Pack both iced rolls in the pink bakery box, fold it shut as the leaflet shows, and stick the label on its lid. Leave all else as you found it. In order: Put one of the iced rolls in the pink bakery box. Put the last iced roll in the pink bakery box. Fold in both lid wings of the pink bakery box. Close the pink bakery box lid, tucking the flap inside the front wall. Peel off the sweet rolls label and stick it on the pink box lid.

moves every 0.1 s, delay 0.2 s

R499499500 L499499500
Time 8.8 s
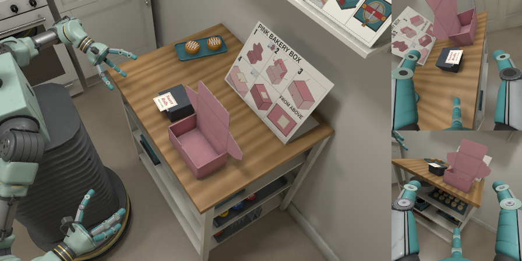C555 R434739340559515579576522439142t500418647i571541647m429541647e341765311 L428728475578550462456500410142t500582647i571459647m429459647e357736551

hold
L500497501500500499500
L501495502500500497500
L503493504501500496500e497499502
L504491505501500494500e495497503
L506489507502500492500e493496505
L508485509502500490500e492497505
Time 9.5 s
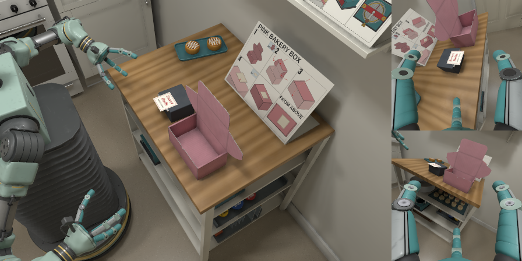C555 R434739340559515579576522439142t500418647i571541647m429541647e341765311 L429726476579548462456501410142t500582647i571459647m429459647e356735552

L510482510503500488500e492497505
L511479512504501486500e490496505
L511477513506501483500e487496507
L510474516507501481500e484496508
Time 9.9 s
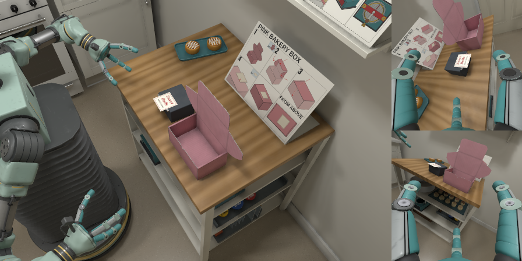C555 R434739340559515579576522439142t500418647i571541647m429541647e341765311 L433721479585539464457509410142t500582647i571459647m429459647e354734553

L510471517509500479500e485495508
L509468519511500477500e484495507
L507465519514500475500e483494508
L504463520516501474500e481494508
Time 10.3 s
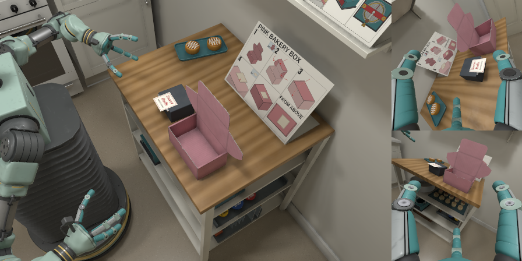C555 R434739340559515579576522439142t500418647i571541647m429541647e341765311 L437712485591522466460527412142t500582647i571459647m429459647e348732556

L501462520519501472500e480493508
L497461519522500471500e478493509
L493462518526500469500e477492508
L489463516529500469500e477492507
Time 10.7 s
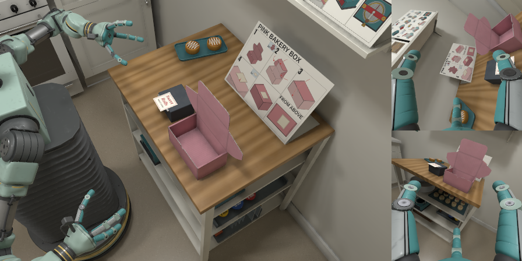C555 R434739340559515579576523439142t500418647i571541647m429541647e341765311 L439700491594502467470551419142t500582647i571459647m429459647e343730558

L485467513532500468500e475492507
L481471509535500468500e474491507
L478477506539499468500e474490506
L476482504543498468500e473490506
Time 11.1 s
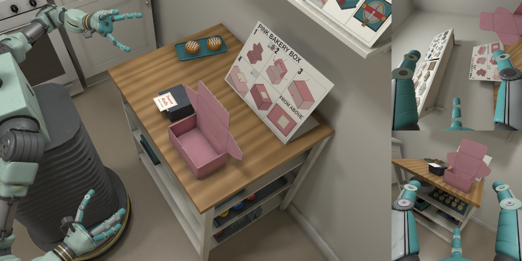C555 R434739340559515579576522439142t500418647i571541647m429541647e341765311 L436687496591479464496582442142t500582647i571459647m429459647e335727561

L475487503546496468500
L476492502549495468500
L477500502551494469500
L479508503554494470500
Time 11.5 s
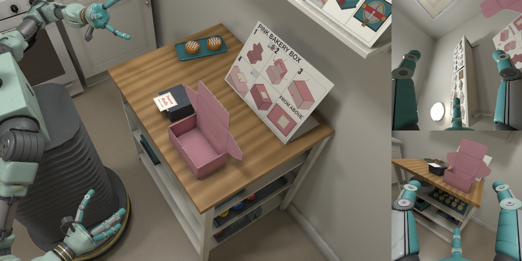C555 R434739340559515579576522439142t500418647i571541647m429541647e341765311 L427680498580467450536593496142t500582647i571459647m429459647e324722564

L481517506555495472500
L482524509556495475500e475490501
L484532514557496478500e476491500
L486538521557496481500
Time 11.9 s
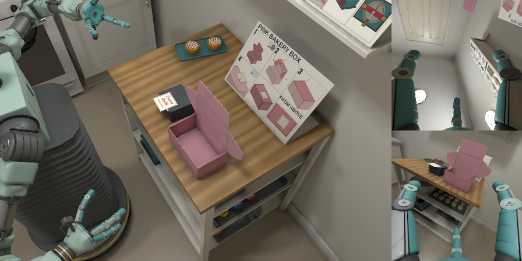C555 R434739340559515579576522439142t500418647i571541647m429541647e341765311 L421682499574475438561565546142t500582647i571459647m429459647e317718564

L488542529557497484500
R499499500 L487546536557498487500
L486547543556498491500
L484546550555499494500
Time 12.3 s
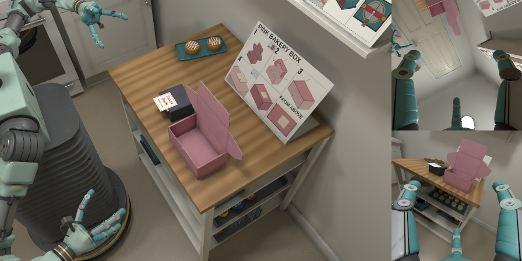C555 R434739340559515579576522439142t500418647i571541647m429541647e341765311 L416696505574502433567505574142t500582647i571459647m429459647e308715564

L483544557552499498500
L479541562550499502500
L476538566548499505500
L471534568545499508500
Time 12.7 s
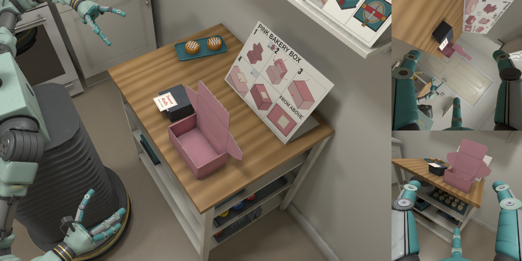C555 R434739340559515579576522439142t500418647i571541647m429541647e341765311 L411713522577536447564453560142t500582647i571459647m429459647e299711563

L468529569542499510500
L464524569538498512500
L460519567535497514500
L458514564532497515500
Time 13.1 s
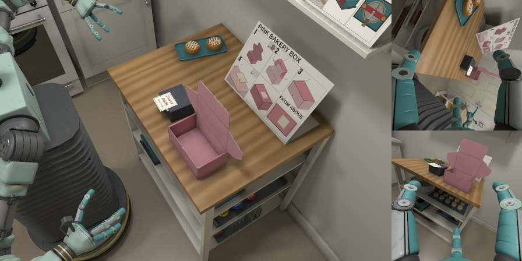C555 R434739340559515579576522439142t500418647i571541647m429541647e341765311 L400728550572567480569432524142t500582647i571459647m429459647e290708560

L456510559529497516500
L456507554525496516500
L456504549522496515500
R499499499 L457501544519496515500
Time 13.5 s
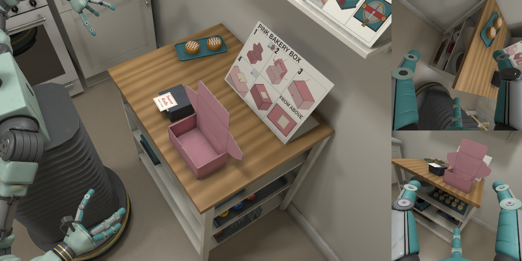C555 R434739340559515579576522439142t500418647i571541647m429541647e341765311 L387734571561579507579439504142t500582647i571459647m429459647e285707559

L458499539516496514500
L460498533514495513500
L464498528512495512500
L468498523510496511500
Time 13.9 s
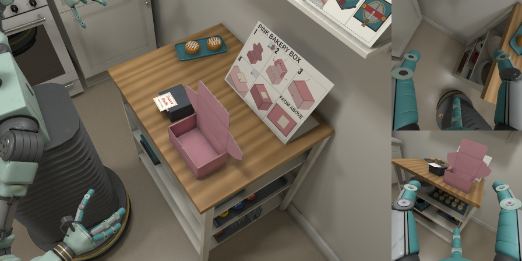C555 R434739340559515579576522439142t500418647i571541647m429541647e341765311 L372735588545584529589454495142t500582647i571459647m429459647e280707557

L472497519508497510500
L477497515506497508500
L481497511504497506500
L486497507503498504500
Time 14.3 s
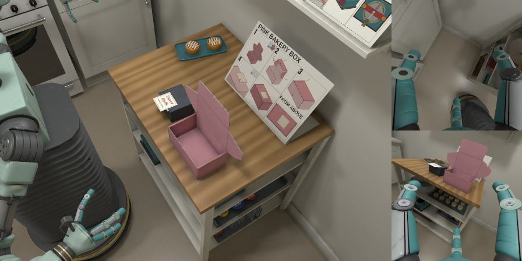C555 R434739340559515579576522439142t500418647i571541647m429541647e341765311 L360735598532585542594467494142t500582647i571459647m429459647e277706555

L491498504
L496498501
hold
hold
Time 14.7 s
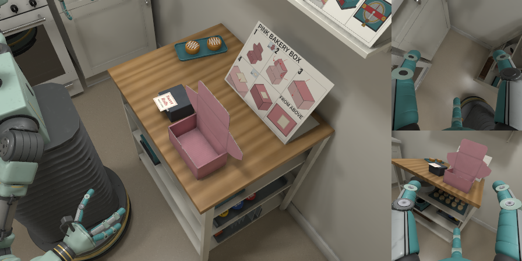C555 R434739340559515579576522439142t500418647i571541647m429541647e341765311 L354735601526585546596473496142t500582647i571459647m429459647e275706554

hold
hold
L500498498
L500497498
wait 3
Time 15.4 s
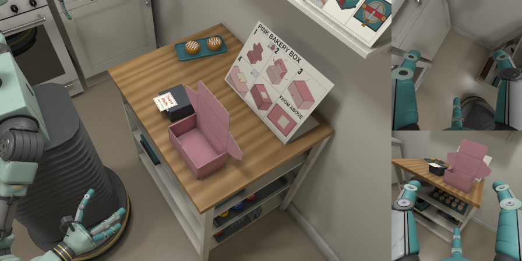C555 R434739340559515579576522439142t500418647i571541647m429541647e341765311 L354734601526585546596473496142t500582647i571459647m429459647e275706554

hold
B501501494
B504502483
B507504469
B510505457
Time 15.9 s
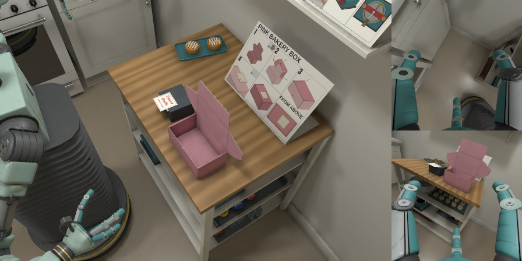C555 R432739339561515578575522438142t500418647i571541647m429541647e340765311 L357734601527585546596473494142t500582647i571459647m429459647e278706556

B513506446
B515507437
B517508429
B518508423
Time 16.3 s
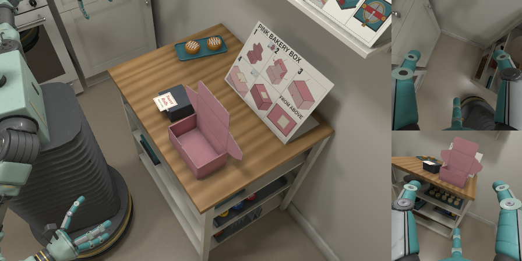C555 R423739330571515569565522427142t500418647i571541647m429541647e327765316 L386734600533585541594473480142t500582647i571459647m429459647e301706567

B519508419
B519509417
B520509418
B519509421
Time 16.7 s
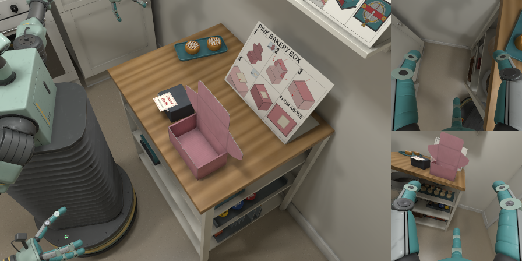C555 R408739320583515553550522416142t500418647i571541647m429541647e314765324 L425734592540585534589473462142t500582647i571459647m429459647e330706575

B517508427
B515507434
B514506443
B511505453
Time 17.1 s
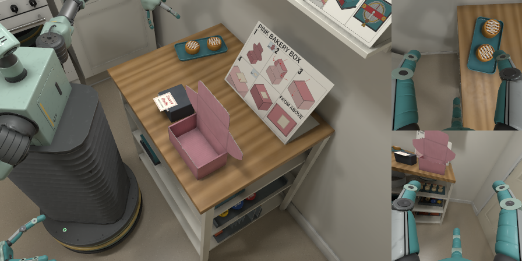C555 R388739313594515532528522407142t500418647i571541647m429541647e295765340 L470735573547585524577474442142t500582647i571459647m429459647e378706578

B508504464
B505503477
hold
hold
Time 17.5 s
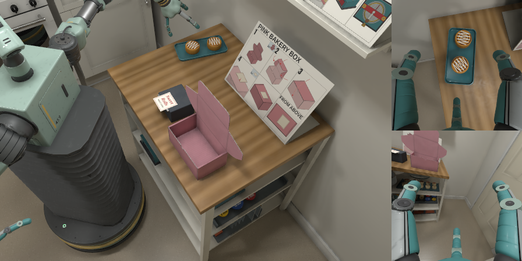C555 R378739310596515521518522404142t500418647i571541647m429541647e289765349 L488734560549585518570474434142t500582647i571459647m429459647e397706576

hold
hold
hold
hold
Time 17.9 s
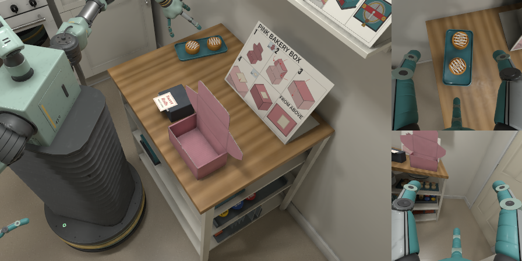C555 R378739310597515521518522404142t500418647i571541647m429541647e289765349 L487734560550585518570473434142t500582647i571459647m429459647e398706576

hold
hold
hold
R514503503502497502500t500508500i493496500m507496500 L500500500499500502500t500492500i493504500m507504500
R531507508503494504500t500512500i490494500m510494500 L501503500499500503500t500488500i489506500m511506500
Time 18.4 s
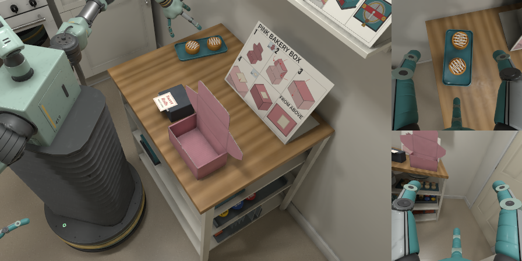C555 R378739310597515521518522404142t500418647i571541647m429541647e289765349 L488734560550585518570473434142t500582647i571459647m429459647e398706576

R551510513505491507500t500511500i490494500m510494500 L502506500498500505500t500489500i490506500m510506500
R562512515505490509500t500508499i491495499m509495499 L503508500498500506500t500491500i491505500m509505500
R568512516506490510500t500506500i491495500m509495500 L503508500498500507500t500494500i490506500m510506500
R569512517506490510500t500505500i491495500m509495500 L503509500498500508500t500495500i490506500m510506500
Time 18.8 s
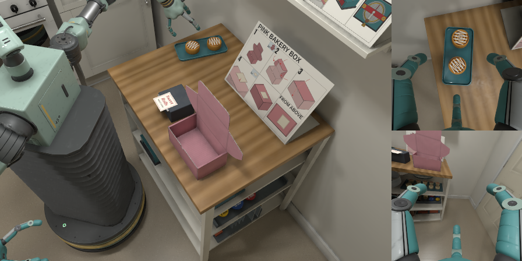C555 R389742314594519529523527407123t500430647i560535647m440535647e292765343 L488736560546587517571475434123t500570647i560465647m440465647e399706576

R570509518505491510500t500506500i490494500m510494500 L503509500498501507500t500495500i491505500m509505500
R570505518505492510500t500507500i490494500m510494500 L502510500498501507500t500493500i490506500m510506500
R570498518504493511500t500508500i490494500m510494500 L502510500497501507500t500492500i496502500m504502500
R569491517504494511500t500508500i490494500m510494500 L501510500497501507500t500492500i496502500m504502500
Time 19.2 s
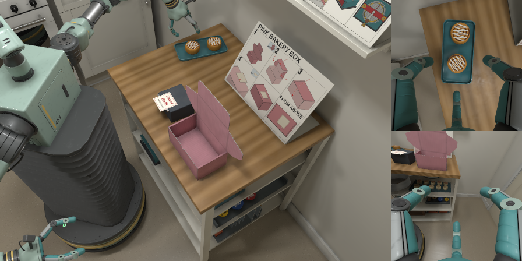C555 R414746320586528542531537412100t500438647i549528647m451528647e305763325 L489740560538591514573480434101t500562647i549472647m451472647e404707574

R568480516503496512500t500508500i490494500m510494500 L502510500497501507500t500492500i498501500m502501500
R562471515503498512500t500508500i490494500m510494500 L503510500498501507500t500499500i493504499m507504499
R546470511501500510500t500508500i489494500m511494500 L503508501499501506500t500488499i478513496m522513496
R529474507500501507500t500511500i489494500m511494500 L503505501499501504500t500497500i501500500m499500500
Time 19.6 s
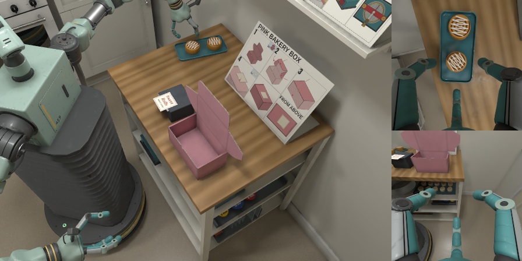C555 R441742327577539550531546417073t500449647i535520647m464520647e331746300 L490744560529595510574485434085t500552647i543475647m457475647e408708573

R518479505500502504500t500512500i490494500m510494500 L501502502499500502500i506497501m494497501
R514480505500502503500t500512500i495497500m505497500 L500500502499500502500t500503500
R514481505500502503500t500512500i496498500m504498500e517466490 L501500501
R514482504499502504500t500506499i498499499m502499499e519470492 L503501501499501502500
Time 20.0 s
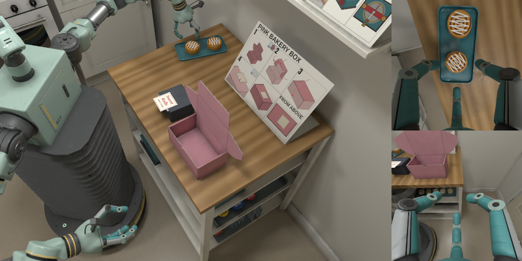C555 R450735330575544549527548417048t500461647i525514647m475514647e338733294 L491746560525596509574487434078t500549647i540477647m460477647e411708572

R514482504499503504500t500509497i486492494m514492494e522483495 L503501501499501502500
R514480504499504504500t500504500i499500500m501500500e527496497 L502501502499501502500
R513479506499504504500t500507498i492495497m508495497e532507499 L502501502499501502500
R514477506498504504500t500516494i485491491m515491491e539513501 L502501502499500502500
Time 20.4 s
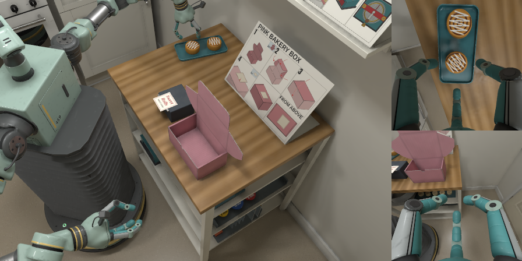C555 R456728331574549546521549415027t500473645i516509644m484509644e347722291 L493747561522597508573488433082t500549647i543476647m457476647e413708571

R514477507498504504500t500501500i501500500m499500500e543513503 L503501501499500503500
R516475508497505504500t500495503i510506504m490506504e549509505 L503501502500501503500
R520469511495508505500e558502507 L502502502500501503500
R525461514494511506500e573492512 L501502501499501502500
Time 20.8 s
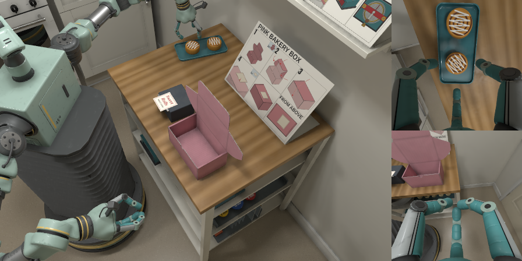C555 R461721334574554541514548413021t500478645i514508643m485508643e361726292 L494748561519598506573490433082t500549647i543476647m457476647e416709570

R526457515493513506500 L500502501499501502500
R523460515493513506500
R516469511494511504500
R507481506496506502500
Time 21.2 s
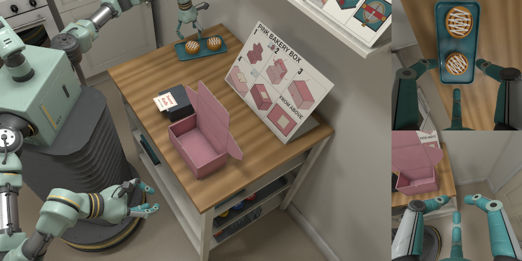C555 R469710337574561529501543409035t500474647i522513646m478513646e379724294 L494749562517598505573491432082t500549647i543476647m457476647e417709569

hold
hold
hold
hold
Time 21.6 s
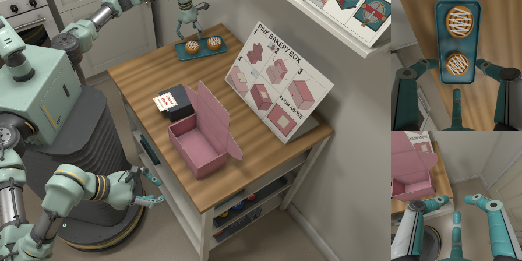C555 R472704340574564521493538408035t500474647i522513646m478513646e389715297 L494749562517598505573491432082t500549647i543476647m457476647e417709569

hold
hold
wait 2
R498499499 L499514499
L499529499
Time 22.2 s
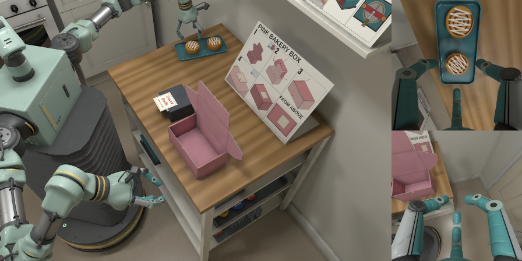C555 R472704340574564521493538408035t500474647i522513646m478513646e389715297 L494749562517598505573492432082t500549647i543476647m457476647e417709569

L498537499
L499533499
L499526499
L499520500
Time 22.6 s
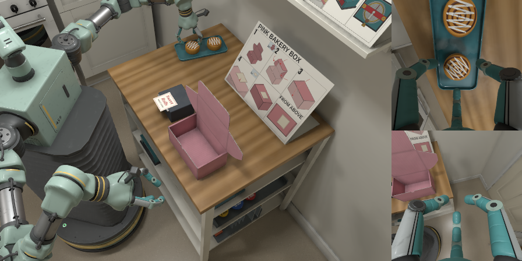C555 R472704339574564521493538408035t500474647i522513646m478513646e388715297 L494760562516598506573492432082t500549647i543476647m457476647e415712570

L499516500
L498513500
L499509500
hold
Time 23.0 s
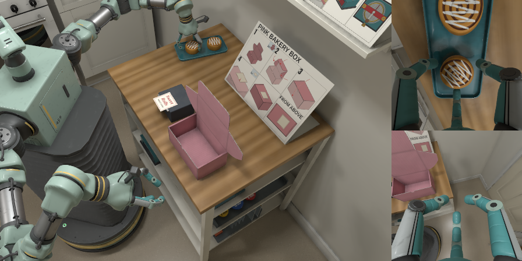C555 R472704339574564521493538408035t500474647i522513646m478513646e388715297 L494766562517598505573492432082t500549647i543476647m457476647e415713570

hold
Lt500496500i496502500m504502500
Lt500495500
Lt500495500i496502500m504502500
Lt500495500i496502500m504502500
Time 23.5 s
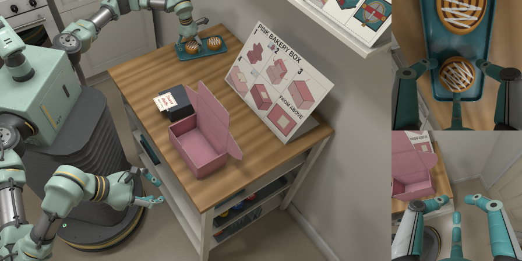C555 R472704339574564521493538408035t500474647i522513646m478513646e388715297 L494768562517598505573492432081t500549647i542476647m458476647e415713570

Lt500495500i495503500m505503500
Lt500499500i498501500m502501500
Lt500499499i498501499m502501499
Lt500498499i498501499m502501499
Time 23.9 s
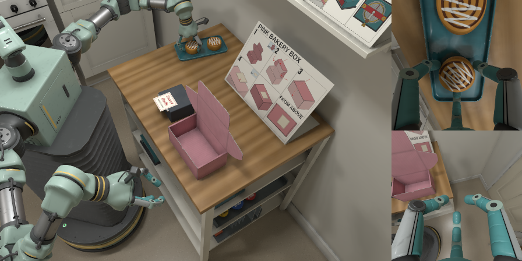C555 R472704339574564521493538408035t500474647i522513646m478513646e388715297 L494768562517598505573492432068t500542647i536479647m463479647e415713570

Lt500498500
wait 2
L498490499
L498482499t500499500
L499474499
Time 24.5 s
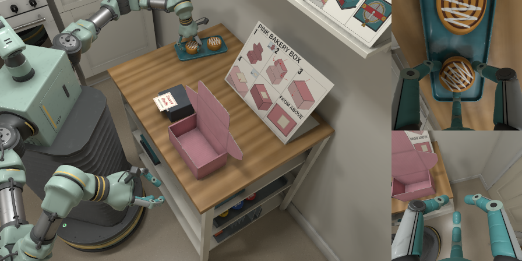C555 R472704339574564521493538408035t500474647i522513646m478513646e388715297 L494768562517598505573492432066t500541647i535480646m464479646e415713570

L499472500
L499471500m502501500
L498470499
L496466493500504499500
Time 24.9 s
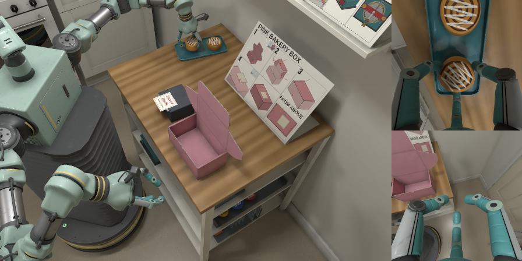C555 R472704339574564521493538408035t500474647i522513646m478513646e388715297 L494760562517598505573491432066t500541647i535480646m464479646e415711570

L492462484501507498500t500499500
L483465467501511497500
L475471450502512497500
L469481437502512497500i498501500
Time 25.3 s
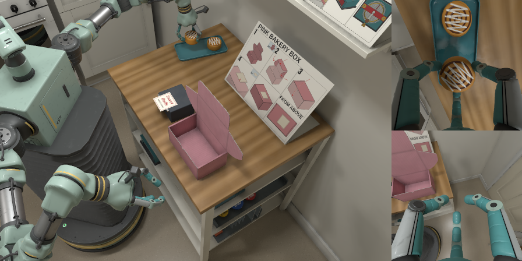C555 R472704340574564521493538408035t500474647i522513646m478513646e388715297 L493749559518598505569491428065t500540647i535480646m465480646e415709570

L467489432501511498500
L467493430501510499500t500499500
L468494430500509500500
L469492430500509500500
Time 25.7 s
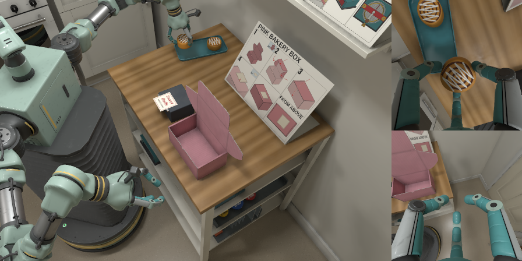C555 R472704339574564521493538408035t500474647i522513646m478513646e388715297 L483743538523597504558490419064t500540647i534480646m465480646e414708571

L470490430500508500500
L472486430501508500500
L474483430501508500500e549488467
L477481430501508500500e552481460
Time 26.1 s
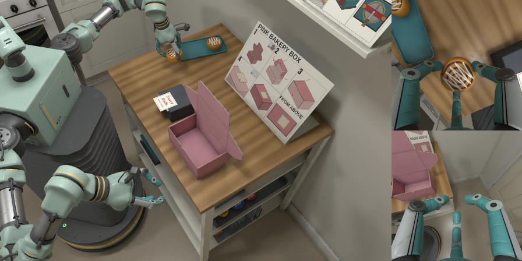C555 R472704339574564521493538408035t500474647i522513646m478513646e389715297 L473740513524597503549491413064t500540647i534480646m465480646e425708565

L480479429500508500500e552474453
L485479428500508501500e552472446
L490479428500508501500e549470438
L496480428501508501500e544469434
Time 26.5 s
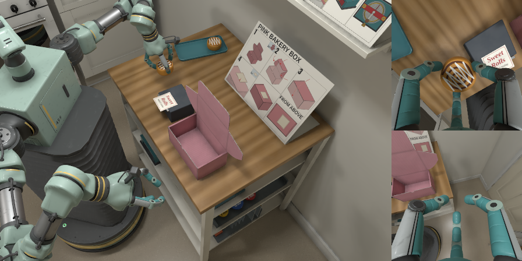C555 R472704339574564521493538408035t500474647i522513646m478513646e388715297 L465734488524597502540492409064t500540647i534480646m465480646e443700549

L503482427501508501500e539473429
L511484428501508501500e533479430
L518488429500507502500e527486432
L526492432500507502500e521490434
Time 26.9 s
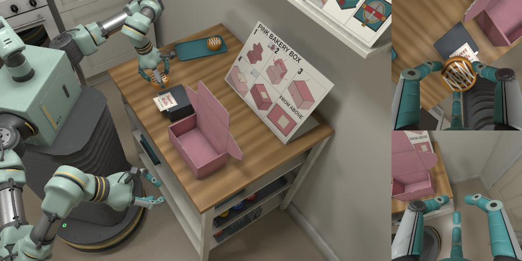C555 R472704339574564521493538408035t500474647i522513646m478513646e388715297 L465727463523597501532494405064t500540647i534480646m465480646e457690525

L533495434500507501500e517495436
L539499437501507501500
L542503439501507501500
L545508442501507501500
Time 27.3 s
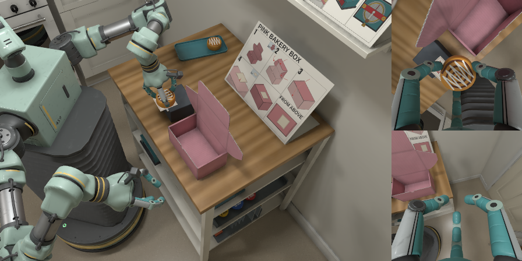C555 R472704339574564521493538408035t500474647i522513646m478513646e388715297 L474725438520598501524496403063t500540647i534480646m465480646e464686502

L547513445500508502500
L549520449500509502500
L547527455501509502500
L537532467501509502500
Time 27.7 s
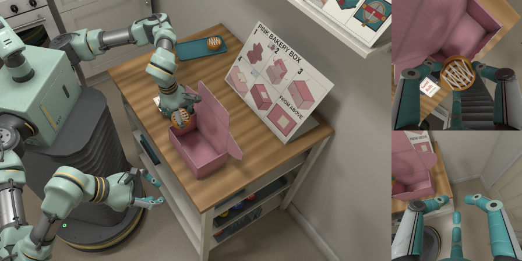C555 R472704339574564521493538408035t500474647i522513646m478513646e388715297 L488727420518598501516498401063t500540647i534480646m465480646e465686486

L524533479501508502500
L512523492
hold
hold
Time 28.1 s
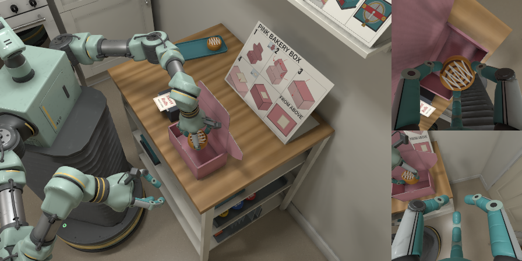C555 R472704339574564521493538408035t500474647i522513646m478513646e388715297 L501738406514599501506500400063t500540647i534480646m465480646e464691469

L499499502
hold
hold
hold
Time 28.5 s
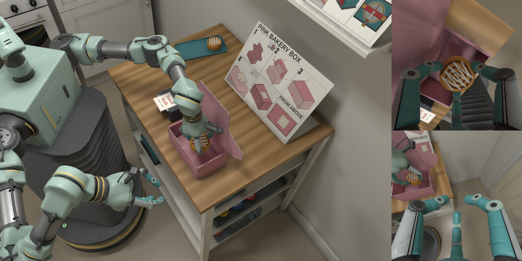C555 R472704339574564521493538408035t500474647i522513646m478513646e388715297 L503741405514599501504500400063t500540647i534480646m465480646e465693468

L499499503
hold
hold
L498498502
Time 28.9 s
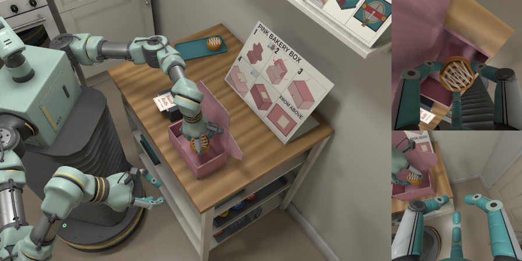C555 R472704339574564521493538408035t500474647i522513646m478513646e388715297 L503741405514599501504500400063t500540647i534480646m465480646e465693468

hold
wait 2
L501516502
L503533502e503527499
L504548503e504538500
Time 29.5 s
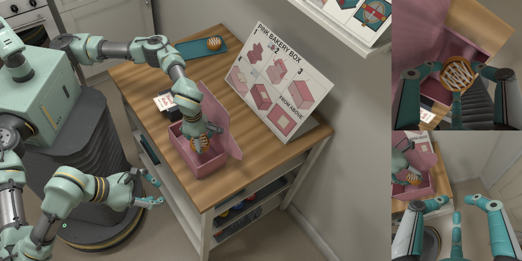C555 R472704339574564521493538408035t500474647i522513646m478513646e388715297 L503741405514599501504500400063t500540647i534480646m465480646e465694469

L504549503e503539500
L503546503
L501540503
L500530503
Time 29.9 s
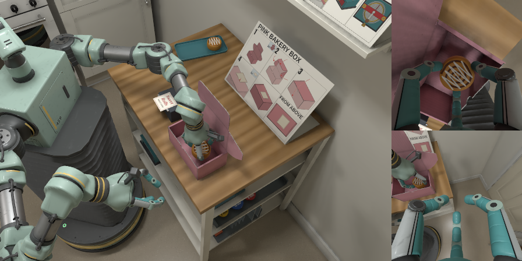C555 R472704339574564521493538408035t500474647i522513646m478513646e389715297 L504755406514599501504500400063t500540647i534480646m465480646e466704469

L499521503
L500511502t500501500i501500500m499500500
Lt500503500i503498500m497499500
Lt500505500i505497500m496498500
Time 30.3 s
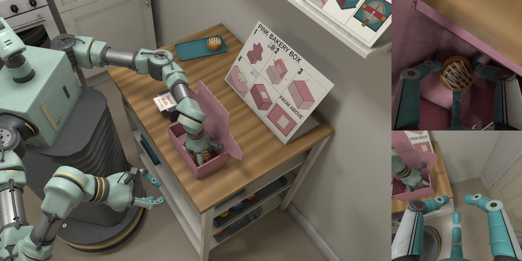C555 R472704339574564521493538408035t500474647i522513646m478513646e389715297 L505768406514599501504500400063t500540647i534480646m465480646e466713470

Lt500505500m496498500
Lt500503500
Lm499499500
hold
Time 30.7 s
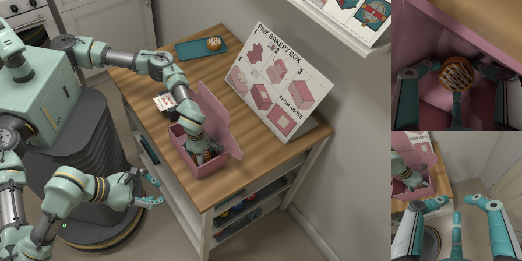C555 R472704339574564521493538408035t500474647i522513646m478513646e389715297 L505769406514599501504500400072t500544647i538478646m462478646e466713470

hold
L498484501
L497469500
L496454499
L495451499
L495449499
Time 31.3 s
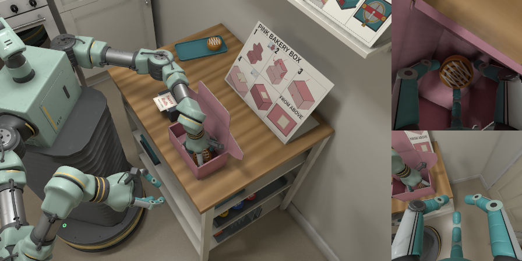C555 R472704339574564521493538408035t500474647i522513646m478513646e389715297 L505765406514599501504500400074t500545647i539478646m461477646e466710470

L495450500t500504500i504498500m496498500
L491454504498494498500e498476501
L486459510495489496500
L475461523493484494500
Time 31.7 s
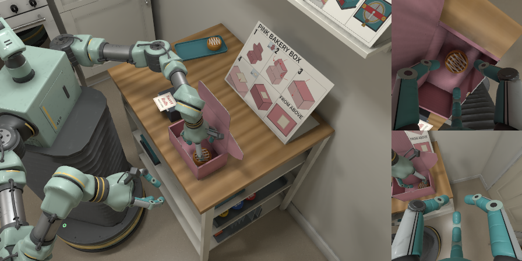C555 R472704339574564521493538408035t500474647i522513646m478513646e389715297 L504748405514599501504500400075t500546647i539477646m461477646e465698469

R499498502 L466461535493482494500
L458462545494483494500
L456466551494484495500
L456470555495486496500
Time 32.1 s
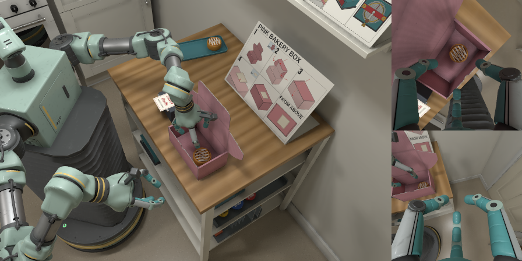C555 R472704339574564521493538408035t500474647i522513646m478513646e388715297 L497734411521598497520493402082t500549647i542476646m458476646e466692480

L457474558495487497500e493494554
L459477560496488498500
L462481563497489498500e484489557
L466484566497490498500
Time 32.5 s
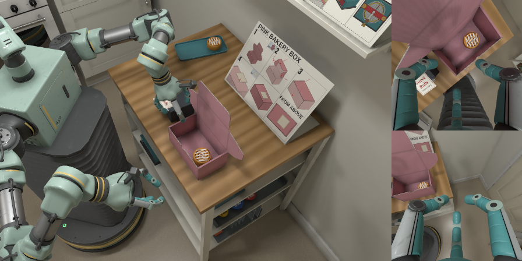C555 R472704339574564521493538408035t500474647i522513646m478513646e388715297 L480722432528596494538483409082t500549647i542476646m457476646e464687504

L471487569497490498500
L477491572497490498500
L485495574498490499500
L495501575498491499500
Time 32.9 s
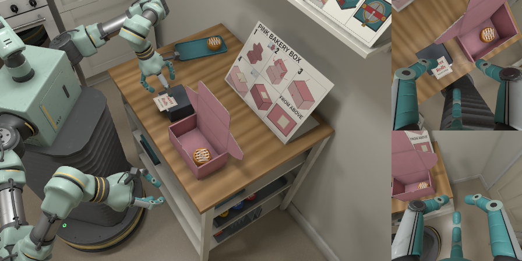C555 R472704339574564521493538408035t500474647i522513646m478513646e388715297 L470717451532595494547479414082t500549647i542476646m457476646e458684521

L504505574498492499500
L513510572498492499500
L520513570498492499500
L527516567499493499500
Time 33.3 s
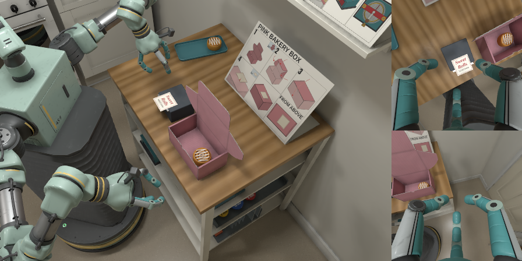C555 R472704339574564521493538408035t500474647i522513646m478513646e388715297 L468717480535594494557474422082t500549647i542476646m457476646e440690550

L532518564499494499500
L536519562499495499500
L538520560499495500500
L541520558500495500500
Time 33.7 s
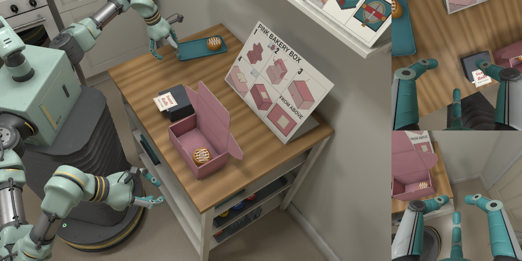C555 R472704339574564521493538408035t500474647i522513646m478513646e388715297 L476722501536593495562472427082t500549647i542476646m457476646e428697561

L543520557500495500500
L544519555500496500500
L545518555500496500500
L545516555501497501500
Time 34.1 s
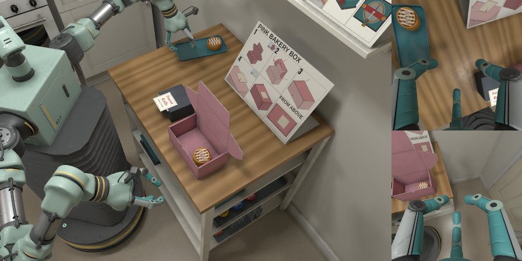C555 R472704339574564521493538408035t500474647i522513646m478513646e388715297 L490729522535593496566472431082t500549647i542476646m457476646e421702567

L545514556501498502500
L543510558502499503500
L540507558502499504500
L532507553504501505500
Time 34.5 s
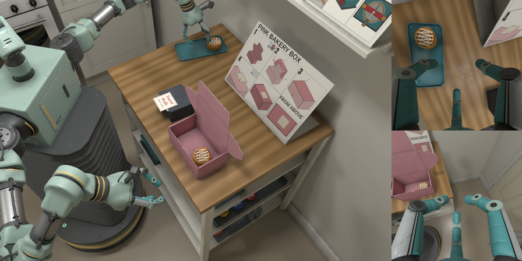C555 R472704339574564521493538408035t500474647i522513646m478513646e388715297 L508737544533594497570474433082t500549647i542476646m457476646e426704564

L524509545504503507500
L518512537505505508500
L511519526505506508500
L506525514505507508500
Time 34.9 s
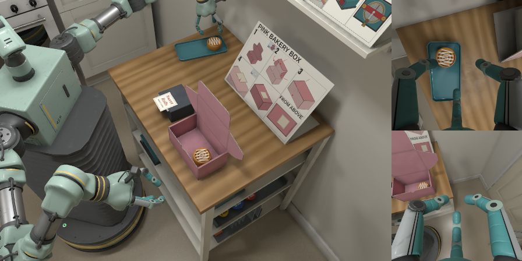C555 R472704339574564521493538408035t500474647i522513646m478513646e388715297 L518740562527596500571480432082t500549647i542476646m457476646e434702558

L502521504
hold
hold
L498498498
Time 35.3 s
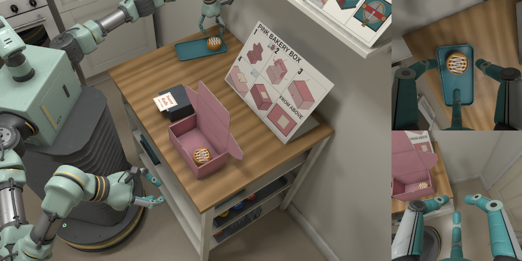C555 R472704339574564521493538408035t500474647i522513646m478513646e388715297 L521749569517598503567491426082t500549647i542476646m457476646e443702549

hold
hold
hold
hold
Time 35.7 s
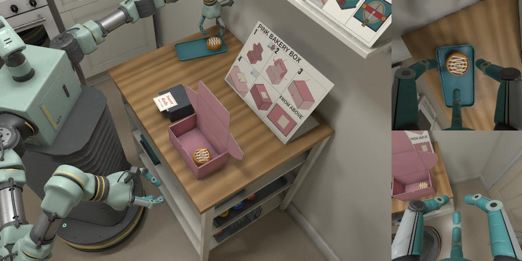C555 R472704339574564521493538408035t500474647i522513646m478513646e388715297 L521749569517598503567491426082t500549647i542476646m457476646e443702549

L498498498
L498497497
hold
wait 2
L498514499
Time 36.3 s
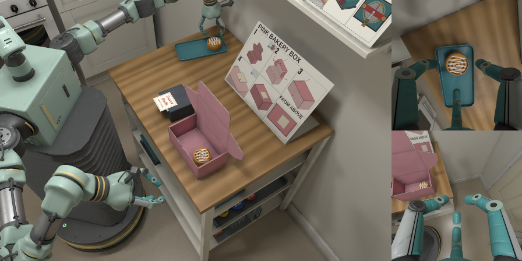C555 R472704339574564521493538408035t500474647i522513646m478513646e388715297 L521749569517598503567491426082t500549647i542476646m457476646e443702549

L498529499
L498538499
L498534500
L499525499
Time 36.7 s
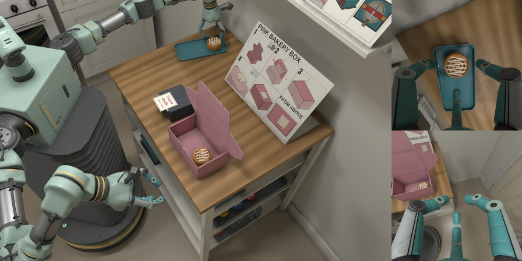C555 R472704339574564521493538408035t500474647i522513646m478513646e388715297 L521757568517598504567491426082t500549647i542476646m457476646e442706551

L498519499
L498515499
L498514499
L499509499
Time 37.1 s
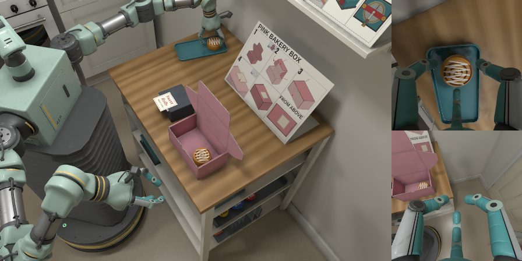C555 R472704339574564521493538408035t500474647i522513646m478513646e388715297 L521765568517598504567491426082t500549647i542476646m457476646e442710551

hold
hold
Lt500496500i496502500m504502500
Lt500495500
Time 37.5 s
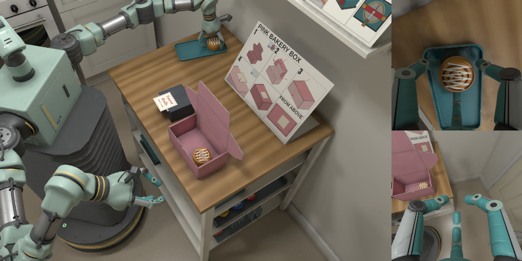C555 R472704339574564521493538408035t500474647i522513646m478513646e388715297 L521768568517598503567491426082t500549647i542476646m458476646e442712551

Lt500495500i496503500m504502500
Lt500495500i496502500m504502500
Lt500495500i496502500m504502500
Lt500499500i498501500m502501500
Lt500499500i498501500m502501500
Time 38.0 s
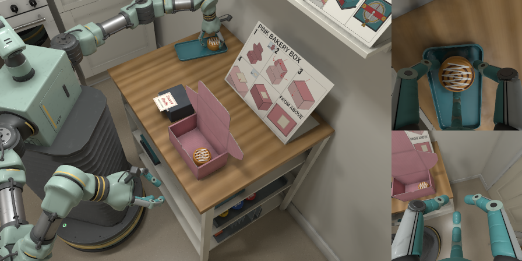C555 R472704339574564521493538408035t500474647i522513646m478513646e388715297 L521768568517598503567491426071t500543647i538478646m462478646e442712551

Lt500499500
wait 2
Lt500498500m502501500
Li498501500
L498497500
L498490500
L498482500t500499500i498501500m502501500
L499475499
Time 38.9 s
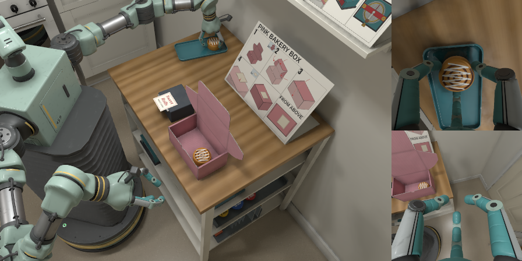C555 R472704339574564521493538408035t500474647i522513646m478513646e388715297 L521768568517598503567491426065t500540647i535480646m465479647e442711551

L498472499
L498471499t500498500
L497470498
L495466492497503500500
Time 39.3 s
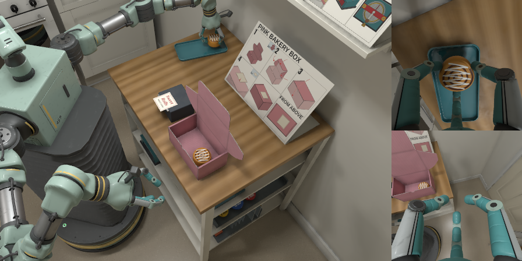C555 R472704339574564521493538408035t500474647i522513646m478513646e388715297 L521760568517598503567491426064t500540647i535480647m465480647e442707551

L490463483494505500500m502501500
L481461468491507500500i498501500
L473462454491507500500
L467465444492507500500
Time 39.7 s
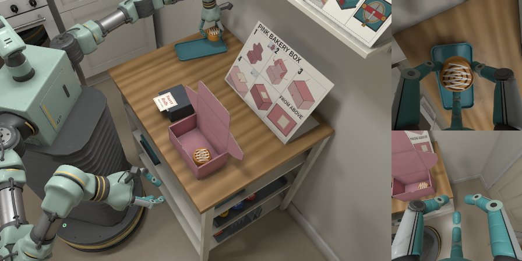C555 R472704339574564521493538408035t500474647i522513646m478513646e388715297 L519749565517598499564488424063t500538647i534480647m466480647e439702553

L466469439493506500500
L465473437494505500500
L465476435494504500500t500498500
L465478435495504500500
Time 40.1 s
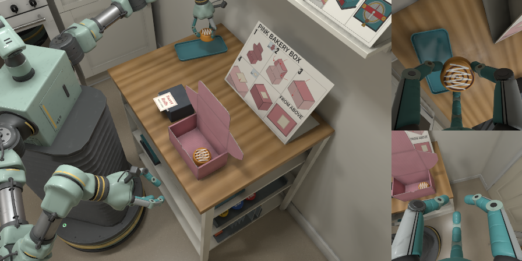C555 R472704339574564521493538408035t500474647i522513646m478513646e388715297 L509737546517598488558480421062t500538647i534480647m466480647e431700560

L465480434495504500500
L465481434495504500500i498501500m502501500
L465482434495504500500
L466484434496504500500
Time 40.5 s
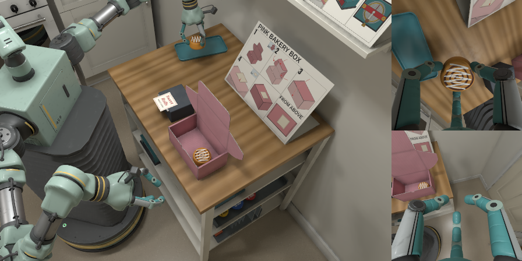C555 R472704339574564521493538408035t500474647i522513646m478513646e388715297 L499731526517597483554476419061t500537647i534480647m466480647e428700562

L466485434496504501500m502502499
L466485433496505501500t500498499
L467485433496504500500
L467486433496504500500
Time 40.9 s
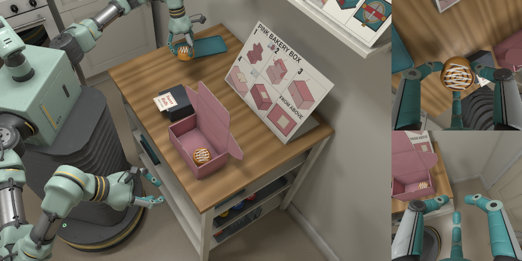C555 R472704339574564521493538408035t500474647i522513646m478513646e388715297 L487725503517596478550472418060t500537647i533481647m467480647e431699560

L467487433497504500500
L468488433497505500500
L469489432497505500500e538497455
L471490432497505500500
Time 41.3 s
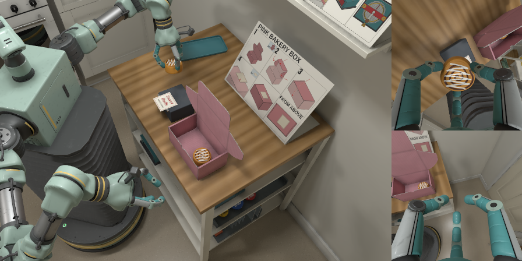C555 R472704339574564521493538408035t500474647i522513646m478513646e388715297 L474720476515595473546469417059t500536646i533481647m467481646e444697548

L472491431497505500500
L475492430497505500500
L478494429497507500500
L487499429498508499500
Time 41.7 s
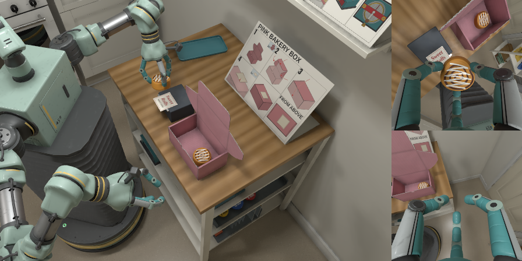C555 R472704339574564521493538408035t500474647i522513646m478513646e388715297 L465717452514594469541466415059t500536646i533481647m467481646e457694529

L499504431499511499500
L521510443502512498500
L542515460506514498500
L559517478511514497500
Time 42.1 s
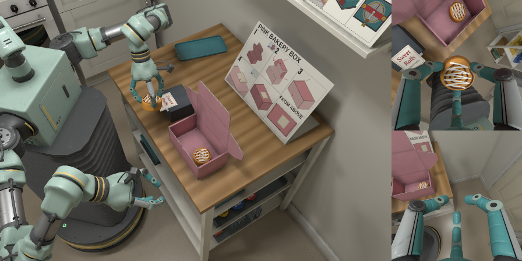C555 R472704339574564521493538408035t500474647i522513646m478513646e388715297 L461718427511594467531465412059t500536646i533481647m467481646e464692507

L565518491515514496500e502487468
L559528499519512495500
L546539502521510494500
L529545502519508494500
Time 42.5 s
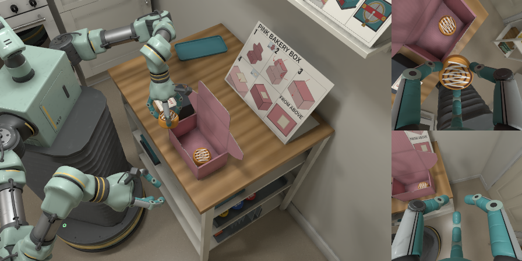C555 R472704339574564521493538408035t500474647i522513646m478513646e388715297 L481724418509597478515477404059t500536646i533481647m467481646e465689495

L515541502515506495500
L505526503509503497500
L500512503
hold
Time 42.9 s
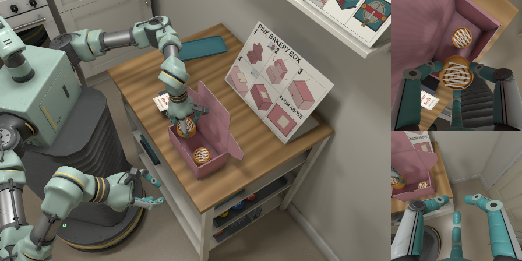C555 R472704339574564521493538408035t500474647i522513646m478513646e388715297 L491739418513599499505498400058t500536646i533481647m467481646e466690487

hold
hold
hold
hold
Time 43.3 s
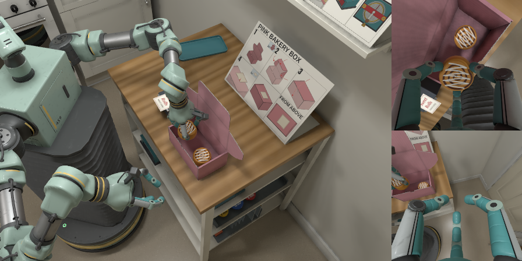C555 R472704339574564521493538408035t500474647i522513646m478513646e388715297 L491741419514599501504500400058t500536646i533481647m467481646e466690487

L500498502
L500499504
hold
L499499503
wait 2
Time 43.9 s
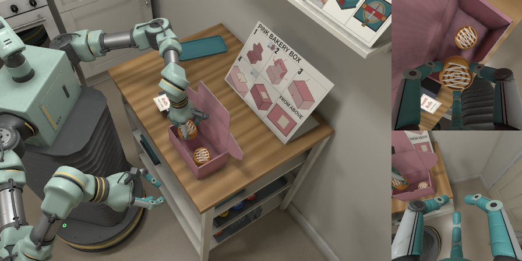C555 R472704339574564521493538408035t500474647i522513646m478513646e388715297 L491741420514599501504500400058t500536646i533481647m467481646e466690487

L500516502
L501533503
L502548504
L503549504
L503546504e503535502
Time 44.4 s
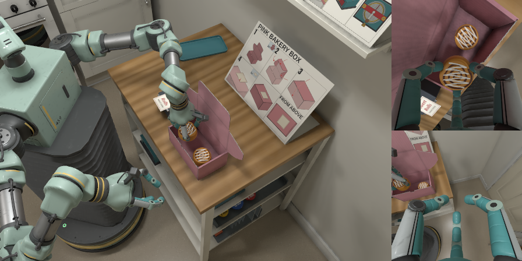C555 R472704339574564521493538408035t500474647i522513646m478513646e388715297 L492748420514599501504501400058t500536646i533481647m467481646e467696488

L502540503e502533501
L501531502
L500521501
L499511502t500502500i501500500m499499500
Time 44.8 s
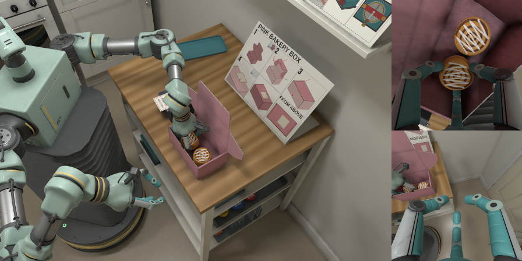C555 R472704339574564521493538408035t500474647i522513646m478513646e388715297 L493763421514599501504500400058t500536646i533481647m467481646e468705489

Lt500506500i504498500m496497500
Lt500508500i506497500m494496500
L499499501t500507500i506497500m494497500
Li504498500m495497500
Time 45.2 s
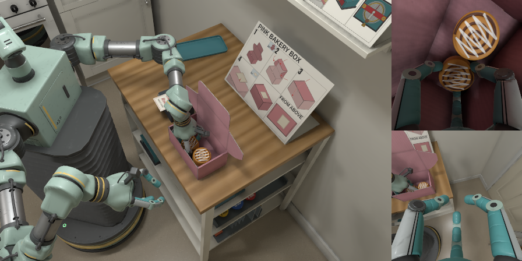C555 R472704339574564521493538408035t500474647i522513646m478513646e388715297 L493769421514599501504500400064t500540646i535480647m465480646e468709489

Li502499500
hold
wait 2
R491502499493497499500 L498484501
R483505498486493498500 L498469500
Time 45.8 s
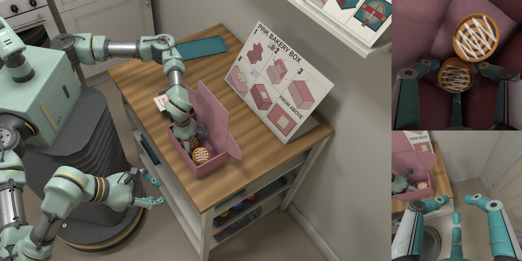C555 R472704339574564521493538408035t500474647i522513646m478513646e388715297 L493769421514599501504500400075t500545646i539477647m460477646e468709489

R475501501479485495500 L497455499m500500501
R471495506478478493500 L495450499m501500500
R463499501479473492500 L495449499m501501500
R456509493482473492500 L495450499500501500500t500496500i496502500m503502500
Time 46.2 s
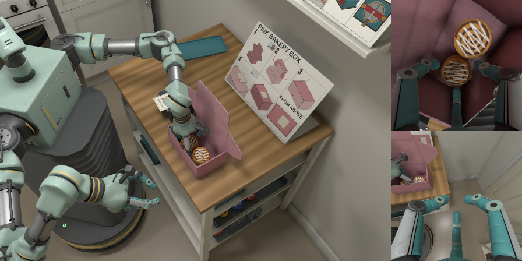C555 R467705338574565518504522403035t500474647i522513646m478513646e382713294 L493759420514599501504500400076t500545646i539477647m459477647e468701489

R456516486486476493500 L494460498498506497500t500488500i489506500m510506500
R463515486490481495500 L491468496496513494500t500488500m510506500
R477509492494488497500 L486473494494520490500t500488500i489506500m511506500
R490503498 L481471491493525488500t500490500i494504500m510506500e498493514
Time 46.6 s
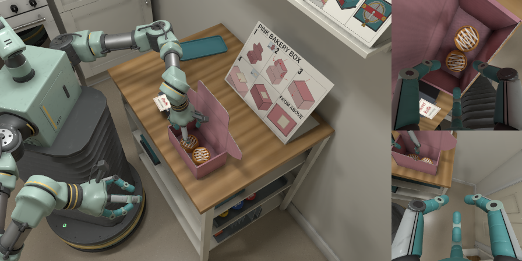C555 R454708337573563526532502405035t500474647i522513646m478513646e366714291 L491744419515599500502500400067t500541646i536479647m463479647e466692488

L476466490492527486500t500499500i498501500m502501500e498493514
L474464490492527486500t500498500i497502500m502501500e497491515
L474461496491527485500t500499500i498501499m502501499
L478460503491527485500
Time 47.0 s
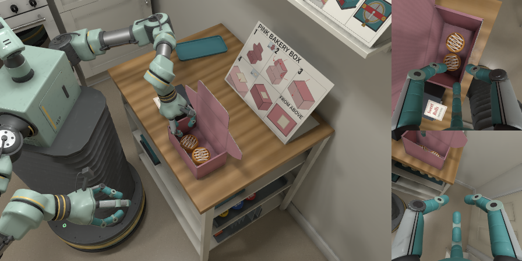C555 R449710335572562531542496409035t500474647i522513646m478513646e355713290 L485732415528595485471493405044t500529647i526485647m474485647e465688495

L485459515491526485500i498501500
L493461525491526485500i498501500
L501466534490525485500t500499500m502501500
L507473539490525484500m501500500
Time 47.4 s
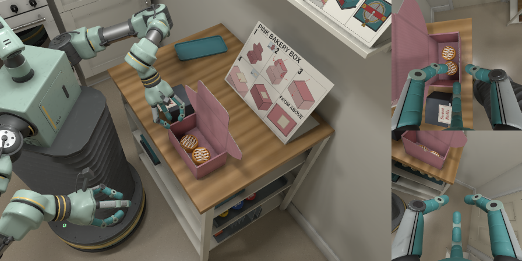C555 R449710334572562531542496409035t500474647i522513646m478513646e355713290 L479720415536587467444492418039t500527646i524486646m476486646e463685503

L514484542490525484500t500499500m501501501
L519493542490524484500i499501500m500500501
L520500538490520486500i500500501
L518503531492515488500
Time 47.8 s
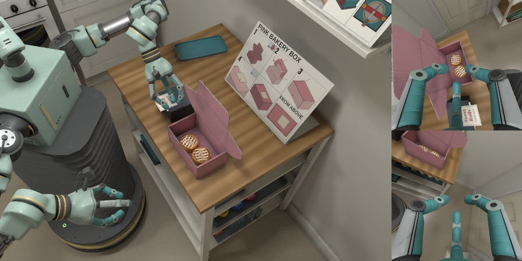C555 R449710335572562531542496409035t500474647i522513646m478513646e355713290 L480710427538575446421497439037t500527646i523487646m477487646e458690525

L511503520495509493500m501500500
hold
Li500500499
hold
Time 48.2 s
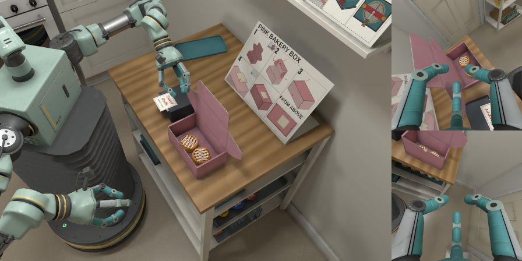C555 R449710335572562531542496409035t500474647i522513646m478513646e355713290 L487710438536563431410504457037t500526646i523487647m477487647e450702540

hold
hold
hold
R499498502
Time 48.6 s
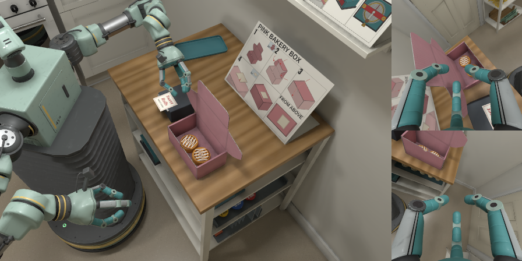C555 R449710334572562531542496409035t500474647i522513646m478513646e355713290 L487710438535563431410504458036t500526646i523487646m478487647e450702541

hold
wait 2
B500498502
B500493509
R498499501 B500486520
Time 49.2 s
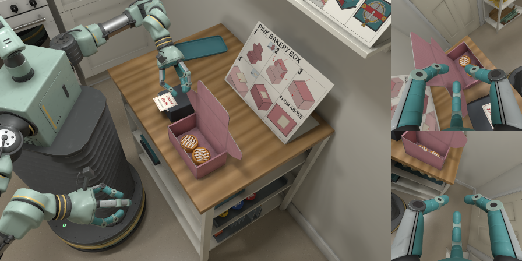C555 R449710335572562531542496409035t500474647i522513646m478513646e356713290 L487711438535563431410504458036t500526646i523487646m478487647e450702541

B500478532
B501470542
B502462551
B502456560
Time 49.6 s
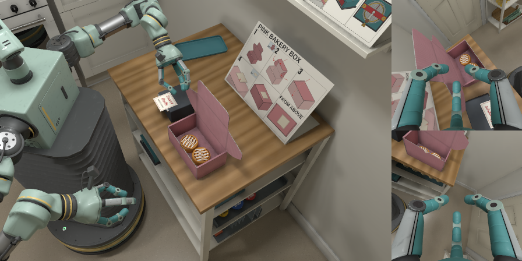C555 R454710336570562535548496412035t500474647i522513646m478513646e366713282 L486711441540563433412504452036t500526646i523487646m478487647e440702540

B502451567
B503447574
B504444579
B505441583
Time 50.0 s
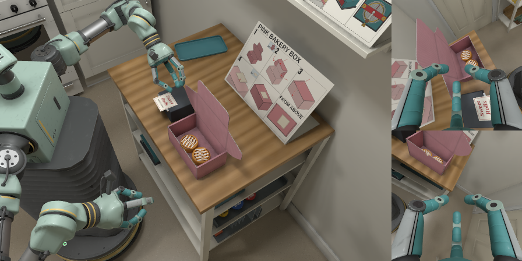C555 R465710335564562545560496420035t500474647i522513646m478513646e384713271 L481711444549563440421504439036t500526646i523487646m478487647e423702537

B505440584
B505439585
B504440584
B504441582
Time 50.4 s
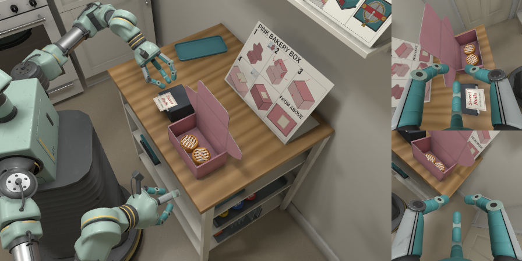C555 R486710340550562560579496439035t500474647i522513646m478513646e428713257 L472710450563563454439504421036t500526646i523487646m478487647e389702522

B504444579
B503447574
B502452567
B502458558
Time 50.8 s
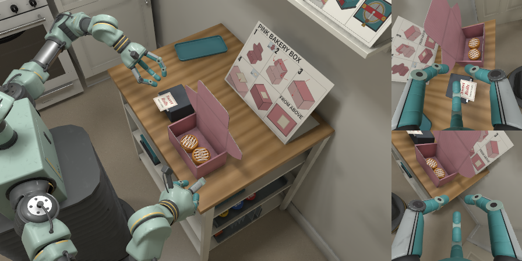C555 R502710349535562570591496458035t500474647i522513646m478513646e464713255 L464710452572563470459504409036t500526646i523487646m478487647e366702505

B502465549
B501471540
B500478530
B500486519
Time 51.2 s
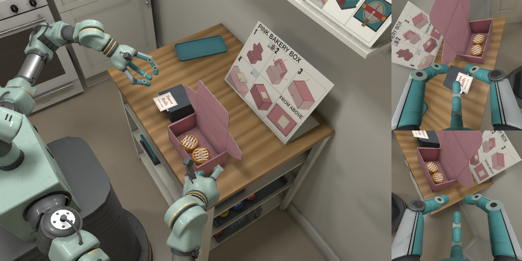C555 R511710356524562574596496472035t500474647i522513646m478513646e483713257 L458710453576563481472504404036t500526646i523487646m478487647e356703493

B500494508
hold
hold
hold
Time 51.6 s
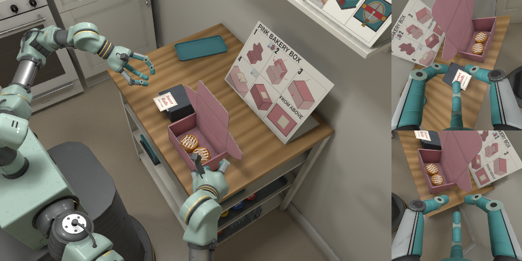C555 R514710360520562576597496478035t500474647i522513646m478513646e493713259 L456710453577563486478504402036t500526646i523487646m478487647e351703487

hold
hold
R507499510501496495500 L513499503505502500500
R517500523501491491500 L527499507511505499500
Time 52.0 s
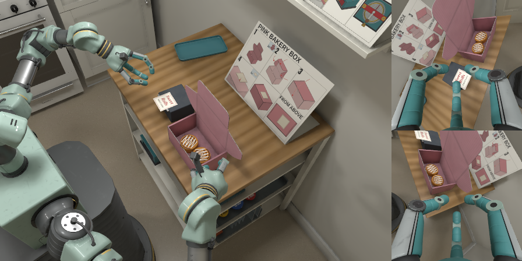C555 R514710360520562576597496478035t500474647i522513646m478513646e492713258 L455711454577563486478504402036t500526646i523487646m478487647e351702487

R531500536500486486500 L542500510516512497500
R542500542499485484500 L549503512519517495500
R547502543498484482500 L554508515518520494500
R546507541497484482500 L556513518516519494500
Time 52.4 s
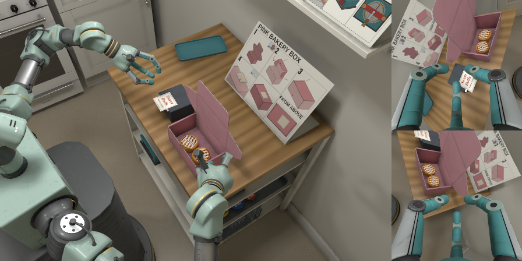C555 R519710366518560578598488486035t500474647i522513646m478513646e497716265 L463710455576563488473514405036t500526646i523487646m478487647e358701486

R536514533496486484500 L549514518512517495500
R523518525496489487500 L539512515509513495500
R510513514497493491500 L522507509506508497500
R502506506 L509503503503503498500
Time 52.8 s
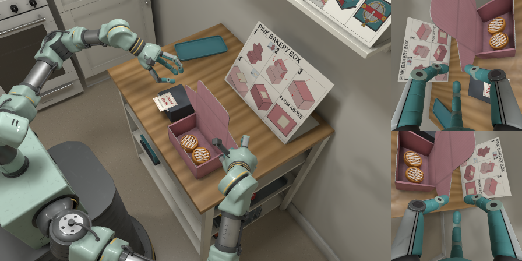C555 R535713381515559579595468506035t500474647i522513646m478513646e504719281 L483715461577562482453534418036t500526646i523487646m478487647e373703484

hold
hold
hold
R496506506 L503506495t500498500i498501500m502501500
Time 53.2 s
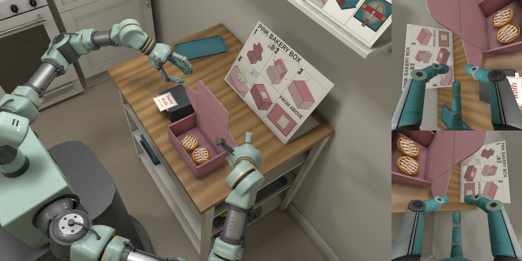C555 R538717384515560578591461513035t500474647i522513646m478513646e505720284 L489717463577560479449539424036t500526646i523487646m478487647e377705483

R492513512500500499500t500505498i494497498m506497498 L507513489t500496499i495503499m506504498
R488518517t500502500i499499500m501499500 L510519483500501500500t500498500i498501500m501501500
R488518517t500505499i494497498m506497498 L510519482t500496499i495503499m506504498
R488516515t500501501i500500501m500500501 L508516484t500498501i499501501m501501501
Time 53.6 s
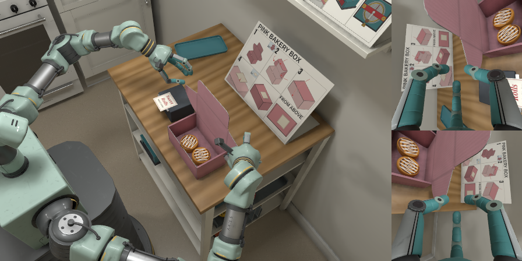C555 R537719386515560578591461513034t500475646i521512646m479512646e505721285 L490719462577560480449539423032t500524646i521488646m480488647e378706482

R489514513t500503501i498499501m502499501 L506514486t500496501i497502501m503502501
R489512510t500503501i499499502m501499502 L504512487t500496501i497501501m503501501
R490511509t500504500i497498500m503498500 L503511488t500495500i496502500m504502500
R493507506t500505500i496497500m504497500 L501507492t500494500i495503500m505503500
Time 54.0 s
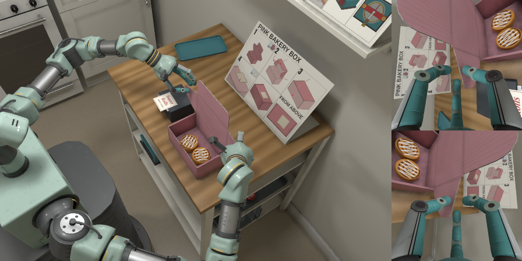C555 R533726392515560578591460513026t500479647i518511646m482511646e505725288 L494726456577560479448539424024t500520647i518490647m483490647e382710481

Rt500505500i495497500m505497500 L500503496t500494500i495503500m505503500
Rt500505500 Lt500494500i495503500m505503500
Rt500505500i495497500m505497500 Lt500501500i495503500m505503500
Rt500505500i495497500m505497500 Li495503499m505504499
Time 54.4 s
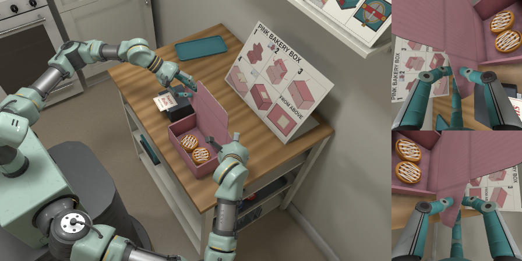C555 R531729394515560578591460513016t500485647i514508647m486508647e505727288 L495728453577560479448539424012t500514647i512493647m488492647e383711481

Rt500500499i495497500m500500499 Li494503499m506504499
Rt500499499i494497499m499500499 Li495503499m505504499
Ri494496499 Lt500498499m503502499
Rt500504499i495496497m504497498 Lt500493497i493504495m507504495
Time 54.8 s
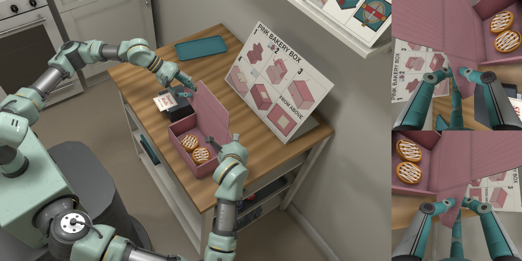C555 R531729394515560578591460513009t500487647i510506648m489507647e505727288 L495728453577560479448539424006t500515647i508495647m493496647e383711481

Rt500511495i488492491m513492493
Rt500511495 Lt500492497
R498498500500501500500t500509496i491494494m509495496 L498499500499499500500i493504496m507504496
R496498498501505506500m507496496 L496499499494496502500
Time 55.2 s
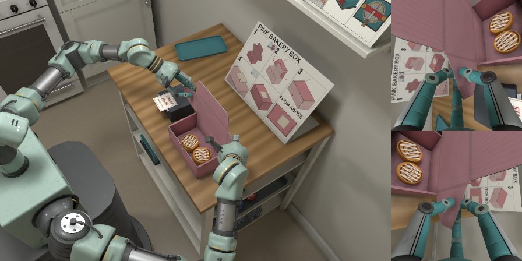C555 R531729394515560578591460513003t500487646i505504646m491505645e505727288 L495729453577560479448539424002t500514647i506497646m494497646e383711481

R493498497501509513500 L493498497488492505500
R491498496501511517500 L492498495485489506500
R490498497501511518500 L492498494484489507500m507504496
R490498498501511517500t500509495i490494493m508495495 L493499493485489507500t500493496i491504495m508504495
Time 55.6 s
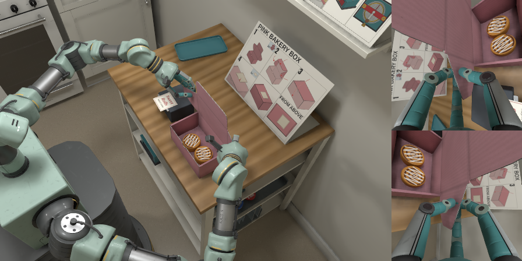C555 R531729394515561578594466508001t500489646i505504646m493504645e505727288 L494729452576561478450533420002t500513646i507497646m495497646e383711481

R489498499500510517500t500510495i489493492m509494494 L493499493485490507500t500492497i490504495m509505495
R489498500500510516500i488493492m510493494e501505507 L494499491486490507500t500492496i489505494m510506494
R489498501500510516500t500511494i487493491m511493493 L495498491486490507500t500492496i488506493m511507493
R489499502500511515500t500511494i486492490m512492492 L496498490486490507500t500491495i487506492m512508492
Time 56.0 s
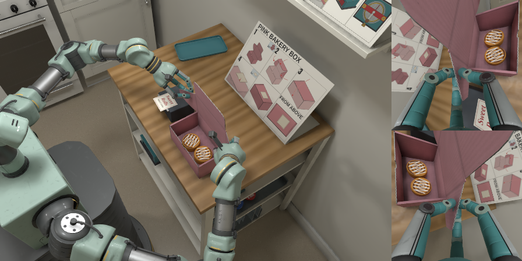C555 R527729393511563576599489494000t500490646i505503645m494505644e505727289 L492729450574563476461511408000t500511646i507497646m495497646e383711481

R490498502500510515500t500512494i485491490m513492492 L497498491487490507500t500490495i486507491m513508491
R492499502500507510500t500513493i484491489m514492491 L497499493491493505500i485507491m514508491
Ri484490488m515491490 Lt500489494i484508490m515509490
Rt500514492i483490487m516491489 Lt500488494i484509489m516509489
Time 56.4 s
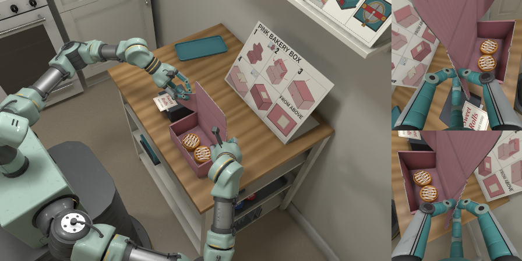C555 R525729393509565575598506483000t500490646i505503645m494504644e506728291 L491729448571566475471495404000t500511646i506498646m495497646e384711480

Rt500515491i482489486m516490488 Lt500487493i483509488m517510488
Lt500486492i482510487m518510487
R497498501500500501500t500514492i483490488m515491490 L499498498499500500500i481510486m519511486
R495498502499504506500t500512493i485491489m514492491 L499498496495496502500t500487493i483509488m517510488
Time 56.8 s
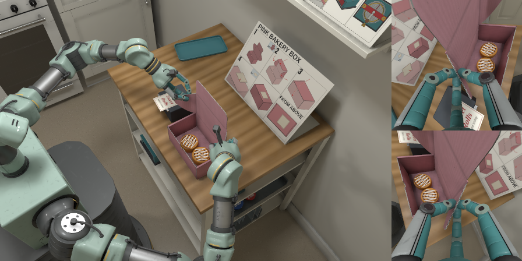C555 R524729393509566575597510479000t500490646i504503645m494504644e506728291 L491729447570566475475490404000t500511646i506497646m495497646e384711480

R492498503499508512500t500511494i486491490m512492492 L499498493490492505500t500488494i484509489m516509489
R491498505499511516500i487492491m511493493 L500498490486489507500t500489494i485508490m515509490
R490499506500513518500t500510494 L500498489484487508500t500490494
R490499507500514519500t500510495i488492492m511493494 L501498489483486509500i486508491m514509491
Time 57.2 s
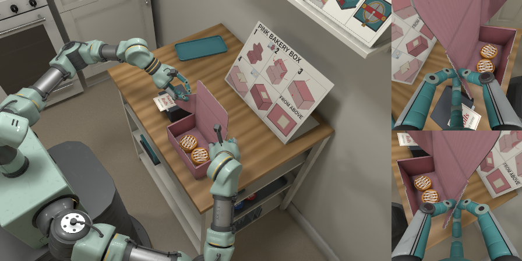C555 R523729393508567574595518473000t500490646i504504645m494504644e506728293 L490729446569567474481482403000t500511646i506497646m495497646e385711480

R490499508500516520500m511493494 L502499489482484509500t500490494m514509491
R491499508499517522500i489491493m510493494 L503499489481483510500t500489494i487508491
R492499509499518523500i489491492 L503499489480481510500m513509491
R491500508500519523500 L503499489479481510500i487509491
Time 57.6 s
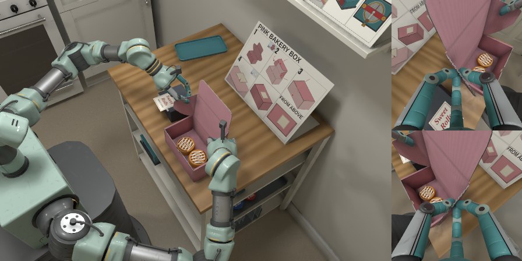C555 R520729395506569572582538457002t500488647i504505645m493505645e507728296 L491729443567569473502462407001t500513646i506496646m495496646e388711478

R489501507500519522500 L501500488479481509500
R486503505501516518500e499512512 L498502487483484507500
R484505502501511514500m509490494 L493505486488489505500t500488494
R482510498 L489509485m510512492
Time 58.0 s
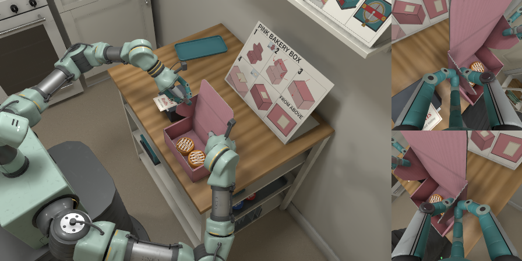C555 R518729397504571570557556440005t500488647i506508646m495508645e507729300 L492729441565571472529444423005t500513647i508494647m497493646e391712477

R481513494501500503500 L486513485497500500500
R481517492501495498500 L484516486501505499500
R483519491501493496500 L484519488503507498500
R485520492501492495500 L486520489504508498500
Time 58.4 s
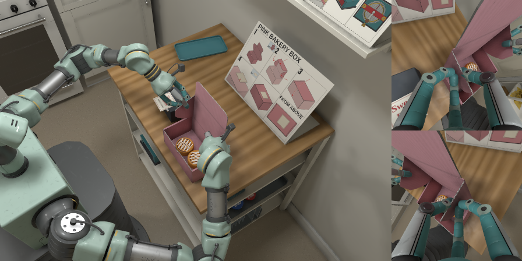C555 R513731395505571570547560436006t500486648i507508646m496508644e506733298 L487731437565571473536440429006t500513647i510493648m500493644e388715478

R487521492500492495500 L487522491504508498500
R488521493500493496500 L489522492503507498500
R489521494500495497500 L490521494502506498500i481509490
R491519496501496498500 L491520495501504499500
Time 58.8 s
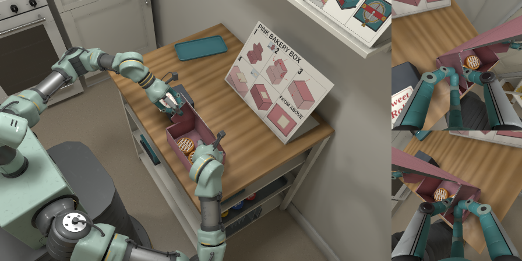C555 R509738392504571570556557439004t500487647i506508646m495505644e504737292 L483738434565571473530444423005t500514647i511494648m501495643e384719480

R493518497 L493519496501503499500
R496514498 L495515497i482510490
R497511498m509495494 L496512498
Ri489490492
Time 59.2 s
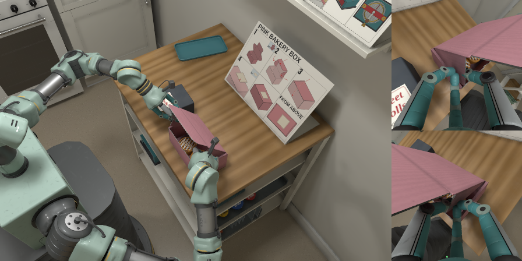C555 R506744390504571570560555442003t500487647i505507646m494504644e502740289 L480744433565571472526445421005t500514647i511494648m501496643e382722480

hold
hold
Li482510489
hold
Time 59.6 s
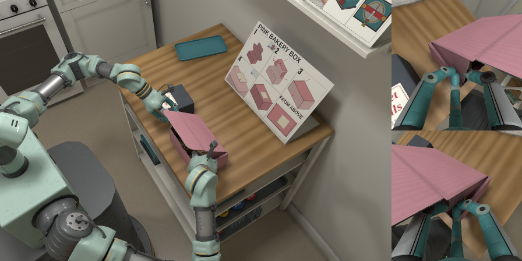C555 R505747390503571571560555442002t500487647i505506645m494503644e501741288 L480747432565571472526446420004t500515647i510495648m500496643e382724480

hold
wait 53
R499501499 L499501499
R499502499 L499502498
R499503498 L499503497
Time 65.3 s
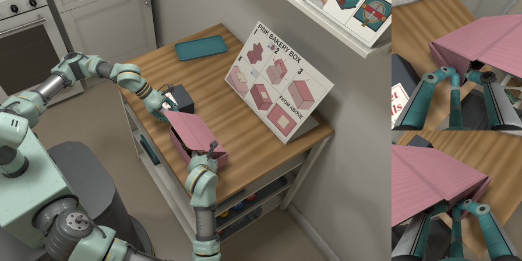C555 R505747390503571570560555442002t500487647i505506645m494503643e501741288 L480747432565571472526446420004t500515647i510495648m500496643e382724480

R499502498t500509495i491493494m506496496 L499502497t500487494m507508495
R500500497500499499500t500503498i497498498m502499499e498504500 L499500499500502499500t500492496i489506493m501504498
R501497496500498498500t500499500i500501500m499501500 L499497500501504499500t500501498i500499497m489497502e500505499
R502494496501497497500t500499500i501502500m498502501 L500494501502505498500t500507499i508495498m481493503
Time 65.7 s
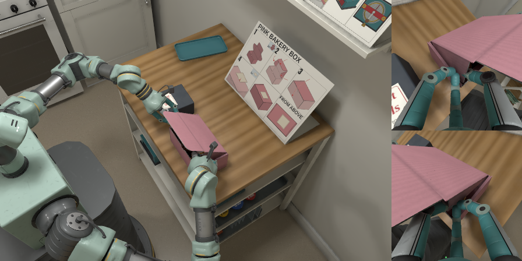C555 R505748389503571571560555442002t500486647i505506645m495503643e500742287 L480748432565571472526446420004t500515647i510495648m500497643e382724480

R502492496501497497500t500498500i502502500m497502501 L500492501502505498500t500507500i509494500m481492504
R501491496501497497500t500497499i503502499m496502500 L500491501503505498500t500507500i508495501m484493503
R501490496500497496500t500492499i510504500m488507502 L499490501503504498500t500502500m489495501
R501491496500497496500t500493499i510504501m485509502 L499491502503504498500i502499500m495498500
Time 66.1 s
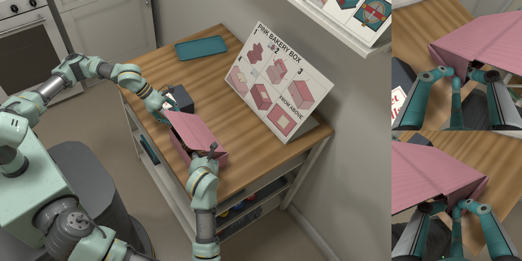C555 R507747388504571571563553444008t500483648i508508646m493504644e500741286 L480747432564571471521447418024t500521647i517490646m484490646e382724480

R500491495500498496500t500496499i509503501m489506502 L498492501503504498500m501501500
R493493493m495503502 L492493497
R484494490t500501500m500500501 L484494492
R477495487i501500500 L477494487m502501500
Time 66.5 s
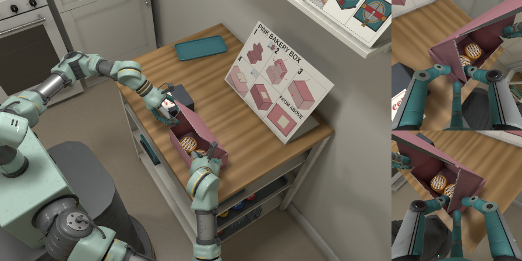C555 R507744386504570571567551446029t500476647i517511646m480512646e500739285 L480744432564570470516450415031t500523647i519489647m477487647e382723480

R475495485 L475494487
R477494485 L475495488
R482494482500499500500t500495500i505502500m496502500 L475492491499500501500t500501500i501499500m499499500
R501493471501495500500t500487500i512506500m489506500 L476475498495500504500
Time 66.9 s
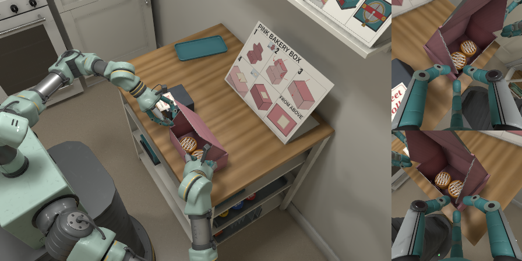C555 R501743382505570571568550446029t500477646i519512646m480512647e499738281 L474743429565570470515450414029t500523647i519489647m480489647e379722481

R521489459503491500500t500480500i518510500m482510500e481486455 L478454504490500508500
R538487453504488500500t500481500i518510500m483510500e478483451 L483439506487500510500
R543486455505487500500i512507500e482483463 L490436503485500511500
R545488467505486500500 L503437498485500511500
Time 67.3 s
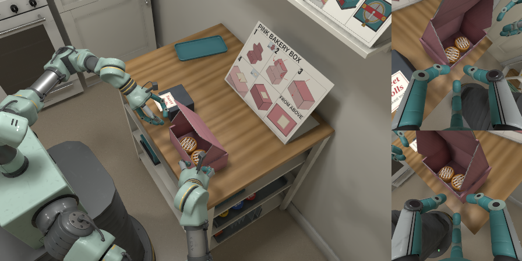C555 R502740371500569572571551451059t500461647i532518647m468518647e493733266 L465733428561572466518445418031t500524647i520488647m479488647e374714484

R546490482505486500500 L514439493485500512500
R548493502505486500500 L524440488486500512500
R550496519505486499500 L529443485486500511500
R550498532505486499500 L532450483486500510500
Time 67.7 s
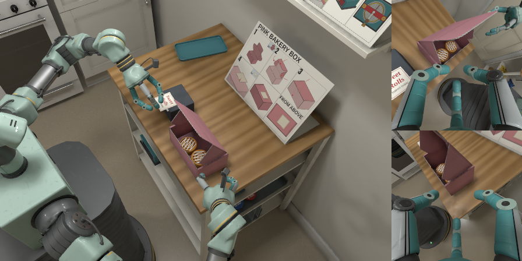C555 R516737361490565575577553465077t500453647i540523647m460523647e492730261 L465714427552572454525436428031t500524647i520488647m479488647e380705482

R547498540505487499500 L533460481487500510500
R538499545505488499500 L535477479488499509500
R528500548504489499500 L537492477489499508500
R516501549503490499500 L538505475489499508500
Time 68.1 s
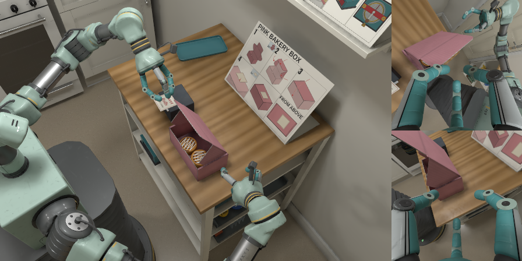C555 R535736371475559576582556484077t500453647i540523647m460523647e504730286 L478695420541569441536428440031t500524647i520488647m479488647e399691471

R507501551503491499500 L537509476490500507500
R502502551503492499500 L525508482493500505500
R500502548503492499500 L512503491
R499500534
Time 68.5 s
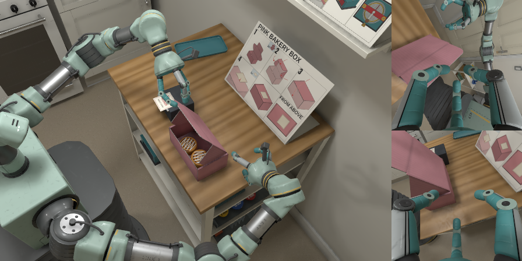C555 R541736389465556575583556497077t500453647i540523647m460523647e508726307 L492696411535565432543425450031t500524647i520488647m479488647e411692461

hold
R497498504
hold
hold
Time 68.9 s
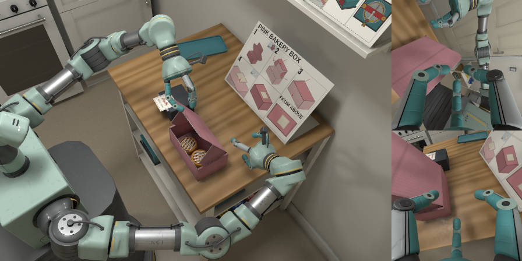C555 R541737400461555574583555503077t500453647i540523647m460523647e509724316 L494696410534564431544425451031t500524647i520488647m479488647e412692460

R488504515500498501500 L488506493504499494500t500499500i499501500m501501500
R477508531499497503500 L480514488507499489500t500495498i494504497m507504497
R467512544498495504500e495511536 L483521491506499489500t500497500i497502500m503502500
R465511547497495504500e493509539 L495524499503500493500t500496500i497502500m504502500
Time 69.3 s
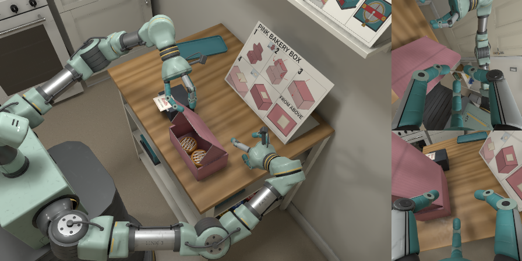C555 R540738402460554574583556504077t500453647i540523647m460523647e509725319 L492697409537565433542425450030t500523646i520488647m480488647e409695463

R466512546497495504500e492507541 L505522504i498501501m502501501
R468513543497496504500e491506539 L508519504t500499500i499501500m502501500
R471510535498497503500 L507515503t500490496i487508493m513508493
R475506527499497502500 L505513503t500498500i498501500m502501500
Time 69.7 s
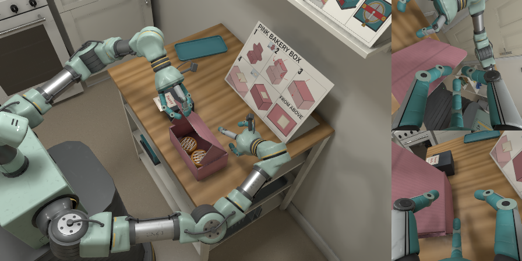C555 R528743418453555569580560507077t500453647i540523647m460523647e506728331 L491706408542564436536423447021t500519646i516491646m484491646e407701466

R480502517 L502509502t500498500i497502499m503502499
R483499510 L500505501t500493496i490505495m511506494
R485498506501499499500 L498501500t500482490i479512485m522512485
R487498505 L498500499t500484492i481510487
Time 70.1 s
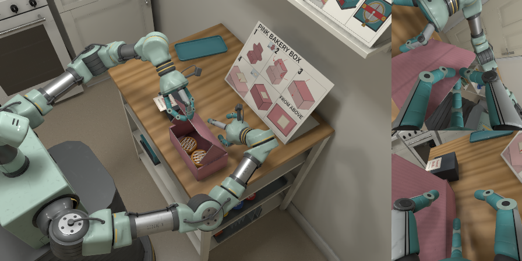C555 R521745427449554567578562509077t500453647i540523647m460523647e504730336 L493710409542564436536423447010t500515645i511494644m490494645e408703466

R491499503 Lt500492496i489503494m514507491
R494499501 L498500500t500494497i490502495m512507492
hold
R497499500 Lt500491495i487504492m515509489
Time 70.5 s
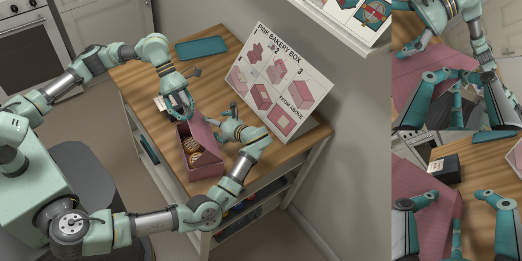C555 R517745429449554567578562510077t500454646i540523647m460523647e504732336 L493710409542564436536423447000t500509643i506500641m493495643e408704466

Rt500498500 Lt500485491i480508486m522513483
Li480509485m522513482
L498500499503500496500t500484490i479509484m524514481
L497501499506500491500i478509484
Rt500497501 L495502497508500487500
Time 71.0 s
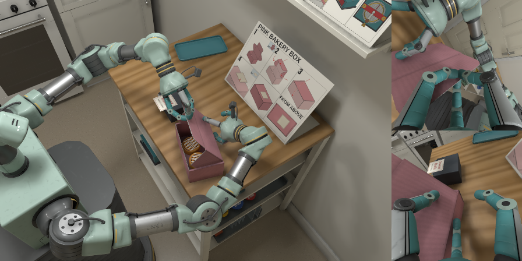C555 R517745429449554567578562510077t500454646i540523647m460523647e504732336 L493711409543564436535423446000t500508643i506500641m493496643e408704466

L493504496510500484500
L492507495510500483500t500483490e489516510
Re499500504 L491508495511500482500e488518509
L492510495511500483500
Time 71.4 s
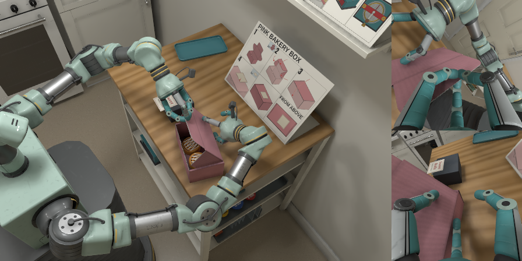C555 R517745429449554567578562510078t500453647i540523647m460523647e504732336 L492711409552563442524424439000t500509643i505500641m493497643e405706468

L492510495511500483500
L493512495510500483500
Rm498499500 L493513495510500483500
Rt500499499m497498500 L493514496510500483500
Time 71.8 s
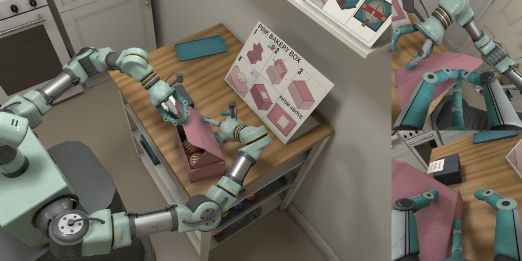C555 R517745429449554567578561510078t500452647i540523647m461525646e504732336 L489715407566556451507430429000t500509643i505500641m492497643e399712473

Rm496497500 L494515496511500483500
Rt500500499m496496500 L496515496511500484500
Rm496495501 L497515496510500485500
L498511498507500490500
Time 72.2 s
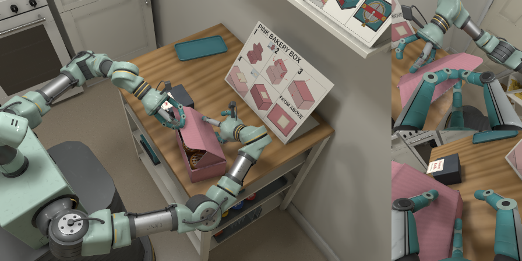C555 R517745429449554567579561510078t500452646i540523647m461527646e504732337 L487718406576548456495437422000t500509643i505500641m492497643e395717474

Rt500500501m495494501 L499507499
Rt500501501
Rm494493500
hold
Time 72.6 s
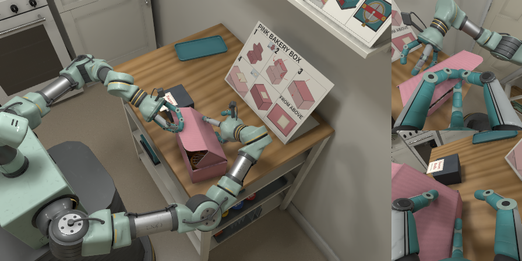C555 R517745429449554567579561510078t500452647i540523647m461527647e504732337 L486721406581542459488444418000t500509643i505500641m492497644e393723475

Rm494492500
Rm494492500
hold
Rt500501500m494492499
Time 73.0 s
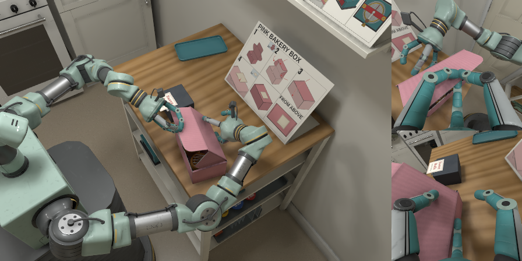C555 R517745429449554567579561510078t500453647i540523647m460525647e504732337 L486721406581542459488444418000t500509643i505500641m492497644e393723475

hold
Rm494492499 L501501500501500500500i480508485m525512481
R503500490499508500500 L502507501504509495500t500487492i484506489m520510485
R511500478499519500500 L502514502509520489500t500490494i487504492m517508489
R514499475500521499500 L502521504514524486500t500492496i490502494m515506491e485509506
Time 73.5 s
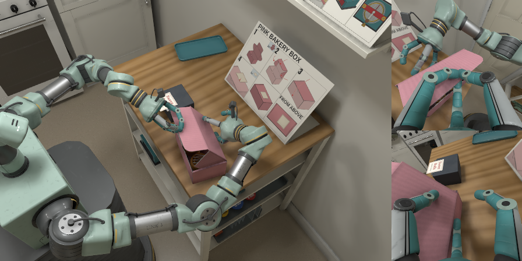C555 R517745429449554567579561510078t500453647i540523647m459524646e504733336 L486721405581542459487444418000t500509643i505501641m491497644e392723475

R509498482 L502522503518519487500t500493497i491501496m513505493e490501505
R502497493501505499500 L503522502520513490500t500494497i492500496
R499498498m496498500 L504522502521511492500t500494497i493499497m512505493
R498498499501499499500m496498500 L505521502520509493500t500495497m512505492
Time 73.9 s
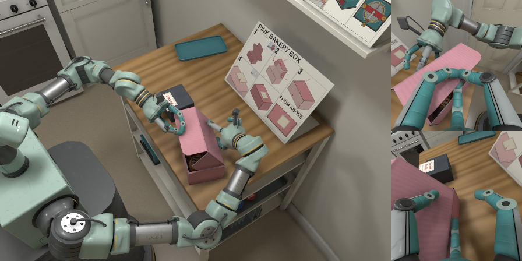C555 R522745423464555576580560495077t500453647i540523647m457518646e504739325 L487728406575538446460462417002t500510644i506501642m490497646e388725477

Rm497499500 L506518502518508494500t500496498i494500498m512504493
R498499499 L503512500512505496500t500498499i497499500m506503497
R498500499 L498506497506502499500t500499500i500499501m500502500
R498502500m498500501 L495503496501499502500t500501500i501498501m498502499
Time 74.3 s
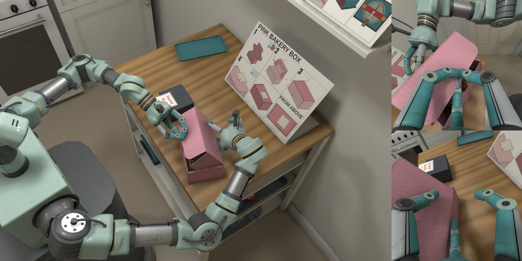C555 R522745423464554576580559496078t500453647i540523647m456518646e504739325 L489735407573544447448485416005t500511644i507502641m489494647e390723477

R498502500m498501501 L495502496498498504500t500502500i502497501m498501499
R498502500 L498502496495495507500t500503499i504496501m497501498
R498502499500500499500m500502500 L499503496491491511500t500505500i509491504m493498499
R498502499m501502500 L499503495487486515500t500506501i512488506m493497499
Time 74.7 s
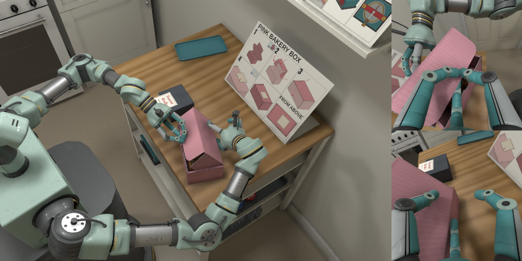C555 R521746423464554576580559496079t500453647i540523647m455519647e504740324 L488737406572546448449485415009t500513645i508502640m486492647e390723477

R498502499501499498500m501503500 L500503494484482519500t500506502i514487507m494497500
R498500499501498497500m501503500 L501502494482479520500i512487506m498498501
R497500499502497496500t500499500m502503500 L501502495482477521500i509488504m501499500
R495499499502496495500m502501500 L500504495484477520500t500501501i506490503m502500500
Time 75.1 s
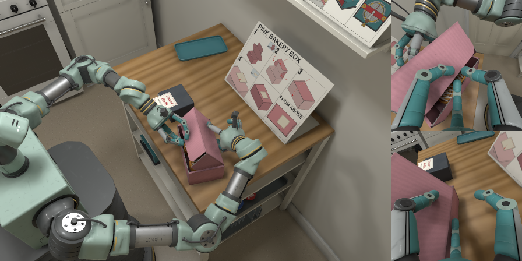C555 R521747422464554576581558497078t500453647i540523647m457522647e504741324 L488738404571552453468464412026t500520646i518493645m479489646e393724475

R494499498503495493500 L499505495487477520500i504492502
R493498498504494492500 L498506494490479518500t500501500i503495501
R494498498504494491500 L497507494492481515500i501497501
R494498498504494491500 L496508496494487511500i501499500
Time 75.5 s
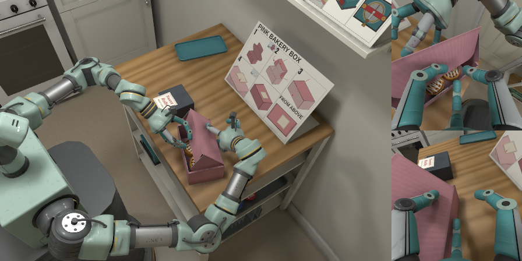C555 R520747422464554576584554501078t500454647i540523647m459524647e504741323 L489740403570559460499445416032t500521647i523485648m480489646e397723472

R494498498504494491500 L496509497496492506500i500501500
R494499498504494492500 L495509498i499502500
R494499498504494492500 L495509498i499503500
R494499498503494492500 L495508498i499503500
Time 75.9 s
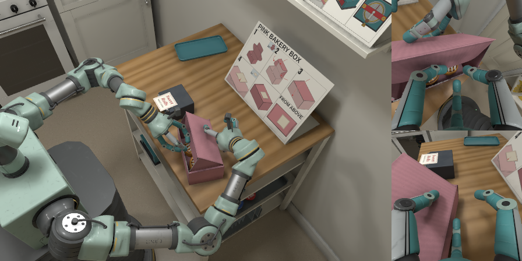C555 R519747421464554576589545510078t500454647i540523647m459523647e504741322 L488743402567567468522440423032t500522646i522484648m481489646e401722470

R494499498503494492500t500498499 L495508498i500503499
R495500498503495493500 L496506499
Rt500497500 Li501502500
hold
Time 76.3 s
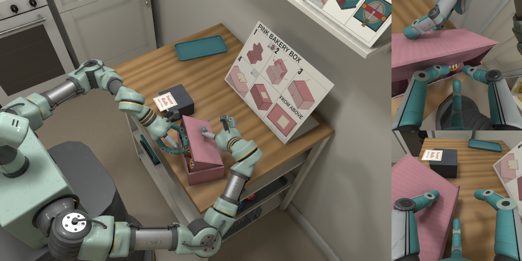C555 R517747421464554576592535519077t500454646i540523647m459523647e504741321 L486747401567567468524440424029t500522646i519487647m481489646e401725470

Rt500497501
Li503502500
hold
R498501497 L498498499500502500500
R497504493 L496498497500504500500
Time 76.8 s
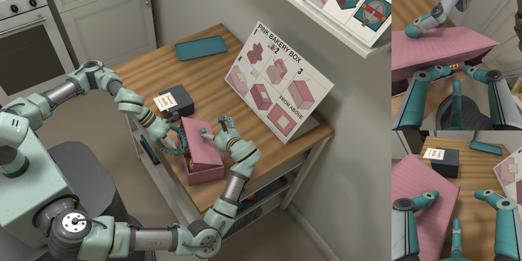C555 R517747421464554576592533521078t500454646i540523647m459523647e504742320 L486748401567567468524440424027t500522646i518489646m481489646e400725470

R497506489t500497500 L495498496500506500500i504501501
R497508487 L494499496500507500500
R498508489 L491497498500506500500
R499507493t500499501 L487495500
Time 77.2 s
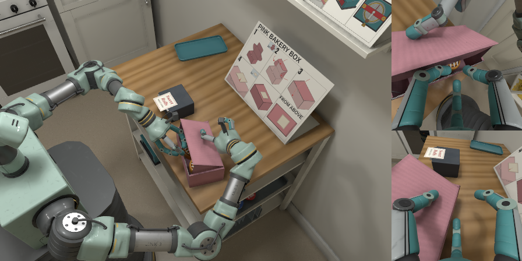C555 R517748418464554576592533520079t500452646i540523647m459523647e504743317 L485748400565567465520440423027t500522646i518490646m481489646e400725470

R499506497 L484493503i506500501
R499505499t500500501 L482492505t500502500i508499502m499499500
R498505499t500501500 L484488514i508498502
R499506499t500502500 L488483525i506498501
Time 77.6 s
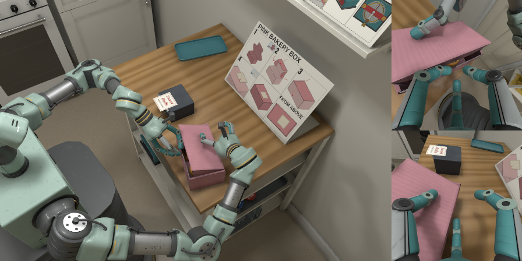C555 R517750416464554576592533520080t500450647i540523647m459523647e503744316 L481747400564567462517440422027t500522646i518490646m481489646e397725472

R499507500t500503500 L492479536i499499499m499499500
R499508500 L494477541i497499499
R499507500t500504499 L495482533i496500499
R499505500
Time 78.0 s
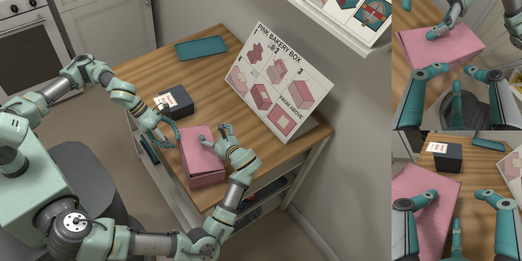C555 R517752416464554576592533521080t500450647i540523647m459523647e503745315 L477742407564567462517440422034t500524646i525488647m480488646e391722476

Rt500504499 L498496505
R500501500t500504500
Rt500504500
Rt500505500
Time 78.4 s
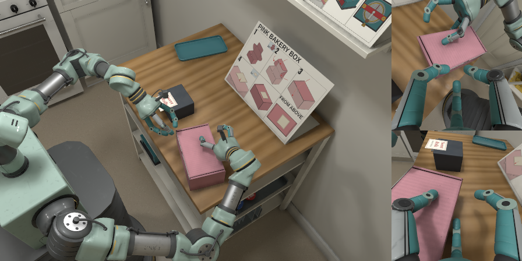C555 R517754416464554576592532521079t500451647i540523647m459523647e503746315 L476738416564567462517440422032t500524646i521488647m479488646e386719479

hold
L498499500
R501490501 L491501508497500499500
R504477501i499499500m502499499e504489510 L481504521494500499500
R505466502t500510500i491495500m509495500 L470505537492499497500
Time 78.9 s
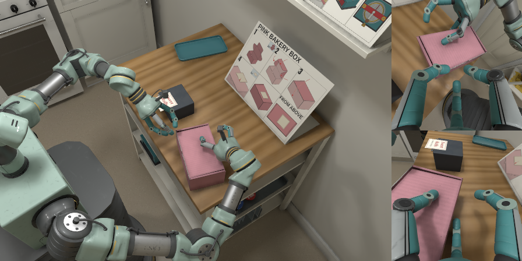C555 R517754416464554576592533521078t500454647i540523647m459523647e503746315 L476738416564567462517439422032t500524646i521488647m479488646e385719479

R503462502t500512500i490494500m511494500 L462502549493497494500
R501465501t500512500i490494500m511494500 L460501556499495490500
R500469500t500512500i489494500m511494500 L462500558507493488500
R502495496497504502500t500512500i489494500m511494500 L465505558513493489500
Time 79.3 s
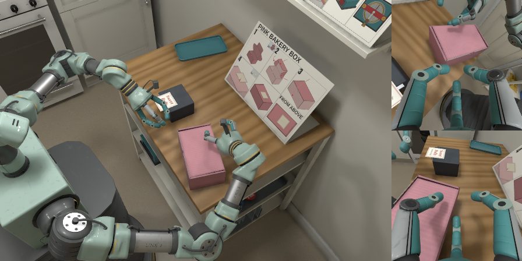C555 R519743417464554576592532521055t500466647i532518647m469518647e505739318 L465739431569560459515433428032t500524646i521488647m479488646e364725485

R503529491494508506500t500512500i489494500m511494500 L465512557516493491500
R510528485492511508500t500511500i489494500m511494500 L463519556517493492500
R519494481492512508500t500505500i491495500m505497500 L462522554517493493500
R524454475493512506500t500504500i495497500m505497500 L465520548515494493500
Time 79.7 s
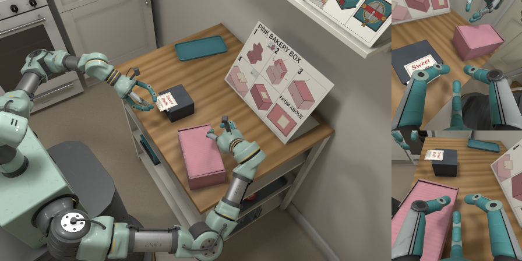C555 R520747415467557575592538512026t500481647i519511647m481511647e505741316 L453743452579556475514444418032t500524646i521488647m479488646e340726485

R522439469492512505500t500502499i498498499m503498499e512458492 L470516540512496495500
R507450459491514504500t500506498i494497497m508496497 L480510525508497497500
R489468450490516503500t500501499i499499499m502499499 L490504512
R469491445490517502500t500503499i495497498m504497498
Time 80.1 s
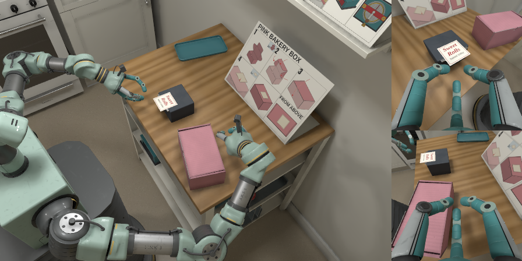C555 R527733407473561574590544497016t500485646i514508646m485508647e507732313 L443749466584553488515456412032t500524646i521488647m479488646e325725483

R456505445491516501500t500498501i501501501m498501501 L500499499501500500500
R448507449492517498500e487507447
R446501452491518495500e488499453
R450493460492517493500
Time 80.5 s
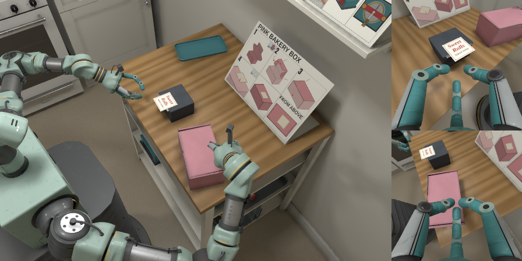C555 R518729388486569571586544474011t500486646i511507645m488507645e506729296 L441750468584553490516458411032t500524646i521488647m479488646e322725482

R460487469493514493500
R474488481495509495500
R487493490
hold
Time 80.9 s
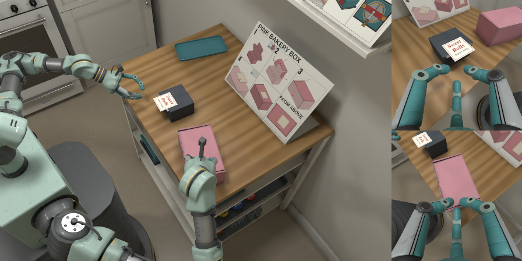C555 R502728375506576565582534453014t500485646i512508646m487508646e503727281 L441750468584553490516458411032t500524646i521488647m479488646e322725482

R499499499
hold
hold
hold
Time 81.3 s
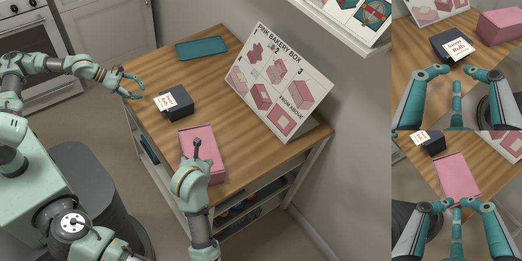C555 R501727373508577564581532451014t500485646i513508646m487508646e503724281 L441750468584553490516458411032t500524646i521488647m479488646e322725482

L512507498
L524515497
L530516495
L526510496
L521503496
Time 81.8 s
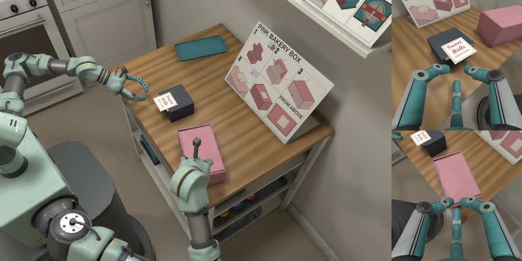C555 R501727373508577564581532451014t500485646i513508646m487508646e503724281 L446753468584553490516458411032t500524646i521488647m479488646e326727482

L517500497
L516499497
L515499497t500496500i496502500m503502500
L511498498m504502500
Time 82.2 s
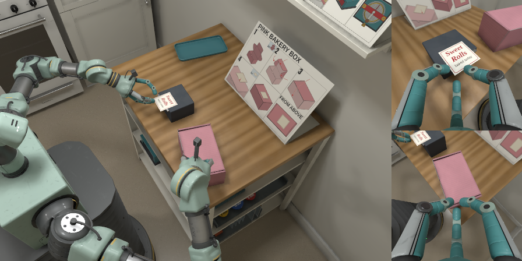C555 R501727373508577564581532451014t500485646i513508646m487508646e503724281 L454755467584553490516458411032t500524646i521488647m479488646e335731483

L505497499t500496500i496502500m504502500
L500496500i497501499m503502499
Lt500492497i489506495m511506495
Lt500498499i496502498m503502498
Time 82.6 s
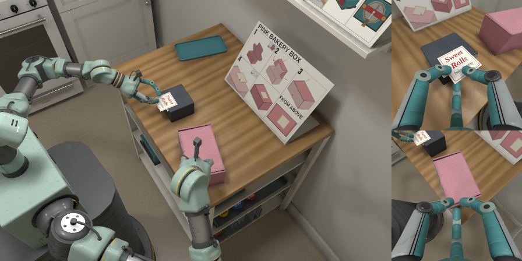C555 R501727373508577564581532451014t500485646i513508646m487508646e503724281 L458755466584553490516458411024t500520646i517490647m483490646e339732484

Lt500493497i491506496m509506496
Lt500499502i501500503m499500503
hold
Lt500499502i501499503m499499503
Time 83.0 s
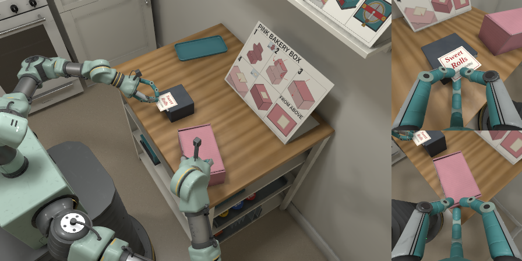C555 R501727373508577564581532451014t500485646i513508646m487508646e503724281 L458754466584553490516458411008t500514644i509495643m490494643e339732484

Lt500496501i497501501m502500502
Lt500495500i496502500m503501501
Lt500495500i496503500m504502500
Lt500495500i495503500m501501500
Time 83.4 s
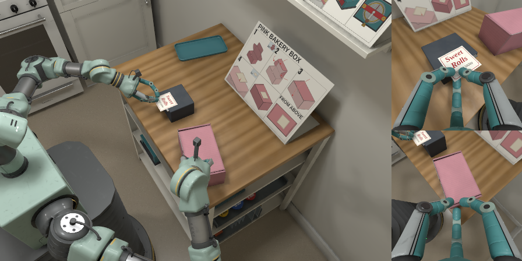C555 R501727373508577564581532451014t500485646i513508646m487508646e503724281 L458754466584553490516458411007t500511647i509495647m489494647e339732484

Lt500495500
Lt500495497i494504496m508505496
Lt500488492i485509488m518511488
Lt500481487i477514480m527516480
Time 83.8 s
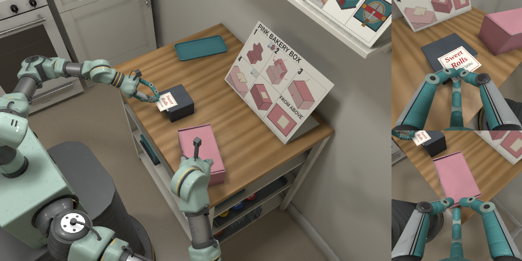C555 R501727373508577564581532451014t500485646i513508646m487508646e503724281 L458754466584553490516458411002t500508647i506496647m490494648e339732484

Lt500482488i478512482m524514481
Lt500480487i476513481m525514480
hold
Li477512481
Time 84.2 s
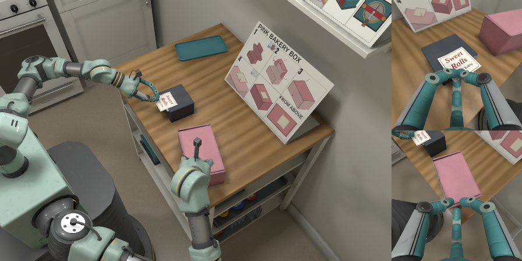C555 R501727373508577564581532451014t500485646i513508646m487508646e503724281 L458754466584553490516458411000t500508646i505498645m493496646e339732484

Lm524514481
hold
L498500500
L500496499
L503492499
L506489498
L507487498
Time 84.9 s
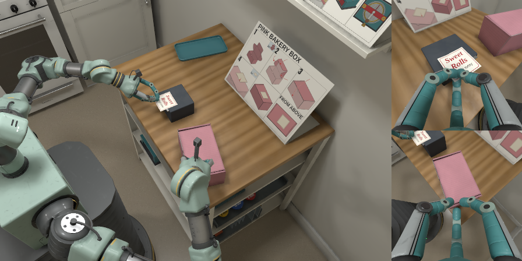C555 R501727373508577564581532451014t500485646i513508646m487508646e503724281 L458754466584553490516458411000t500507646i505498645m493496646e340732484

L509487497
L510485496
L511484495
L512483494
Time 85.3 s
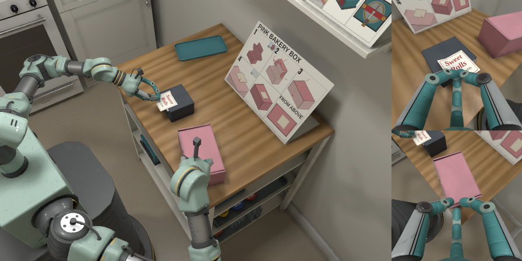C555 R501727374508577564581532451014t500485646i513508646m487508646e503724281 L460751466583554490517458411000t500507646i504498645m493496646e343731484

L509478495500501498500
L506472495
L498465498500501499500e501481504
L492464502500500501500
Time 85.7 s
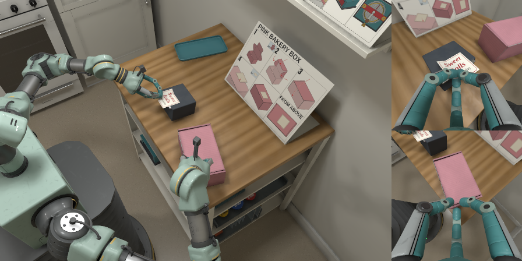C555 R500727374508577564581532451014t500485646i513508646m487508646e503724281 L463747465583554490517458411000t500506646i504497645m494496645e346729485

L484462504500500502500t500486492i483509488m518509488
L481463504500500502500t500487492i484509488
L486473503i483509488
Lt500486491i482510487
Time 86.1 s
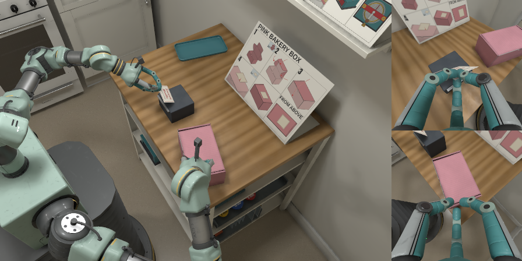C555 R501727373508577564581532451014t500485646i513508646m487508646e503724280 L461735465583555490517458411000t500507646i505498645m493497645e346722486

L498496500t500485491m519510487
hold
Li481510486m520511486
L500499498t500484490i480511485m520511485
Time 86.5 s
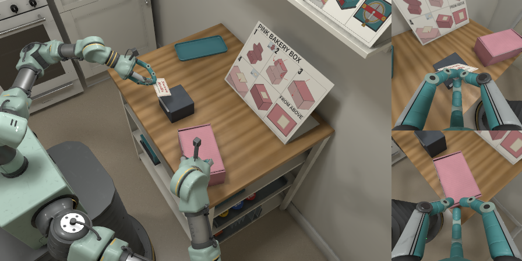C555 R501727373508577564581532451014t500485646i513508646m487508646e503724281 L458729466583555490517458411000t500507646i505498645m493497645e344718487

R498502500500502500500 L508498486500501501500m521511485
R497506500500503500500 L519497472499502503500t500483489i479511484
R497509501500504500500 L532496456498503504500m522512484
R498509500500503500500 L540496446497503505500i479512483
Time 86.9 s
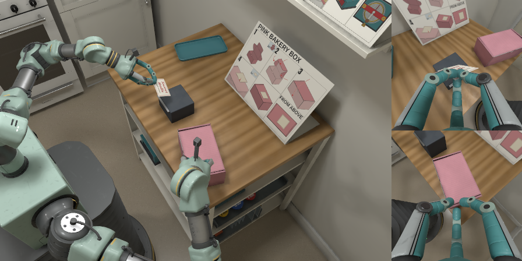C555 R501727373509577564581532450014t500485646i513508646m487508646e503724281 L459729464582556489517458411000t500507646i505498645m493497645e348718487

R498506500 L544495440498504505500t500482489i478512483m523512483
R498502499500501500500 L544495438498504505500t500482488i478512482
L544495438499505506500i477512482m523513482
R499498500 L544496438500505506500t500481487i477513481m524513481
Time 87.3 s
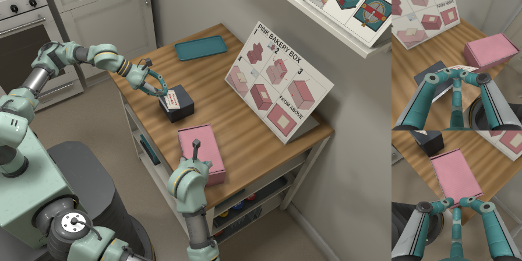C555 R500730374511577563579532448014t500485646i513508646m487508646e503726280 L471728449579560485516457411000t500507646i505498645m493497645e365716486

L544497439501506506500t500481488
L543497439503506506500
L543496439504505505500m524513482
L542495440505504504500
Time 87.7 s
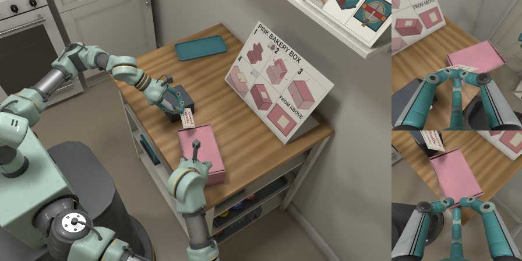C555 R500730374511577563579532447014t500485646i513508646m487508646e503726280 L489727424572566479513458410000t500507646i505498645m493497645e396709474

L536495448505503503500
L527496459505503502500
L515497476
hold
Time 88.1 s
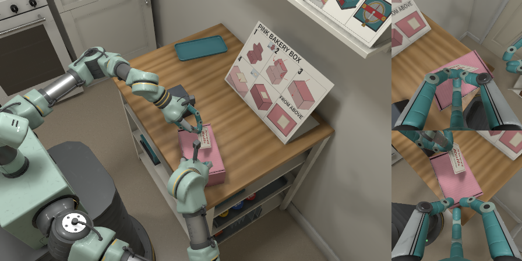C555 R500730374511577563579532447014t500485646i513508646m487508646e503726280 L504726404567571480511464407000t500507646i505498645m493497645e414702459

hold
hold
hold
L499506498500506500500
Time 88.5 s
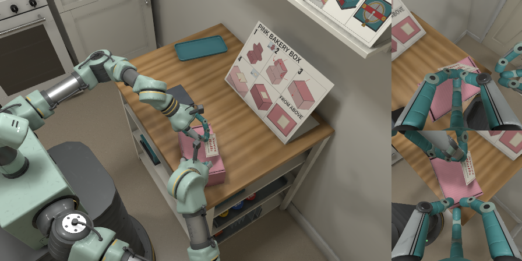C555 R500730374511577563579532447014t500485646i513508646m487508646e503726281 L507726400566572480510466407000t500507646i505498645m493497645e417701457

L499513497500511500500
L495519499500513500500
L491519502500510499500
L486518504500506500500
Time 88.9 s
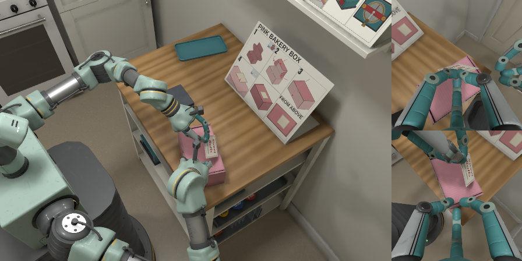C555 R500730374511577563579532447014t500485646i513508646m487508646e503726281 L507728399565572477505466406000t500507646i505498645m493497645e417703457

L484516506
L485513505500501500500
L489510505
L493506502
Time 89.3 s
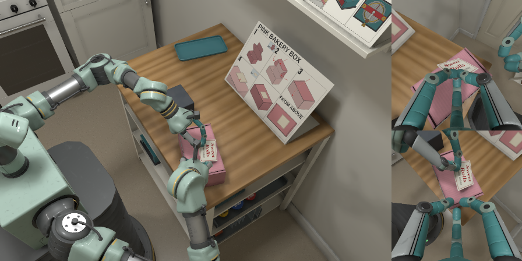C555 R500730374511577563579532447014t500485646i513508646m487508646e503726281 L503736400563572471496466406000t500507646i505498645m493497645e412710462

hold
hold
hold
R502502506500502500500 L495506502
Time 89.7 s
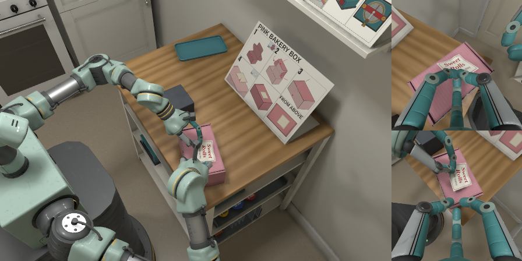C555 R500730374511577563579532447014t500485646i513508646m487508646e503726280 L501738401563572471495466406000t500507646i505498645m493497645e411711463

R507506512499503500500 L492514504
R510509517498504500500 L490521505
R511509518498503500500 L492521504
R511509517498504500500 L495514501
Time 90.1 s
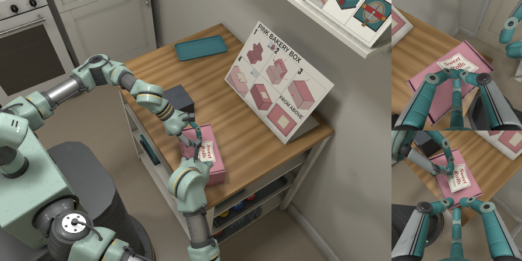C555 R502732376512577563577532445014t500485646i513508646m487508646e504727284 L499741402563572471496466406000t500507646i505498645m493497645e410714464

R511509516498504500500
R511509516498504500500 L498500499
R510508516498503500500
R507505512
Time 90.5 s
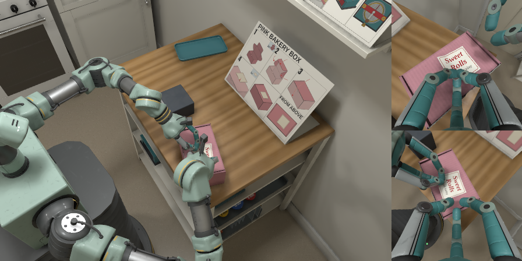C555 R507736382515579560575531441014t500485646i513508646m487508646e505728289 L498746403563572471496466406000t500507646i505498645m493497645e409717465

R503501506499501500500
R500499501500501500500
hold
hold
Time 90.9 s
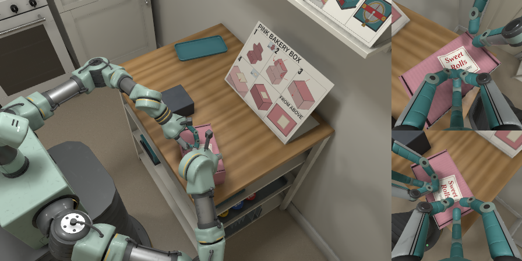C555 R509738386516580558573530439014t500485646i513508646m487508646e506728292 L498746403563572471496466406000t500507646i505498645m493497645e409717465

R502506513499500500500
R506514526498500500500
R507519532497499501500e503512533
R506518528
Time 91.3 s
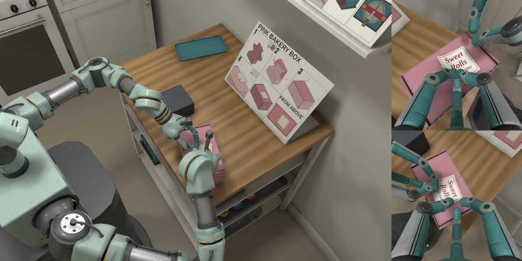C555 R510738386516580558573530438014t500485646i513508646m487508646e506728293 L498746402563572471496466406000t500507646i505498645m493497645e409716465

R503515516498500500500
R500513507
R498511501
R498510500
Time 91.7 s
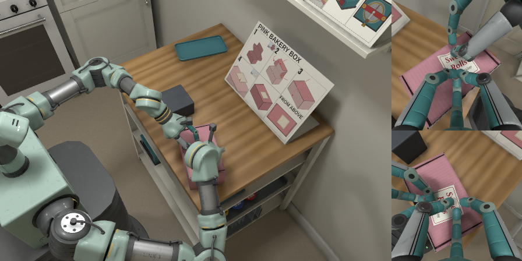C555 R512745396514582556573529438014t500485646i513508646m487508646e507732302 L498746403563572471496466406000t500507646i505498645m493497645e409716465

hold
Rm497501502
R499503501
Rm494503504
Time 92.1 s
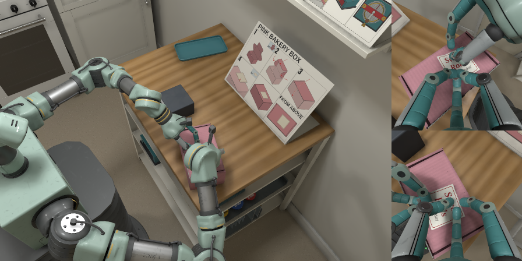C555 R512748396515582555573528438011t500485646i513508646m491506644e506733302 L498746402563572471496466406000t500507646i505498645m493497645e409716465

Rm493504504
Rm492505505 Lt500482488m523513482
Rm491505505 Lt500488492i484509488m517509488
Rm490506505 L499498500t500500498i498501497m504501497
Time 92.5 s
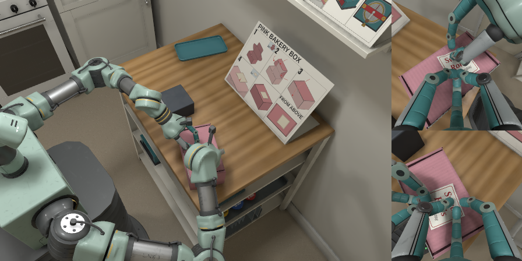C555 R512749396515582555573528438010t500485646i513508646m491505644e506733302 L498746402563572471496466406000t500507646i505498645m493497645e409717465

Rm489506505 Lt500509501i508495501m494496501
Rm489507506 Lt500509501i509494502m492495502
Rm488507506 Lm491495502
Rm487508506 Lm493496501
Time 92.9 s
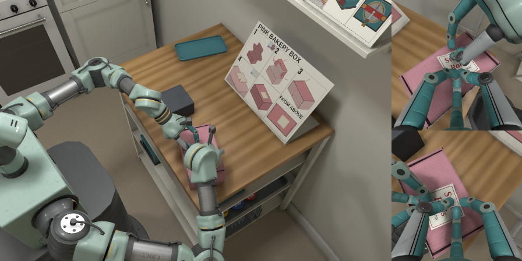C555 R512748396516582555573528438011t500485646i513508646m491505644e506733302 L498746402563572471496466406005t500512646i508496645m491495645e409716465

Rm486508506
Rm486509506
Rm485509506 Lm499499501
Rm484510506 L499498501m500500501
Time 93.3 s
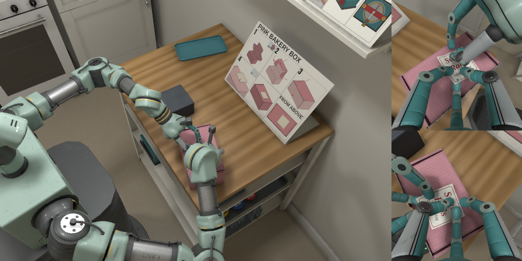C555 R512748396516582555573528438011t500485646i513508646m491505645e506733302 L498746402563572471496466406019t500517646i514492647m483490647e409716465

hold
Rm483510507 L498497501m502501500
Rm483511507 L495498501
Rm482511507 L491498501m502501499
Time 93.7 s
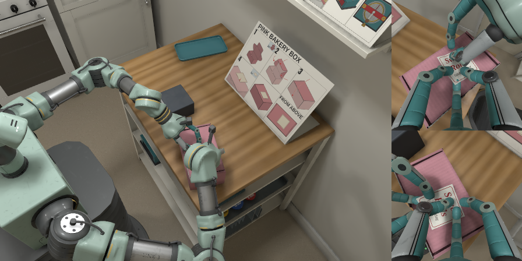C555 R512748396516582555573528438012t500485646i513508646m490506645e506733302 L498746403563572471496466406019t500517646i514492647m483490648e409716465

L489499501m502501499
Rm482512507 L486499503
Rm482513507 L484497505
Rm482516507 L483496507m500501499
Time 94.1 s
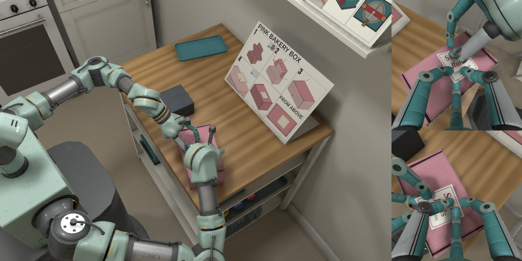C555 R512748396516582556573528438012t500485646i513508646m489504645e506733302 L496746402563572471495466406017t500517646i514492647m486491647e407716466

Rm482516507 L483496508
Rm482517507 L484496508
Rm482518507 L487497506
Rm481519507
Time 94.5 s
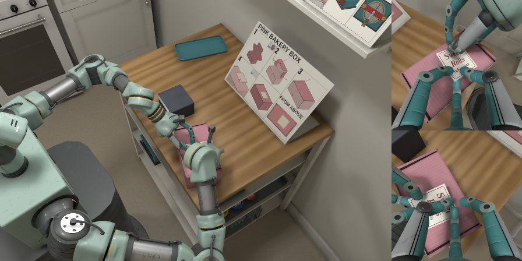C555 R512748396515582556573529438012t500485646i513508646m487502645e506733302 L491745404563572471495466406016t500517646i514492647m486492647e403716469

Rm481520507
Rm482521507 Lm499499500
Rm482521507
hold
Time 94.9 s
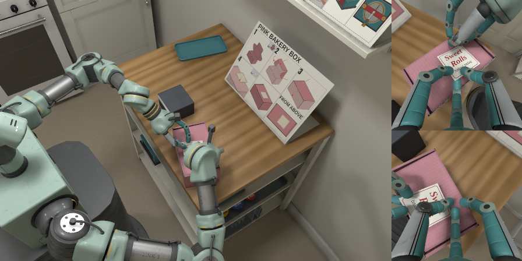C555 R512748397515582556573528438013t500485646i513508646m487504646e506733302 L488744406563572471496466406016t500517646i514492647m486492646e402716470

Rm481522507
L501499500
Rm481523506 L502500499
hold
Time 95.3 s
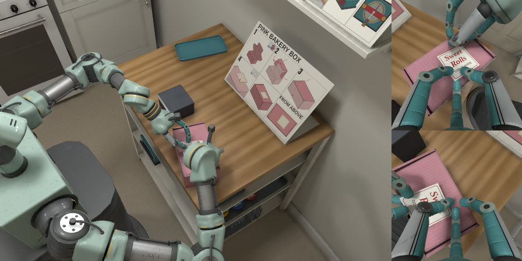C555 R512748397515582556573528438013t500485646i513508646m487505646e506733303 L489745406563572471496466406017t500517646i514492647m485492646e402716470

Rm481523506
hold
Rm478518507 L499499500m500500501
hold
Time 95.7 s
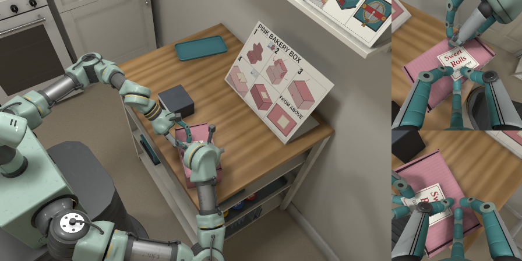C555 R512748397516582556573528438013t500485646i513508646m490510646e506733302 L489745406563572471496466406017t500517646i514492647m485492646e402716470

R500501498m477518507
R501492497m477517507 Lm501500500
R499488490m477516506 L502500499
R493490480 L505501497
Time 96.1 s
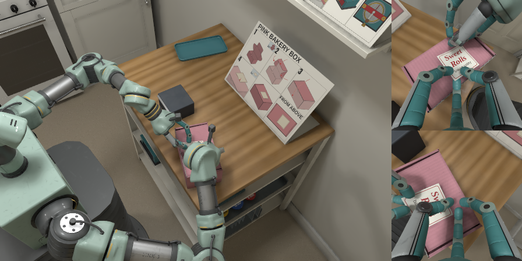C555 R512747397516582556573528438014t500485646i513508646m489511646e506733302 L489745406563572471496466406017t500517646i514492647m485492647e402716470

R488496472m486509503 L505501496t500495500i495502500m505503500
R485500469m492505502 L503500497
R487504475m494499501 Lt500495500i495503499m505503499
R491508485m496497500 Lt500495500i495503499m506503499
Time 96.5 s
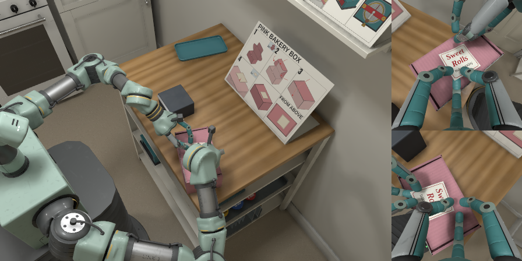C555 R510744390516582555573528438025t500485646i513508646m477521651e506730295 L491745405563572471496466406013t500514647i512493647m488493647e404716469

R495511495m499497500 Lt500495500i495503500m505503500
R497512499m498497500e497511499 Lt500495500m500501500
R498512501500500501500m497497501 Lt500497498i496502497m505503496
Rm496497502 Lt500490493i486508489m516509488
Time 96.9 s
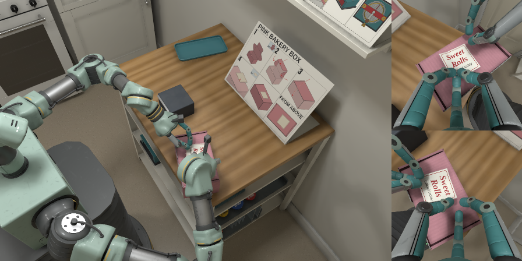C555 R508746385516582555573528438019t500485646i513508646m483516649e505732291 L491745405563572471496466406002t500509647i508496647m492495648e404716469

Rm493498503 Lt500483489i478512483m524514482
Rm491498504 Lt500487492i483509488m519511487
Rm489500504
hold
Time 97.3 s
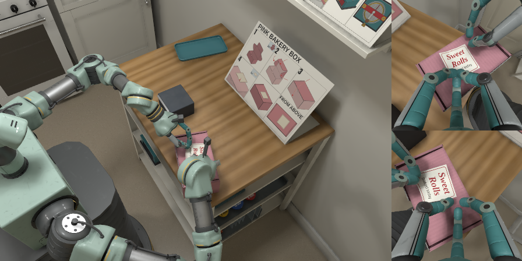C555 R508748385515582555573528438012t500485646i513508646m490507645e504733291 L491746405563572471496466406000t500507645i506497645m493496646e404716469

Rm488502505
Rm487502505 Li483509488m518511487
L497499500t500487492m519511487
Rm486503505 L497499501i482510487
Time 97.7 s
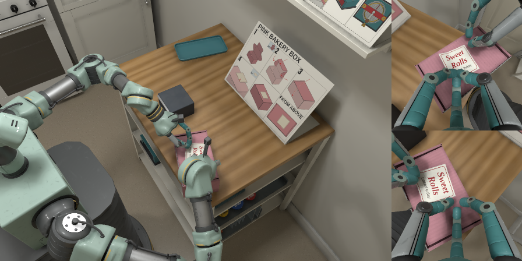C555 R508748385516582555573528438012t500485646i513508646m490506645e504733291 L491745405563572471496466406000t500507645i506497645m494496646e404716469

Lt500486492m519512486
Rm485503505 Li481510486m520512485
Rm485504505 Lt500485491
Rm484504505 Li480511485m521513484
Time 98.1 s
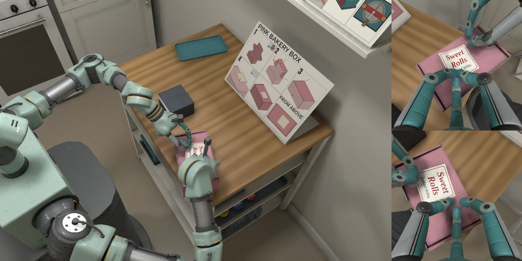C555 R508748385516582556573528438012t500485646i513508646m490506646e504733291 L491745405563572471496466406000t500507645i506498645m494496646e403716469

L499497500t500484490
Rm483505505 L500492499i479511484m522513483
L503485498
Rm482505505 L505479497t500483489i478512483m523514482
L508476497
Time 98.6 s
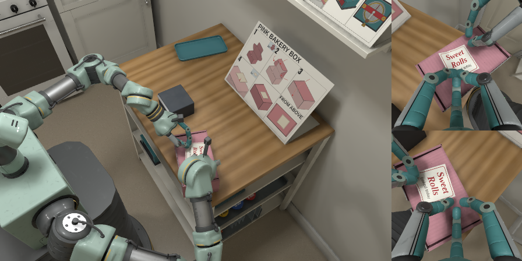C555 R508748385516582556573528438012t500485646i513508646m489506646e504733291 L491744405563572471496466406000t500507645i506498645m494496646e404715469

Rm483507506 L508475497t500482489i477512482m524514481
L508474497
Rm483508506 L505474497
Rm483509506 L503476498
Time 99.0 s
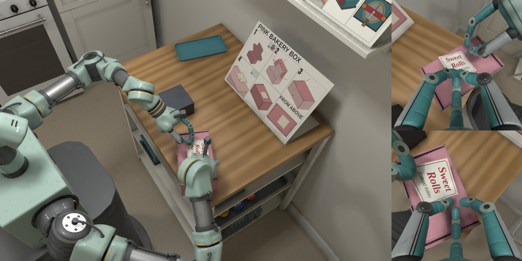C555 R508748385516582556573528438013t500485646i513508646m488505646e504733291 L494738404563572471496466406000t500506645i506498645m494496646e406711467

L501483500e502495498
Rm483510506
hold
Rm482511506 L499498500
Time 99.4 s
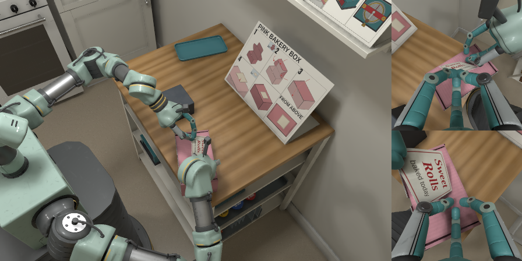C555 R508748385516581556573529438013t500485646i513508646m488505646e505734291 L496729403563572471496466406000t500506645i506497645m494496646e408706466

hold
Rm482512506 L499498500
L499493500
R498503500 L499487500
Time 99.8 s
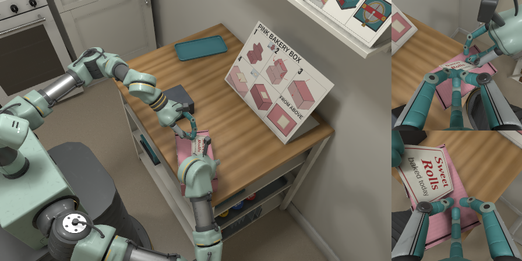C555 R508748385516582556573529438013t500485646i513508646m487505646e505734292 L496729403563572471496466406000t500506645i506497645m494496646e408706466

Rm482513506 L499484501
R499502500m482513507 L500484503
R501503506500498500500 L501488507
R503503512499497500500 L503491512
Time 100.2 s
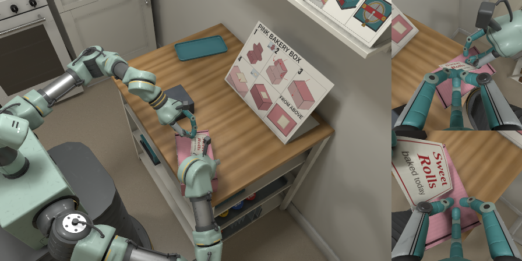C555 R508748385516582556573529438013t500485646i513508646m487506646e505734292 L496726403563572471496466406000t500506645i506497645m494496646e408703465

R505504518499496500500m483513506 L504495516
R506505522500496501500m485512505 L506497520
R506506523500495501500 L506499521
R506507523500495500500m487511504 L506499521
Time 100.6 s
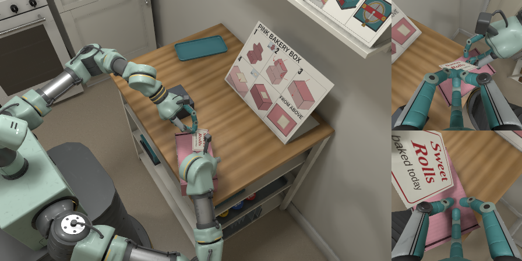C555 R509747388514582556575528440016t500485646i513508646m484508648e505733295 L497723406563572471495466406000t500506645i506497645m494496646e408702466

R506507522500495500500m488510504 L506499520
R506506521501496500500 L505498518
R504501516m488510505 L503499513
R501497510m489510505
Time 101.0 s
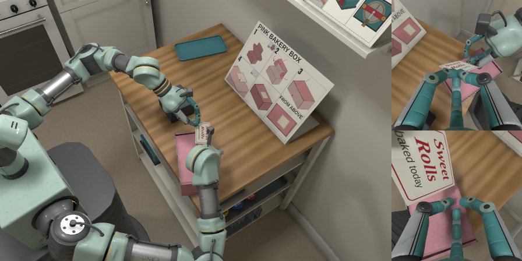C555 R511747395511582556578528444016t500485646i513508646m484509647e507733301 L499722413563572471495466406000t500506645i506497645m494496646e406702467

R500492505 L500499502
R498489502m491507503
R498486500m494505502
R496484498m498501500 L498498498
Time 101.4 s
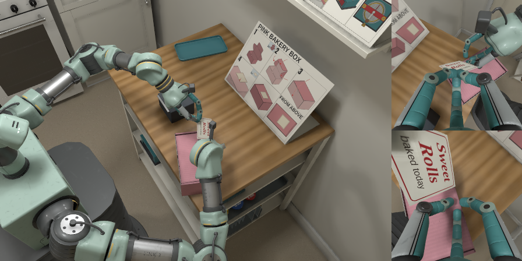C555 R512745399509582557579529446020t500485646i513508646m480513650e508731305 L500723417563572471496466406000t500506645i506497645m494496646e405702468

R490482490501502499500m507494497 L500499494500501500500
R483482483502504499500m510492496 L503501489
R477483477503506499500m509493496e499499483 L506502485500502500500
R476483475504506499500e498500483 L507503483500502500500
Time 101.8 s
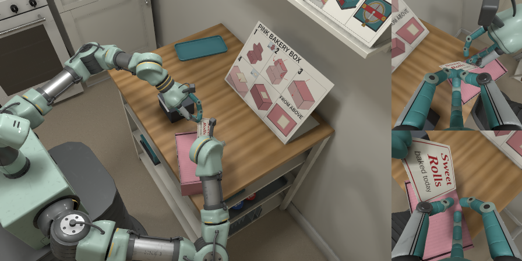C555 R512741398510582557579529445022t500485646i513508646m478515651e508729305 L500722416563572471495466406000t500506645i506497645m494496646e406702467

R475484474504506499500e497499485 L507502483500502500500
R476483475503506499500 L507502484500502500500
R475483475503507500500 L507502484500502499500
R476484477503506500500 L507503485500502499500
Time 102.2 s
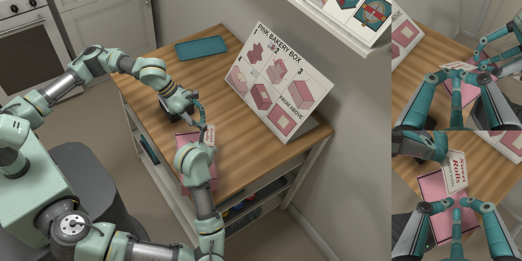C555 R503735388516579560574531440014t500485646i513508646m486508647e507728297 L504724410562572469493466406000t500506645i506497645m494496646e410702463

R483488484502504500500 L504501490
L501499495500501500500
hold
R498499500500500500500
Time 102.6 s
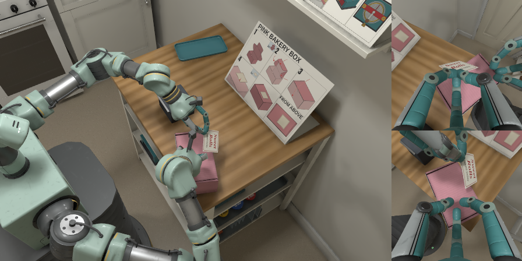C555 R497730381520576561570532437014t500485646i513508646m486508647e507725293 L506725405561572468491466406000t500506645i506497645m494496646e413703461

hold
hold
hold
hold
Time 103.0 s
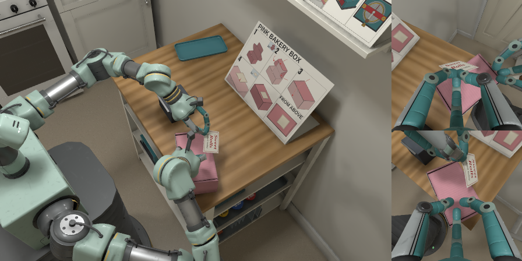C555 R496730381520576561570532437014t500485646i513508646m486508647e507725293 L506725405561572467491466407000t500506645i506497645m494496646e413703461

R505508484503494499500 L499499500
R512517468506488499500
R516523455508484498500e460510406
R516522454508483498500e454484404
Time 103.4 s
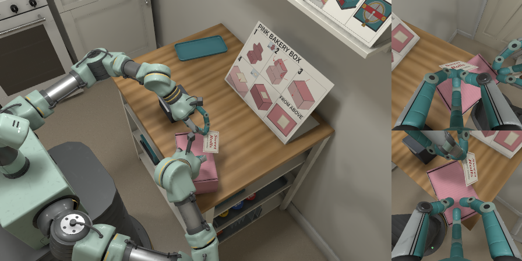C555 R498733377517575564574534442014t500485646i513508646m486508647e504729284 L506725406561572467491466407000t500506645i506497645m494496646e413703461

R514524462507483498500e457467421
R513529472506483499500
R512536486505483500500
R511542498503483500500
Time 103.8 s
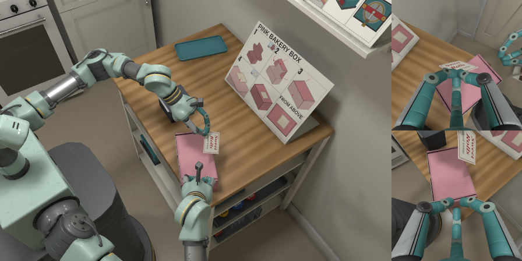C555 R503742363504569573585536461014t500485646i513508646m486508647e488721254 L506725405561572467490466406000t500506645i506497645m494496646e413703461

R509542507501485500500
R507537512500487499500
R506525515500490499500
R506513519500492499500
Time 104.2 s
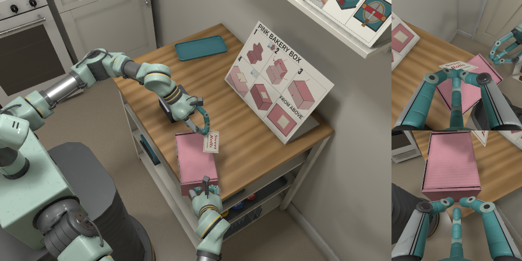C555 R507756364490567574590538479014t500485646i513508646m486508647e488727255 L506725405561572467491466407000t500506645i506497645m494496646e413703461

R507504521500493500500
R510500522500492500500
R512498522500491500500
R512498522500491500500
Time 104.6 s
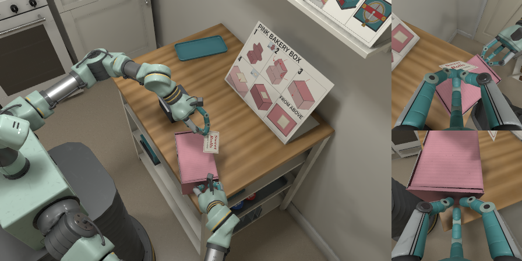C555 R510760370483566573592537488014t500485646i513508646m486508647e492736264 L506725405561572467491466407000t500506645i506497645m494496646e413703461

R511498521499491499500
R510498520499492499500
R510498519500492499500
R510498519500492500500
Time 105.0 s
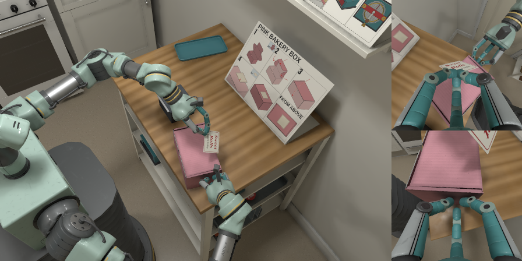C555 R514760378475567570593537498014t500485646i513508646m486508647e498739276 L506725405561572467491466407000t500506645i506497645m494496646e413703461

R508495509500494500500
R506489495t500500501
R502477485500503500500
R497465484500508500500
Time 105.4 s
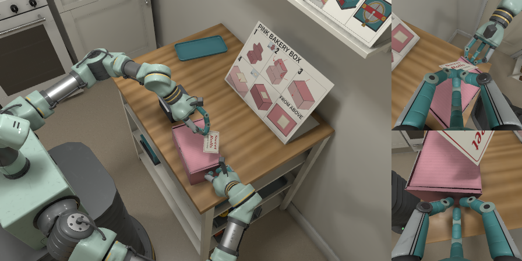C555 R517759382469567568593537505014t500485646i513508646m486508647e501739283 L506725405561572467491466407000t500506645i506497645m494496646e413703461

R492455488500511500500
R489452492500513499500t500500499
R485457496498514499500
R480464501496516499500
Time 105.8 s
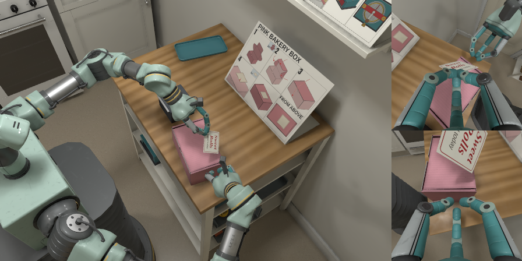C555 R517748377476567570593537497014t500485647i513508646m486508647e500734278 L506725405561572467490466407000t500506645i506497645m494496646e413703461

R476471505494517500500
R472476507493518500500
R470479509493518500500
R469481509493518499500
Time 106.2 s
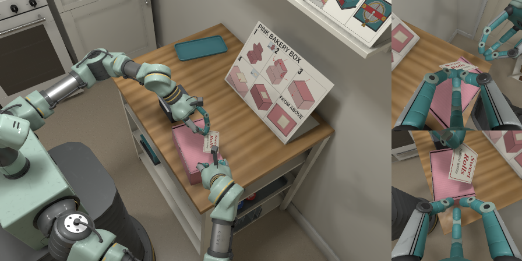C555 R511736377490571570591536477014t500485646i513508646m486508647e501728276 L506725405561572467491466407000t500506645i506497645m494496646e413703461

R477485507495514499500
R486491504
hold
hold
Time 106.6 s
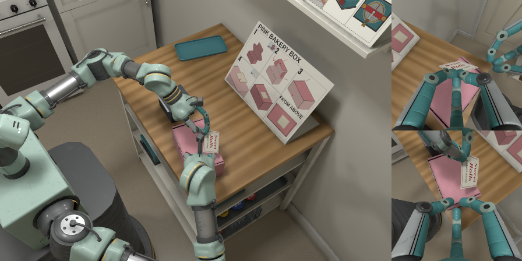C555 R502730380505576565584532456014t500485646i513508646m486508647e504722283 L506725405561572467491466407000t500506645i506497645m494496646e413703461

hold
L494502500500491500500
L489506499499483499500
L486509499500477499500
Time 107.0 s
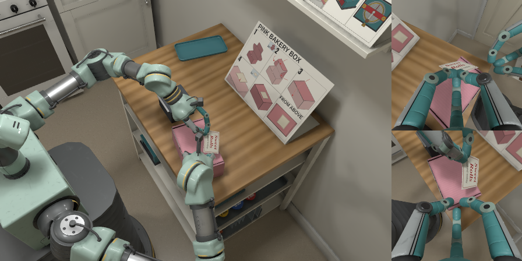C555 R502730380505576565584532456014t500485646i513508646m486508647e504722283 L506725405561572467491466407000t500506645i506497645m494496646e413703461

L487511498500477499500
L489513499500483500500
R500499501499500500500 L490517499
R502502506 L487518502
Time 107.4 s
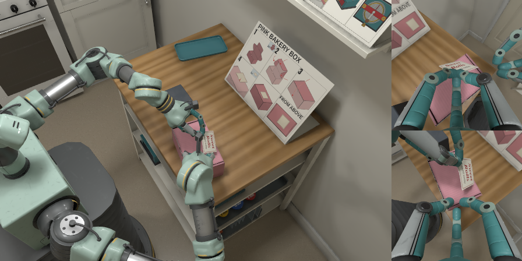C555 R502730380504576565584532457014t500485646i513508646m486508647e504722283 L502729405568572486517466408000t500506645i506497645m494496646e412702461

R505505513498501500500 L483517503500499500500
R507508517498501500500 L481517504
R508509517498502500500 L483518504e492517508
R508509517498501500500 L486521502
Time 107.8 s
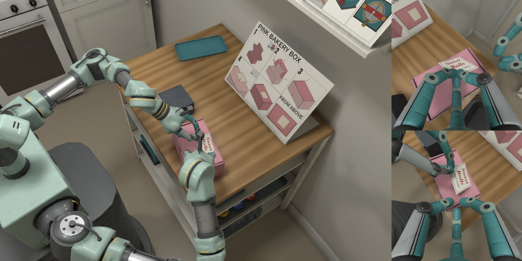C555 R504732383505577563584532455014t500485646i513508646m486508647e506723287 L498736406569572488519465408000t500506645i506497645m494496646e410705464

R509509516498502500500 L489521502
R509508517498501500500 L492519501
R508508516498501500500 L494516501
R504505512 L496510500
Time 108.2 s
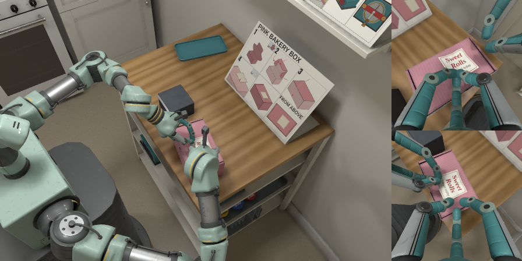C555 R507735388505579561583531453014t500485646i513508646m486508647e507724291 L494742407569572488520465408000t500506645i506497645m494496646e408710466

hold
hold
hold
R498506513499501500500
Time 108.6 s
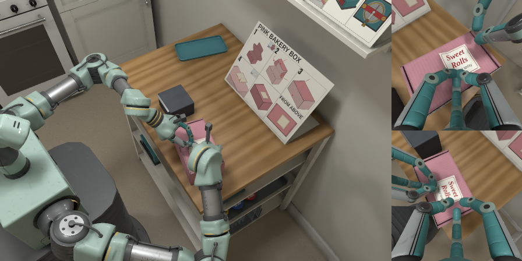C555 R509737392505580560583530453014t500485646i513508646m486508647e508725295 L493746407569572488520465408000t500506645i506497645m494496646e407713466

R497514526498501500500
R496520535497500500500
R496520531497500500500
R497517520
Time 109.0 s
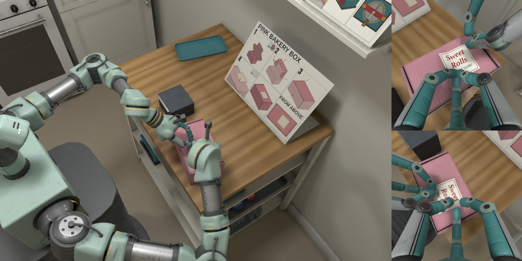C555 R509740397505581559582530452014t500485646i513508646m486508647e508725299 L493746407569572488520466408000t500506645i506497645m494496646e407713467

R498514508
R498511501
R499510500
R498507500
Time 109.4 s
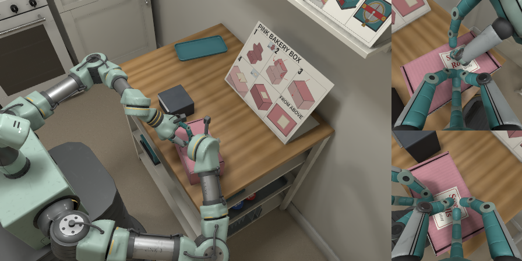C555 R508747404505582557582529451014t500485646i513508646m486508647e508728307 L493746407569572488520465408000t500506645i506497645m494496646e407713466

hold
Rm496503503
Rm494503503
Rm493504504
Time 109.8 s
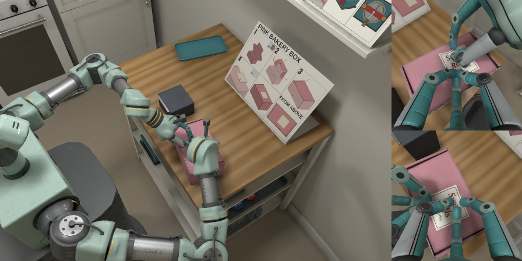C555 R508748403506582557582529451011t500485646i513508646m491505644e508729306 L493746407568572488520466408000t500506645i506497645m494496646e407713466

R499502501 Lt500487492i482510487m519511487
Rm491505504 Lt500495497i494504496m507504496
Rm491506505 Lt500501500i501500500m499500500
Rm490506505 Lt500502500i502499500m498499500
Rm489507505 Lt500503500i502498500m498498500
Lt500504500i503498500m497498500
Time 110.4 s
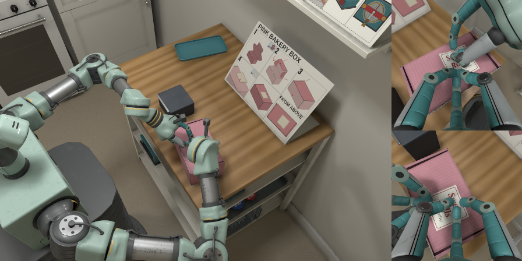C555 R508748403506582557582529451011t500485646i513508646m491505645e508729306 L493746407569572488520465408001t500508646i507497646m492495646e407713466

Rm488508505 Lt500506500i505497500m494497500
Rm487508506 Lt500505501i505497501m493497500
L499499500t500504501i504497501m494497500
Rm486509506 Lm496498500
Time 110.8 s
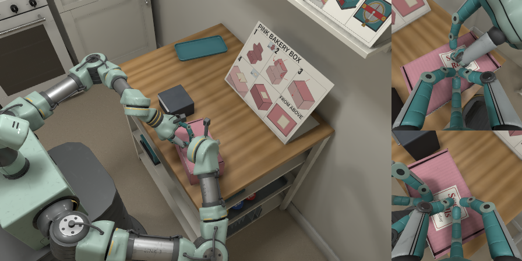C555 R508748403506582557582529451011t500485646i513508646m490505645e508729306 L493746407569572488520465408013t500514646i512494646m487492646e407713466

Rm485509506
Rm485510506 Lm499500500
Rm484510506 Lm500501500
Rm484511506
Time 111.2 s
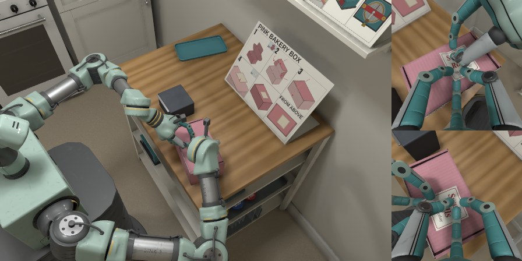C555 R508748404506582558582529451011t500485646i513508646m490505645e508729306 L493746407569572488520465408018t500516647i514492646m483490646e407713466

Rm483511506 Lm501502500
hold
Rm483512506
Rm482512507 L496498501m501501500
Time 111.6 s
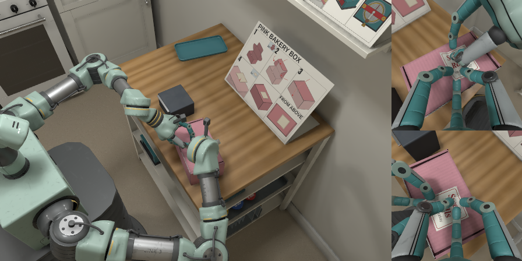C555 R508748404506581558582529451012t500485646i513508646m489506645e508729306 L493746407569572488520465408017t500516647i514492646m484491646e407713466

L494498502
Rm481512507 L492497503m502501500
Rm481513507 L490497503
L489496502
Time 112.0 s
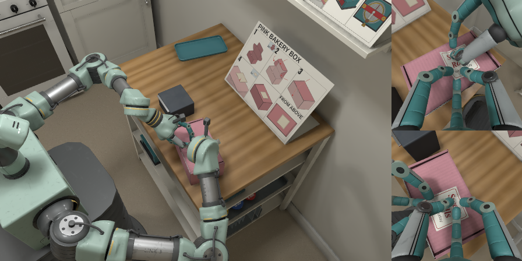C555 R508748404506581558582529451012t500485646i513508646m489506646e508729306 L493746407569572488519466408017t500516647i514492646m484491647e407713467

L491498502
Rm480513506 Lm500499500
hold
L499499500
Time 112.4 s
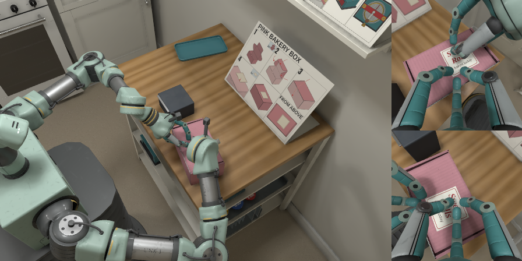C555 R508748404506581558582529451013t500485646i513508646m489507646e508729306 L489745408569572488519465408016t500516647i514492646m486492647e405713469

Rm479513506
hold
Rm479514507 L502498503500501501500t500499500m501501500
L515496517501503504500t500496498i495503498m505504497
R499504499m478514507 L530493534502506507500t500499500i500500501m501501500
R499504499 L542491547502508510500
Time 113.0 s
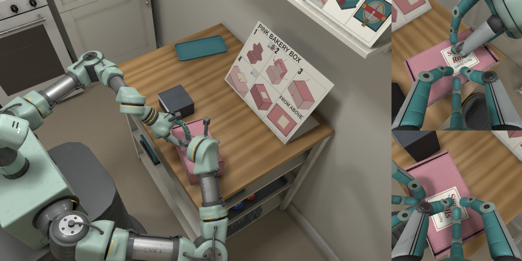C555 R508748404506581558582529451013t500485646i513508646m488507646e508729306 L490745409567573487519466408014t500515646i513493646m487493646e404712469

R499503499 L543492549502508510500i501499501
L535497539502507508500
R498503499 L523505526502505505500
L511512513
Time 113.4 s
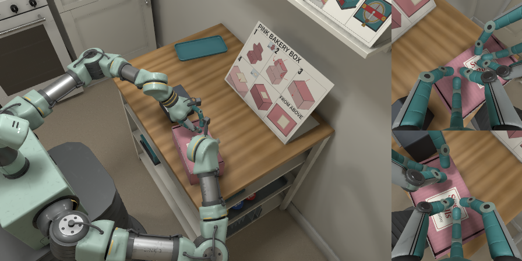C555 R508747404506581558582529451014t500485646i513508646m487507647e508729306 L505743425557580483514470406014t500515647i513492647m487493647e408707465

R498502498 L503516506
L500513501
R499502498 L499506500
R503503495
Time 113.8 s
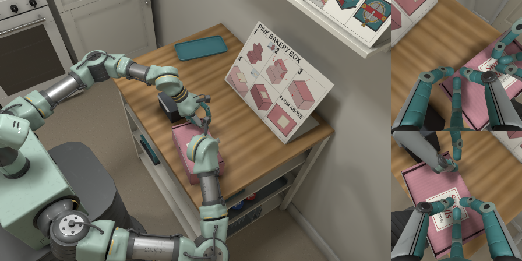C555 R508747404506581558582529451015t500485646i513508646m486509648e508729307 L507748429555582483513471405012t500515647i513492647m489494646e410709464

R506504491m482510504 Lm496497502
R498505488m483510504
R487505487m485511504 Lm495496503
R476505488 Lm494496503
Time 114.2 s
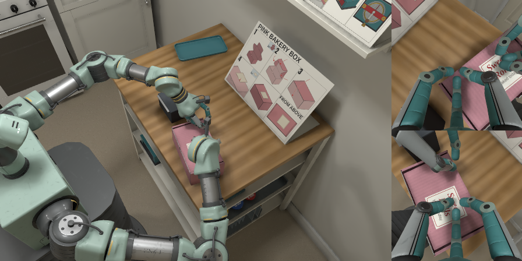C555 R509747402506581558582529451016t500485646i513508646m484508648e508729305 L507748429555582483513472405011t500515647i513492647m490495645e410709464

R472505489m484509504 Lm494495503
R473504495m483506504 Lm493495503
R477504503m484506504 Lm493495504
R481504514m484504504 Lm492495504
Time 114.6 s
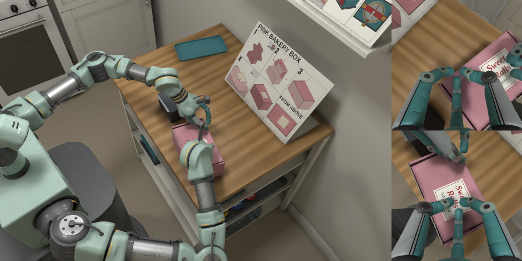C555 R502747399506581558582529451016t500485646i513508646m487513647e508729302 L508748429555582483513472405012t500515647i513492647m490494645e410709464

R484504522m485503504
R486504527m486502504 Lm491495504
R488504528m487501504
R497504525m487499504 Lm490495504
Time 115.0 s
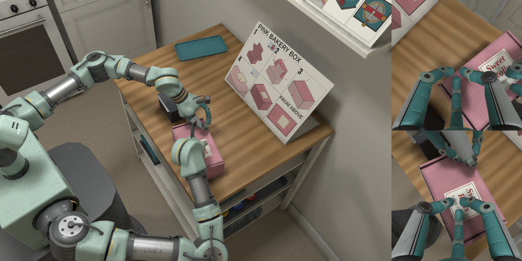C555 R496747404506582557582528451017t500485646i513508646m485514648e508729309 L508748429555582483512472405012t500515647i513492647m489493646e410709464

R506504520m488498503
R517504515m489498503 Lm489495504
R522503512m491501503 Lm489494505
R525503511m493503503
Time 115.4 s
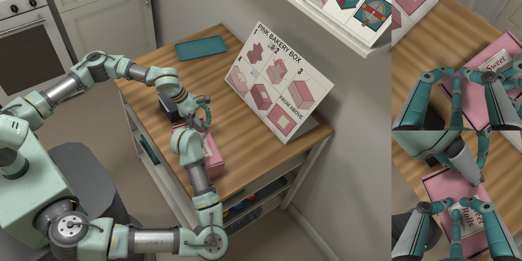C555 R497747410506582557582528451017t500485646i513508646m481507648e509728315 L508748429555582483512472405012t500515647i513492647m489493646e410709464

R526503508m496507503e499504504 Lm488494505
R522503498m497509504e499505496
R516502487m498511504 Lm488493505
R508502480m497512504 Lm487493505
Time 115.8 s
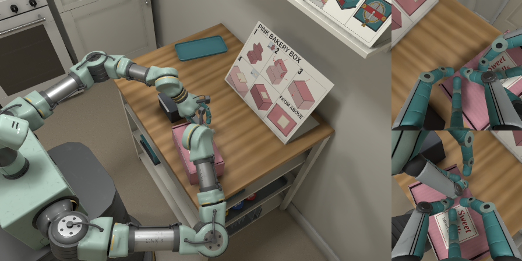C555 R506747414505582557582529451016t500485646i513508646m482500647e508728317 L508748429555582483512472405013t500515647i513492647m489494646e410709464

R499502480m496511503 Lm487492505
R488502484m495509503
R480502489m494509503 Lm487492505
R482502494
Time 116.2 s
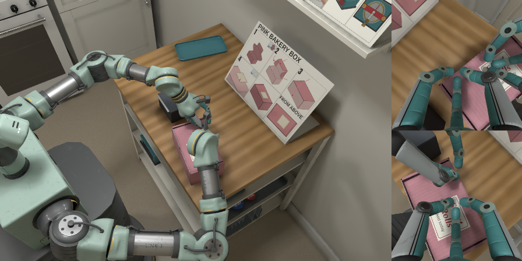C555 R507747408506582558582529451013t500485646i513508646m488508647e508729310 L508748429555582483512472405013t500515647i513492647m488494646e410708464

Lm486492505
hold
Lm486491505
Rm490503503
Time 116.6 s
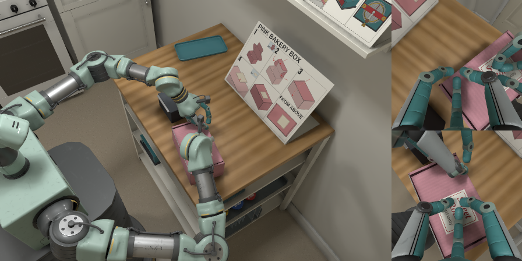C555 R503748406506582558582529451014t500485646i513508646m490511647e508729309 L508748429555582483512472405013t500515647i513492647m488493646e410708464

R498500500m490502503 L498502500m486491505
R498491500m489502503 L498494500m485491505
R498481500m489501503 L498484500
R497472499m490500502 L497474500
R497468497t500495500i505502500m497499499 L494469501t500504500i504498500m488493502
R496467487502500499500t500487500i512507500m495503497 L485467503499500498500t500513500i511494500m495497497
R496467476503500499500t500483501i515509501m492505498 L475467506499500497500t500517500i515491500m497498496
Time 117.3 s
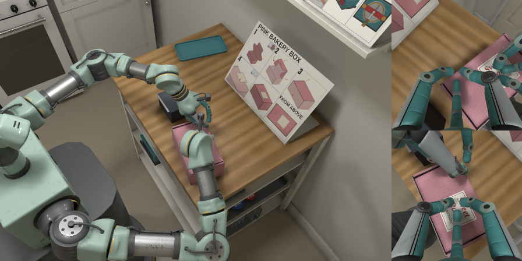C555 R503742406505582557582529451020t500485646i513508646m479511649e509724311 L508742429555582483513472405024t500515647i513492647m475485651e410704464

R495467468505500499500m493505499 L467468509498500496500m499500497
R495467465505500500500t500493500i507504500e498493470 L465467510499500495500e470494521
R495468464505500500500 L464468511498500495500m500500499
R495469464504500500500 L464468511499500495500
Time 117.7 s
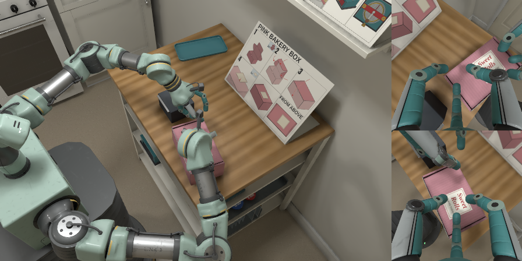C555 R502730398506579561582530452047t500468647i527516647m473516647e509719302 L500731431558580482512470405048t500532647i526484647m471483647e401699470

R495468464505500499500 L464468512498500496500
R495470466504500499500 L466469510498500496500
R496478476503500500500 L476479507
L487489503
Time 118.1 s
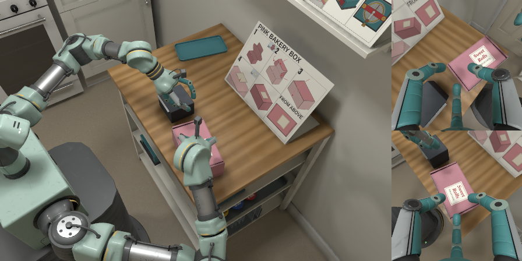C555 R501721387507576565582532454050t500467647i529517646m472516647e508717293 L489721434562576481510468406050t500533647i528483647m471484646e392697475

hold
L500499501500500500500
hold
hold
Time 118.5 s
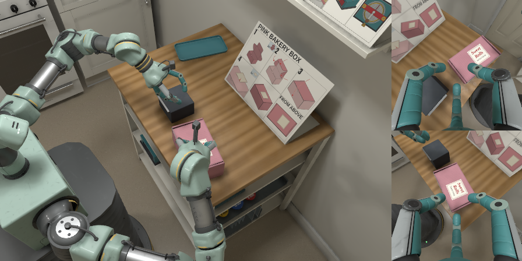C555 R500716381507574567582534454050t500467647i529517646m472516647e507715288 L483716436564574480509467406050t500533647i528483647m471483646e387696478

hold
L497498499
hold
hold
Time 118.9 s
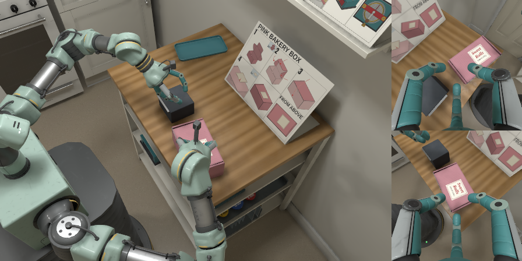C555 R500716381506574567582534454050t500467647i529517646m472516647e507715288 L484716436564574480509467406050t500533647i528483647m471483646e387696478

hold
hold
hold
hold
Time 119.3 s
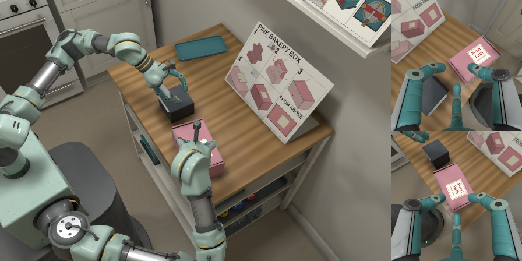C555 R500716381507574567582534454050t500467647i529517646m472516647e507715288 L484716436564575480509467406050t500533647i528483647m471483646e387696478

hold
hold
hold
hold
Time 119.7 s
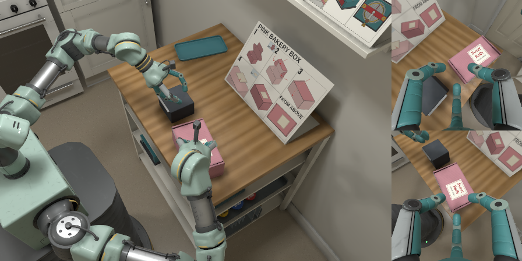C555 R500716381507574567582534454050t500467647i529517646m472516647e507715288 L484716436564574480509467406050t500533647i528483647m471483646e387696478

done
